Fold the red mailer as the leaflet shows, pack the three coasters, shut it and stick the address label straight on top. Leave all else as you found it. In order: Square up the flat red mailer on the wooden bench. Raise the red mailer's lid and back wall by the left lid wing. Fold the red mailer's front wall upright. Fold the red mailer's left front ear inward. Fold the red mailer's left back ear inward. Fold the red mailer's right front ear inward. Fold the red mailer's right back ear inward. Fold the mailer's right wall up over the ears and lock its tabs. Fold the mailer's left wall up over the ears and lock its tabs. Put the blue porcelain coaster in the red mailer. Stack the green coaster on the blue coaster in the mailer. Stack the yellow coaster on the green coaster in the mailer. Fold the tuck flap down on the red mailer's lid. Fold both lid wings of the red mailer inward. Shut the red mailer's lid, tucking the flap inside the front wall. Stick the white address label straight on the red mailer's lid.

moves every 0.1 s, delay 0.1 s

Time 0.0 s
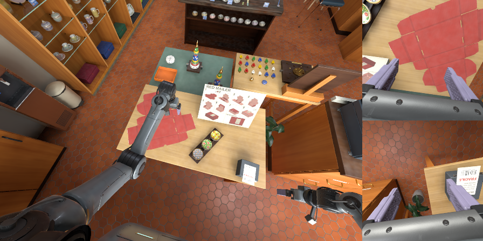C566 R643705228500600500403500525094e628597167 L482684345500600500403500524094e448640261 E514566

hold
R499501500
R495503500499498501500
R487507500499496501500
R478511500499493502500
R469514500498490503500e497510504
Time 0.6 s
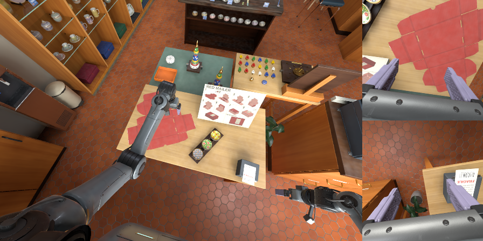C566 R640706228499600499402499522094e627599167 L482684345500600500403500524094e448640261 E514566

R460517502497487504500e496514508
R453518505497484504500e494518510
R445518506498481505500e492521511
R439517508499478505500e492522514
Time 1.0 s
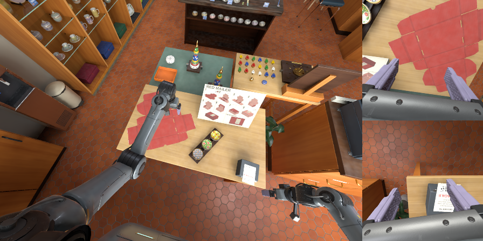C566 R623714229494600495400495502094e625605170 L482684345500600500403500524094e448640261 E514566

R434514509499475505500e491523519
R431510511500473505500e490523523
R431507512501471505500e489521526
R432503511502468504500e488520529
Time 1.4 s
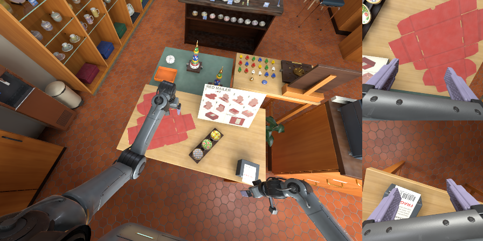C566 R594720233490599491407487465094e621615178 L482684345500600500403500524094e448640261 E514566

R435499510503467503500e488517532
R439496509504467502500e489514534
R445493507504467501500e489511534
R452491505504468501500e489509534
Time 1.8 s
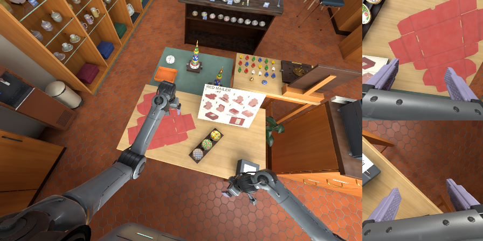C566 R565720238491599490436486424094e616623192 L482684345500600500403500524094e448640261 E514566

R460490504505470500500e490505532
R467491502505472499500e490503530
R474491501505474498500e491501528
R480492500505478498500e492499524
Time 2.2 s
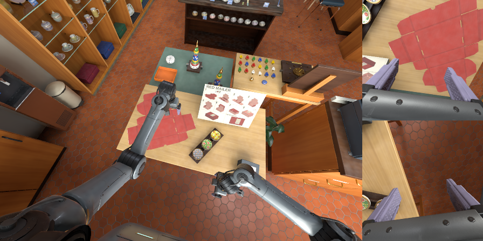C566 R547716239495600494478493403094e611625207 L482684345500600500403500524094e448640261 E514566

R486493500504482498500e494498520
R490495500502486498500e494498516
R493497500502490499500e496498511
R496498500501495500500
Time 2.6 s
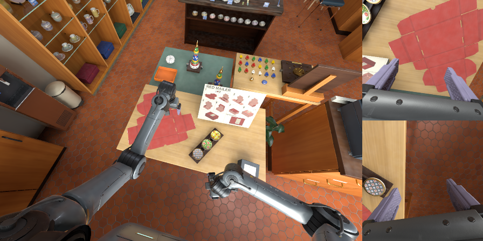C566 R540713240500600499507499400094e608625216 L482684345500600500403500524094e448640261 E514566

hold
R500500500500500500500
hold
hold
hold
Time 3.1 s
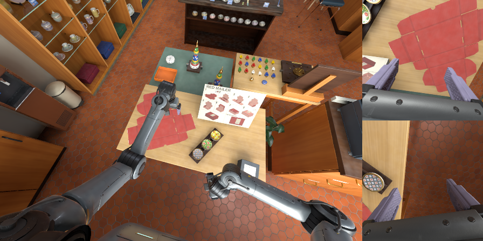C566 R539712240500600500512500401094e608624217 L482684345500600500403500524094e448640261 E514566

L500500501501500500500
L500499503502499501500
L500498506504498502500
L501497510507497503500
L502497511510497504500
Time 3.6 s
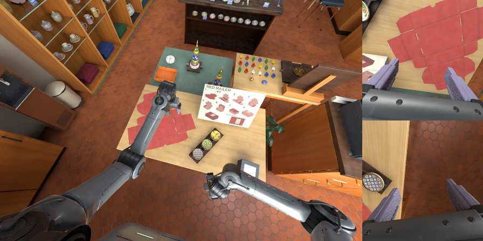C566 R539712240500600500512500401094e608624217 L482683346498600503403498523094e447640262 E514566

L504497512511497503500
L506498512512496502500
L509498512514496501500
L512500509514497500500e482499505
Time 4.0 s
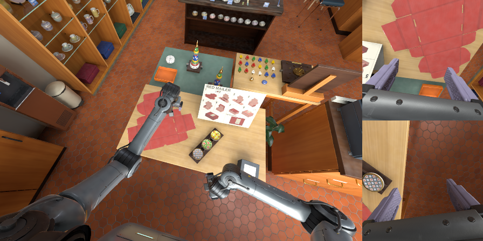C566 R539712240500600500512500401094e608624217 L484682351493598519402490517094e443640263 E514566

L515502504513498499500e480498506
L517505499513498496500e478498505
L518511492511499494500e478499503
L517517485508500493500e478499503
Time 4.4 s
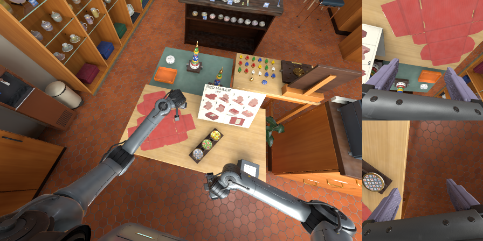C566 R539712240500600500511500401094e608625217 L490683353493592539401488510094e434640265 E514566

L516522478504501492500e478498503
L512527471500501492500e478497502
L507531463497500492500e477496501
L501535456494499493500e477496501
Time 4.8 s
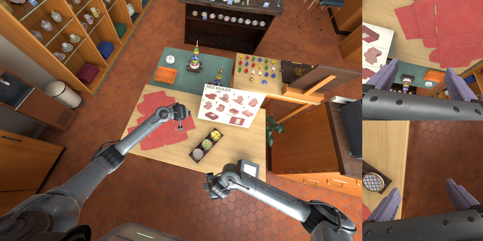C566 R539712240500600500512500401094e608624217 L497692344503589546400498510094e425639266 E514566

L493538451490499494500e478496501
L486538448488498496500e479495501
L479537446486496498500e480495500
L475534446485495499500e481495500
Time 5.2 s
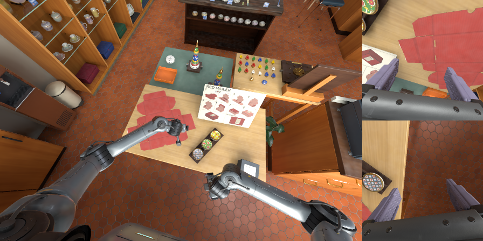C566 R539712240500600500512500401094e608624217 L494709323510593535401508507094e414637267 E514566

L471530449485495501500e483495500
L469525453486494503500e485495500
L470520457488494504500e487495500
L472516463489495504500e489495500
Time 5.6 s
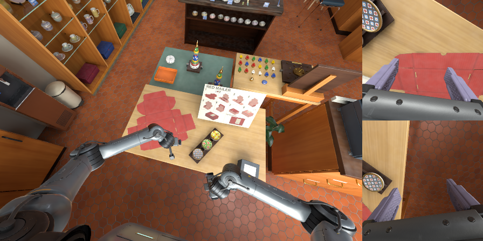C566 R539712240500600500512500401094e608624217 L482722300507599515400508497094e406634267 E514566

L475512471491496504500e492496500
L481508479493496503500e494498500
L489505486496497502500e497499500
L495502493498499501500
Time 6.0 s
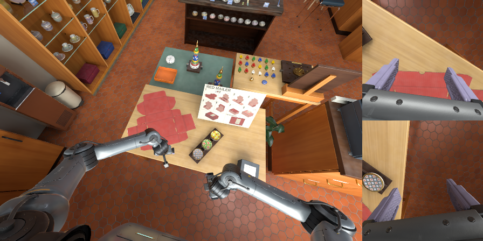C566 R539712239500600500512500401094e608624217 L471728287501600502401501489094e402633266 E514566

hold
hold
hold
hold
B504503501
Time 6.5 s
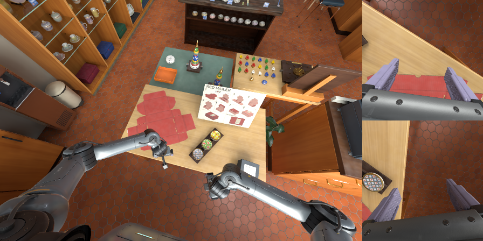C566 R539712240500600500512500401094e608624217 L470728285500600500401500488094e402632266 E514566

B511507502
B519512504
B526517506
B533521507
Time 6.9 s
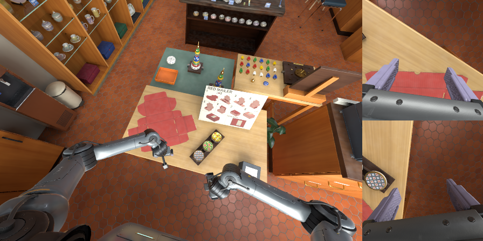C566 R539712239500600500512500401094e608624217 L470728285500600500401500488094e402632266 E514566

B539525508
B544529509
B548532510
B552534511
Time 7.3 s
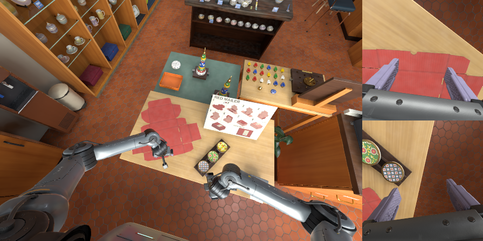C566 R539712239500600500512500401094e608624217 L470728285500600500401500488094e402632266 E514566

B554536512
B556537512
B556537512
B556537512
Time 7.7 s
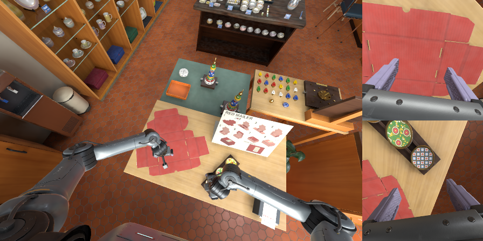C566 R539712240500600500512500401094e608624217 L470728285500600500401500488094e402632266 E514566

B554536511
B552534511
B548531510
B544528509
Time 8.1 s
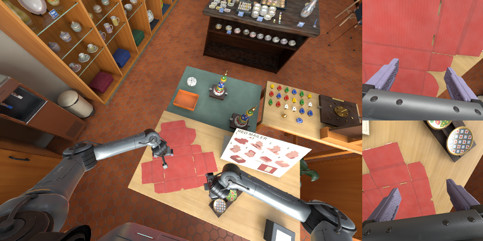C566 R539712240500600500512500401094e608624217 L470728285500600500401500488094e402633266 E514566

B538525508
B532522507
B525517506
B512513504
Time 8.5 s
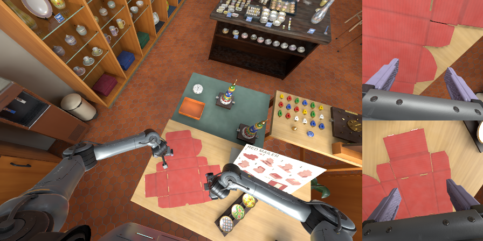C566 R539712240500600500512500401094e608625217 L470728285500600500401500488094e402633266 E514566

B502508502
hold
hold
hold
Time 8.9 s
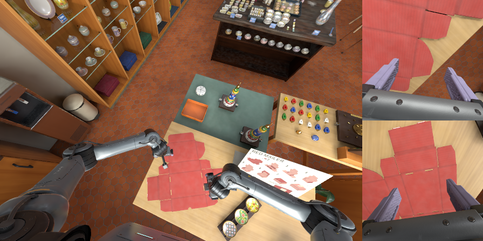C566 R539712239500600500512500401094e608624217 L470729284500600500401500488094e402632266 E514566

hold
hold
hold
hold
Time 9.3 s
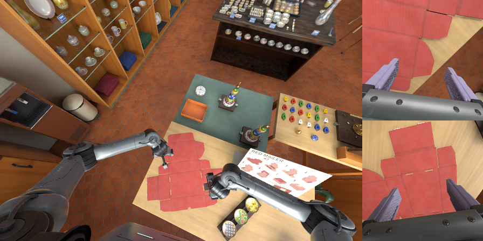C566 R539712240500600500512500401094e608624217 L470728285500600500401500488094e402633266 E514566

E490501
E465503
E433506
E407508
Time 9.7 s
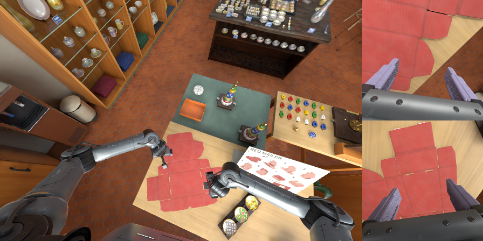C567 R539712241500600500516500401094e609624222 L468728283500600500401500484094e400632262 E512566

E399508
E412507
E442505
hold
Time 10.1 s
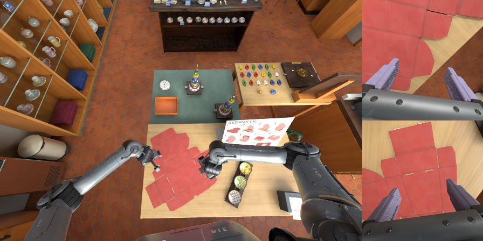C568 R532712257500600500553500416094e604624267 L450728268500600500416500446094e397632222 E489568

hold
hold
hold
hold
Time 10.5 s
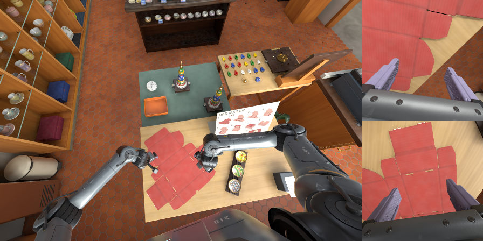C569 R529711261500600500562500421094e600624278 L447728263500600500422500438094e398632211 E483569

hold
R499518501500500500460 L499516502500500500460
R499538503500500500460 L497532504500500500460
R499548503500500500460 L498537504500500500460
R498551504 L498534505
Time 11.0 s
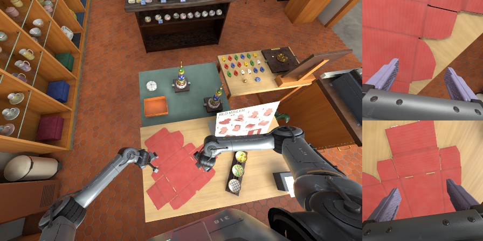C569 R529722261500600500562500421090e600626276 L446737264500600500422500438091e401633212 E483569

R498550504500500500460 L498530503500500500460
R499546502500499500460e485511495 L499525501500500500460
R499538502501499501460e486509497 L500514500501500500460
R500530502501500501472 L500505500501500500471
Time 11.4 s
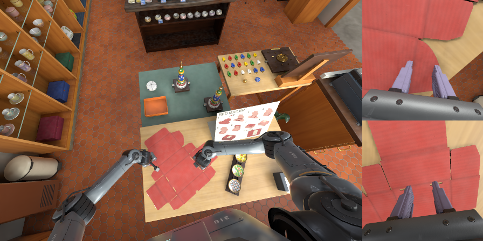C569 R528743263501600500562499422033e594631272 L446749265500600500422500438034e407637214 E483569

R500520500 L499504500
R500512500 L500506500
R501509501 L501508500
R500508499 L501508501
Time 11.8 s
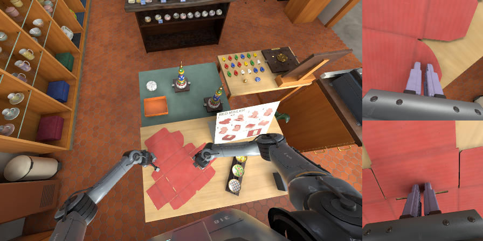C569 R528752263500600500562500422012e590634271 L446751265500600500422500438012e408637214 E483569

R502505494500501500500 L503505501500501500500
R506505489500503500500 L507505502500503500500e506501508
R508505485500504500500 L510506504500504500500
R509506482499505500500 L513506505500505499500
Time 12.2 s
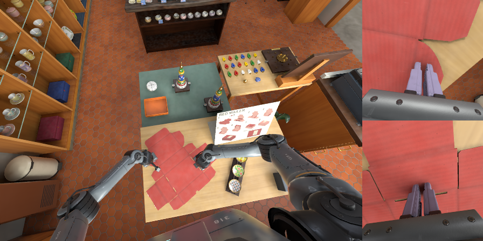C569 R529752262500600501560501420011e591635270 L447752266499600500420499440010e410637216 E483569

R510506479499505500500 L514506505500506499500
R510506478499506499500 L515506505500506499500
R509506478499507499500 L515506505500506499500
R509506478499507500500 L515506505500507499500
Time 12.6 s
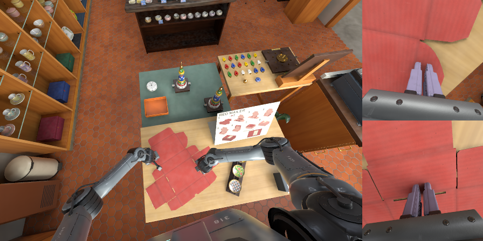C569 R532752256500600501553501415011e594635267 L450752269499600500415499447010e413637219 E483569

R508506478499507500500 L516506505500508499500
R508506478499507500500 L517506506500508499500
R507506477499507500500 L518506505500508499500
R507506478500507500500 L518506504500508499500
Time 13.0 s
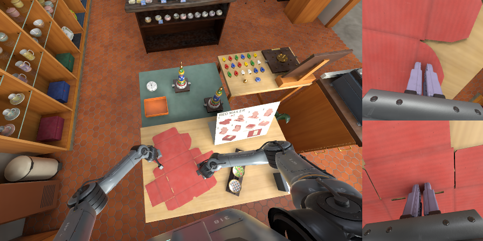C569 R534752250500600500543501410011e597636263 L454752272499600500410499456010e416637223 E483569

R507506478500507500500 L518506503500507499500
R507506478499507500500 L519506503500507499500
R507506480499507500500 L519506501500507499500
R508505482499505500500e501502495 L519506499500505499500
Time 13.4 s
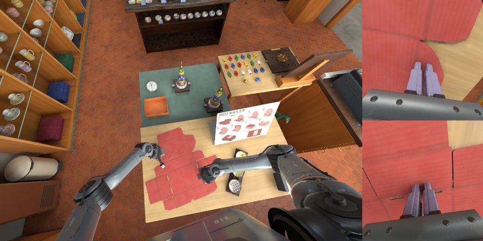C569 R535752243500600500534500406011e600637259 L459752275499600500406499466010e420637226 E483569

R507505486500503500500 L515506497500503499500
hold
hold
L507505495499500498500
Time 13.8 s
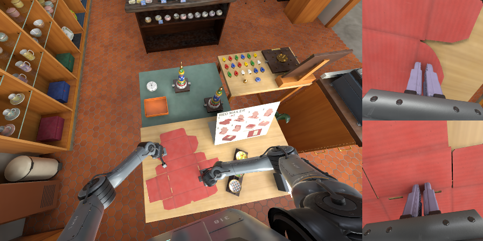C569 R537752240500600501530501405011e601637258 L461752276499600501405499470010e423637228 E483569

hold
hold
R499489501498500502540 L501489496500500499489
R492476509498500504540 L493474497e475491497
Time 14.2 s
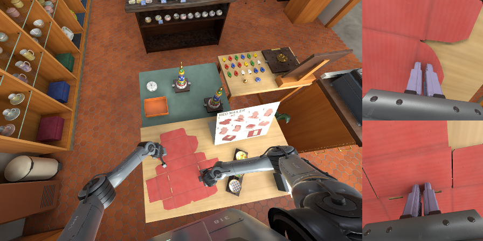C569 R537751240499600500530500405012e601637258 L462751276499600500405499470012e423637228 E483569

R479477527499500505540 L471472504500500501500
R469487540498500506540 L456481508
R467495543498501505530 L460498505499501501500
R469498542498500505500 L474511503
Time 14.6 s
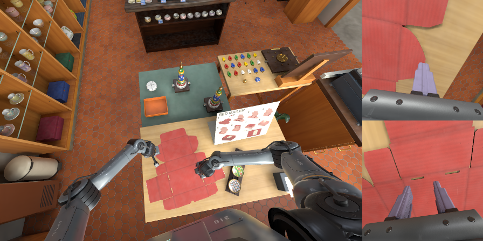C569 R527743253491600497530500405052e602634263 L449742277498600500405498470000e411633226 E483569

R469499544498500505500e476500517 L488511502
R469499544498500505500e474499518
R467498544499500505500e473499516
R468499543499501505500e472499514
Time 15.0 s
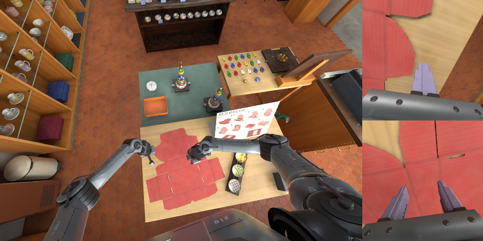C569 R513743272483598495530500405060e591634270 L444745278498600499404498471000e410632227 E483569

R469501541498501506500
R472505539498500506500
R481512528
R489518515
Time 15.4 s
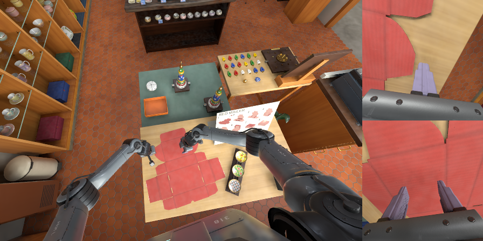C569 R500744290476597492529500404060e578634275 L444745278498600500404498471000e410632227 E483569

R496517505
R499512501
R501510500
R500509499
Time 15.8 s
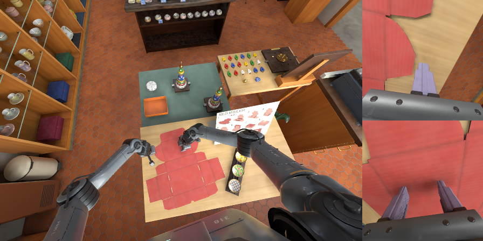C569 R498750292476597492529500404060e569635275 L444745278498600499404498471000e410632227 E483569

R500506500
hold
hold
hold
L501508500
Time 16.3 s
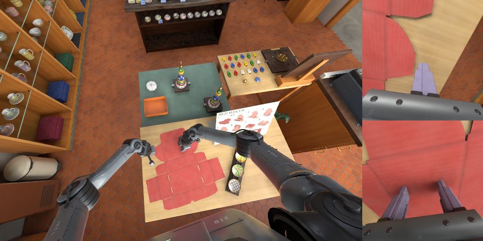C569 R498751292476597492529500404060e568636274 L444745278498600499404498471000e410632227 E483569

L503516499
L504518499
L503514500
L505508502
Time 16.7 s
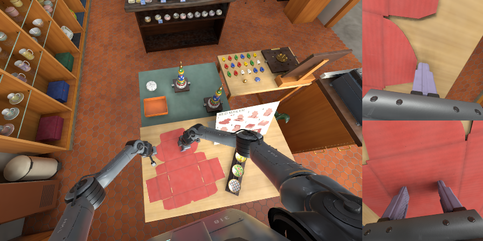C569 R498751292476597492529500404060e568636274 L446752278498600499404498471000e415634228 E483569

L507502503
L507501503
hold
L504500501
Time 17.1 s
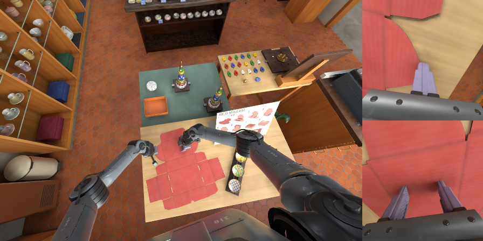C569 R498751292476597493529500404060e568636274 L447753278497600499404497471000e418635229 E483569

L504497501501500498500
L505493502501500496500
L506490502502500493500
L508487503503500489500e481494492
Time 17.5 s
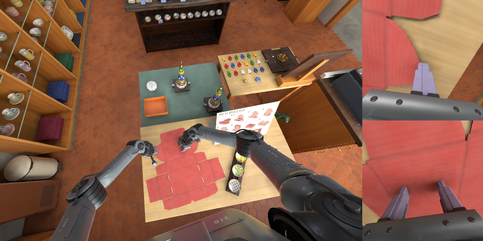C569 R498751292476597493529500404060e568636274 L447751278500600500404500471000e416634228 E483569

L510485503504500487500e479493490
L514484504505500485500
L517485505505500483500
L518488505505500483500
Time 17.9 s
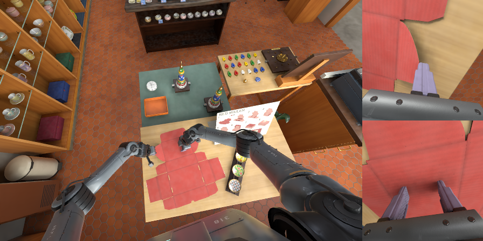C569 R498751292476597493529500404060e568636274 L449745279518598505406519471000e407632223 E483569

L518492505505500484500
L514496504504500489500
L504497501502500494522
L493493498503500490500
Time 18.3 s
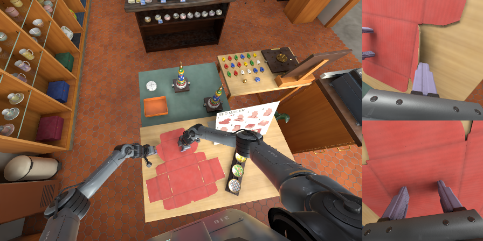C569 R498751292476597492529500404060e568636274 L454742280536593511411538473000e403632219 E483569

L486488496505500483500
L486490496506500480500
L492496498506500479500
L496502498506500479500
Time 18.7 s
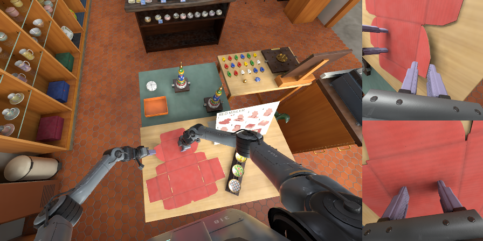C569 R498751292476597492529500404060e568636274 L450739279558580517424560477022e399631213 E483569

L496506499506500480500
L497511499505499484500e525507523
L498514500503499489500e531507526
L497515499502500493500e542509526
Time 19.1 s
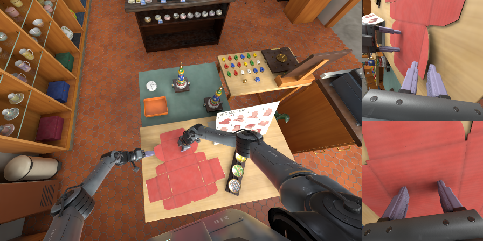C569 R498751292476597492529500404060e568636274 L448742278577560523443580482022e406634219 E483569

L498509501502500496500
L498502501
hold
hold
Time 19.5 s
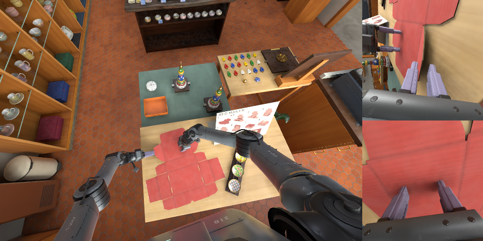C569 R498751292476597492529500404060e568636274 L448745278580555524447583484022e419637227 E483569

hold
hold
L499501499
hold
hold
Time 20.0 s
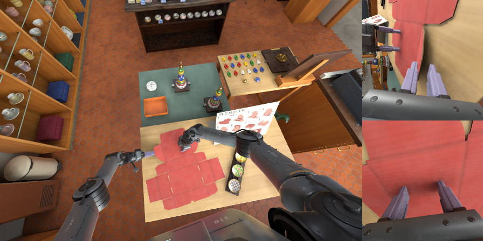C569 R498751292476597492529500404060e568636274 L448746278580555524447583483022e419637227 E483569

hold
R507491495500500501528 L500499500
R516478490 L502498501500500501500
R529479483 L508499502
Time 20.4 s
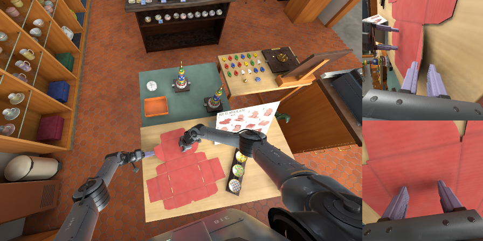C569 R500748291475597493529500404060e571636274 L447745278579556524447583483022e419637226 E483569

R538488477499500501500 L512502503
R542495472 L514504503
R543498472500500501500 L514504504
R542499472500500502500e542488488 L513503505
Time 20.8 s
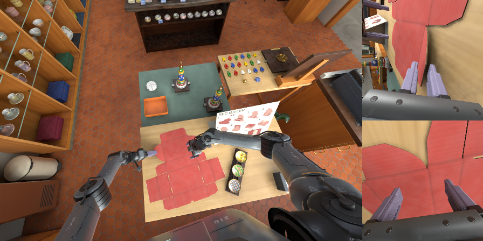C569 R516743280474596492529500404088e592633272 L453746280579556524446583484022e420637227 E483569

R543500472 L511503503
R543500473499500501500 L507502502
R542500472 L501501500500500500478
R542499472500500501500 L500500500
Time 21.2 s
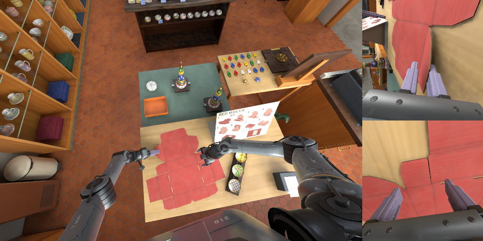C569 R536743268473596492529500404088e610627266 L457747281579556524446583483022e424638228 E483569

R542500472500500502500
R541502474
R537506476
R526513483
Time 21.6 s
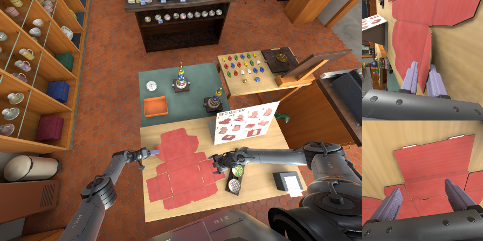C569 R554743256471595492529500404088e623620259 L457747281579556524446583484022e424638228 E483569

R514518490
R505516497
R501511499 L500500499
R501508500 L501497497503500502500e473499483
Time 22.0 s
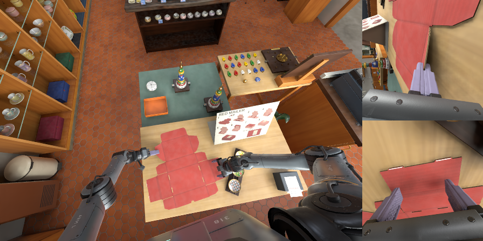C569 R560750252471595492529500404088e624621255 L457747281579556524447583484002e424638228 E483569

R500506500 L502490496508500505500e456500465
R499505499499500501500 L500484496510500506500e460501458
R499507499 L500481496511501506500e469501457
R499507499500500500500 L501474490516505507500e469498452
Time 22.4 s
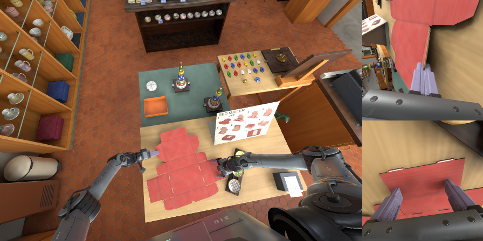C569 R560751253470595491529500404088e623622255 L458742280575558531441580493002e410638216 E483569

L502465483521510508500e467492450
L504464475522515509500e468486459
L505468471522518508500e471482471
L505474467522519508500
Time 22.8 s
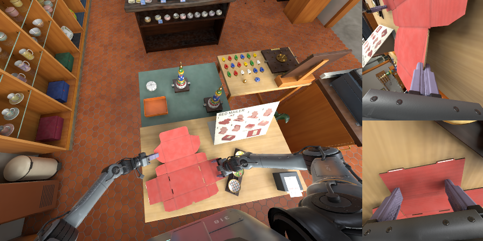C569 R560751252470595490530500405088e623622255 L460727273573556539433570526002e397635195 E483569

L505478465521520508500
L506483465520520509500
L506488466520520509500
L506492469520520508500
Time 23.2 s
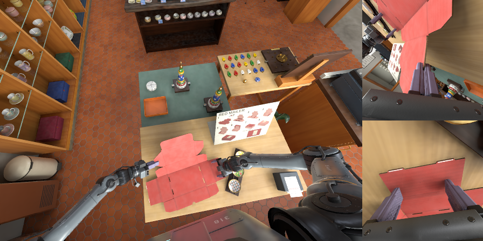C569 R560751252470595490531500405088e623622255 L462718260577552538437546563003e388627185 E483569

L506495470520520508500
L507497472520521509500
L508499473519521510500
L509501475519520510500
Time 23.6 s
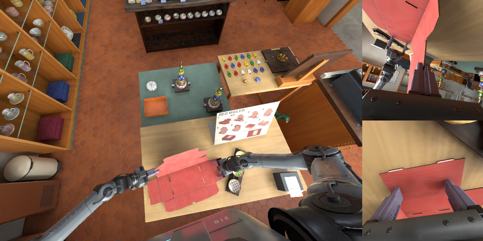C569 R560751252470595490531500405088e623622255 L464715249580550532455515588002e384622182 E483569

L509503476519520510500
L510504476518520510500
L511505477518520511500
L512507477519519512500
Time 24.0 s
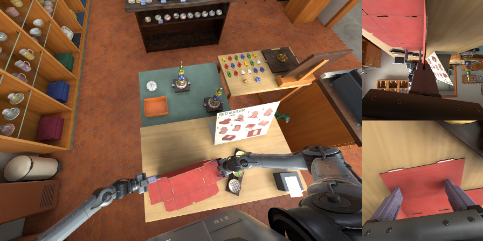C569 R560751252471595490531500405088e623622255 L466715239581553524482482597002e381619182 E483569

L513509477520518512500
L514512476521516511500
L515515475522515511500
L515520475523513510500
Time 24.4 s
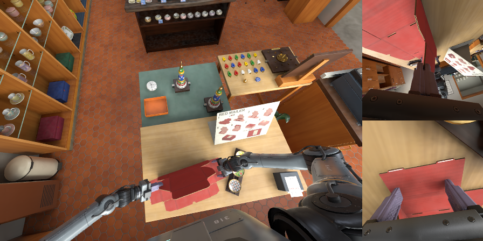C569 R560751252471595491531500405088e623622255 L470718228577560522512453587002e380618180 E483569

L514523476524512509500
L512523478522509507500e512513493
R499507499 L510521482518507505500
L507516489510505503500
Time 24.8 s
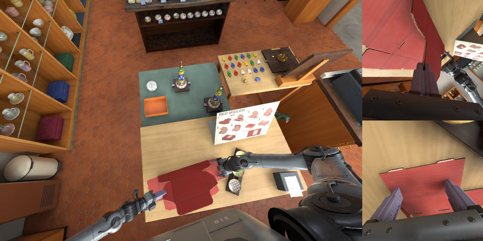C569 R560751253471595491529500404088e623622255 L474725218573560533531429563003e383621175 E483569

L505510495
hold
hold
hold
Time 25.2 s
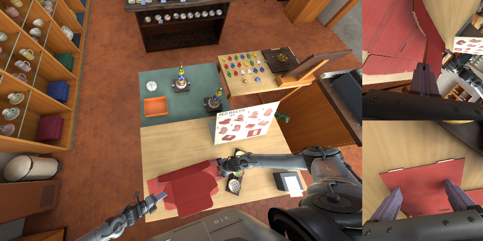C569 R560751253471595491529500404088e623622255 L475727216573559536533424556002e385623174 E483569

L501498507489498497527
L497490515481494494500
L495486521478491491500
L494485523478488489500
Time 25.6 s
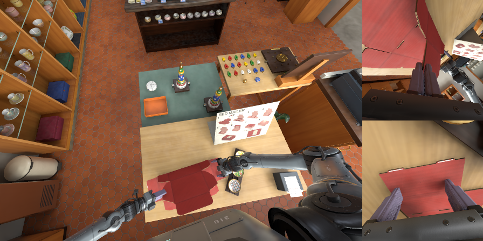C569 R560751253471595491529500404088e623622255 L474724220575559530525433570014e383621176 E483569

L493487524478486489500
L493489524478485490500
L492491524478485491500
R499505499 L490492524477487492500
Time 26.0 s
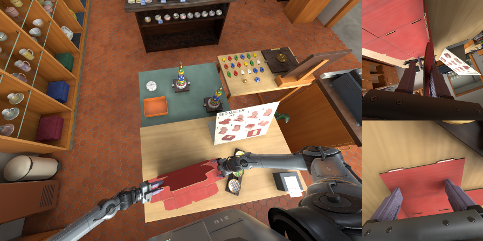C569 R560751253470595491529500404088e623622255 L471718231578556527499458591030e381619178 E483569

R498497500 L489494525476488493500
R496487502500500501500 L488494526476489495500
R496478504499500502500 L483492525476491498500
R497476504 L476489523478495500500
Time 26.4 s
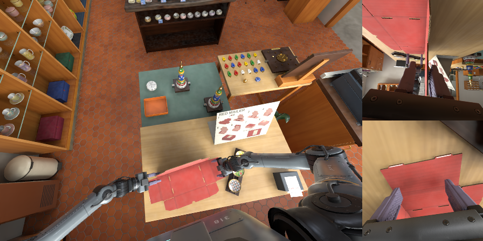C569 R559747253470595491530500404088e624621255 L465715242579558521479494598029e381619183 E483569

R496477503500500502500 L472484516484498502500
R496479502e508486505 L472482507491500503500
R499487501 L483489501496500502500
hold
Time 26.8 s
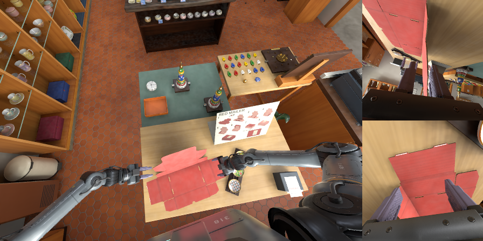C569 R557737254468594490529500404088e629614257 L454708247577563511476513596029e377613189 E483569

L501500500
hold
hold
hold
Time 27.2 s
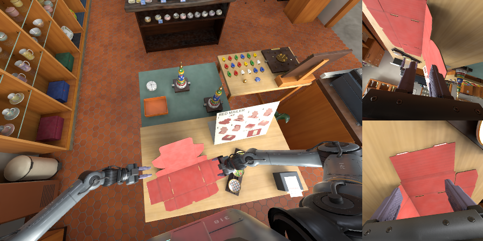C569 R558737254468594490529500404088e629613257 L454707248577563511476513596029e376613189 E483569

hold
hold
L500501501
hold
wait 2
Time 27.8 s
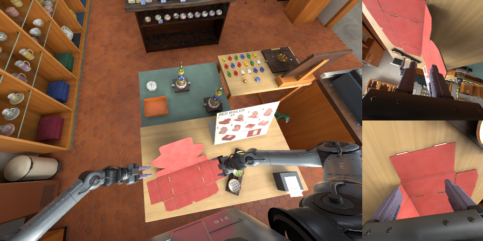C569 R558737254468594490529500404088e629613257 L454708248577563511476513596029e376613189 E483569

B496499500
B485496501
B471491503
R502501496499500500500 L503501496 B458487504
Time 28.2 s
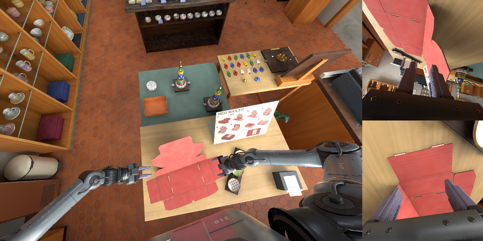C569 R557737255468594491529501404088e628614259 L453707248577563511476513596029e376613190 E483569

B450485505
B447485505
R500500499 B450486504
B458488503
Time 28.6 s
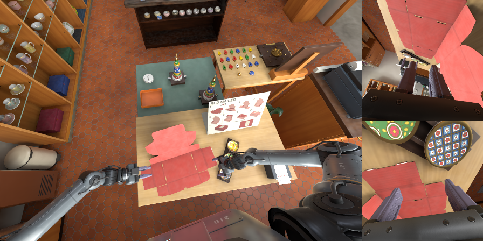C569 R557737254468594490529500404088e627613260 L454707248577563511476513596029e375613192 E483569

B471491503
B486496502
hold
hold
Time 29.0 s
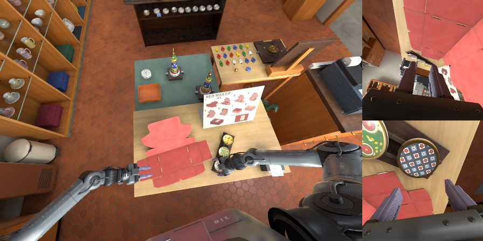C569 R558737254468594490529500404088e629613258 L454708247577563511476513596029e376613189 E483569

hold
hold
hold
hold
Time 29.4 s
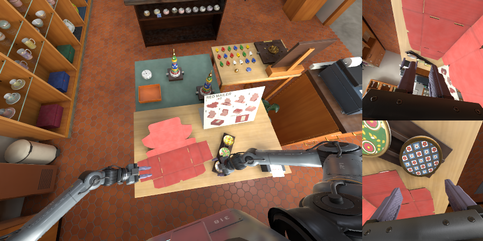C569 R557737254468594490529500404088e629613258 L454707248577563511476513596029e376613189 E483569

R483500506500500501460 L512507493499500507470
R466501512500500502460 L525514486498500515500
R455502516499500502460 L533518483497501519500
R451502517499500502500 L536519481496501521500
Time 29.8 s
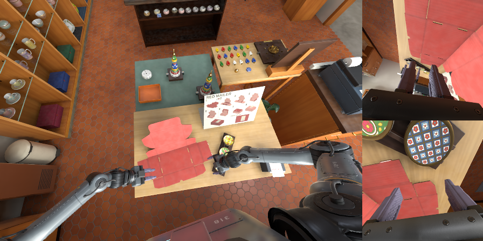C569 R548738258466593490529500404088e626617259 L461712244566574509474511596029e378615189 E483569

R450501518499500502500 L537520480497500523500
R449501518499500502466 L536520479497500523500
R449502518500500502500 L536519479496501523500
R449501518500500502500 L535519480496501523500
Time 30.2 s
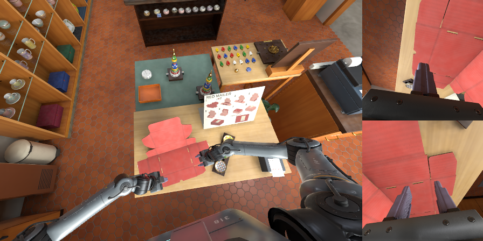C569 R525738266463592488529500404048e612626264 L477720235538592504471508595000e387626194 E483569

R450501518499500502500e460514514 L533521481497500524500
R450503518499500502500e458512513 L530524482497500523500
R454507516500500502500e458512508 L524531487498501516500
R461513513500500502500 L517538491499501509500
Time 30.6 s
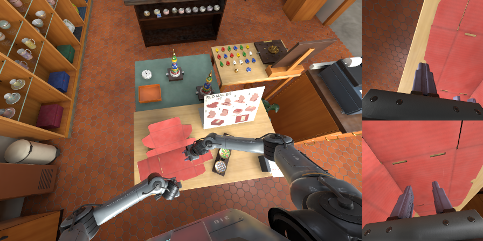C569 R503740273460591487530500404040e594633269 L492730227507600499470503595000e411642203 E483569

R474520510 L506538495
R488523506500500501500 L501531499500500501500e511501512
R497519502 L500517501
R500512501
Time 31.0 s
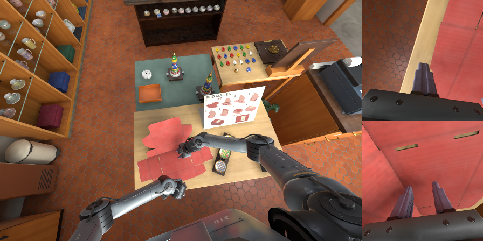C569 R493748277458590487530500405040e579638270 L495746225500600498471502596000e422646208 E483569

R501508500
R501507499
R501509495
R502512492
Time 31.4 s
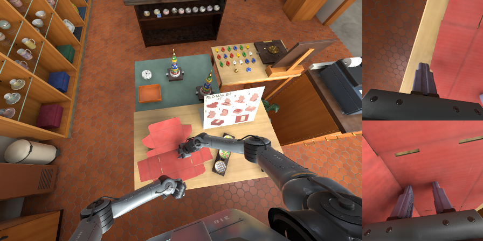C569 R493751277458590487530500404040e577639269 L495746225501600498471502596000e422646208 E483569

R503513491
hold
hold
L499500497
hold
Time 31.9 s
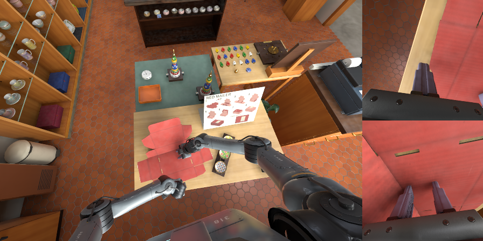C569 R493751277457589487530501404040e577639268 L495746226501600499471502596000e422646208 E483569

L499500496
L499499494
hold
hold
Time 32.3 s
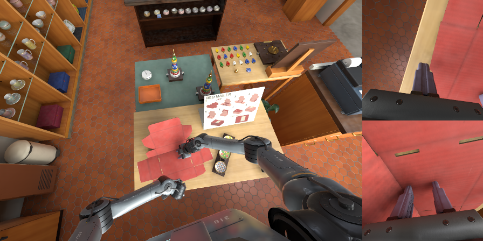C569 R493751277457590487530501404040e577639268 L494746225501600499471502596000e422646208 E483569

hold
L500508499
L501516500
L501517500
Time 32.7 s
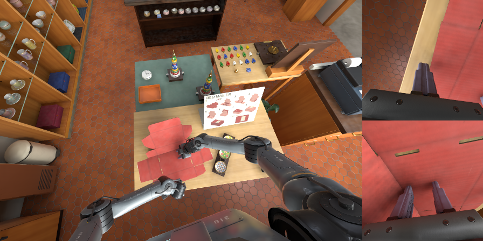C569 R493751277457590487530501404040e577639268 L495748225501600498471502596000e422646208 E483569

L499514500500499500500
L497508503
L497502506
L497501506
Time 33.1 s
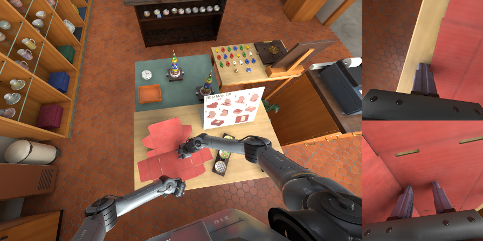C569 R493751277457590487530501404040e577639268 L495753226501600498470502595000e425646210 E483569

hold
L498499502
L498496503501500501500
L497492504503500502500
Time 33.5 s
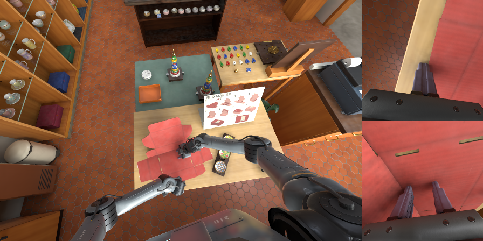C569 R493751277457590487530501404040e577639268 L494753227501600498470502595000e425646210 E483569

L497488505507500502500
L497485507511500503500
L496484509513499504500
L495483513515499505500
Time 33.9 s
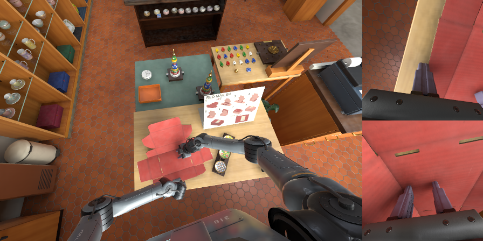C569 R493751277457590487529501404040e577639268 L494748228497600508471491595000e422645210 E483569

L494483516516500505500
L494486518516500505500
L494489515515499505500
L499490500
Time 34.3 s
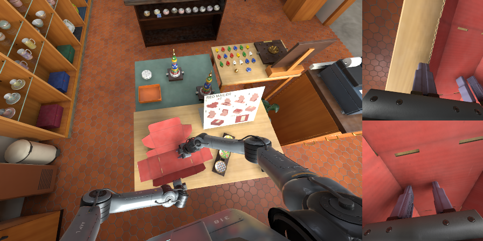C569 R493751277457590487529501404040e577639269 L493741232491595529472470591000e421642218 E483569

L504493483502500500500
L507508474
L506524477499500500500
L503529488
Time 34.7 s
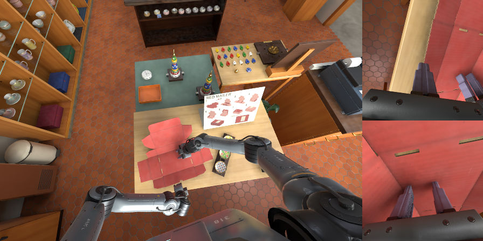C569 R493751277457590487529501404040e577639268 L495742226490594533472466590000e424641221 E483569

L500525495
L499514498
hold
L500501497
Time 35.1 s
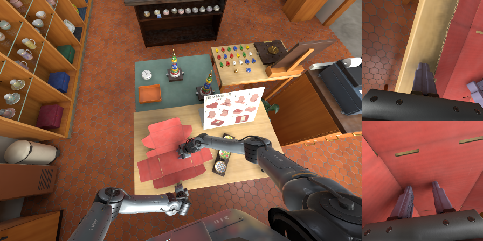C569 R493751277457590487529501404040e577639268 L495751225489594533472466590000e430644219 E483569

hold
hold
L497500503e498497506
L495499510e496496508
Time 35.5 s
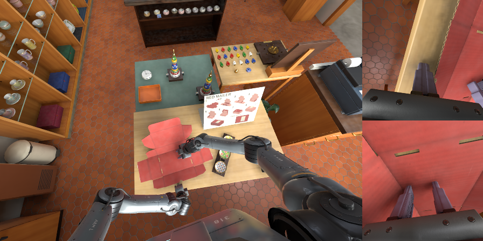C569 R493751277457590487529501404040e577639268 L495751225490594532472466590000e430644219 E483569

L495493511502500500500e494495507
L496487507503500501500
L495483508501500501500
L494480511498500499500
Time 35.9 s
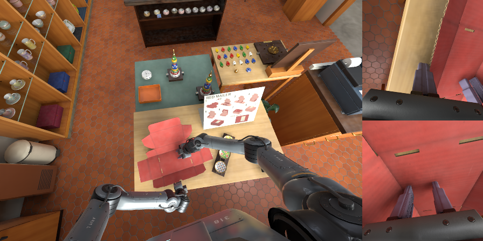C569 R493751277457589487529501404040e577639268 L493747230489593535472464589000e428642222 E483569

L493480516494501497500
L493483520491501495500
L492488523489501491500
L491493526489502487500
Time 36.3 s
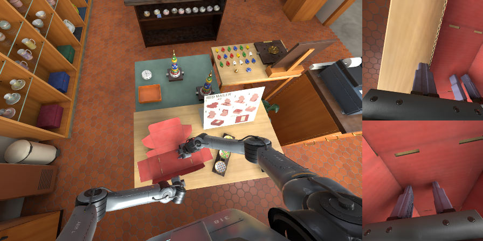C569 R493751277457590487529501404040e577639268 L491739238496597525471475593000e418640219 E483569

L489500528493502485500
L489506527498502483500
L490512525503502482500
L491514520505502483500e485491500
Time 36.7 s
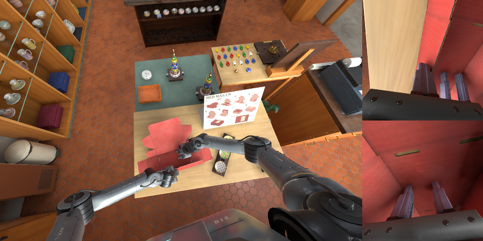C569 R493751277457590487529501404040e577639268 L487739250520596517470490595000e408636216 E483569

L494509511503501489500
hold
hold
hold
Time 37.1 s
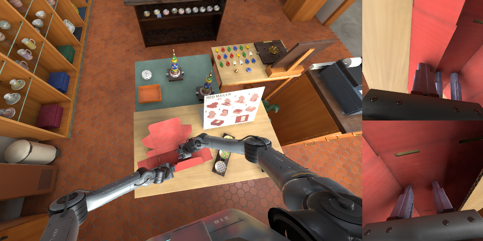C569 R493751277457590487529501404040e577639268 L486742254534592519471491595000e404634216 E483569

hold
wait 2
L499496496
L500489490
L503480480501500499500
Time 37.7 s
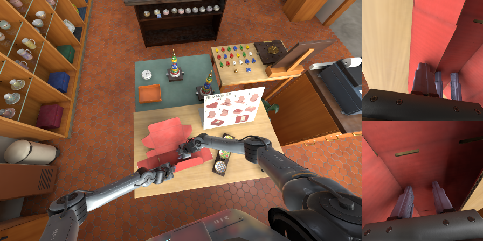C569 R493751277457589487529501404040e577639268 L486741253533592520471490595000e403633216 E483569

L501475471501500497540
L485478470498500493540
L467485475496501489540
L455495481497501487540e466473477
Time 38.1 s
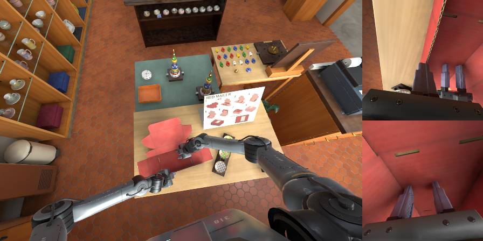C569 R493751277457589487529501404040e577639268 L484731244538590519470492595000e394629209 E483569

L453503484498500487540e472475478
L453507486500500488540e480481479
L457511487502500490540e487488482
L471521491503500492540
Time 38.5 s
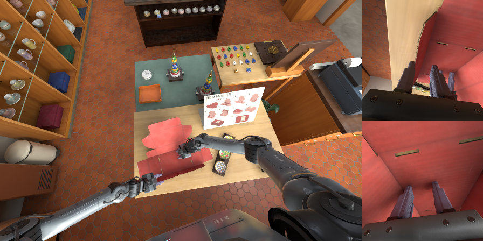C569 R493751277457590487529501404040e577639268 L464731237555582517470500595039e382619199 E483569

L486530494502500494540
L495532495501500496500
L494529498501500497500
L493518509501500498500
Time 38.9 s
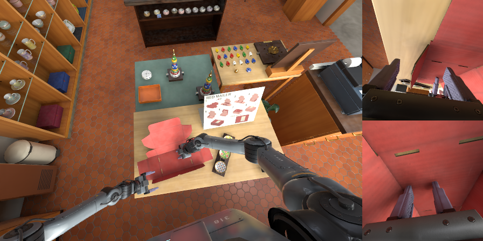C569 R493751277457590487529501404040e577639268 L456742235562576519470500595093e384623197 E483569

L493507521
L492502530
L495501532
L503500532
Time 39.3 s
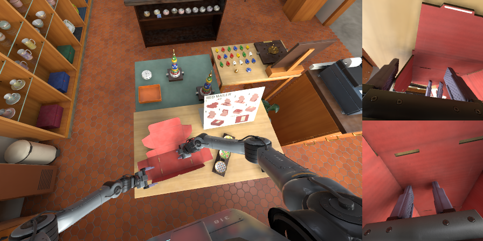C569 R493751277457590487529501404040e577639268 L453747244564574520470500595094e389626202 E483569

L512500530
L523500523e514506520
L531500514
L530500505
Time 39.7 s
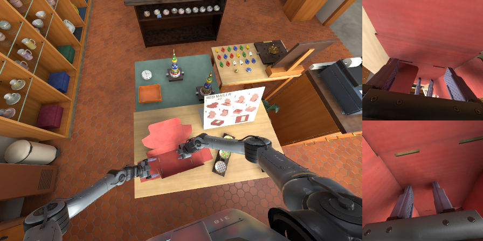C569 R493751277457590487529500404040e577639268 L457747257564574520470500596093e394628210 E483569

L522500499
L498501496
L474501496
L461501493
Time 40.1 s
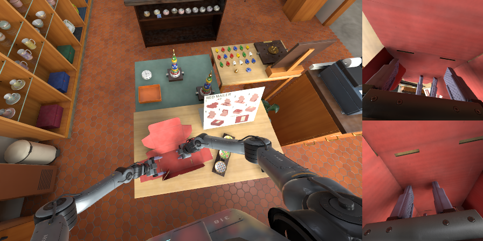C569 R493751277457589487529501404040e577639268 L465747259564574520470500596093e397630212 E483569

L462500489
L464501488
L464501489
L466500493
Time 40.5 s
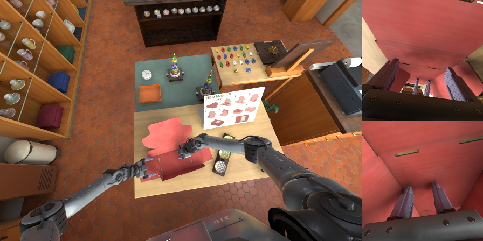C569 R493751277457590487529501404040e577639268 L449747256564574520470500595093e392627209 E483569

L470500499
L478501511
L488501521
L497500525
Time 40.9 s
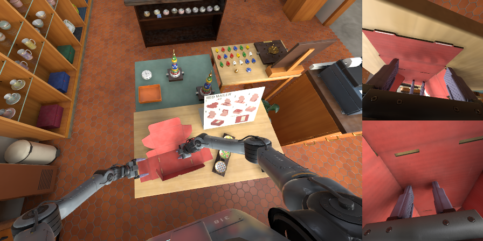C569 R493751277457590487529501404040e577639268 L436747258564574520470500595093e390625209 E483569

L505501522
L516501515
L523500506
L520501487e497499497
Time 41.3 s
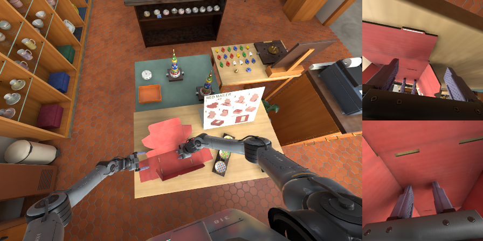C569 R493751277457590487529500404040e577639268 L438747268564574520470500595093e395627216 E483569

L513501471
L513503460
L518506456
L525503474
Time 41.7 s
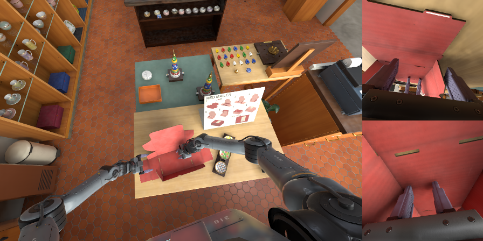C569 R493751277457590487529500404040e577639268 L444747261563574521470499595094e392626211 E483569

L528500491
L533501502498501504500
L532501510496500510500
L528502512494500517500
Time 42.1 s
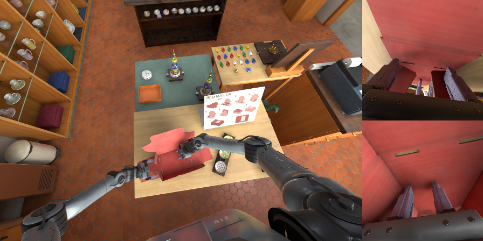C569 R493751277457590487529501404040e577639268 L457748255562576520470500595094e393628209 E483569

L525503508493500521500
L522504505492501523500
L516505503493501522500e529505531
L509506502496500514500
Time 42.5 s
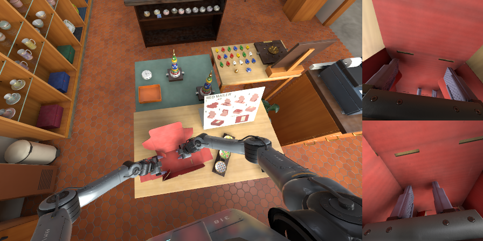C569 R493751277457590487529501404040e577639268 L468749260537592511470501595093e401630220 E483569

L502508499
L498510497
L498509497
L499508497
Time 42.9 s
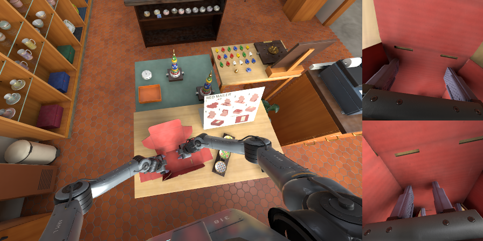C569 R493751277457590487529501404040e577639268 L470751261525596508470500595093e407631225 E483569

hold
hold
R513500491
R524488491499500499540
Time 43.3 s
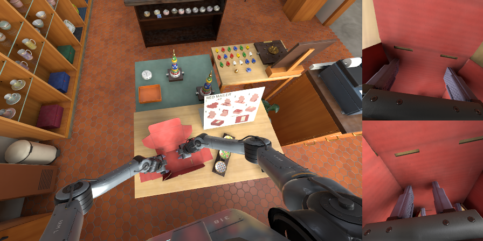C569 R493751277457590487529501404040e577639268 L470751261525597508470500595093e407632225 E483569

R530474492499500502540
R530467492499500504540
R533468486499500505540
R533470484498500506540
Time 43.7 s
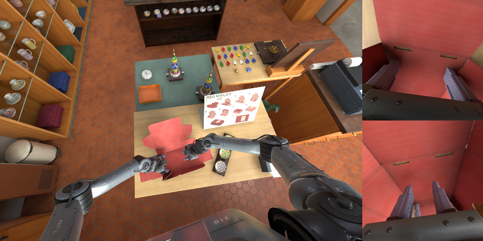C569 R505741273456589486529500404040e594634268 L470751261525596508470500595093e407631225 E483569

R536478480497500507540e544478492
R537487479498500508529
R538498477498500509500
R535507479497500508500
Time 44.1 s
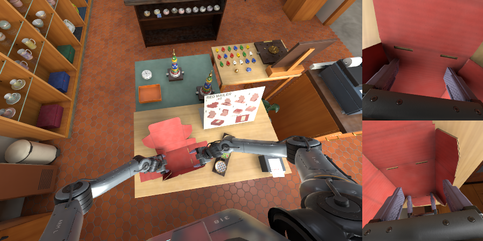C569 R520731266447583484529500404080e614625264 L470751261525596508470500595093e407631225 E483569

R525519488498500506500
R513528498498500505500
R507532501498500505500
R506529504499500504500
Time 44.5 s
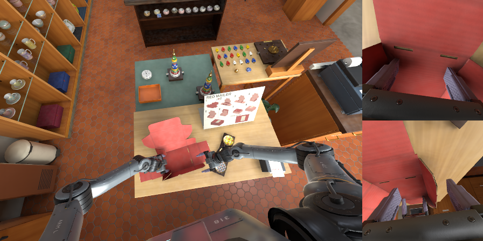C569 R531739260439577481529500404094e618625259 L470751261525596508470500595093e407631225 E483569

R500518512
R492507523
R487501530500500500500
R483500529
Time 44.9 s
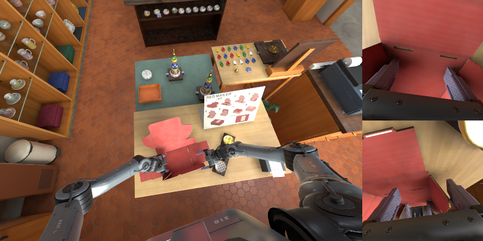C569 R531747266436574480529500404094e610630260 L470751261525596508470500595093e407631225 E483569

R476500524
R469500516
R466500503
R467500492
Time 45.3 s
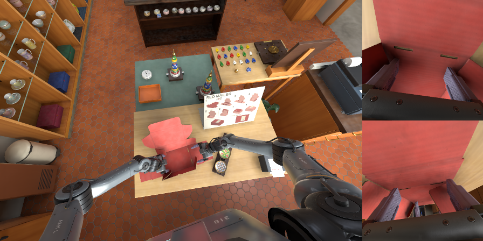C569 R520747276436574480530500405094e601633265 L470751261525596508470500595093e407631225 E483569

R478501488
R490500494
R510500504
R526500513
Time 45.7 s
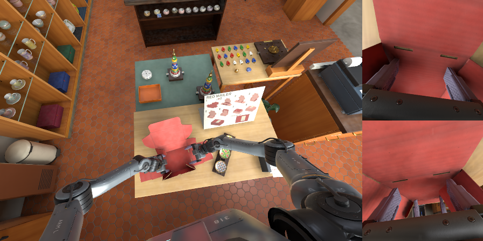C569 R511747274436574480530500405094e596636265 L470751261525596508470500595093e407631225 E483569

R536501515
R536501513e513490506
R535501512
R534500514
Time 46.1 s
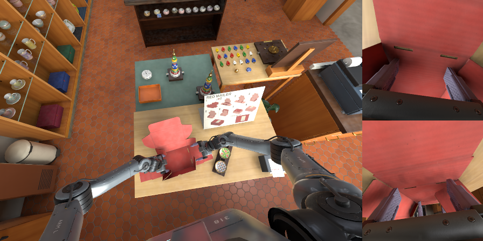C569 R523747280436574480530500404094e601632267 L470751261525596508470500595093e407631225 E483569

R528500516
R520501520
R507500524
R495500526
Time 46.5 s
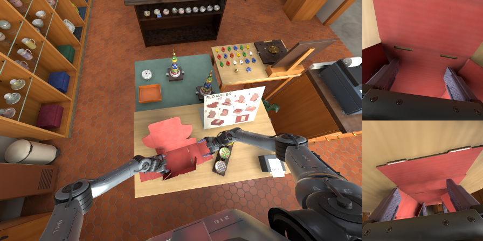C569 R535747287436574480529500404094e603629269 L470751261525596508470500595093e407631225 E483569

R486500522
R481501514
R478501503
R479500491
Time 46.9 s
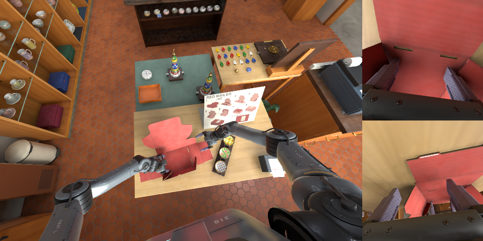C569 R530747297436574480529500404094e595630273 L470751261525596508470500595093e407631225 E483569

R491500478
R505501470
R511503461
R506501462
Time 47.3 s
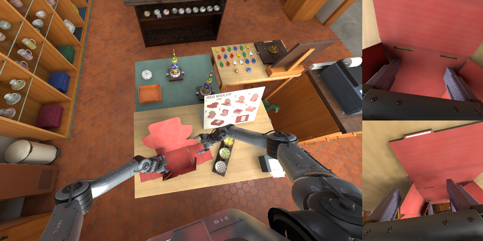C569 R526747290436574481529500404094e598631270 L470751261525596508470500595093e407631225 E483569

R494500471
R480500478
R470500486501500496500
R467501492503500490500
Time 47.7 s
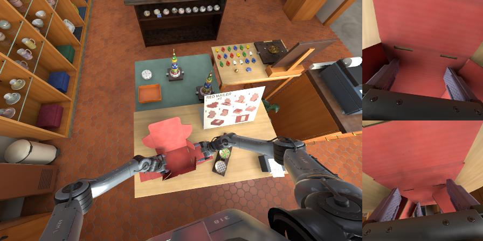C569 R523747277436574481529500404094e603632265 L470751261525596508470500595093e407631225 E483569

R470502494505499483500e479504510
R474503494506499478500e473504512
R478503494507500477500e467507509
R483505494507500478500
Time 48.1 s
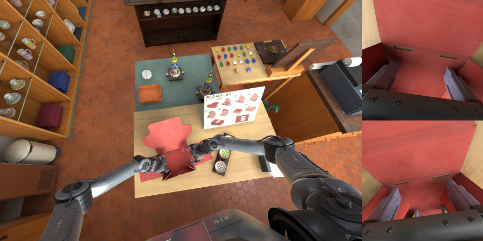C569 R511748274456589486530499404094e594635268 L470751261525597508470500595093e407631225 E483569

R491507497505500486500
R498508500
R502509500
R502509500 L497507496
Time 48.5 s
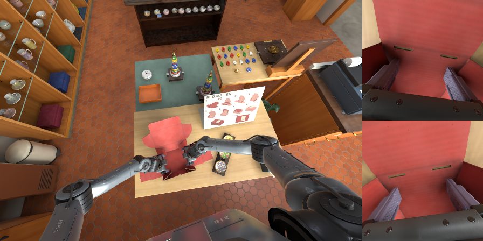C569 R506751272475597493529500404094e583637269 L470751261525596508470500595093e407631225 E483569

R501508499 L486500493499500501500
L473493489499500503500
L461488487498500505500
L460486489498500507500e475483495
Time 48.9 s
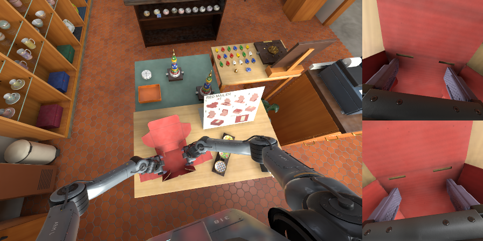C569 R506751273475597492529500404094e583638269 L464750259523597507470500595093e403630223 E483569

L471476494498500508500e480482502
L486463501497500508500
L497458507496500509500
L504461511496501509500
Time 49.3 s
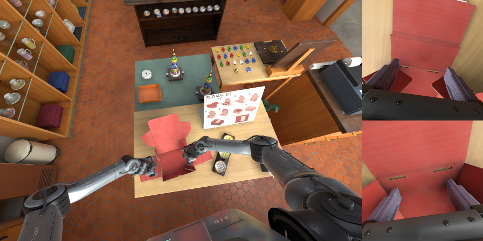C569 R506751273475597493529500404094e583638269 L452739256512599504470500595093e394621223 E483569

L513475516493501506500
L517490518490500503500
L513497512493500501500
L505499503497500500500
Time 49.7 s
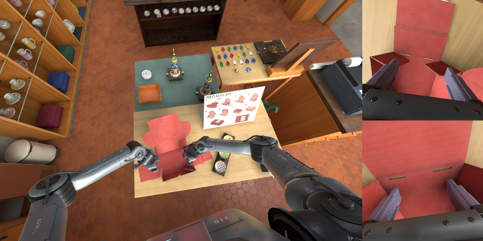C569 R506751273475597493529500404094e583638269 L457728263503600494471506595093e400620233 E483569

hold
hold
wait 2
L500500500
L500500502
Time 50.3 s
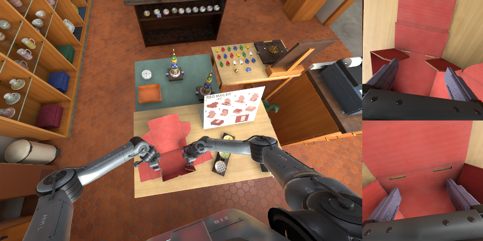C569 R506751273475597493529500404094e583638269 L458727264503600492471509595093e402620235 E483569

hold
hold
L499501500
L499503502
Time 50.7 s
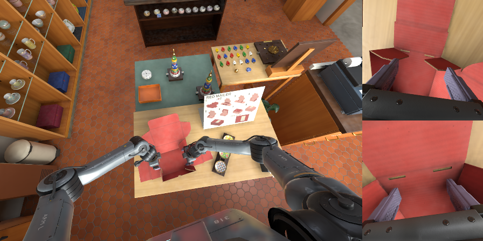C569 R506751273475597493529500404094e583638269 L458727265503600492471509595093e402620235 E483569

L498506504501500501500
L498508503
L499508499
L501507492
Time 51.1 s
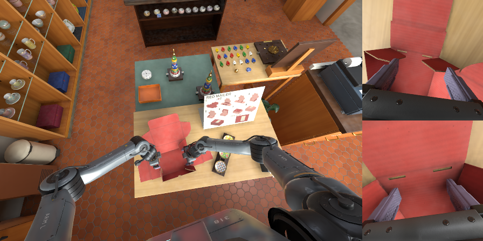C569 R506751273475597493529500404094e583638269 L458730266502600492471508595093e404621236 E483569

L504505485
L505506479498500500500
L505506478496500499500
L504507480494500498500e503503500
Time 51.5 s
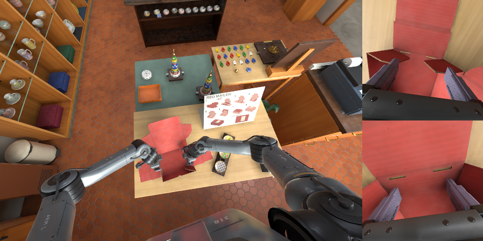C569 R506751273475597493529500404094e583638269 L459731262502600493470507595093e403622234 E483569

L504507482493500498500
L502507488498500500500
L500508495504500501486
L498507500503500501500
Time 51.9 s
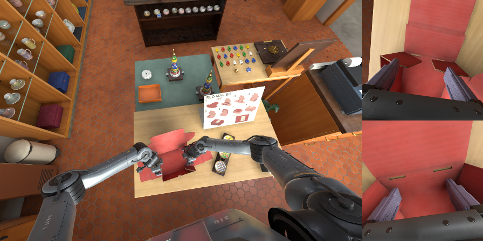C569 R506751273475597493529500404094e583638269 L461732255503599490470511595093e403623233 E483569

L497507504500500501470
L496508506501500501500
R503506500 L496509506503500501461
R515496504 L497509504506500502500
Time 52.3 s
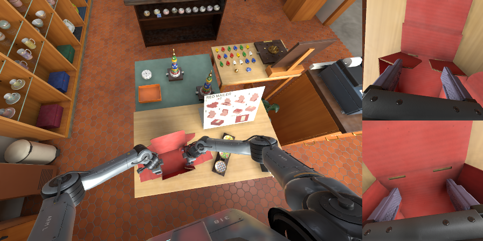C569 R506751273475597493529500404094e583638269 L461733257502600495470506595073e403623232 E483569

R530485509500500499490 L497508504508500503500
R542478513501500497460 L500507502506500502500
R544480514501502496460 L500508500503500501500
R534486510500512495460
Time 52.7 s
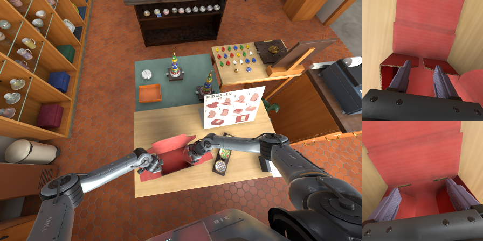C569 R517745276477597493529500404094e594633270 L460735259499600504470496595047e402624230 E483569

R522491506499522495460
R516494504498527496460e513497494
R517495505498528496460
R516494505498527496460
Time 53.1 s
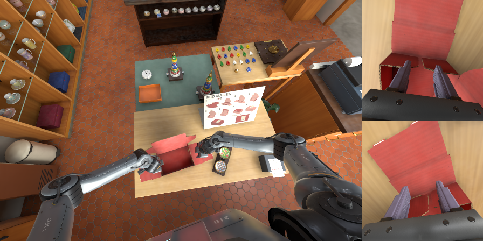C569 R529741279483599498501498400054e603629269 L460735259498600506470494595047e402624230 E483569

R517494503498527496460
R516493504499528496460
R517494504499528496472
R516494504498527497500
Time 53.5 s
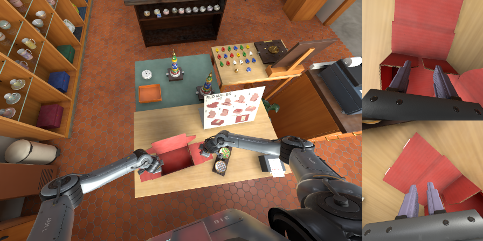C569 R536738282489599501459497409014e608629265 L460735259498600506470494595047e402624230 E483569

R516494503498527496500
R517494503499528496500
R516494504499528496500e505499495
R516496504498527496500e502500497
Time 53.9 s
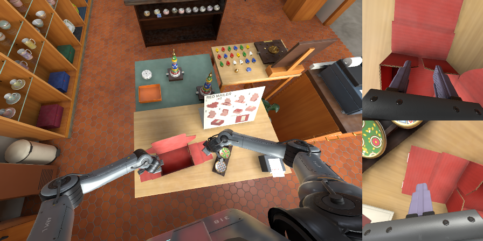C569 R543735283495600503425498434000e611629261 L460735259498600506470494595047e402624230 E483569

R515499504498526496500
R522507504499520497500
R527516507499512499500
R522526506
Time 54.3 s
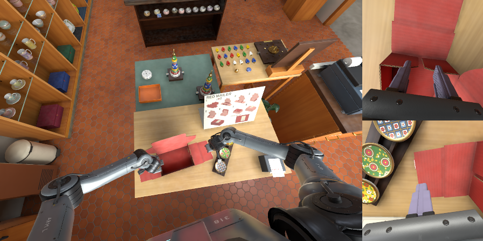C569 R550735285501600501406501466000e613629259 L460735259499600506470494595047e402624230 E483569

R511531503500501500500
R504521500
hold
hold
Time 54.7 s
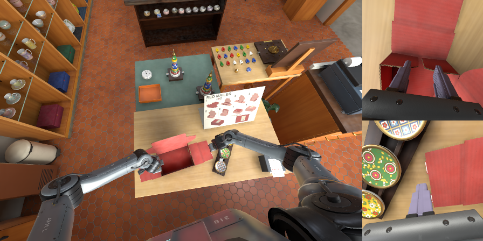C569 R557746287501600500404501471000e611631257 L460735259498600506470494595047e402624230 E483569

hold
R499508499
R498516498500500499500
R496517498
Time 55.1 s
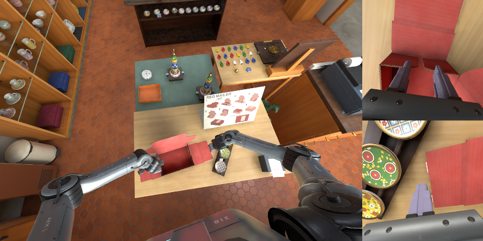C569 R557747287501600500404502471000e610632257 L460735259498600506470494595047e402624230 E483569

R497514499
R496508499
R493502498
R494502497
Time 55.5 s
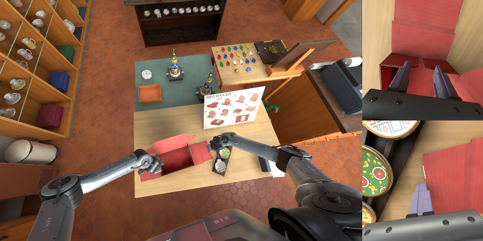C569 R555753287502600500404502471000e606635257 L460735259498600506470494595047e402624230 E483569

R495501498
R496499498
R495497498
R495492497499500504500
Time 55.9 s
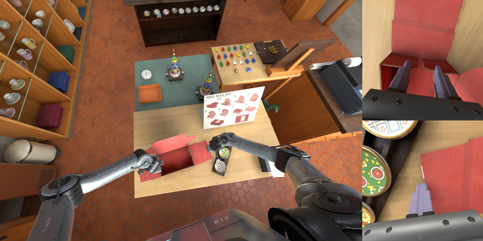C569 R554753287503600501404503471000e606635257 L460735259498600506470494595047e402624230 E483569

R493488497498500507500
R492485497497499511500e514490502
R489484496496499514500
R486483495495500515500
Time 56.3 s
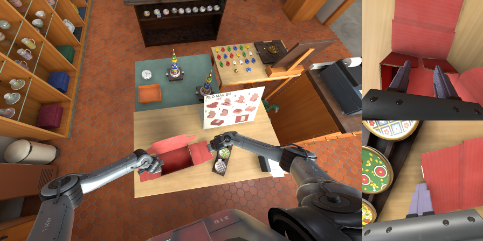C569 R554748286495600498405495470000e610632257 L460735259498600506470494595047e402624230 E483569

R482483494495500516500
R479484493495500517500
R478487493495500516500
R483493494497500511500
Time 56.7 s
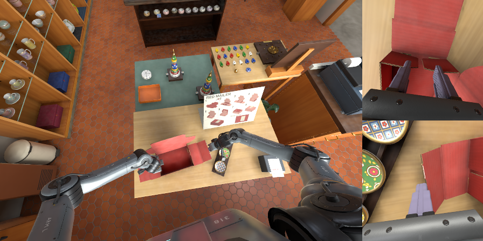C569 R549741285474596492408472471000e616628256 L460735259499600506470494595047e402624230 E483569

R495497497
R512493503499500503500
R525491507499500504500
R528509508499500503500
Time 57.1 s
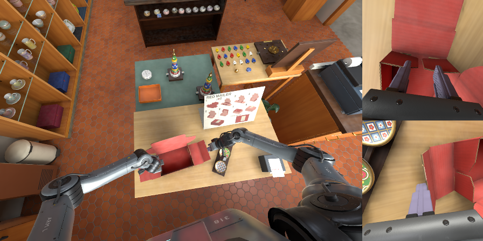C569 R547738284464593489412462472000e619626255 L460735259499600506470494595047e402624230 E483569

R523530506
R509536502
R502531500
R500518499
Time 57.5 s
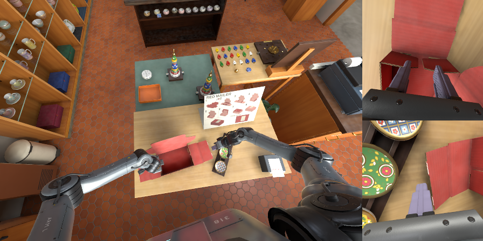C569 R556747287461591488413459473000e616629256 L460735259499600506470494595047e402624230 E483569

R501506499
hold
hold
R498500499
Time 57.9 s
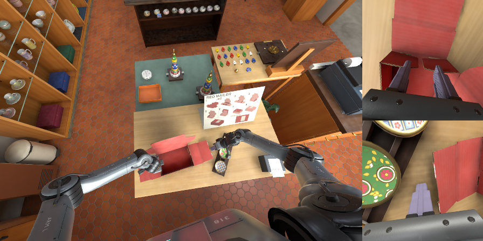C569 R556751287461591488413459473000e612631256 L460735259499600506471494595047e402624230 E483569

R496500498
R492500497
R488500495
R487494495498500504500
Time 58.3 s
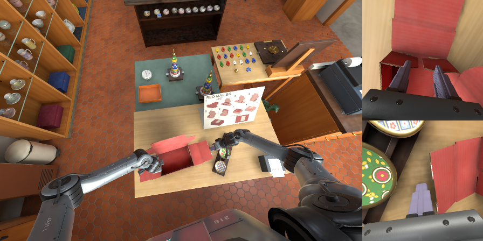C569 R555751287461591488413460473000e612631256 L460735259499600506471494595047e402624230 E483569

R489487496497500509510
R488480496496500513509
R484476495495500515530
R482473494495500516500e508494501
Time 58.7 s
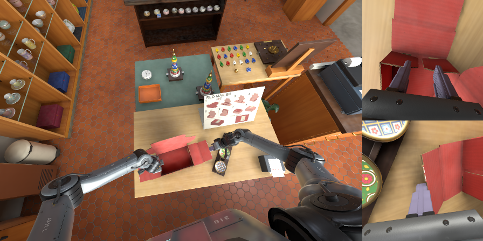C569 R549746285451586485418449475000e613631255 L460735259499600506470494595047e402624230 E483569

R479472493495500517540e506495501
R476477492495500518540
R474483491495500518540
R474494491496500513540
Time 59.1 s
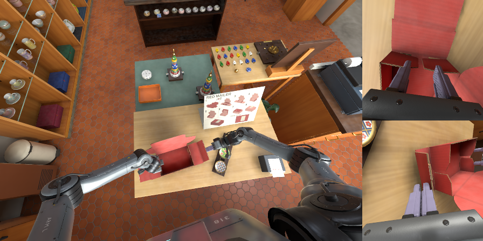C569 R541734282431569479434428479013e615629255 L460735259499600506470494595047e402624230 E483569

R475504491497500508540
R475508492498500504538
R477508492499500501520
R478506492
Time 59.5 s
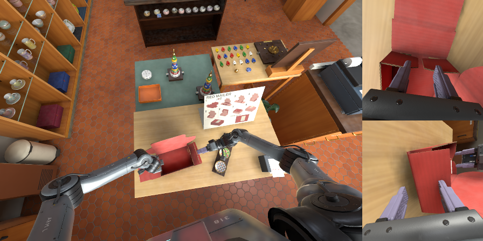C569 R529734279422557476445418483071e609634256 L460735259499600506470494595047e402624230 E483569

R477504493501500498493
R477503494503502496500
R477503497505504494500
R478502499507505491492
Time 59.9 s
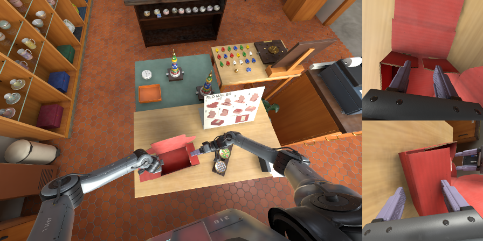C569 R519736276423559477443420482074e605637253 L460735259499600506470494595047e402624230 E483569

R479500502509506488500
R483501503511507487497
R488503505513508487493
R492505505514507486500
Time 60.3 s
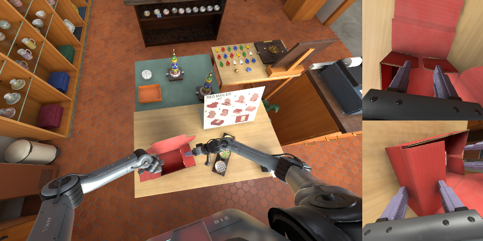C569 R511736276432573492430433478063e606639247 L460735259499600506470494595047e402624230 E483569

R494506504514506486493e496505490
R496507503513505486500
R495507502513504486493
R497508502514503486500
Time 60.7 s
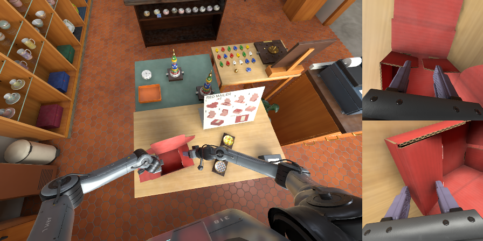C569 R509738279451586515415455474053e605641242 L460735259499600506470494595047e402624230 E483569

R496508501513502486493
R499510501513502486500
R499509501514501487493
R503509501514500487500
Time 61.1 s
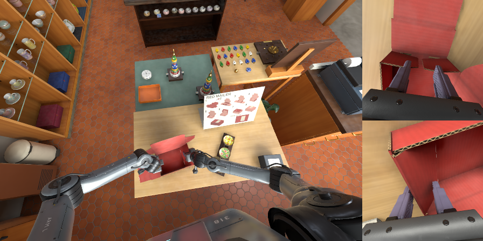C569 R509740280472590535406482472041e599644239 L460735259499600505470494595047e402624230 E483569

R505508501514500486493e475507509
R510507502513499485500
R510505503511499486493
R510505503507500491500
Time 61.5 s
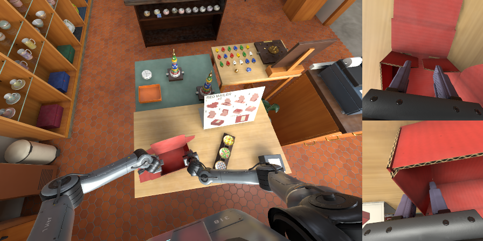C569 R511742281491584553405508471030e589647243 L460735259499600506470494595047e402624230 E483569

hold
R506504501501500497493
hold
hold
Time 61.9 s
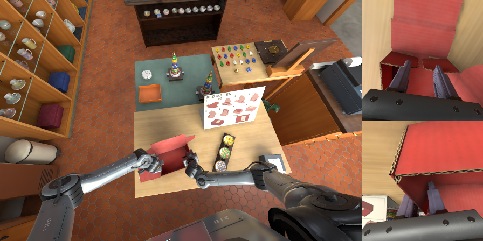C569 R512743281496582557406516471024e585648243 L460735259499600506470494595047e402624230 E483569

R506508501 L499504497
R507513501 L499503497
R506517501
R505517501
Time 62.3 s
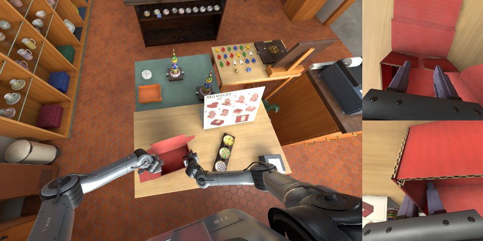C569 R513744281496582557406516471022e585648243 L460735259499600505470495595048e402624230 E483569

R505517501
R504515500 L499503498
R504515501
R504515501
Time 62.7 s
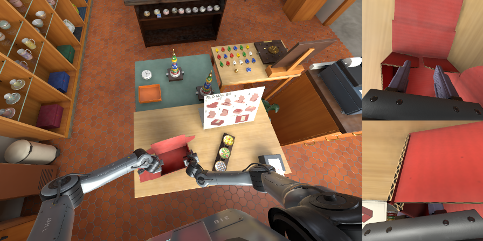C569 R514748282497583556406516471022e583649241 L460735259498600505471495595048e402624230 E483569

R504514502
hold
hold
R503514502
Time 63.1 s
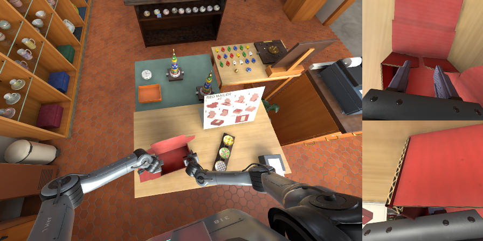C569 R514749281498584555406516472022e583649241 L460735259498600505471495595048e402624230 E483569

R503515502
R503515502
R503515502504498500507
hold
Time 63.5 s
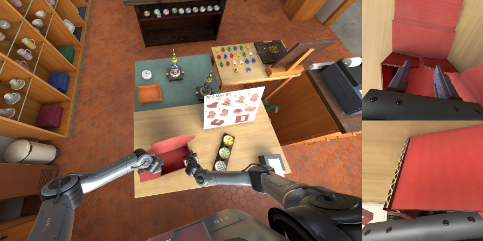C569 R514749281498584554405516472023e582649241 L460735259498600505471495595048e402624230 E483569

hold
hold
hold
hold
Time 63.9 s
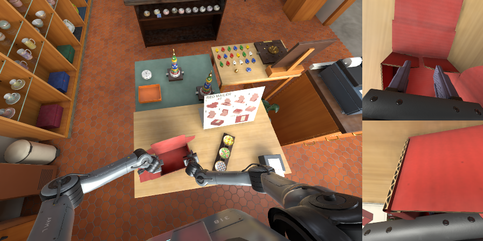C569 R514749281498584554405516472022e583649241 L460735259498600505471495595048e402624230 E483569

L492492494497497499460
R503514503 L484483491495492499460
L481485492497484499460
L484493494499477500500
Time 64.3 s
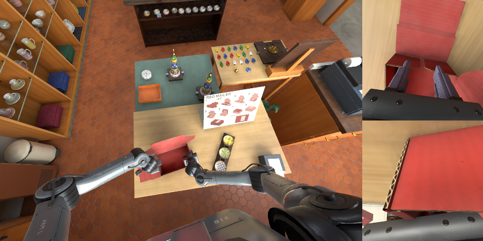C569 R514749281498584554405516472022e583649241 L457732257499600501465499594048e399622229 E483569

L483499493499474500463e489499486
L482501493500473500500
L480501493500473501500
L480501492500473501500
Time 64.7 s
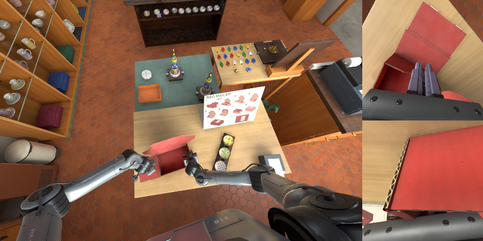C569 R514750281498584554405516472022e583649241 L449730255499600500433500574002e393622222 E483569

L480501493501473500500
L480502493500473500500
L480502493500473500500
L480502493500473501500e491497485
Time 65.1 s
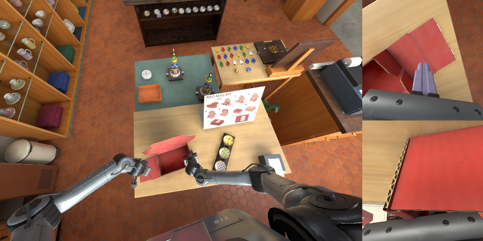C569 R514750281498584554405516472022e583649241 L441731252499600500408499540000e389622213 E483569

L480502492500473501500e492496486
L481501494500473500500e493497485
L482503492500473500500e494499485
L481505493500475501500
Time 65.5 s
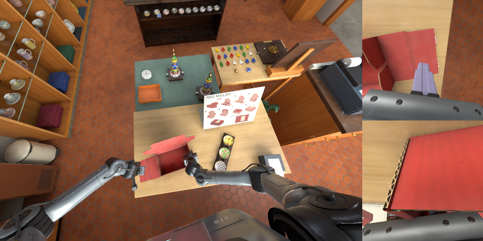C569 R514750281499584554405516472022e582649241 L432732249499600499400499499000e385621206 E483569

L476513492500482500500
R503514503506498500500 L472522491500490500500
L478529492
L489531496
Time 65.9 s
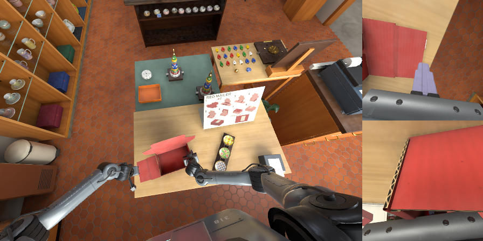C569 R514749281499584554405516472022e583649241 L422737245499600499404498471000e384621201 E483569

L496520499
L499506499
hold
hold
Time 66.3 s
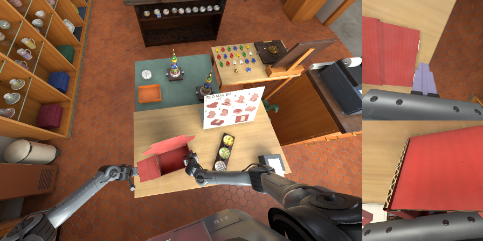C569 R514750281499584554405516472022e583649241 L419746245499600499404498470000e386624201 E483569

R503512503 L501508499501499500500
R503510503 L502515498
L503516498
L502513500
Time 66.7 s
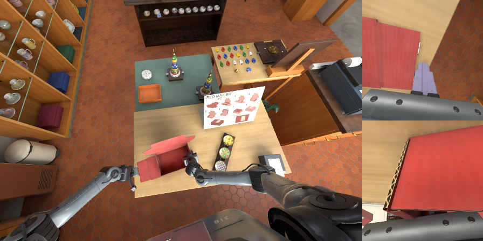C569 R514749281499584554405516472023e583649241 L420749244499600500405499470000e388626201 E483569

L504508501
L507503501500499500500e504502505
L506501501
hold
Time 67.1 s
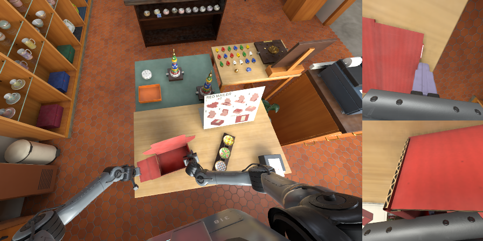C569 R514749281499584554405516472022e583649241 L421753245498600500405498469000e391628203 E483569

L505499501
L505496501
L505491501501501496500
L507488501502501493500
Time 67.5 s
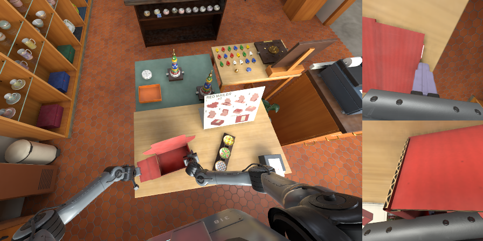C569 R514749281498584554405516472022e583649241 L421752245498600499405497469000e390627203 E483569

L509486502504500490500
L511484503504500487500
L514483504505500485500
L518483505505500483500
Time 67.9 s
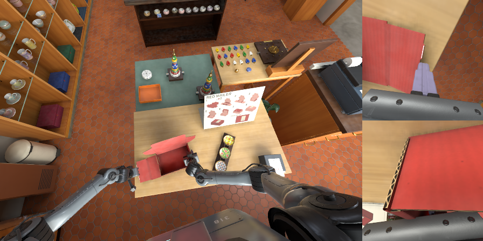C569 R514749281498584554405516472022e583649241 L422746245510599504406511469000e385623198 E483569

L521484506505501483500
L523487507505501484500
L518493505504500489500
L508498502
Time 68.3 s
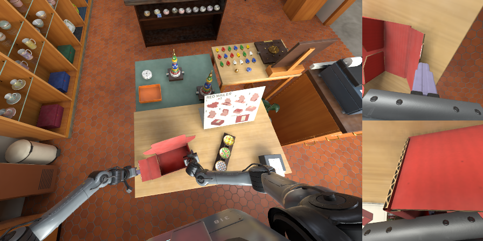C569 R514749281498584554405516472022e583649241 L428739247532594510410534471000e382619194 E483569

L492495497501500497500
L479493492501500496500
L473509490e496495497
L478530492501500499500e508510507
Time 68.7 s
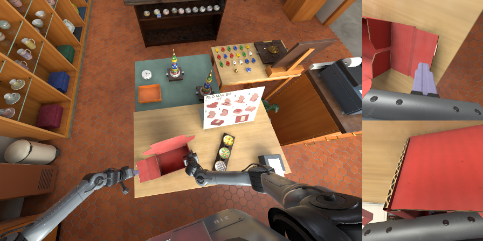C569 R514749281498584554405516472022e583649241 L425736246538592513413540471000e379616191 E483569

L489536497
L497531498
L501518499
hold
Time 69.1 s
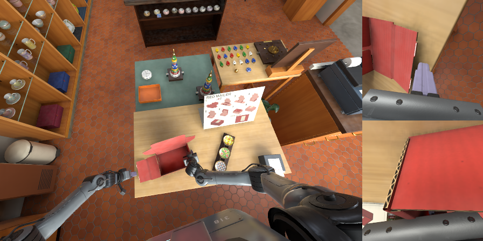C569 R514750281498584554405516472022e582649241 L419750244539591513413541472000e384623194 E483569

L498500500
hold
hold
hold
L506500502
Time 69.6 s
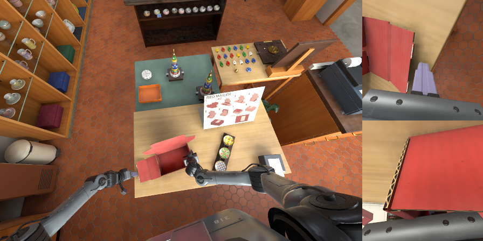C569 R514750281498584554405516472022e582649241 L419751244539591513413541472000e385624195 E483569

L513499504499500499500
L514494504500500496500
L510488503503500492510
L512480504504500487509
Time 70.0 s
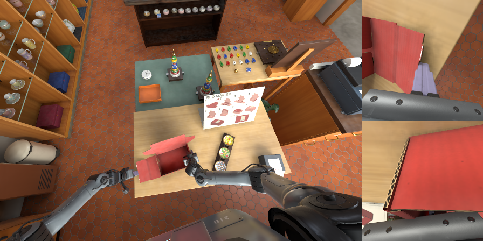C569 R514750281498584554405516472022e582649241 L423750245541590513414543472000e386624195 E483569

L516475505505500485530
L519473506506500484500
L521473505505500483540
L524477506505500482540
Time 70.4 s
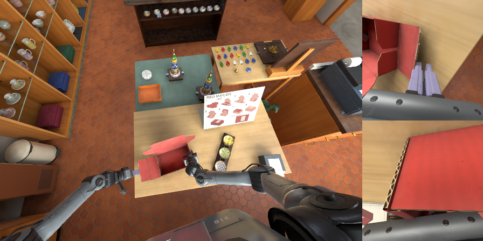C569 R514750281498584554405516472022e583649241 L430740248559578520425562476008e383622192 E483569

L525483507506500483540
L526494507504500487540
L525504507502500492535
L524507507501501496500
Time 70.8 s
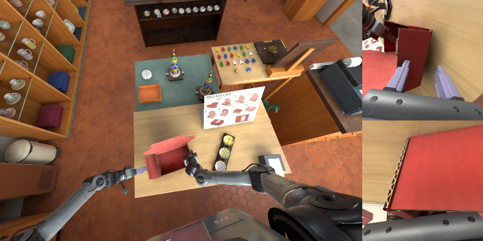C569 R514750281498584554405516472022e583649241 L440733251576561525443580481059e385624192 E483569

L523507507
L522506507500500500496e508507507
L522505507500499501493e506506505
L521503508500498505500
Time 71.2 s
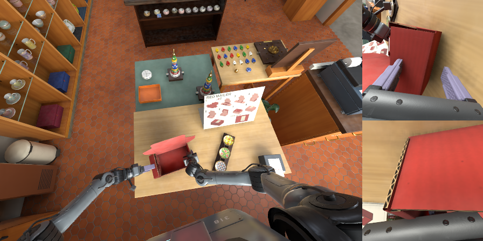C569 R514749281498584554405516472022e583649241 L451735254578557525446582482080e390629196 E483569

L521502510500497509500
L518501512501495512500
L515501514502494514493
L511502512502493517500
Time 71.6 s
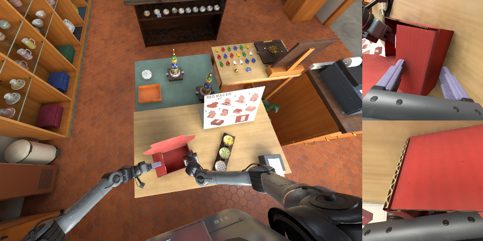C569 R514749281498584554405516472022e583649241 L460735259570565529438576480073e392630195 E483569

L507503512502492519493
L503505508502493519500
L502505507503494519493
L502506506503495519500
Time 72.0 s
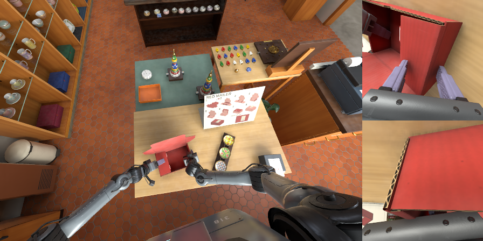C569 R514749281498584554405516472022e583649241 L463737263546580537422557474060e393632192 E483569

L503506506503496519493e513510505
L502508505504497519500e516511507
L503508505504498518493e519512508
L501509504504498519500e520513510
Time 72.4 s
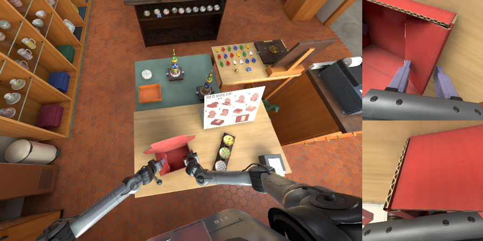C569 R514749281499584554405516472022e583649241 L462739265517589542410531470048e398636193 E483569

L501508503504499519493e521513513
L497509501504500518500e521511516
L496508500504500518493e522509519
L491507498503500519500e521507520
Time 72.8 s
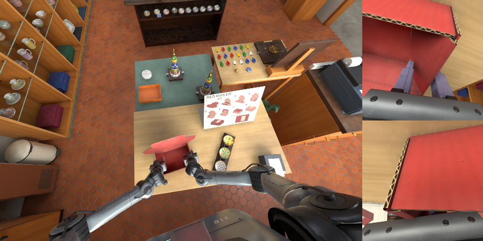C569 R514749281499584554405516472022e583649241 L461741265489588546405505469036e406641199 E483569

L491505497501501517493
L491505497500501511500
hold
L495504498500500503493
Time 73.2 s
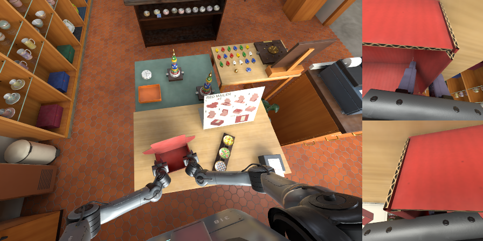C569 R514749281499584554405516472022e582649241 L458742265471582549406485470028e413643205 E483569

hold
L496503498499500502500
hold
L496503498499500502493
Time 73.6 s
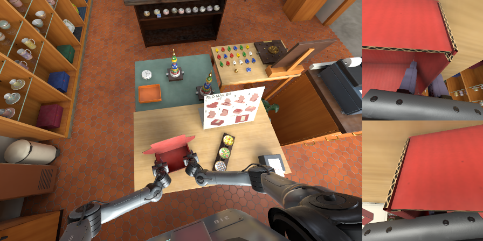C569 R514749281499584554405516472022e582649241 L458743265470582549406484469025e413643206 E483569

L496503498499500502490
L497501498499500502490
L498499499499500502490
L498499499499500503490
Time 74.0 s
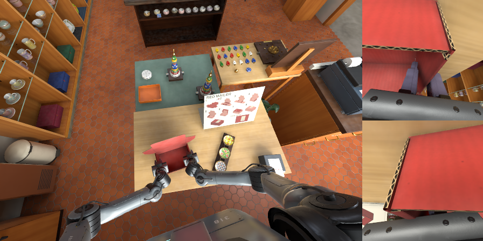C569 R514749281499584554405516472022e583649241 L458743264471582549406485469021e413643205 E483569

L498500500499500503490
L499501500500500503490
L499501500500499503490
hold
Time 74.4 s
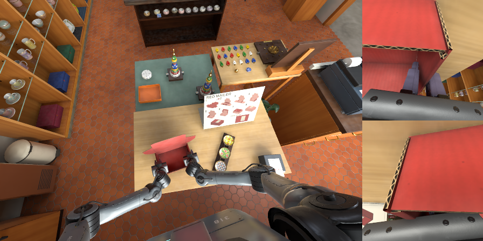C569 R514749281498584555405516472023e583649241 L457742264471582549406485470019e412642205 E483569

L500501500499500503500
L500501500
hold
hold
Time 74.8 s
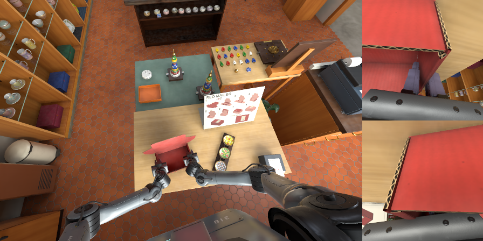C569 R514749281498584555405516472023e583649241 L457742264471582549406485470017e412642205 E483569

L499508500499500502507
L498515499
L498518499
L497521498
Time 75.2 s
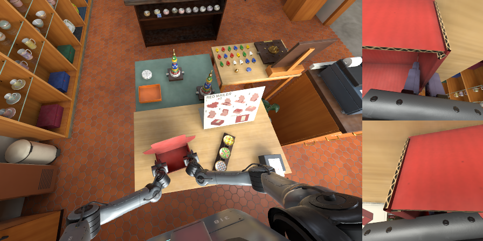C569 R514750281498584554405516472022e583649241 L457743264471582549406485470017e413643205 E483569

L497519498499500503507
L497517497
L497515498499500503507
L497515498
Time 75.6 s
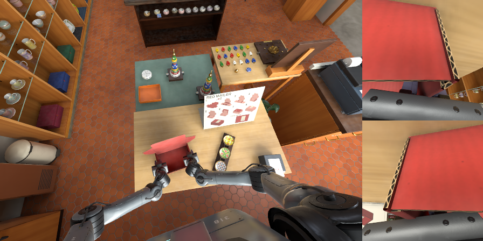C569 R514749281498584554405516472022e583649241 L456748264471583548406485469020e416644204 E483569

L497514499501501503507
hold
hold
hold
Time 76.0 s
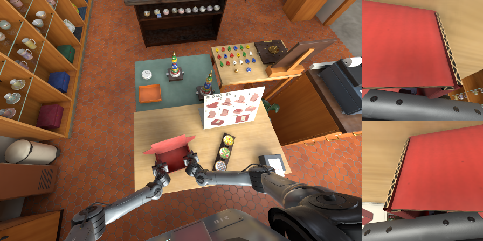C569 R514749281498584554405516472022e583649241 L456749264471584546406484469021e416645203 E483569

hold
hold
R503507502505498500512 L497508499503501503513
R503504502 L497504499
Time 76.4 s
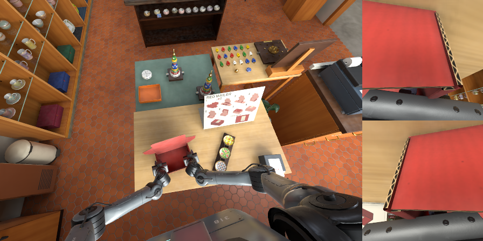C569 R514749281498584554405516472022e583649241 L456749264470584546406484469021e416645203 E483569

R503501502 L497501499
R503496502 L497496500
R501482501e507495509 L499481500e490492509
R498465501 L501465501e482487511
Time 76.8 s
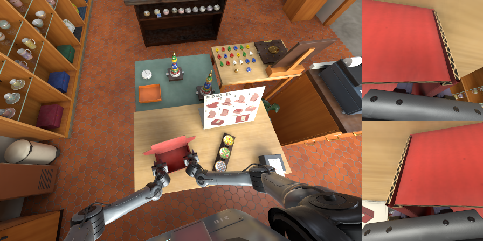C569 R515748282498583556406517472034e584649241 L456747264469583547406483469034e416644204 E483569

R497454503 L502454503e478484512
R501454501500500500500 L502454502500502500520e478483513
R518468500496502500500 L502472500499512499500
R536484500493505501540 L501491500497522499500
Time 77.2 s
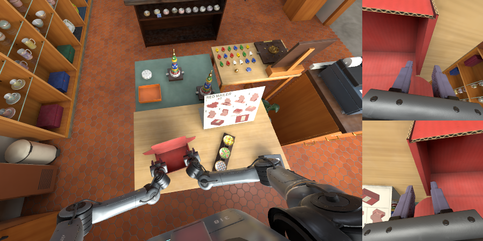C569 R514730281498582557406517472034e590645248 L457730264470582548406483471048e406638208 E483569

R547493494491507502540 L501500498496527499500
R549496488490507503540 L501501498496528498500
R548498480489507503540 L500501498496528498500e476481496
R548500473489507503540 L501501497495528498500
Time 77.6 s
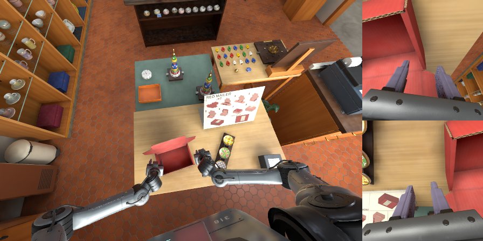C569 R533724279500589545403511479035e610638242 L457727264490585551402484508054e395631204 E483569

R547501470489507502540 L501501497495528498500
R547502469488508502530e534470475 L501501497496528498500
R545505469487509503500e529470479 L500501497496527498500
R543509471488508503500 L500501497495527498500
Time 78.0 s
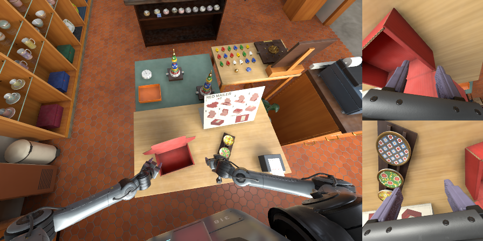C569 R554724266501596529401504489093e628625230 L457727262514588545414488550054e387623205 E483569

R531519478492505502500 L500501496495528498500
R517525488 L500501495495528498500e496487519
R505518496 L498502495495527499500e499488522
L499502496496526498500
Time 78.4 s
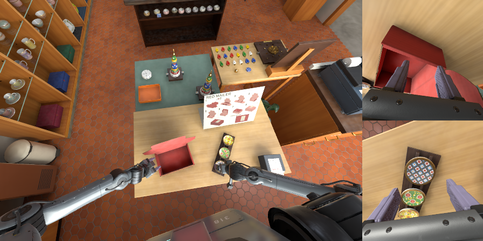C569 R568731256500598517400500497094e634619224 L458728260532590528443495582054e383616211 E483569

L499509496497519498500
L496516496498510500500
L498515497499504500500
L499511499
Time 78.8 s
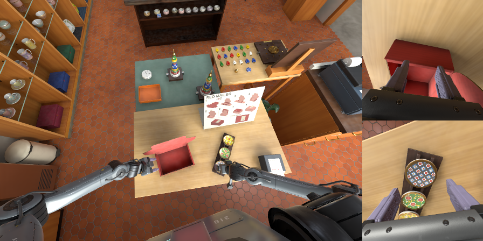C569 R568733256500598517400500497094e633620224 L457731258540591514468500595054e385615218 E483569

R500500500 L500510500
L501509500
hold
L499505500
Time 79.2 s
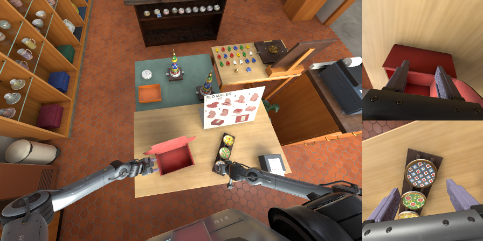C569 R568733256500598517400500497094e633620224 L457735258541590513469500595054e387617218 E483569

hold
hold
R501513500
R501524500
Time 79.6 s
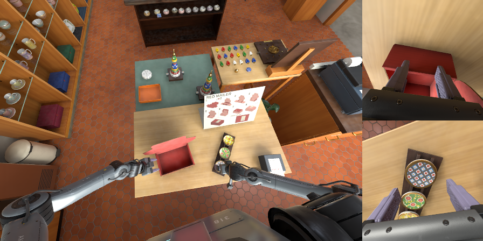C569 R568734256500598517400500497094e633620224 L457735258541590514469500595054e387617218 E483569

R500525500
R501521501
R501518501
R501515500
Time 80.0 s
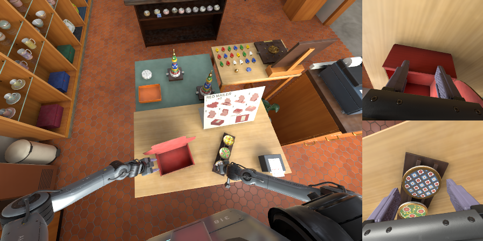C569 R568744257500598517400500497094e628626223 L457735258541590514469500595054e387617218 E483569

R501509500
hold
hold
R501500500500500500482
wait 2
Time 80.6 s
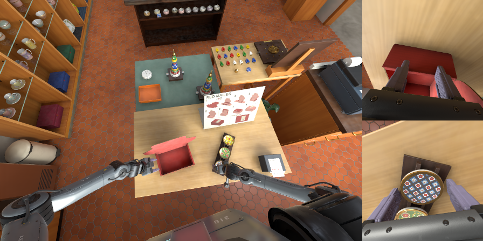C569 R568748256500598517400500497094e626628223 L457735258541590514469500595054e387617218 E483569

hold
hold
hold
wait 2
R501483500500500500490
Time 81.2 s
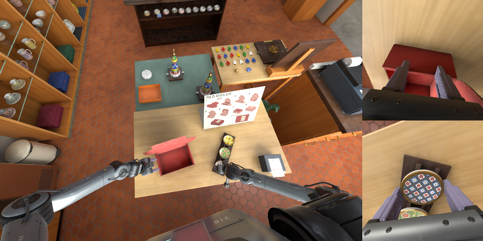C569 R568748256500598517400500497083e626628222 L457735258541590514469500595054e387617218 E483569

R500466500
R495458503500499500500
R486459506500497500500e511487509
R469472513500495500500
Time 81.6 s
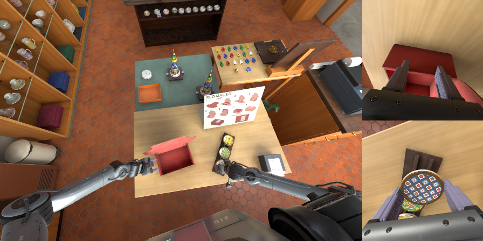C569 R566733257499598517400500495083e632622223 L457735258541590514469500595054e387617218 E483569

R453487521500494500500
R443495523500494500500
R443497523500495500500
R444498521500495500500
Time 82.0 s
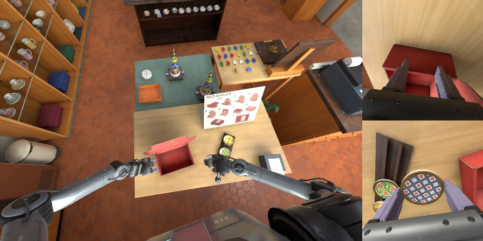C569 R545727266498598517401500487083e624630226 L457735258541590514469500595054e387617218 E483569

R444498519500495500500e454529513
R444499512500495500500e455524517
R443501504500495500500e457519517
R444503495500495500500e459515517
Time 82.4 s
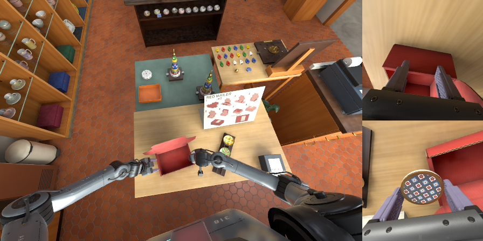C569 R520727273497598517402501479083e604644231 L457735258541590514469500595054e387617218 E483569

R446504490500495501500e460512516
R450507488500494501500e460509515
R455513489500495500500e461506513
R468522492500497500500e467504511
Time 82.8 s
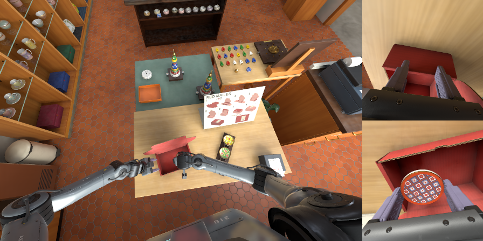C569 R496730268495598517404500471083e585649239 L457735258541590514469500595054e387617218 E483569

R483528495e476502508
R495531498
R499530500 L499505500
R501523500
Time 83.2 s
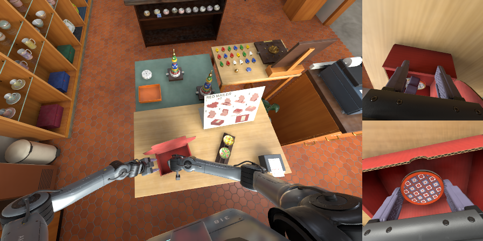C569 R489743267495598517405500469083e573650242 L457735258541590514469500595054e387617218 E483569

R501516500
R501513500
R501511500
hold
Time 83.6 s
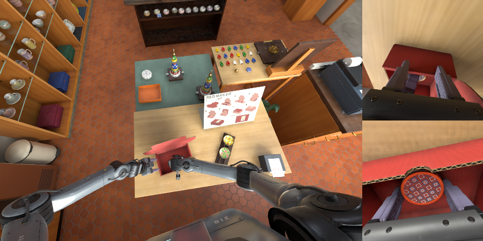C569 R489750267495598517405500470083e569650243 L457735258541590514469500595054e387617218 E483569

R500501500500500500512
hold
hold
hold
hold
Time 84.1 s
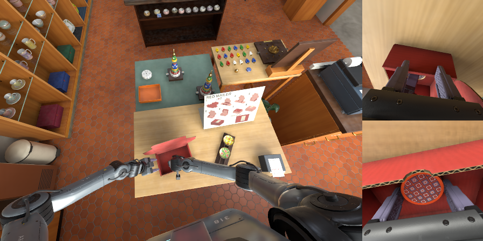C569 R489751267495598517405500470083e568650243 L457735258541590514469500595054e387617218 E483569

hold
hold
hold
R501482499
R502464499
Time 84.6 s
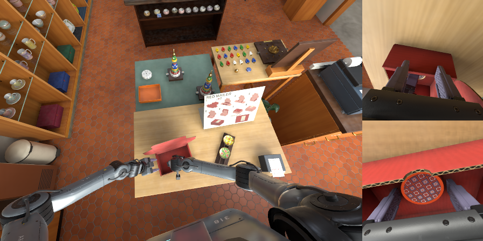C569 R489750266495598517405500470094e568650243 L457735258541590514469500595054e387617218 E483569

R509456500
R518456502500501500500
R535466508500503500500e538496489
R551479513500505499500e543493486
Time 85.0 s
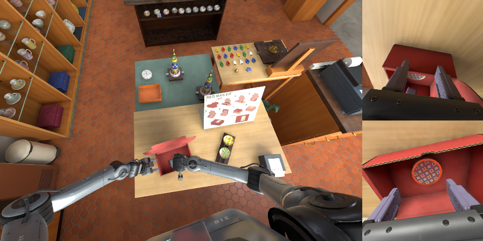C569 R495731267494598517404499471094e580650240 L457735258541590514469500595054e387617218 E483569

R559488515500506499500e544490483
R561493515500506500500e542487480
R562496514500506500500e540485480
R562497511500506500500e538483481
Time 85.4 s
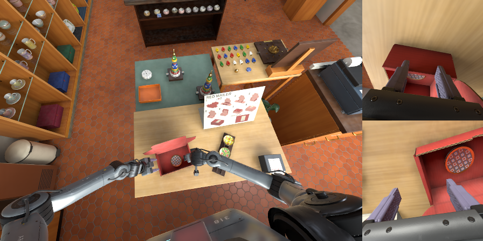C569 R520726274496598517402500479094e599646232 L457735258541590514469500595054e387617218 E483569

R562498508500505500500e536481482
R562499506500505499500e535478484
R562499506500506499500e533476488
R561499506500506500500e532474491
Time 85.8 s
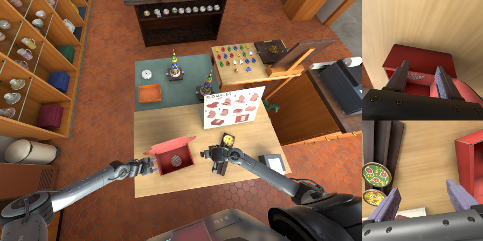C569 R548725277498599517401500487094e615637224 L457735258541590514469500595054e387617218 E483569

R561501505500506500500e531472494
R559505505500505500500
R544516504500504500500
R526525502
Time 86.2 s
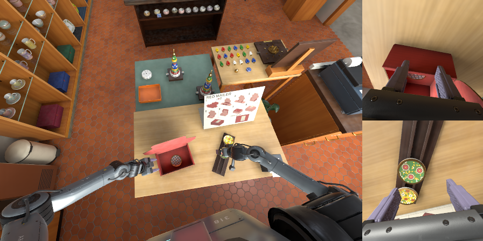C569 R574727280499598517400500495094e629625221 L457735258541590514469500595054e387617218 E483569

R511519500
hold
hold
hold
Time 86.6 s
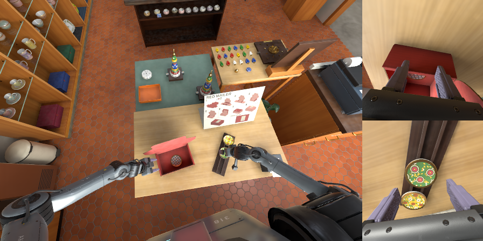C569 R578733280499598517400500497094e629625222 L457735258541590514469500595054e387617218 E483569

R500512499
R501524499500500499500
R500525499
R500521500
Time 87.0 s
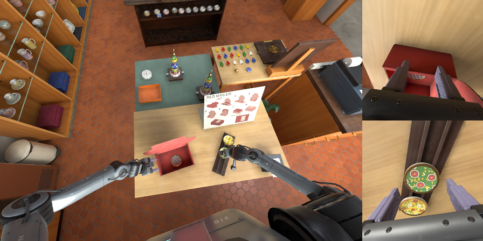C569 R578740280500599517400501497094e627627222 L457735258541590514469500595054e387617218 E483569

R501518501
R500515500
R501508500
hold
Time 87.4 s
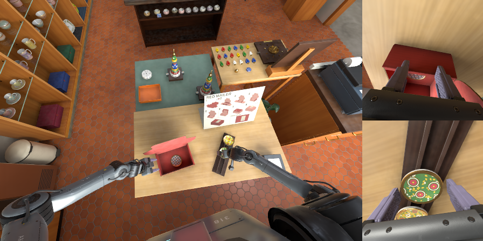C569 R578747280500599517400501497094e623631222 L457735258541590514469500595054e387617218 E483569

R501500500
R500500500500500500482
hold
hold
hold
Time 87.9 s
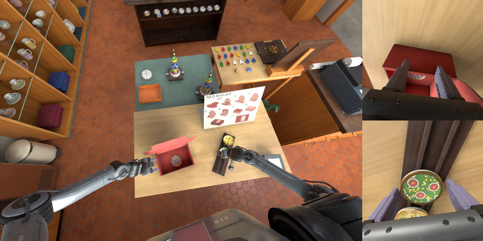C569 R578747280500599517400501497087e622631222 L457735258541590514469500595054e387617218 E483569

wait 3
R501500500500500500490
hold
hold
R501483500
R499466500
R494458500500499500500
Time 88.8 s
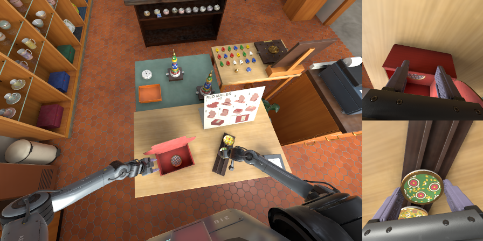C569 R578745280500598517400500497083e624630222 L457735258541590514469500595054e387617218 E483569

R483459498500497500500e512488501
R464472497500495500500
R447488495500494500500
R438496494500495500500
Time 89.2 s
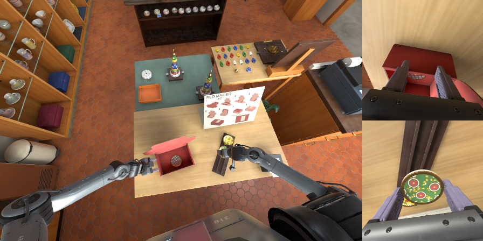C569 R570728279499598517400501492083e627626222 L457735258541590514469500595054e386617218 E483569

R439498495500495500500
R439498495500495500500
R439498494500495500500e466522515
R439499493500495501500e466519519
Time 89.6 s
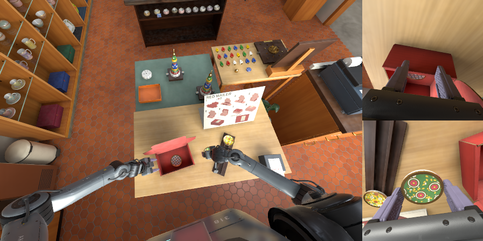C569 R542727276498598517401501484083e614638224 L457735258541590514469500595054e387617218 E483569

R441500492500495501500
R442501489500495500500
R444502488500495500500
R445504488500495500500
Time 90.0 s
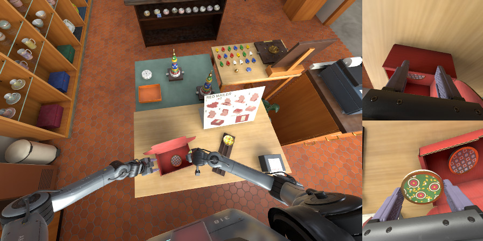C569 R516727272497598517403501477083e598646232 L457735258541590514469500595054e387617218 E483569

R448508488500495500500
R458515490
R471523493500498501500
R486530496
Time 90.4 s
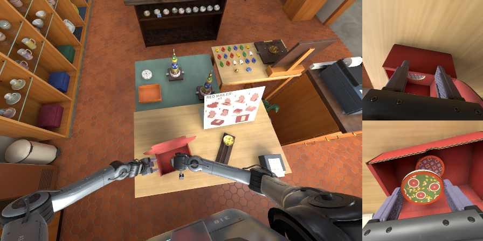C569 R493731268496598517404501471083e580650239 L457735258541590514469500595054e387617218 E483569

R496531499e485500507
R501525500e489500506
R501517500
R501513499
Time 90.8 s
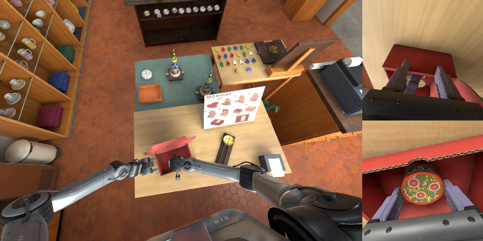C569 R489744267495598517405501470083e572650242 L457735258541590514469500595054e387617218 E483569

R501511500
R501507500
R500502500500500500512
hold
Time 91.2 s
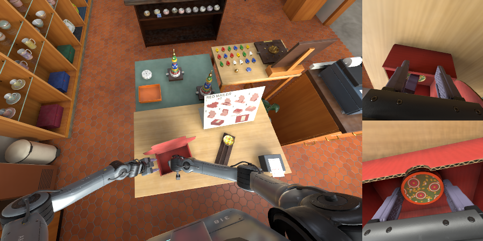C569 R489749267495598517405500470083e570651242 L457735258541590514469500595054e387617218 E483569

hold
hold
hold
hold
R501482499
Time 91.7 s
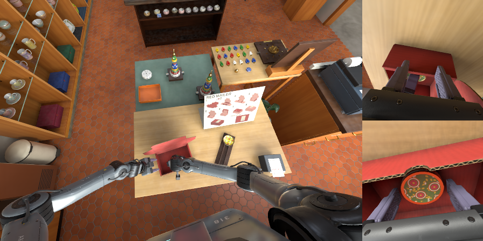C569 R489749267495598517405500470094e569651242 L457735258541590514469500595054e387617218 E483569

R503464498
R513457501
R525459505500502499500
R541470510500504499500
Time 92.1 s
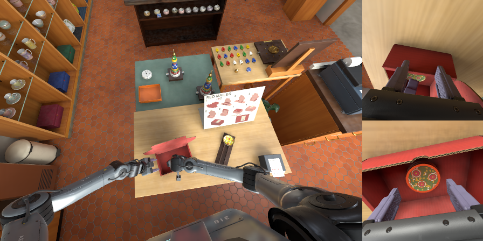C569 R491736266495598517405500470094e577650240 L457735258541590514469500595054e387617218 E483569

R553483514500504500500
R560492517500504500500e544489483
R561495518500505499500e539488482
R559496520500505499500e533487480
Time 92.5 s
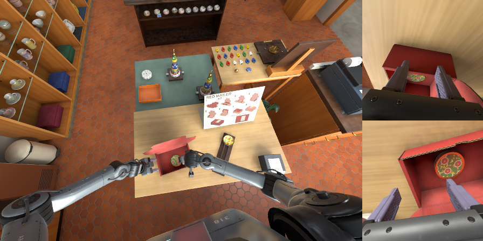C569 R512727272496598517403500475094e596647233 L457735258541590514469500595054e387617218 E483569

R558497521500505500500e528487481
R557498524500505500500e523488484
R557499525500504500500e519490488
R557500524500504500500e518490492
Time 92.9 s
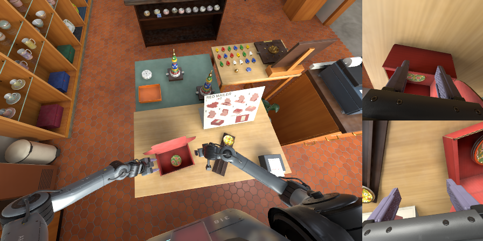C569 R538725281497598517401500483094e608641225 L457735258541590514469500595054e387617218 E483569

R557499524500505499500e517489497
R556499525500505499500
R556500525500505500500
R556501524500505500500
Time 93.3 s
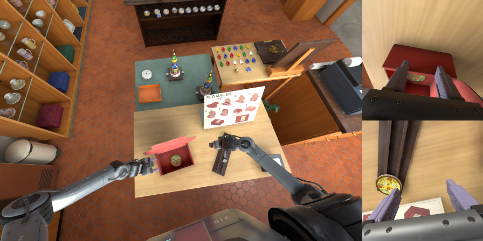C569 R563725292499598517401500490094e616636223 L457735258541590514469500595054e387617218 E483569

R554505523500505499500
R540516517
R523525510500502500500
R510518504
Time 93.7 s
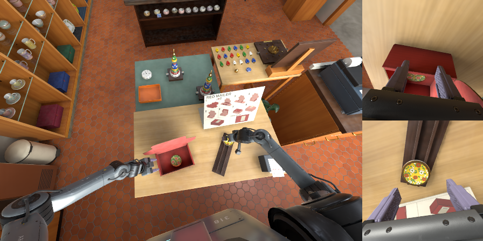C569 R585728302500599517400501496094e621633226 L457735258541590514469500595054e387617218 E483569

R503506502
hold
hold
hold
hold
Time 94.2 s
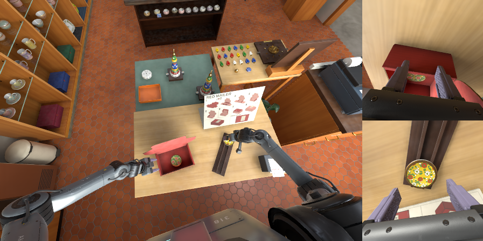C569 R588733303500599517400500497094e620633227 L457735258541590514469500595054e387617218 E483569

R501512500
R501524500500499500500
R500525501
R501520501
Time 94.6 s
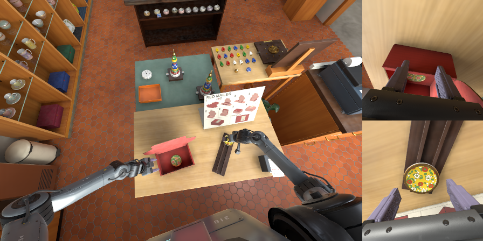C569 R588740303500599517400500496094e618635228 L457735258541590514469500595054e387617218 E483569

R501518500
R501515499
R500509500
hold
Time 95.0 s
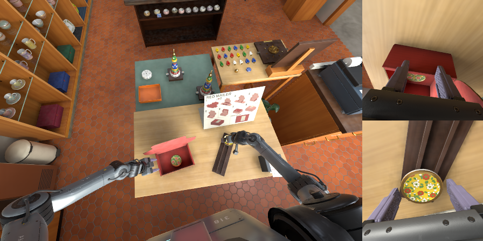C569 R588747303500599517400500496094e615637230 L457735258541590514469500595054e387617218 E483569

hold
R501499499500500500482
hold
R501500500
hold
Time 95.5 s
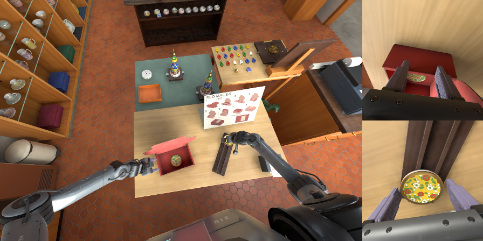C569 R588747303500599517400500496094e614637230 L457735258541590514469500595054e387617218 E483569

hold
R500500500
hold
hold
R500483500
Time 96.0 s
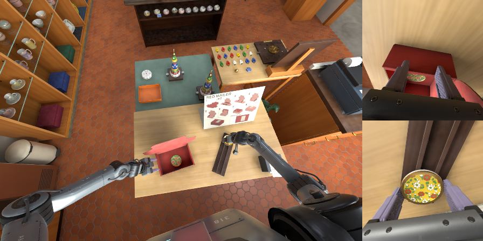C569 R588747303500599517400500496083e614637231 L457735258541590514469500595054e387617218 E483569

R499466500501500500490
R496458498500499500500e518487491
R486459493500498500500
R468473486500496500500
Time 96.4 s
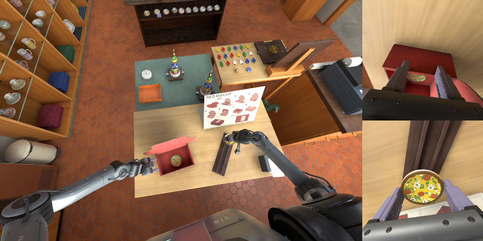C569 R587735303499598518400500496083e619634227 L457735258541590514469500595054e387617218 E483569

R452489478499495500500
R444496475500495500500
R444497476500496501500
R445499475500496501500
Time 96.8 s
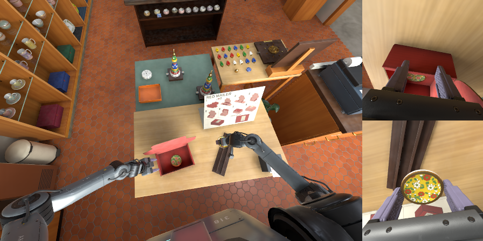C569 R568727294499598518401501489083e617636223 L457735258541590514469500595054e387617218 E483569

R444499475500495500500e485510501
R444498475500495500500e484510506
R445498476500496500500e482511508
R444499476500496501500e479512512
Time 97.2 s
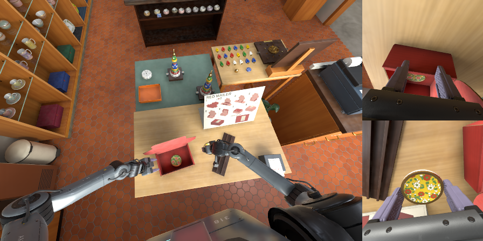C569 R543727283497598517402500482082e610640223 L457735258541590514469500595054e387617218 E483569

R444499478500496501500e476512516
R445501482500496500500
R446503484500496500500
R446503486500495500500
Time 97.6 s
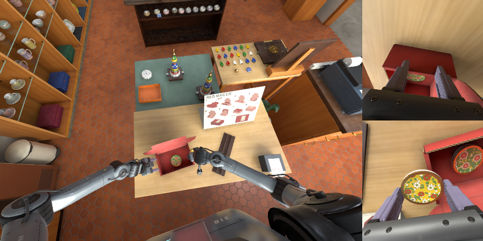C569 R518727274496598517403500477082e599646230 L457735258541590514469500595054e387617218 E483569

R447505487500496500500
R453511489500497501500
R463517491500497501500
R479525495
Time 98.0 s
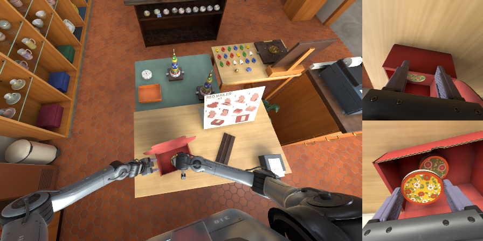C569 R495730268495598517404500471082e582650237 L457735258541590514469500595054e387617218 E483569

R492530498
R499525499
R501518500
R501514501
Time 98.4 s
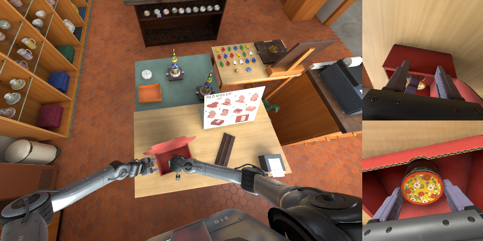C569 R489742266494598517405500469082e573651239 L457735258541590514469500595054e387617218 E483569

R501511500e494499504
R501506500e496499504
R501502500500500500512e499500501
hold
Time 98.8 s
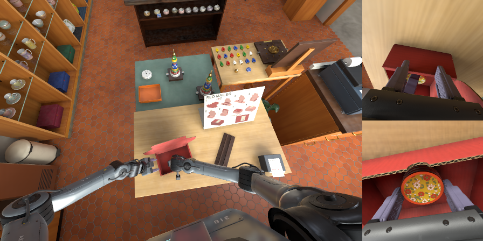C569 R489747267494598517405500469082e571651240 L457735258541590514469500595054e387617218 E483569

hold
hold
hold
hold
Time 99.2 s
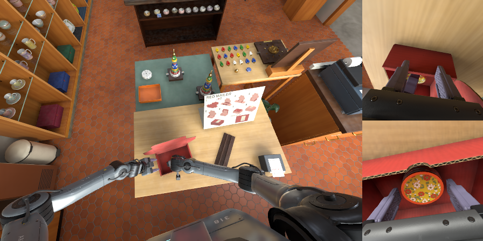C569 R489747266494598517405500469094e571651240 L457735258541590514469500595054e387617218 E483569

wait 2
R501482500
R503464501500499500500
R510461503501495502500
R518465507503491506500
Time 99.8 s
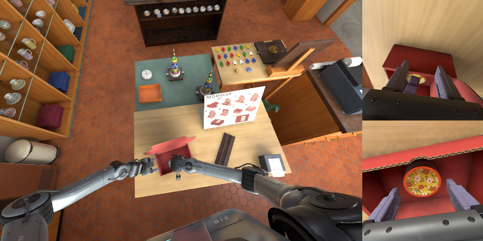C569 R490739266494598517405499469094e575651240 L457735258541590514469500595054e387617218 E483569

R526473509505485510500
R531480511507480513500e559478514
R535485511507478514500e561471518
R536486511507478515500
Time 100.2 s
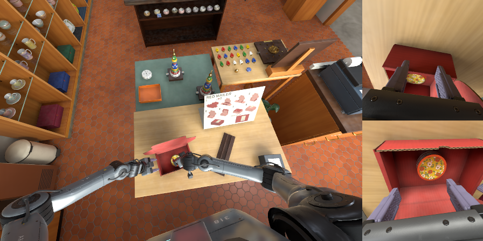C569 R500726270476595521415490449094e597645242 L457735258541590514469500595054e387617218 E483569

R536486511507478515500
R534485511507477515460
R528482513507478515460
R522478516507478515460
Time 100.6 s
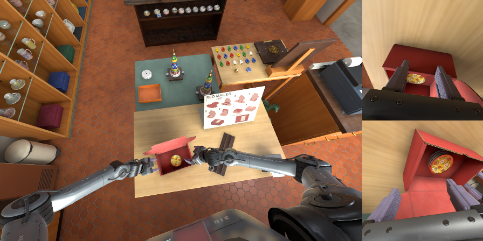C569 R515720275449584518441481422094e620629248 L457735258541590514469500595054e387617218 E483569

R513472518507478515500
R506467521507478515460
R500465522507478515460
R498463524507478515468
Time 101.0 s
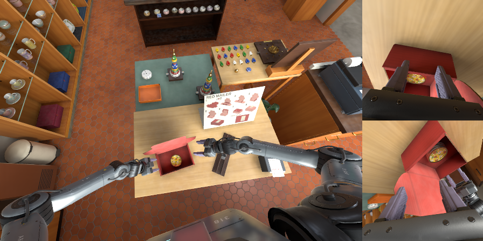C569 R522708283428569505475481405060e629616254 L457735258541590514469500595054e387617218 E483569

R497463523507478515500
R497463522507478515500
R493467517507478514500
R488473512506480513500
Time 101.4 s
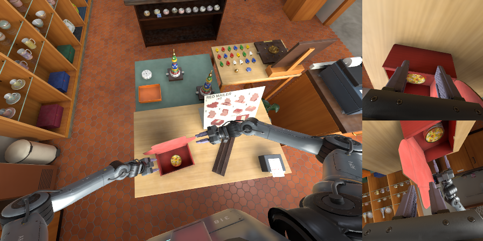C569 R521691293416551485512491401028e628611263 L457735258541590514469500595054e387617218 E483569

R478484504504488508500
R472493498
R481498496
R494500499
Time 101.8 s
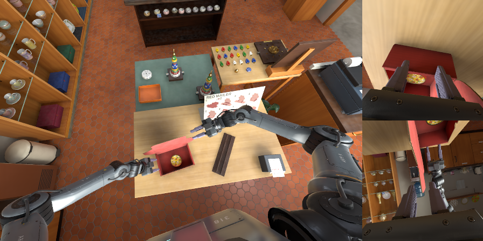C569 R512683296414542472531500405028e620613270 L457735258541590514469500595054e387617218 E483569

hold
hold
R490505498499500500500
R481510495
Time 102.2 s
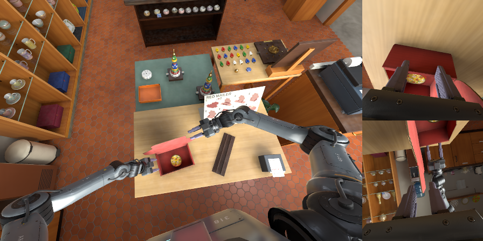C569 R510683295414542472531500405028e620614270 L457735258541590514469500595054e387617218 E483569

R478510494
R483508495e489507503
R491505497e494503503
R498502499500500500472
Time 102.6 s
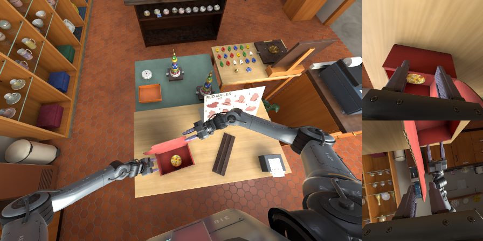C569 R502687293414542471531499405028e614619272 L457735258541590514469500595054e387617218 E483569

hold
hold
hold
hold
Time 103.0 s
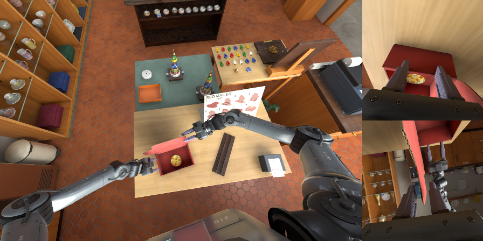C569 R501688293414542471531499405028e613619272 L457735258541590514469500595054e387617218 E483569

hold
hold
hold
R500500499502500501500
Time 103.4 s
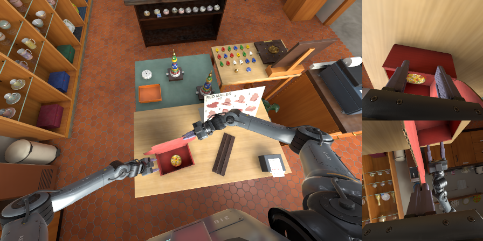C569 R501688293414542471531499405002e614619272 L457735258541590514469500595054e387617218 E483569

R501500496512500504500
R502501493523500507500
R503502491527500509500
R503503492528500509500
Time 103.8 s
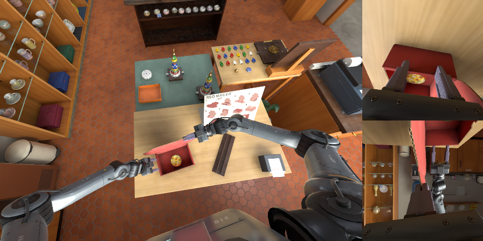C569 R502688291411541481530522407002e617619268 L457735258541590514469500595054e387617218 E483569

R502504493529500509500
R502505494530500510500
R502506494530500510500
R502507495529500509500
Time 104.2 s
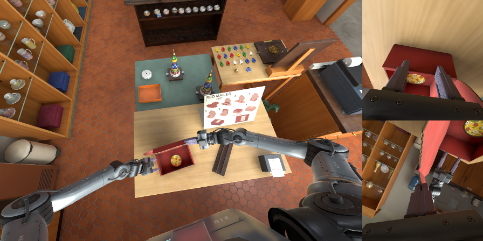C569 R503690287405532497524563426002e623619261 L457735258541590514469500595054e387617218 E483569

R501508496529500509500
R501509497529501509500
R500509497528501509500
R500509498528500508500
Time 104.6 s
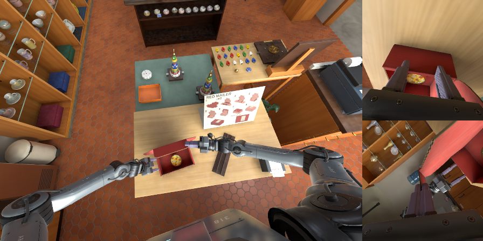C569 R504693285402517508512591460002e622623254 L457735259541590514469500595054e387617218 E483569

R500510499529500508500
R499510500529501509500
R499510500528501509500
R498510502528501509500
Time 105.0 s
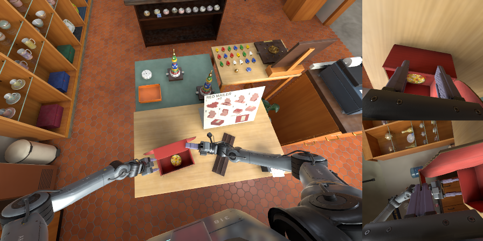C569 R505697284401499511499600502002e616631251 L457735259541590514469500595054e387617218 E483569

R498510503528501509500
R498509504528501509500
R497509505528501508500
R497508505528501509500
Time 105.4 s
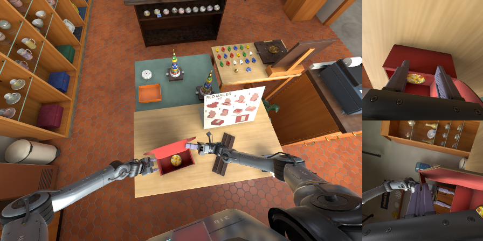C569 R504701285402481507485589543002e604639250 L457735259541590514469500595054e387617218 E483569

R497507506528501509500
R496506507526501508500
R497504505516501505500
R498501502506501502500
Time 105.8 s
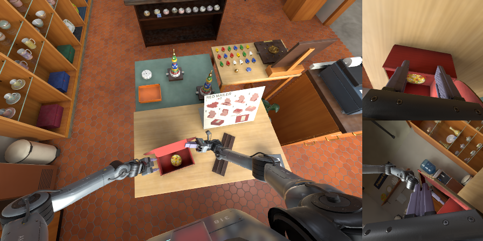C569 R504704287405468497476564573002e586646251 L457735259541590514469500595054e387617218 E483569

hold
hold
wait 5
R499497498489500497526
R500495496478500493500
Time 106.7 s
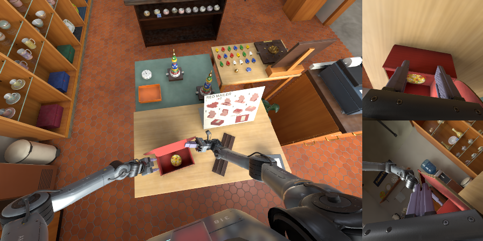C569 R504704287406467496476562575002e583646251 L457735259541590514469500595054e387617218 E483569

R502494493474501492500
R501493494474500492500
R501493495475500492500
R502493496475500492500
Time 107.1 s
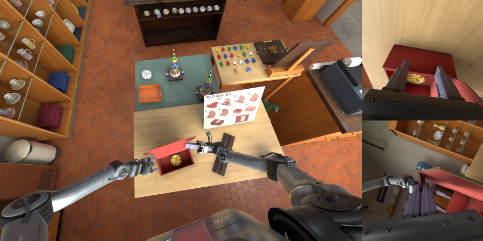C569 R504701285402479506484587547013e600641250 L457735259541590514469499595054e387617218 E483569

R504493497474500492500
R506492498475500492500
R510491498475500491500
R515490498476500492500
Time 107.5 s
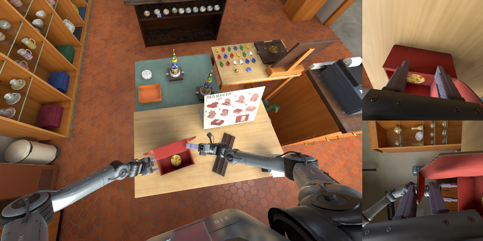C569 R505698284401495512496599510028e613633251 L457735259541590514469499595054e387617218 E483569

R525490498480500494500
R532492498483500494508
R527495505482502491500
R517498513480504488500 L498502498
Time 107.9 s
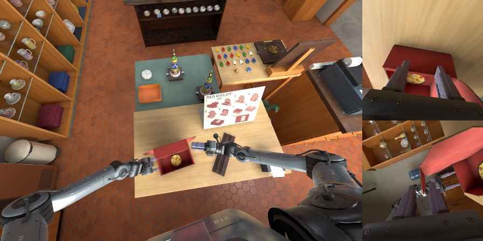C569 R515694283401510511508597478028e626622251 L457735259541590514469499595054e387617218 E483569

R512499516479505486500e513476511 L494489499
R512499515478506485500e511476512 L489474500499500501482
R512499516478506485500 L478466502501500497500
R512500515478505486500 L468468499502500492500
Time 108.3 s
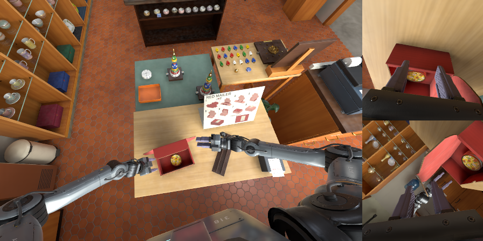C569 R522693289407534512523581447036e632611255 L454730258540591513469500595054e383613217 E483569

R512500514478505486500 L463470498503500491500
R512499514478506485500 L463470501503500491500e479472477
R513499514478506485500 L468468507503500491500
R512499512478505485500 L474465514502500492500
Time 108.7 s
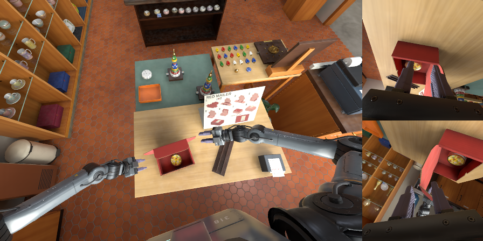C569 R528693295418557504533552421036e634604260 L439716258551584517469500595036e373601206 E483569

R510501509478505485500 L484464521502500493500
R506504509479505486500 L494469527502500493500
R500510508481504488500 L507490523
R495517505485503490500 L516510516
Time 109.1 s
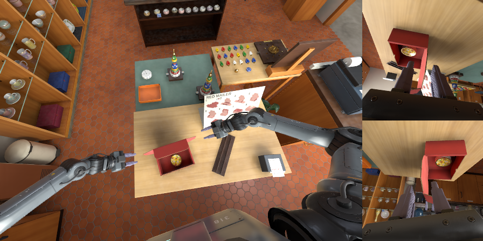C569 R532693300432572489533516407036e629604267 L431700267560577520469500595036e369593202 E483569

R488523499492502494500 L513512506
R483524495 L504504501
R486516495
hold
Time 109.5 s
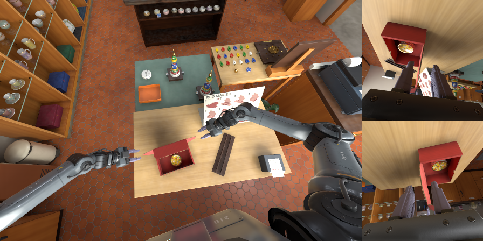C569 R527702301438576480530500405036e620612272 L436703271561577520469500595036e371597207 E483569

hold
hold
R493510498502499501500 L507510501503500500500
R488518496504499501500 L516518503505500501500
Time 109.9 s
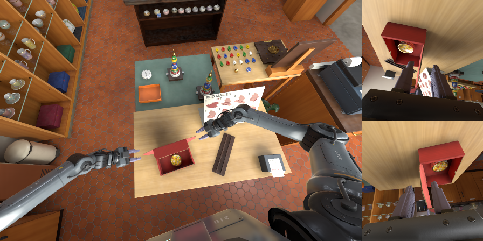C569 R526703300439576480530500405036e619613272 L436703271561577520469500595036e371597207 E483569

R487519494503499501500 L517518502504500501500
R489516496502500500500 L513515504
R488513498 L511514505e508509511
R491512498 L510512504
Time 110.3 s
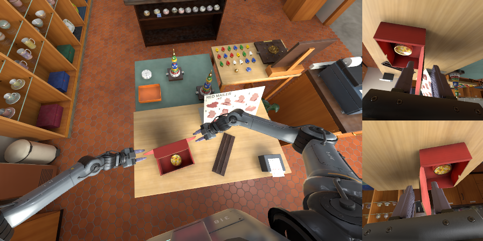C569 R521711298438576483532505405036e615618272 L442711272560576524469495595036e375603210 E483569

R495507499 L505508502
R498502499500500500464 L501503500500500500464
L500500500
hold
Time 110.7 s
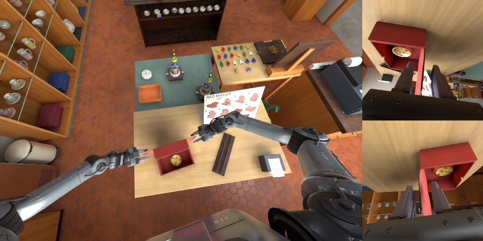C569 R518714298438577483531505405036e612620272 L445714273560576524469495595036e377605212 E483569

hold
hold
hold
hold
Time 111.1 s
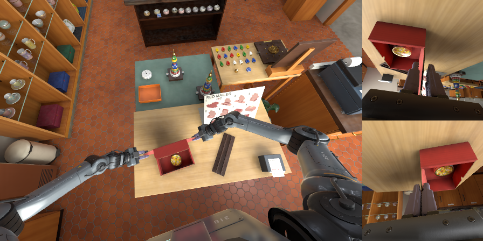C569 R518714298438577483531505405007e612620272 L445714273560576524469495595011e377605212 E483569

hold
R501500499500502500500 L501500499500498500500
R501501495501510501500 L502501495501489500500
R502501490501519502500 L504501491502481500500
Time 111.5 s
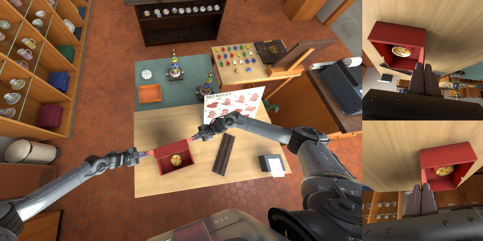C569 R518714298438577484530505405006e613620272 L445714274560576525468494595006e377605212 E483569

R502502487502524503500e523500472 L506502488502477499500
R501502488502525503500 L507502490503475499500
R499502488502525503500 L508502491504475499500
R498502488502524503500 L509502491504476499500
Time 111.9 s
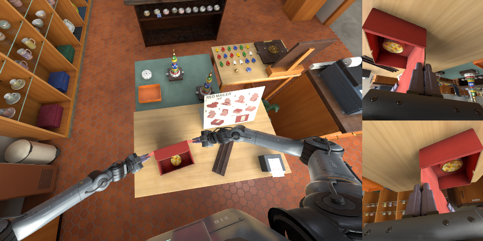C569 R519714293434574507498508400006e621620260 L447715269549574546439492579006e375609200 E483569

R497502488503524504500 L510502492504477498500
R495502488503525504500 L511502493504476498500e514522489
R495503488503525505500 L512503494505476498500e519527491
R494503489503524505500 L512503494506477498500e524531490
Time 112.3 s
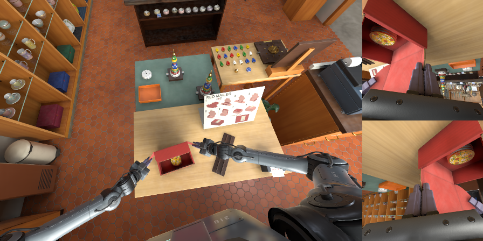C569 R519715288437570534462510408006e624625247 L450715266530570565414490550006e379617192 E483569

R494504489503524505500 L512503494506477497500e529534490
R493504489503524506500 L512504496506477497500e535536491
R493504489504523506500 L513504497507477497500e541536492
R493505490504523506500 L513505497507477497500e546535492
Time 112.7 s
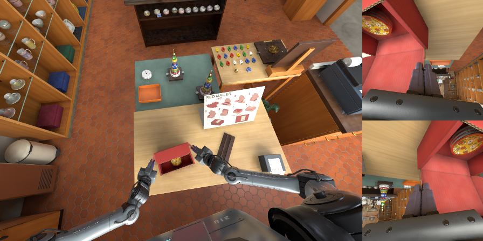C569 R516716284448563558431509428006e618635232 L455716263507563577402490516006e391630188 E483569

R493505491504523507500 L513505498508477497500e550533492
R492506491505523508500 L513506498510478496500e555530487
R493508491507522510500 L513507498512480496500e561526481
R494509491510519510500 L511509497514482498500e564521479
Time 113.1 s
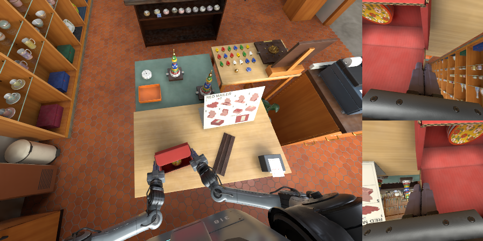C569 R514718280465553577410503457006e602644216 L460718262482553583402497480006e413645183 E483569

R498512491514511508500 L508511495516489501500e560514481
R500513492516503506500 L505512493516497504500e552508486
R500508495510500504500 L503508494510500504500e532503493
R499503498
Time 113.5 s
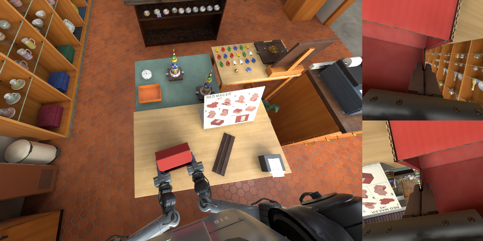C569 R513723276473532591404497473006e584649207 L462723259467532589407503464006e438651175 E483569

R499501500
hold
R500501500500499499513
hold
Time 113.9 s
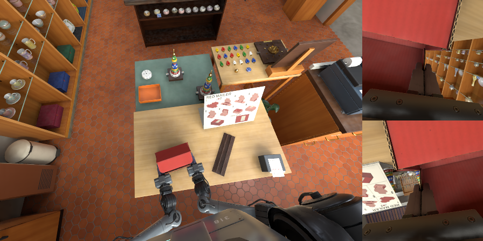C569 R513724275473529592404497473006e582649206 L463724258466530589407502464006e441651175 E483569

R500501500500500500500
hold
R500499497 L501500500501501500500
R504494483
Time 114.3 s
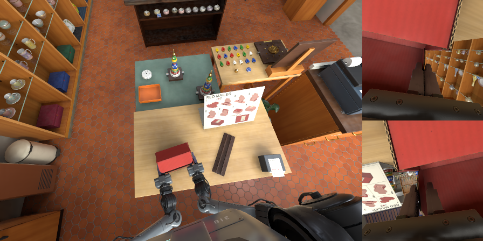C569 R513724275473529592404497472020e582649206 L463724259466530589407502464006e441651175 E483569

R510487467500499500540
R516479461500497498540
R519469466502494496540
R520461476503490493532e552481505 L501501500
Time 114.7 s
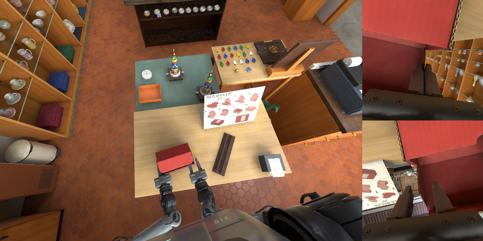C569 R517718263471530591405498470048e590646201 L463724259467529590406503465006e441651175 E483569

R519457485502486492500
R510464496499482491500
R498474502496479489500
R488484507492477489500
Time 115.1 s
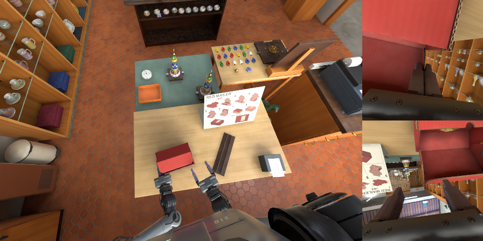C569 R524702256457533584413509452080e613636207 L463724259467529590406503465006e441651175 E483569

R484492509489477489500
R482496510489477489500
R480497511488476489500
R480497511487476489500
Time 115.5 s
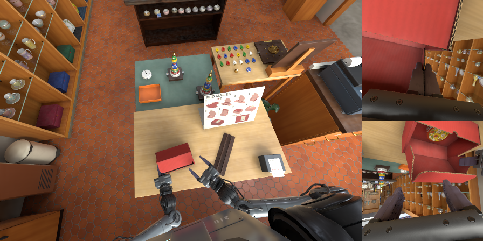C569 R517697259439553559437513424080e626628225 L463724258467529590406503465006e441651175 E483569

R482497511488477489500
R484497511489478489500
R485497510489479489500
R486497510489480490500
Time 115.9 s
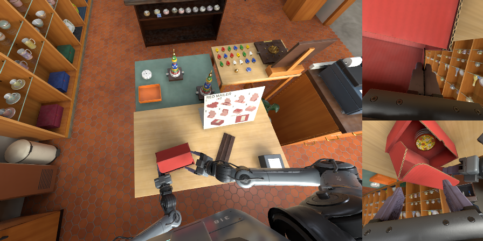C569 R509695264435571526469506405080e628621246 L463724258467529590406503465006e441651175 E483569

R487497511488480490500e471502547
R487497511488479489500e461504549
R486497512488478488500
R487498510487478487500
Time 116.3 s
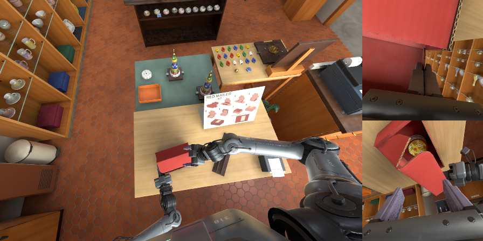C569 R503694268444582494500492400080e617622265 L463724258467529590406503465006e441651175 E483569

R488499507487478487500
R487505503489481490500
R484516498493489494500
R485519495
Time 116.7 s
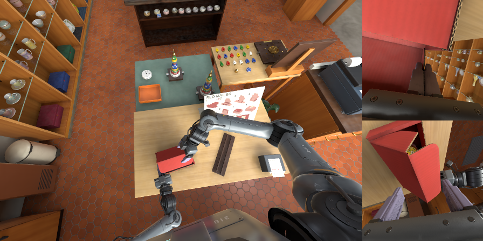C569 R498694271465587464528473408080e593623282 L463724258467529590406503465006e441651175 E483569

R492511496
hold
hold
hold
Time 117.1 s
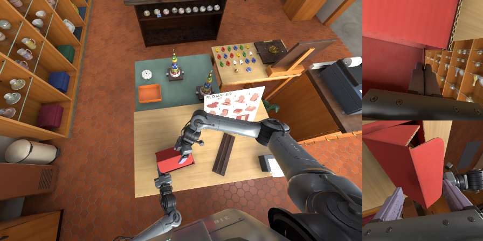C569 R494700269468587461530470409080e586625282 L463724258467529590406503465006e441651175 E483569

hold
R498508497500500500494
R495516493499500499500
R494516492
R496512495
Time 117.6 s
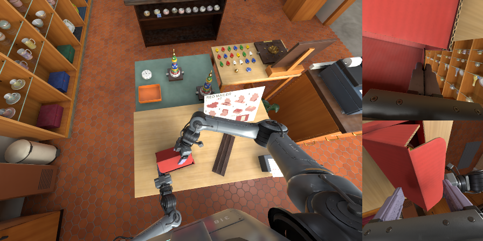C569 R493703268469586461530470410080e584627282 L463724258467529590406503465006e441651175 E483569

R499508497503500501490
R500504498506501502500 L500500501500500500511
hold
R501501499501500501500
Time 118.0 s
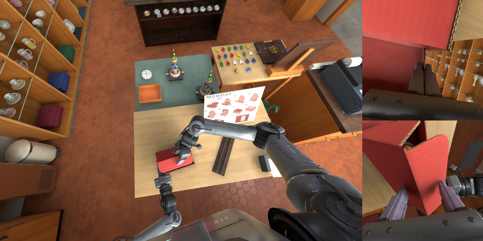C569 R491707266467588465530474408064e585629280 L463724258467529590406503465006e441651175 E483569

hold
L500500500
hold
L501499497
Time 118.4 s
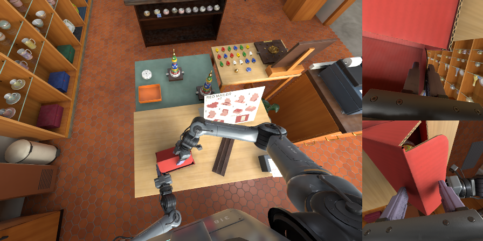C569 R492707266466588466530475408064e586629279 L463724259467529590406503465017e441651175 E483569

L506494480e501497480
L509490465498502500523e498492462
R500501498 L504492467493512503500e470486461
L495496481488523507500e438481476
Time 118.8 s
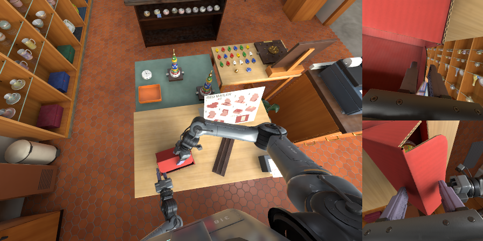C569 R492707266466588466530475408064e586629279 L465721251468530590406502466031e440650166 E483569

L488498490486529509500e423476494
L489500492485530509536
L490502496484530508500
L492504502483530508500
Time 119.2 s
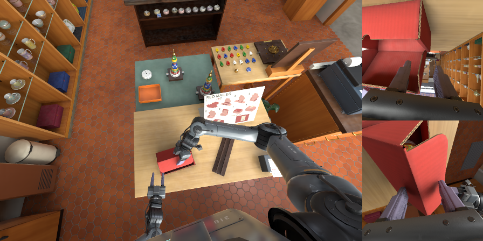C569 R492707266467588465530475408064e586629279 L462720244499547588401488505054e411640161 E483569

L493506509484530508500
L494508513484530508500
L494509514483530509500
L493508514483530509500
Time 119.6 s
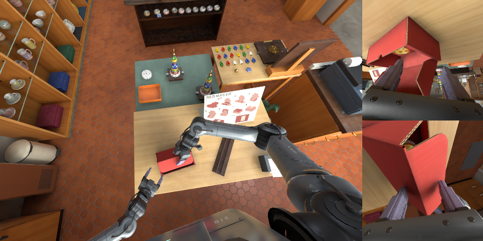C569 R492707266467588465530475408064e585629279 L460723247528568568416483551076e389627172 E483569

L492508515483530508500
L491508515484529509500e493492550
L493509514485527508500
L495512514487523507500
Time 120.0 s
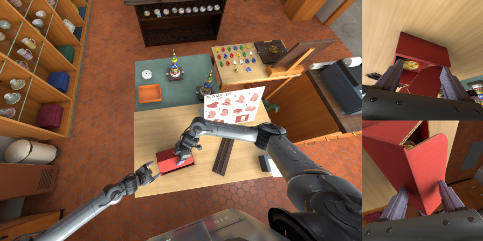C569 R492707266467588465530475408064e585629279 L457726253541585533449491585076e382621190 E483569

L499515514492513504500
L503517513496504502500
L503515507
L501510503
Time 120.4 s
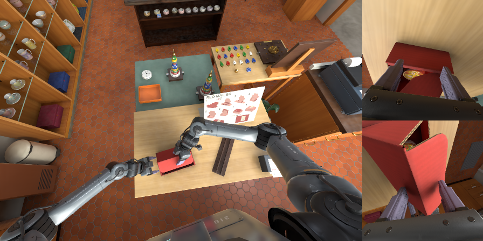C569 R492707266467588465530475408064e585629279 L457732259541590513469500595076e388624205 E483569

L499509500
L499509500
L500506500
L500506500500500501500
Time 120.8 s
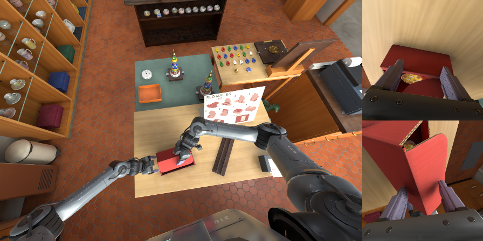C569 R492707266467588466530475408064e586629279 L457735260541590513469500595076e390626206 E483569

hold
hold
R501498500498500499500
R501497500497501499492
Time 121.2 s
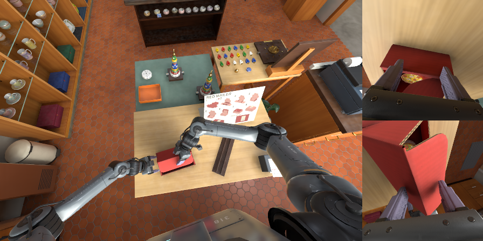C569 R492707266467588465530475408064e586629279 L457735260541590513469500595076e390626206 E483569

R501501499505501502495
R502506498515500504489
R502508497519500506500
R501508498520500506483
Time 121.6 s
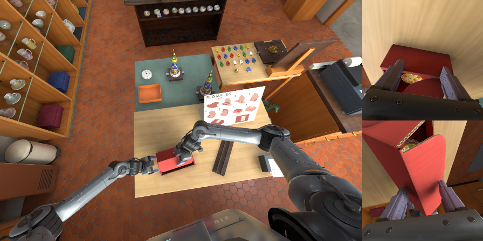C569 R492708266463590477530488405061e589629278 L457735260541590513469500595076e390626206 E483569

R502508498520500506500
R501508498520500507490e522501484
R502509496519500506490e519502485
R503511493518500506500e515504484
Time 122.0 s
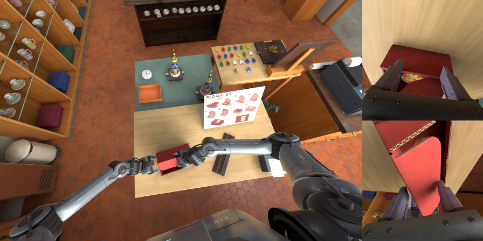C569 R492711265454589504530519407060e599631271 L457735260541590513469500595076e390626206 E483569

R504513491517501506500
R505513490517501505492
R505514491516500504490
R505515492516500504490
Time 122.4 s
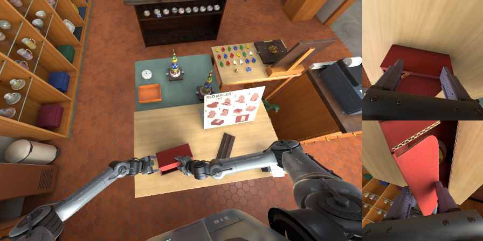C569 R493716261447581525527544415051e602633264 L457735260541590513469500595076e389626206 E483569

R504516493516500505490
R504517493515500505500
R504516494515501504500
R503515495512501503513
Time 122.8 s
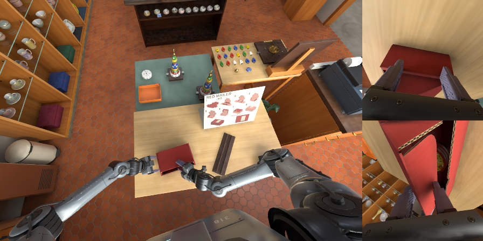C569 R494723258442569543523564427042e598639256 L457735260541590513469500595076e389626206 E483569

R504512494498500499500
R503507494484500495514e508490515
R504506492481500494500
R504507491483500494510
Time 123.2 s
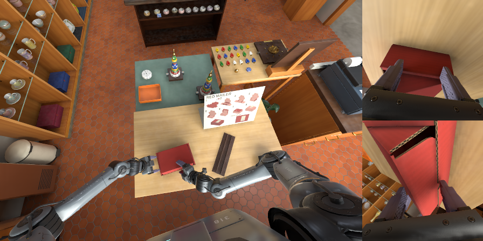C569 R495728255444574537524558422069e597641254 L457735260541590513469500595076e390626206 E483569

R504510490488500496500
R504512492493500498500
R503513493
R501512496
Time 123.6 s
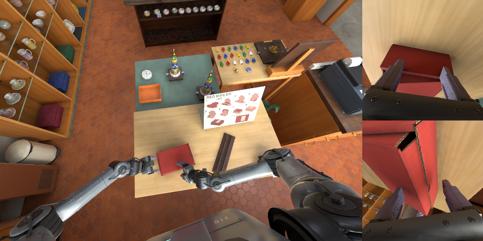C569 R497732251447581526527545415079e599639256 L457735260542590513469500595076e390626206 E483569

R501512498
R501511498
R501510499
R501508500
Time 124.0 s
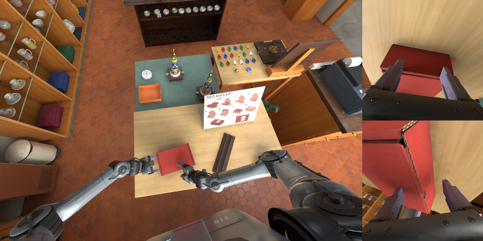C569 R497737251447581526527545415079e597641255 L457735260542590513469500595076e390626206 E483569

hold
R500502500499500499500
hold
hold
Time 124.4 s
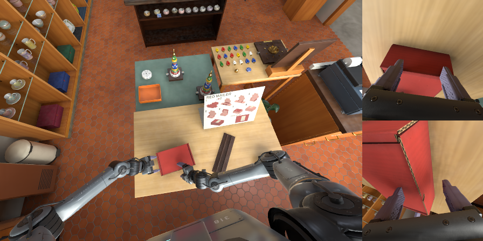C569 R497738251447581526527544414079e596641254 L457735260542590513469500595076e390626206 E483569

R507485503505504498460 L498489496500499501460
R517469506511508497460e510498496 L498473493499497501460
R533471508515511497460e513498492 L499474493496488499460
R548481513516512497500e514499485 L499484495493478498500
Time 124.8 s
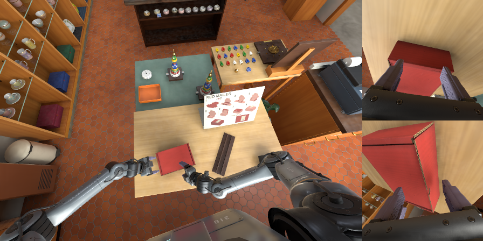C569 R502729252452579538522553418078e598640253 L456728258540590514465501594075e386623204 E483569

R557488513517512496500e514499481 L500490494492473496460
R557492513516512496460e513500478 L499491495492472496460
R556493513516511497463e518499470 L496492494492472496461
R557492513516511497500e521497462 L498491493493473496500
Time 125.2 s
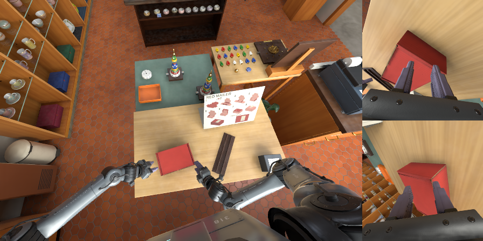C569 R525725258465569563512570429035e605640246 L456723255538590519431514571036e384621197 E483569

R559492512516512496500e521495459 L498491492492473496500
R558492512516512497500e517495459 L498491492492473496500
R557491513516511497500e514494461 L497491492493473496500
R556491511515511496500e510493464 L498491491492473496500
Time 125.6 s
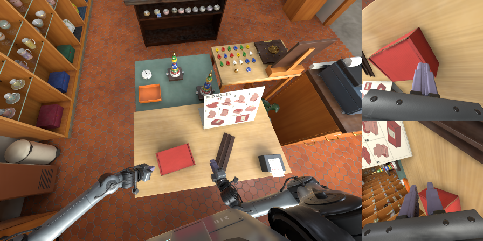C569 R550721263480554582505584446020e614638230 L455719252535591524410526535000e382620189 E483569

R551492509514510497500e506495467 L497491491492473497500
R542494508512508498500e502496471 L497491492492473497500
R525497505507505498500e500498482 L497491491492472496500
R508499502 L497492492493474496500
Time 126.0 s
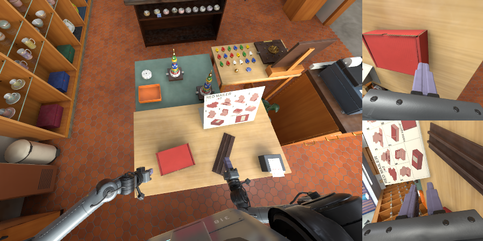C569 R571718267493538592503592462020e617635216 L453715248529592526406532491000e381619183 E483569

L498495495496485498500
L499498499499495499500
R500500500
L500501500
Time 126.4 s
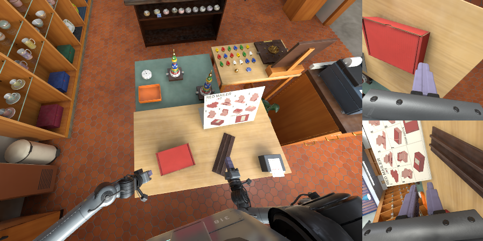C569 R572718267494537593503593463020e617635214 L453713246527592527411534471000e380618180 E483569

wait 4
L501500501
hold
L500500500
hold
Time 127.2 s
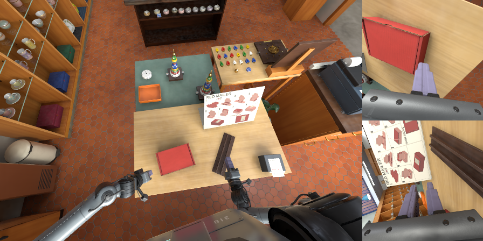C569 R572718267494537593503593463020e617635214 L453713246527592527410534472000e380618180 E483569

B499499500
B494494500
B487486500
B479479500
B473473499
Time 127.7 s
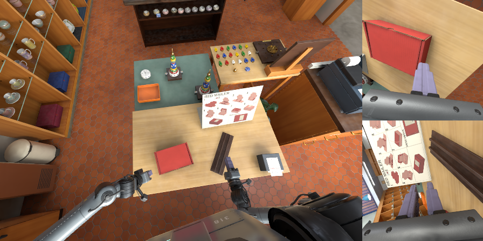C569 R571718267494537593502593463020e616635215 L453713246527592527410534472000e379618181 E483569

B468467499
B463462499
B459459500
B456456500
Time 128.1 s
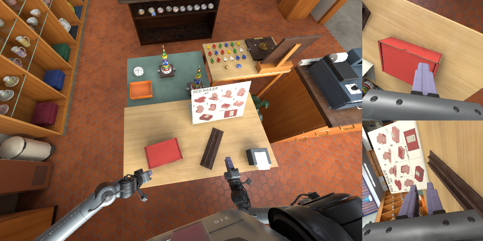C569 R571718267494537593503593463020e614635215 L453713246527592527410535472000e377618182 E483569

B454453499
B453452499
B453453499
B455455499
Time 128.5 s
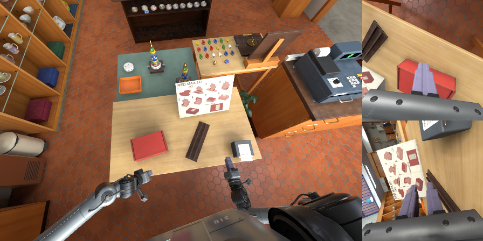C569 R572718267494537593503593463020e614635216 L453713246527592527411535472000e377618182 E483569

B457457500
B460460500
B465464499
B470469499
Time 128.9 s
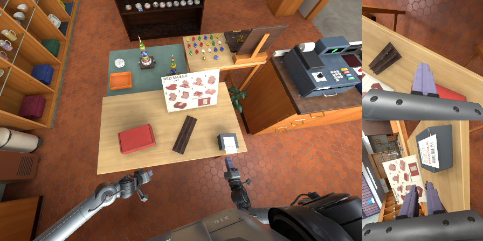C569 R572718267494537593503593463020e615635215 L453713246527592527411535472000e378618182 E483569

B475475500
B481481500
B488488500
hold
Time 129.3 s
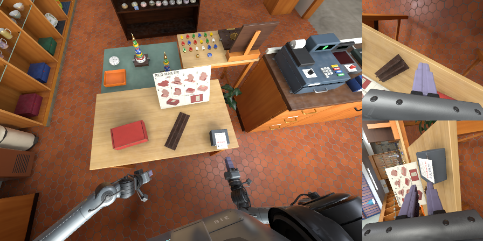C569 R572718267494537593503593463020e616635215 L453713246527592527411535472000e379618181 E483569

hold
L498500501
hold
hold
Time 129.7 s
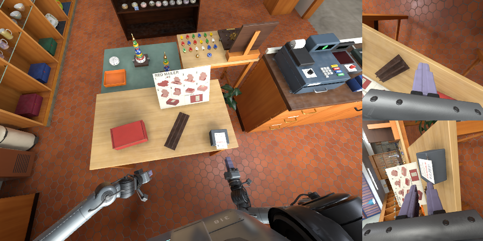C569 R571718267494537593503593463020e617635214 L453713246527592527410534472000e380618180 E483569

hold
hold
R499511505506500500500e482511489
R499522509512500501500e460523479
R497526509513500501500e446527478
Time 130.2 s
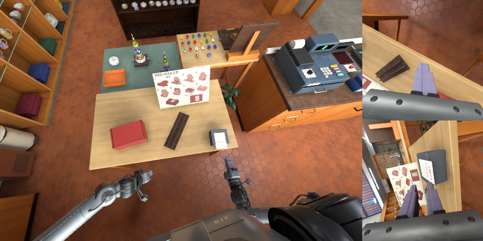C569 R572720269494534594503594467020e614637212 L453713246527592527411535472000e380618180 E483569

R499523511511500501500e446523486
R500519515508500500500e449519496
R501517517506501500500e445517505
R500512510503501500500
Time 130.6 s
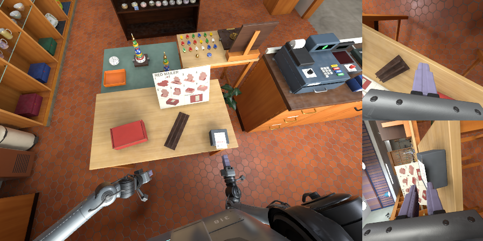C569 R571730274493517598501599483020e591647206 L453713246527592527410534472000e380618180 E483569

R499506502
hold
hold
hold
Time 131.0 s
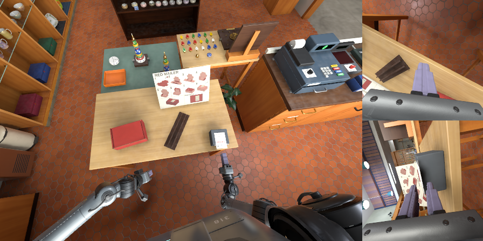C569 R571733276494514599501599486020e579650208 L453713246527592527410534472000e380618180 E483569

hold
R500501510
R499502519500499500500e500501507
R499502520e500501506
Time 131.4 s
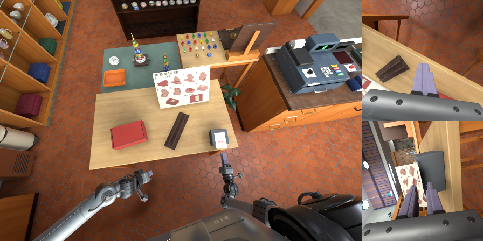C569 R571733278494514599501599486020e580650209 L453713246527592527410534472000e380618180 E483569

R499501515e502501504
R499501513e503501503
R499500512e503501503
R499500507e502501502
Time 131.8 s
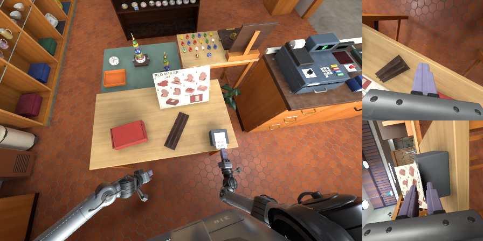C569 R570734285493514599501599486020e580651211 L453713246527592527410534472000e380618180 E483569

Re501501500
hold
hold
R500500500500500500480
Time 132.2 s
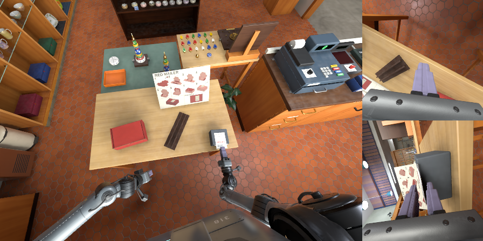C569 R570734287493514599501599486020e581651212 L453713246527592527410534472000e380618180 E483569

hold
hold
hold
hold
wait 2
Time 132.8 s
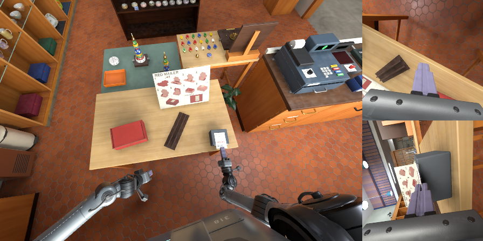C569 R570734287493514599501599486001e581651212 L453713246527592527410534472000e380618180 E483569

hold
R501497501
R501491502498500499500
R501486501495500499500e546486489
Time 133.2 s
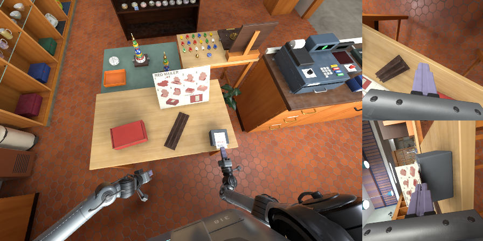C569 R570733287493513599501599487000e582650211 L453713246527592527410534472000e381618180 E483569

R501482501492500500500e554480490
R501478501490500499500
R500475500489500499500
R499470499492500500500
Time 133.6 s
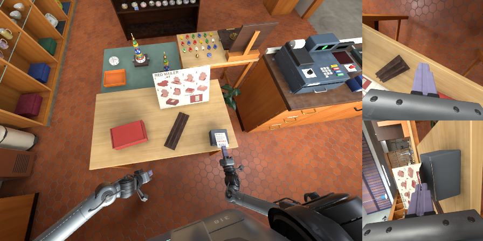C569 R570725288494524597502597476000e604642208 L453713246527592527411535472000e380618180 E483569

R499467496495499500500
R499466492497499500500
R500469491
R500481494500500500500
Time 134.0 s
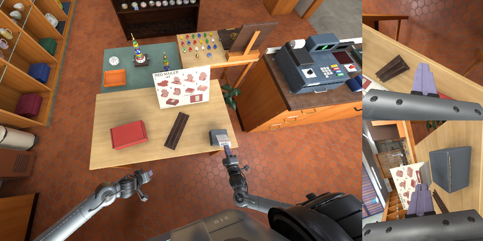C569 R570711286494534594503594466000e620632208 L453713246527592527411535472000e380618180 E483569

hold
R500499501
hold
hold
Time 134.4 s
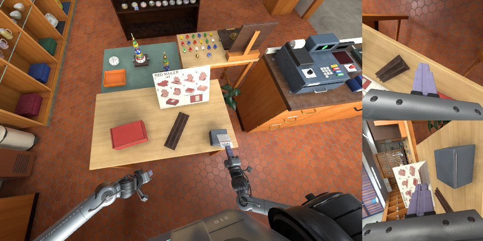C569 R570707284494534594503594466000e623629208 L453713246527592527410534472000e380618180 E483569

hold
B501502500
B505507500
B511513500
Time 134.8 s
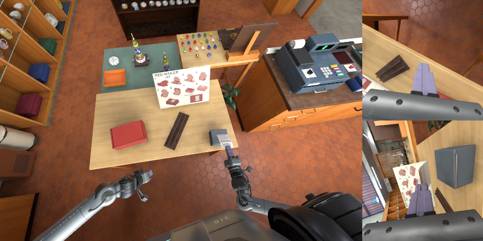C569 R570706284494534594503594466000e623629208 L453713246527592527411535472000e380618180 E483569

B516520501
B521527501
B525534501
B529539502
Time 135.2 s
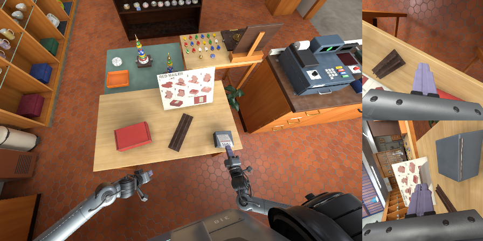C569 R571706284493534594503594466000e623629208 L453713246527592527411535472000e380618180 E483569

B533543502
B536547502
B538551501
B540553502
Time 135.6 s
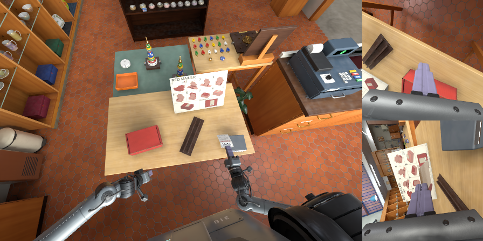C569 R570706284493534594503594466000e623629208 L453713246527592527410534472000e380618180 E483569

B541554502
B541554502
B541554502
B540552502
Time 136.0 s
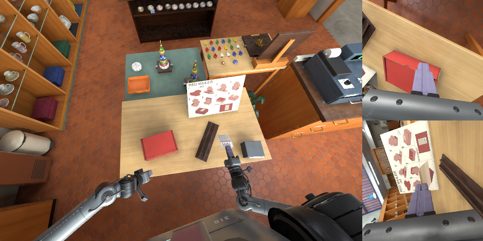C569 R570707284493534594503594466000e623629208 L453713246527592527410534472000e380618180 E483569

B538550502
B536547501
B533543501
B529538501
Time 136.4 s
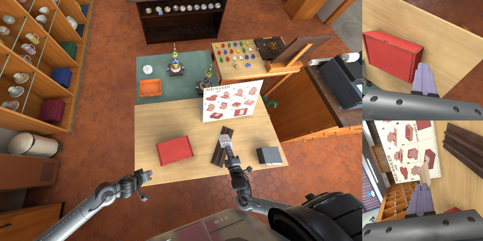C569 R570707284494534594503594466000e623629208 L453713246527592527410534472000e380618180 E483569

B525533502
B520527501
B515521501
B511514500
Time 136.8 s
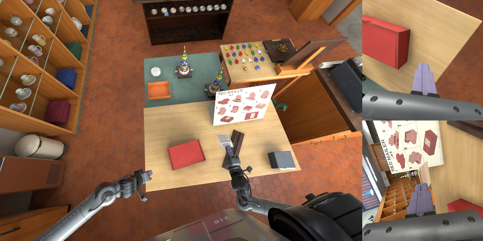C569 R570707284494534594503594466000e623629208 L453713246527592527410534472000e381618180 E483569

B506507500
hold
hold
hold
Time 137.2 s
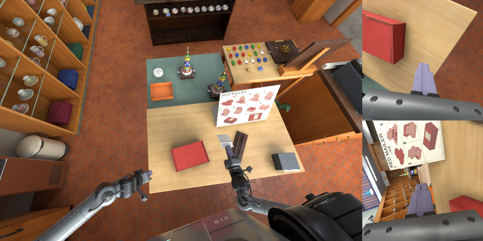C569 R570707284494534594503594466000e623629208 L453713246527592527410534472000e380618180 E483569

hold
hold
hold
R483500492500497500500 L513501510499501500520
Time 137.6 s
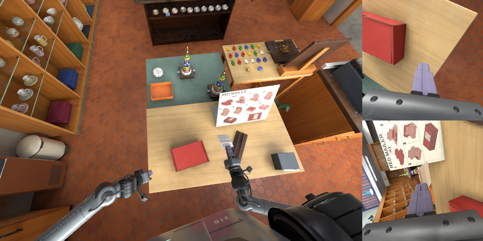C569 R570707284494534594503594466000e623629208 L453713246527592527410534472000e380618180 E483569

R465500483500494500500 L526503521497501500500
R455500479500493500500 L534503528496502500500
R452500478500492500500 L537504530496502500500
R450501477500492500500 L539504532496502500500
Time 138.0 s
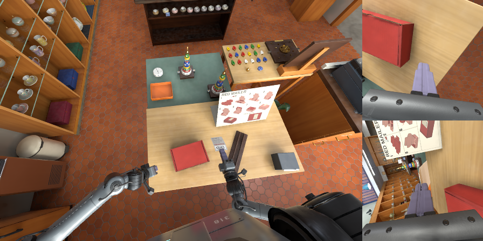C569 R558707278487534593505594466000e619632205 L462714254528593523410534472000e387626189 E483569

R450502477500492500500 L540504532495502499500e535521544
R449506481500493500500 L539503531495502500500
R449510486500495500500 L538503531496502500500
R456512491499497501500 L538504531496502500500
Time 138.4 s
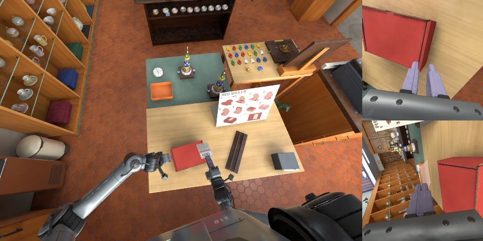C569 R535708268476534591509594467000e608638201 L480716268529594516409532473020e403636207 E483569

R466512496e471513500 L535504529496502500500
R482508499e482508502 L529502523497502500500
R494503500 L518501514498501500500
L509501506
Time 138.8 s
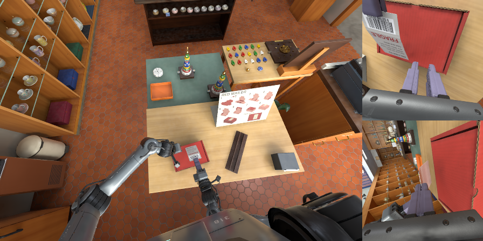C569 R520713266474534590509594467000e596644200 L495718280529595510409531474020e420639223 E483569

hold
L500500500500500500500
L499500500
hold
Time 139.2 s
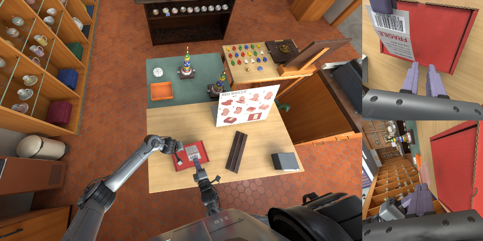C569 R520713266474534590509594467000e596644200 L497718282529595509409531474020e423639225 E483569

hold
R500506500
R500512501501500499500
R500514502
R500514501500500500500
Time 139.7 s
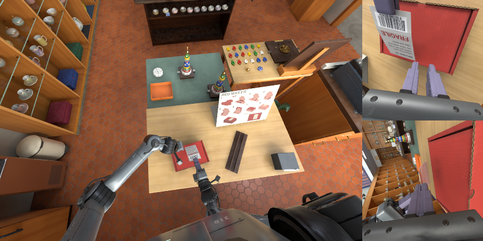C569 R520715266474534590510594467000e595644200 L497718282529595509409531474020e422639225 E483569

R500514499
R500514498 L502501500
R501513497501500500500 L512507503499500504500
R501512496 L522513506497500508500
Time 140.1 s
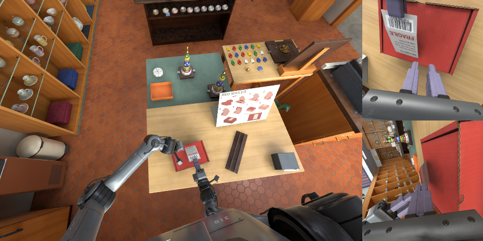C569 R520722266474534590510594468000e590646200 L498718282529595509409531474020e423639225 E483569

R503513496502500501500 L531517508497500510500
R502513496503500501500 L530519507497500511500
R501512496503500501500 L523518505497500511500
R501511498503500501500 L516515504497500510500
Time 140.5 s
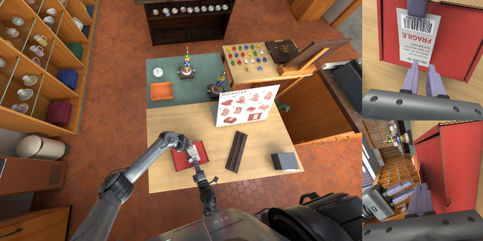C569 R521727264473530592509595471000e584647199 L509726285516599504405516473020e441638234 E483569

R500507500 L510515502498500509500
L505515501498500508500
L501512501499500505500
L500508501
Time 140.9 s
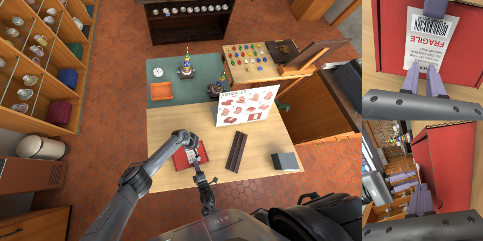C569 R521730264473527592508596474000e579648199 L514733286502600500404502472020e458634239 E483569

L499505500
hold
hold
R500500499500500500513
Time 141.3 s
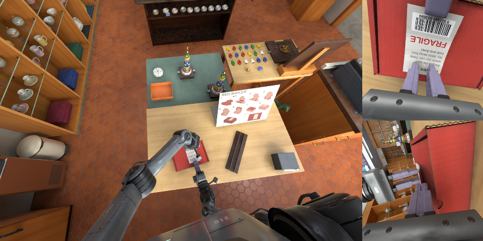C569 R521731264473528592508596473000e579648199 L514734286500600500404500472020e461633240 E483569

hold
hold
hold
R500499499
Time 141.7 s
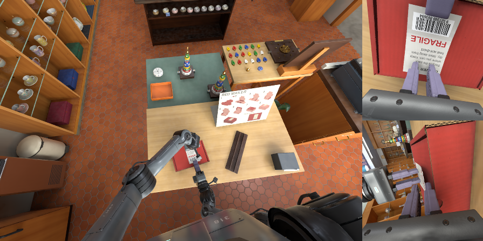C569 R521731263473528592507596473014e579648199 L514734286500600500404500472020e461633239 E483569

R501497498
R502495494
R505495486
R507497478501500500487
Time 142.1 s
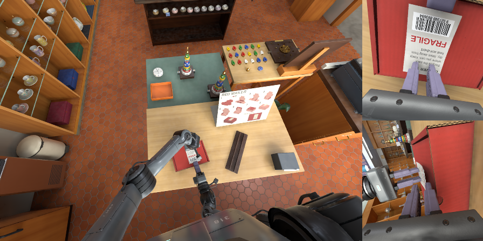C569 R522729261473528592508596473014e580647198 L514734286500600500404500472020e461633239 E483569

R508502474
R507506476
R505513484
R502518493
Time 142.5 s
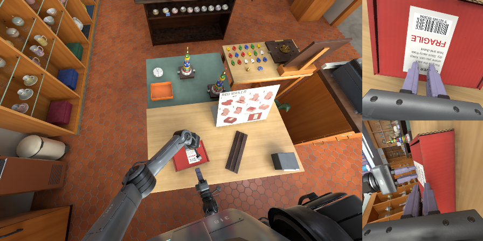C569 R525731251473527592508596474002e579646192 L514734286500600500404500472020e461633240 E483569

R499518502
R498515507
R497509511
R498504511
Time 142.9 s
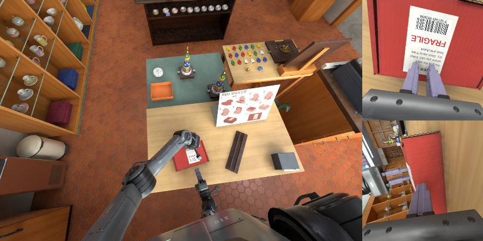C569 R524738252473527593507596474000e567647194 L515734286500600500404500472020e461633240 E483569

R499501509
R499500506
hold
hold
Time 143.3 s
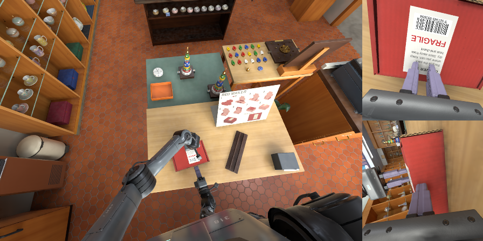C569 R524738255473527593508596474000e566648196 L514734286500600500404500472020e461633239 E483569

R500500500
hold
L499503498
L501503494
L502503488
L504503482
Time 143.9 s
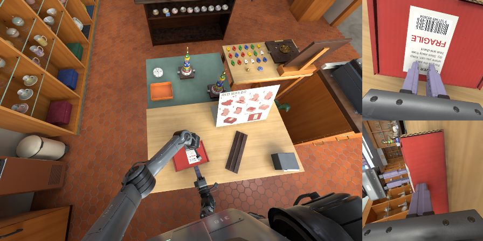C569 R523738256473527593508596474000e566648196 L515734286500600501404500472020e460634239 E483569

L505503481
L505503482
L504503483
L504503483
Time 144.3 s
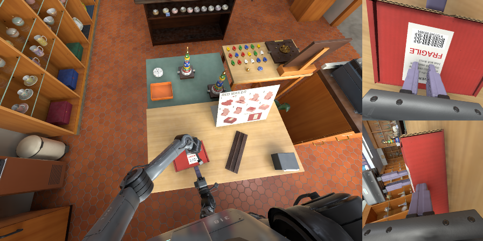C569 R524738255473527593508596474000e566648196 L516734279500600501404500472020e458637235 E483569

L504503483
L504503483
L504503483
L504503483
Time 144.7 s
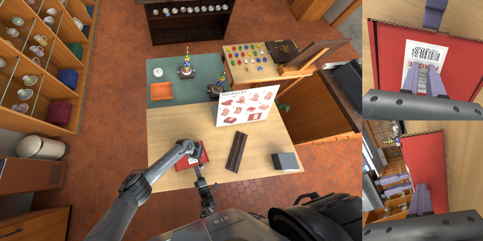C569 R524738255473527593508596474000e566648196 L518734273500600501404500472020e456639232 E483569

L505503483
L504503483
L504503485
L502503490
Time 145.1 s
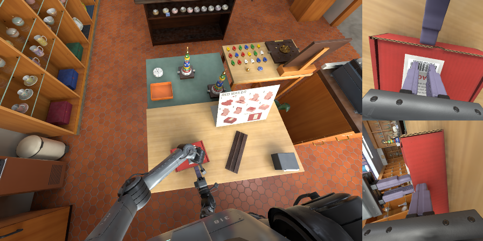C569 R524738255473527593508596474000e566648196 L520735267500600501404500472020e455642228 E483569

hold
hold
hold
R509490488499500500540 L498486497499500497500
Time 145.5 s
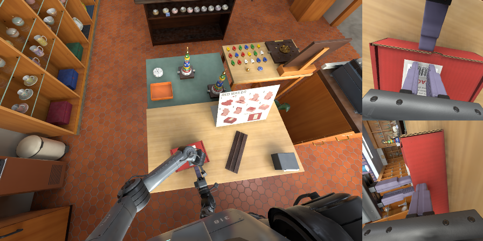C569 R524738255473527593508596474000e566648196 L521735265500600501404500472020e454642227 E483569

R520479478499500499540 L493470495500500495540
R532472481498500498540 L483466492501499494540
R536467495496500499540 L471470488501499494540e462508478
R539465503496500499540 L462476486501500494540e457505477
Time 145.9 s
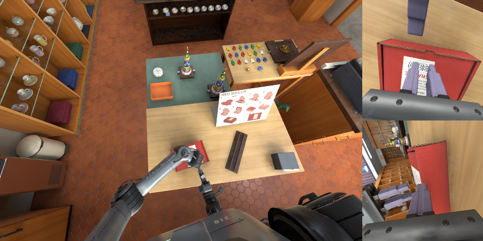C569 R531730249474529592509596472000e584644192 L517725262506600501404506472020e446645221 E483569

R540465505496500499540 L459480484501500494540
R536468505496499499540e553475514 L456483481501500494540
R531473505497500500540e541476510 L456483482502500495537
R518484504499500500540e522485502 L456482483502500495500
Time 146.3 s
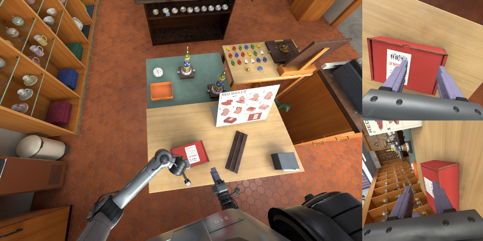C569 R548715251474537589511593465048e612633195 L499715254515599503405516472060e426646209 E483569

R505495501500500500532 L457483482501500494500
L462485484501500495500
L469488488501500496500
L483493493
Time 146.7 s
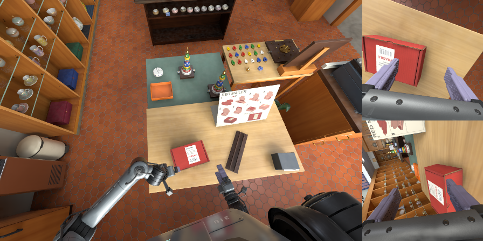C569 R553711252474538589511593464094e619629196 L481708246523597506407524473094e407641196 E483569

L495498498500500499500
L501500501
hold
L499500500
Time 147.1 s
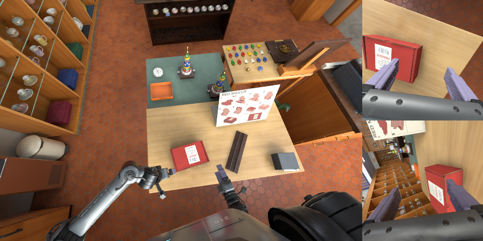C569 R553711252474538589511593464094e618629196 L477706245525597506407526473094e402638192 E483569

hold
hold
hold
hold
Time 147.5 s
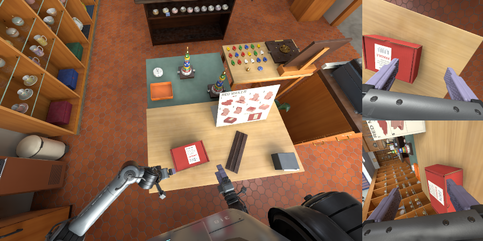C569 R553711252474537589511593464094e618629196 L477706245525597506407526473094e402638192 E483569

hold
hold
hold
hold
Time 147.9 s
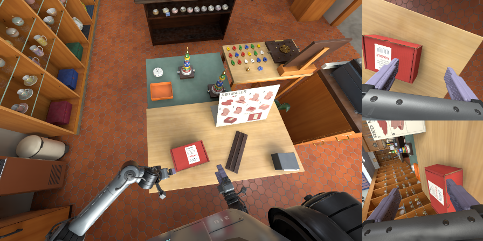C569 R553711252474538589511593464094e618629196 L477706245525597506407526473094e402638193 E483569

done
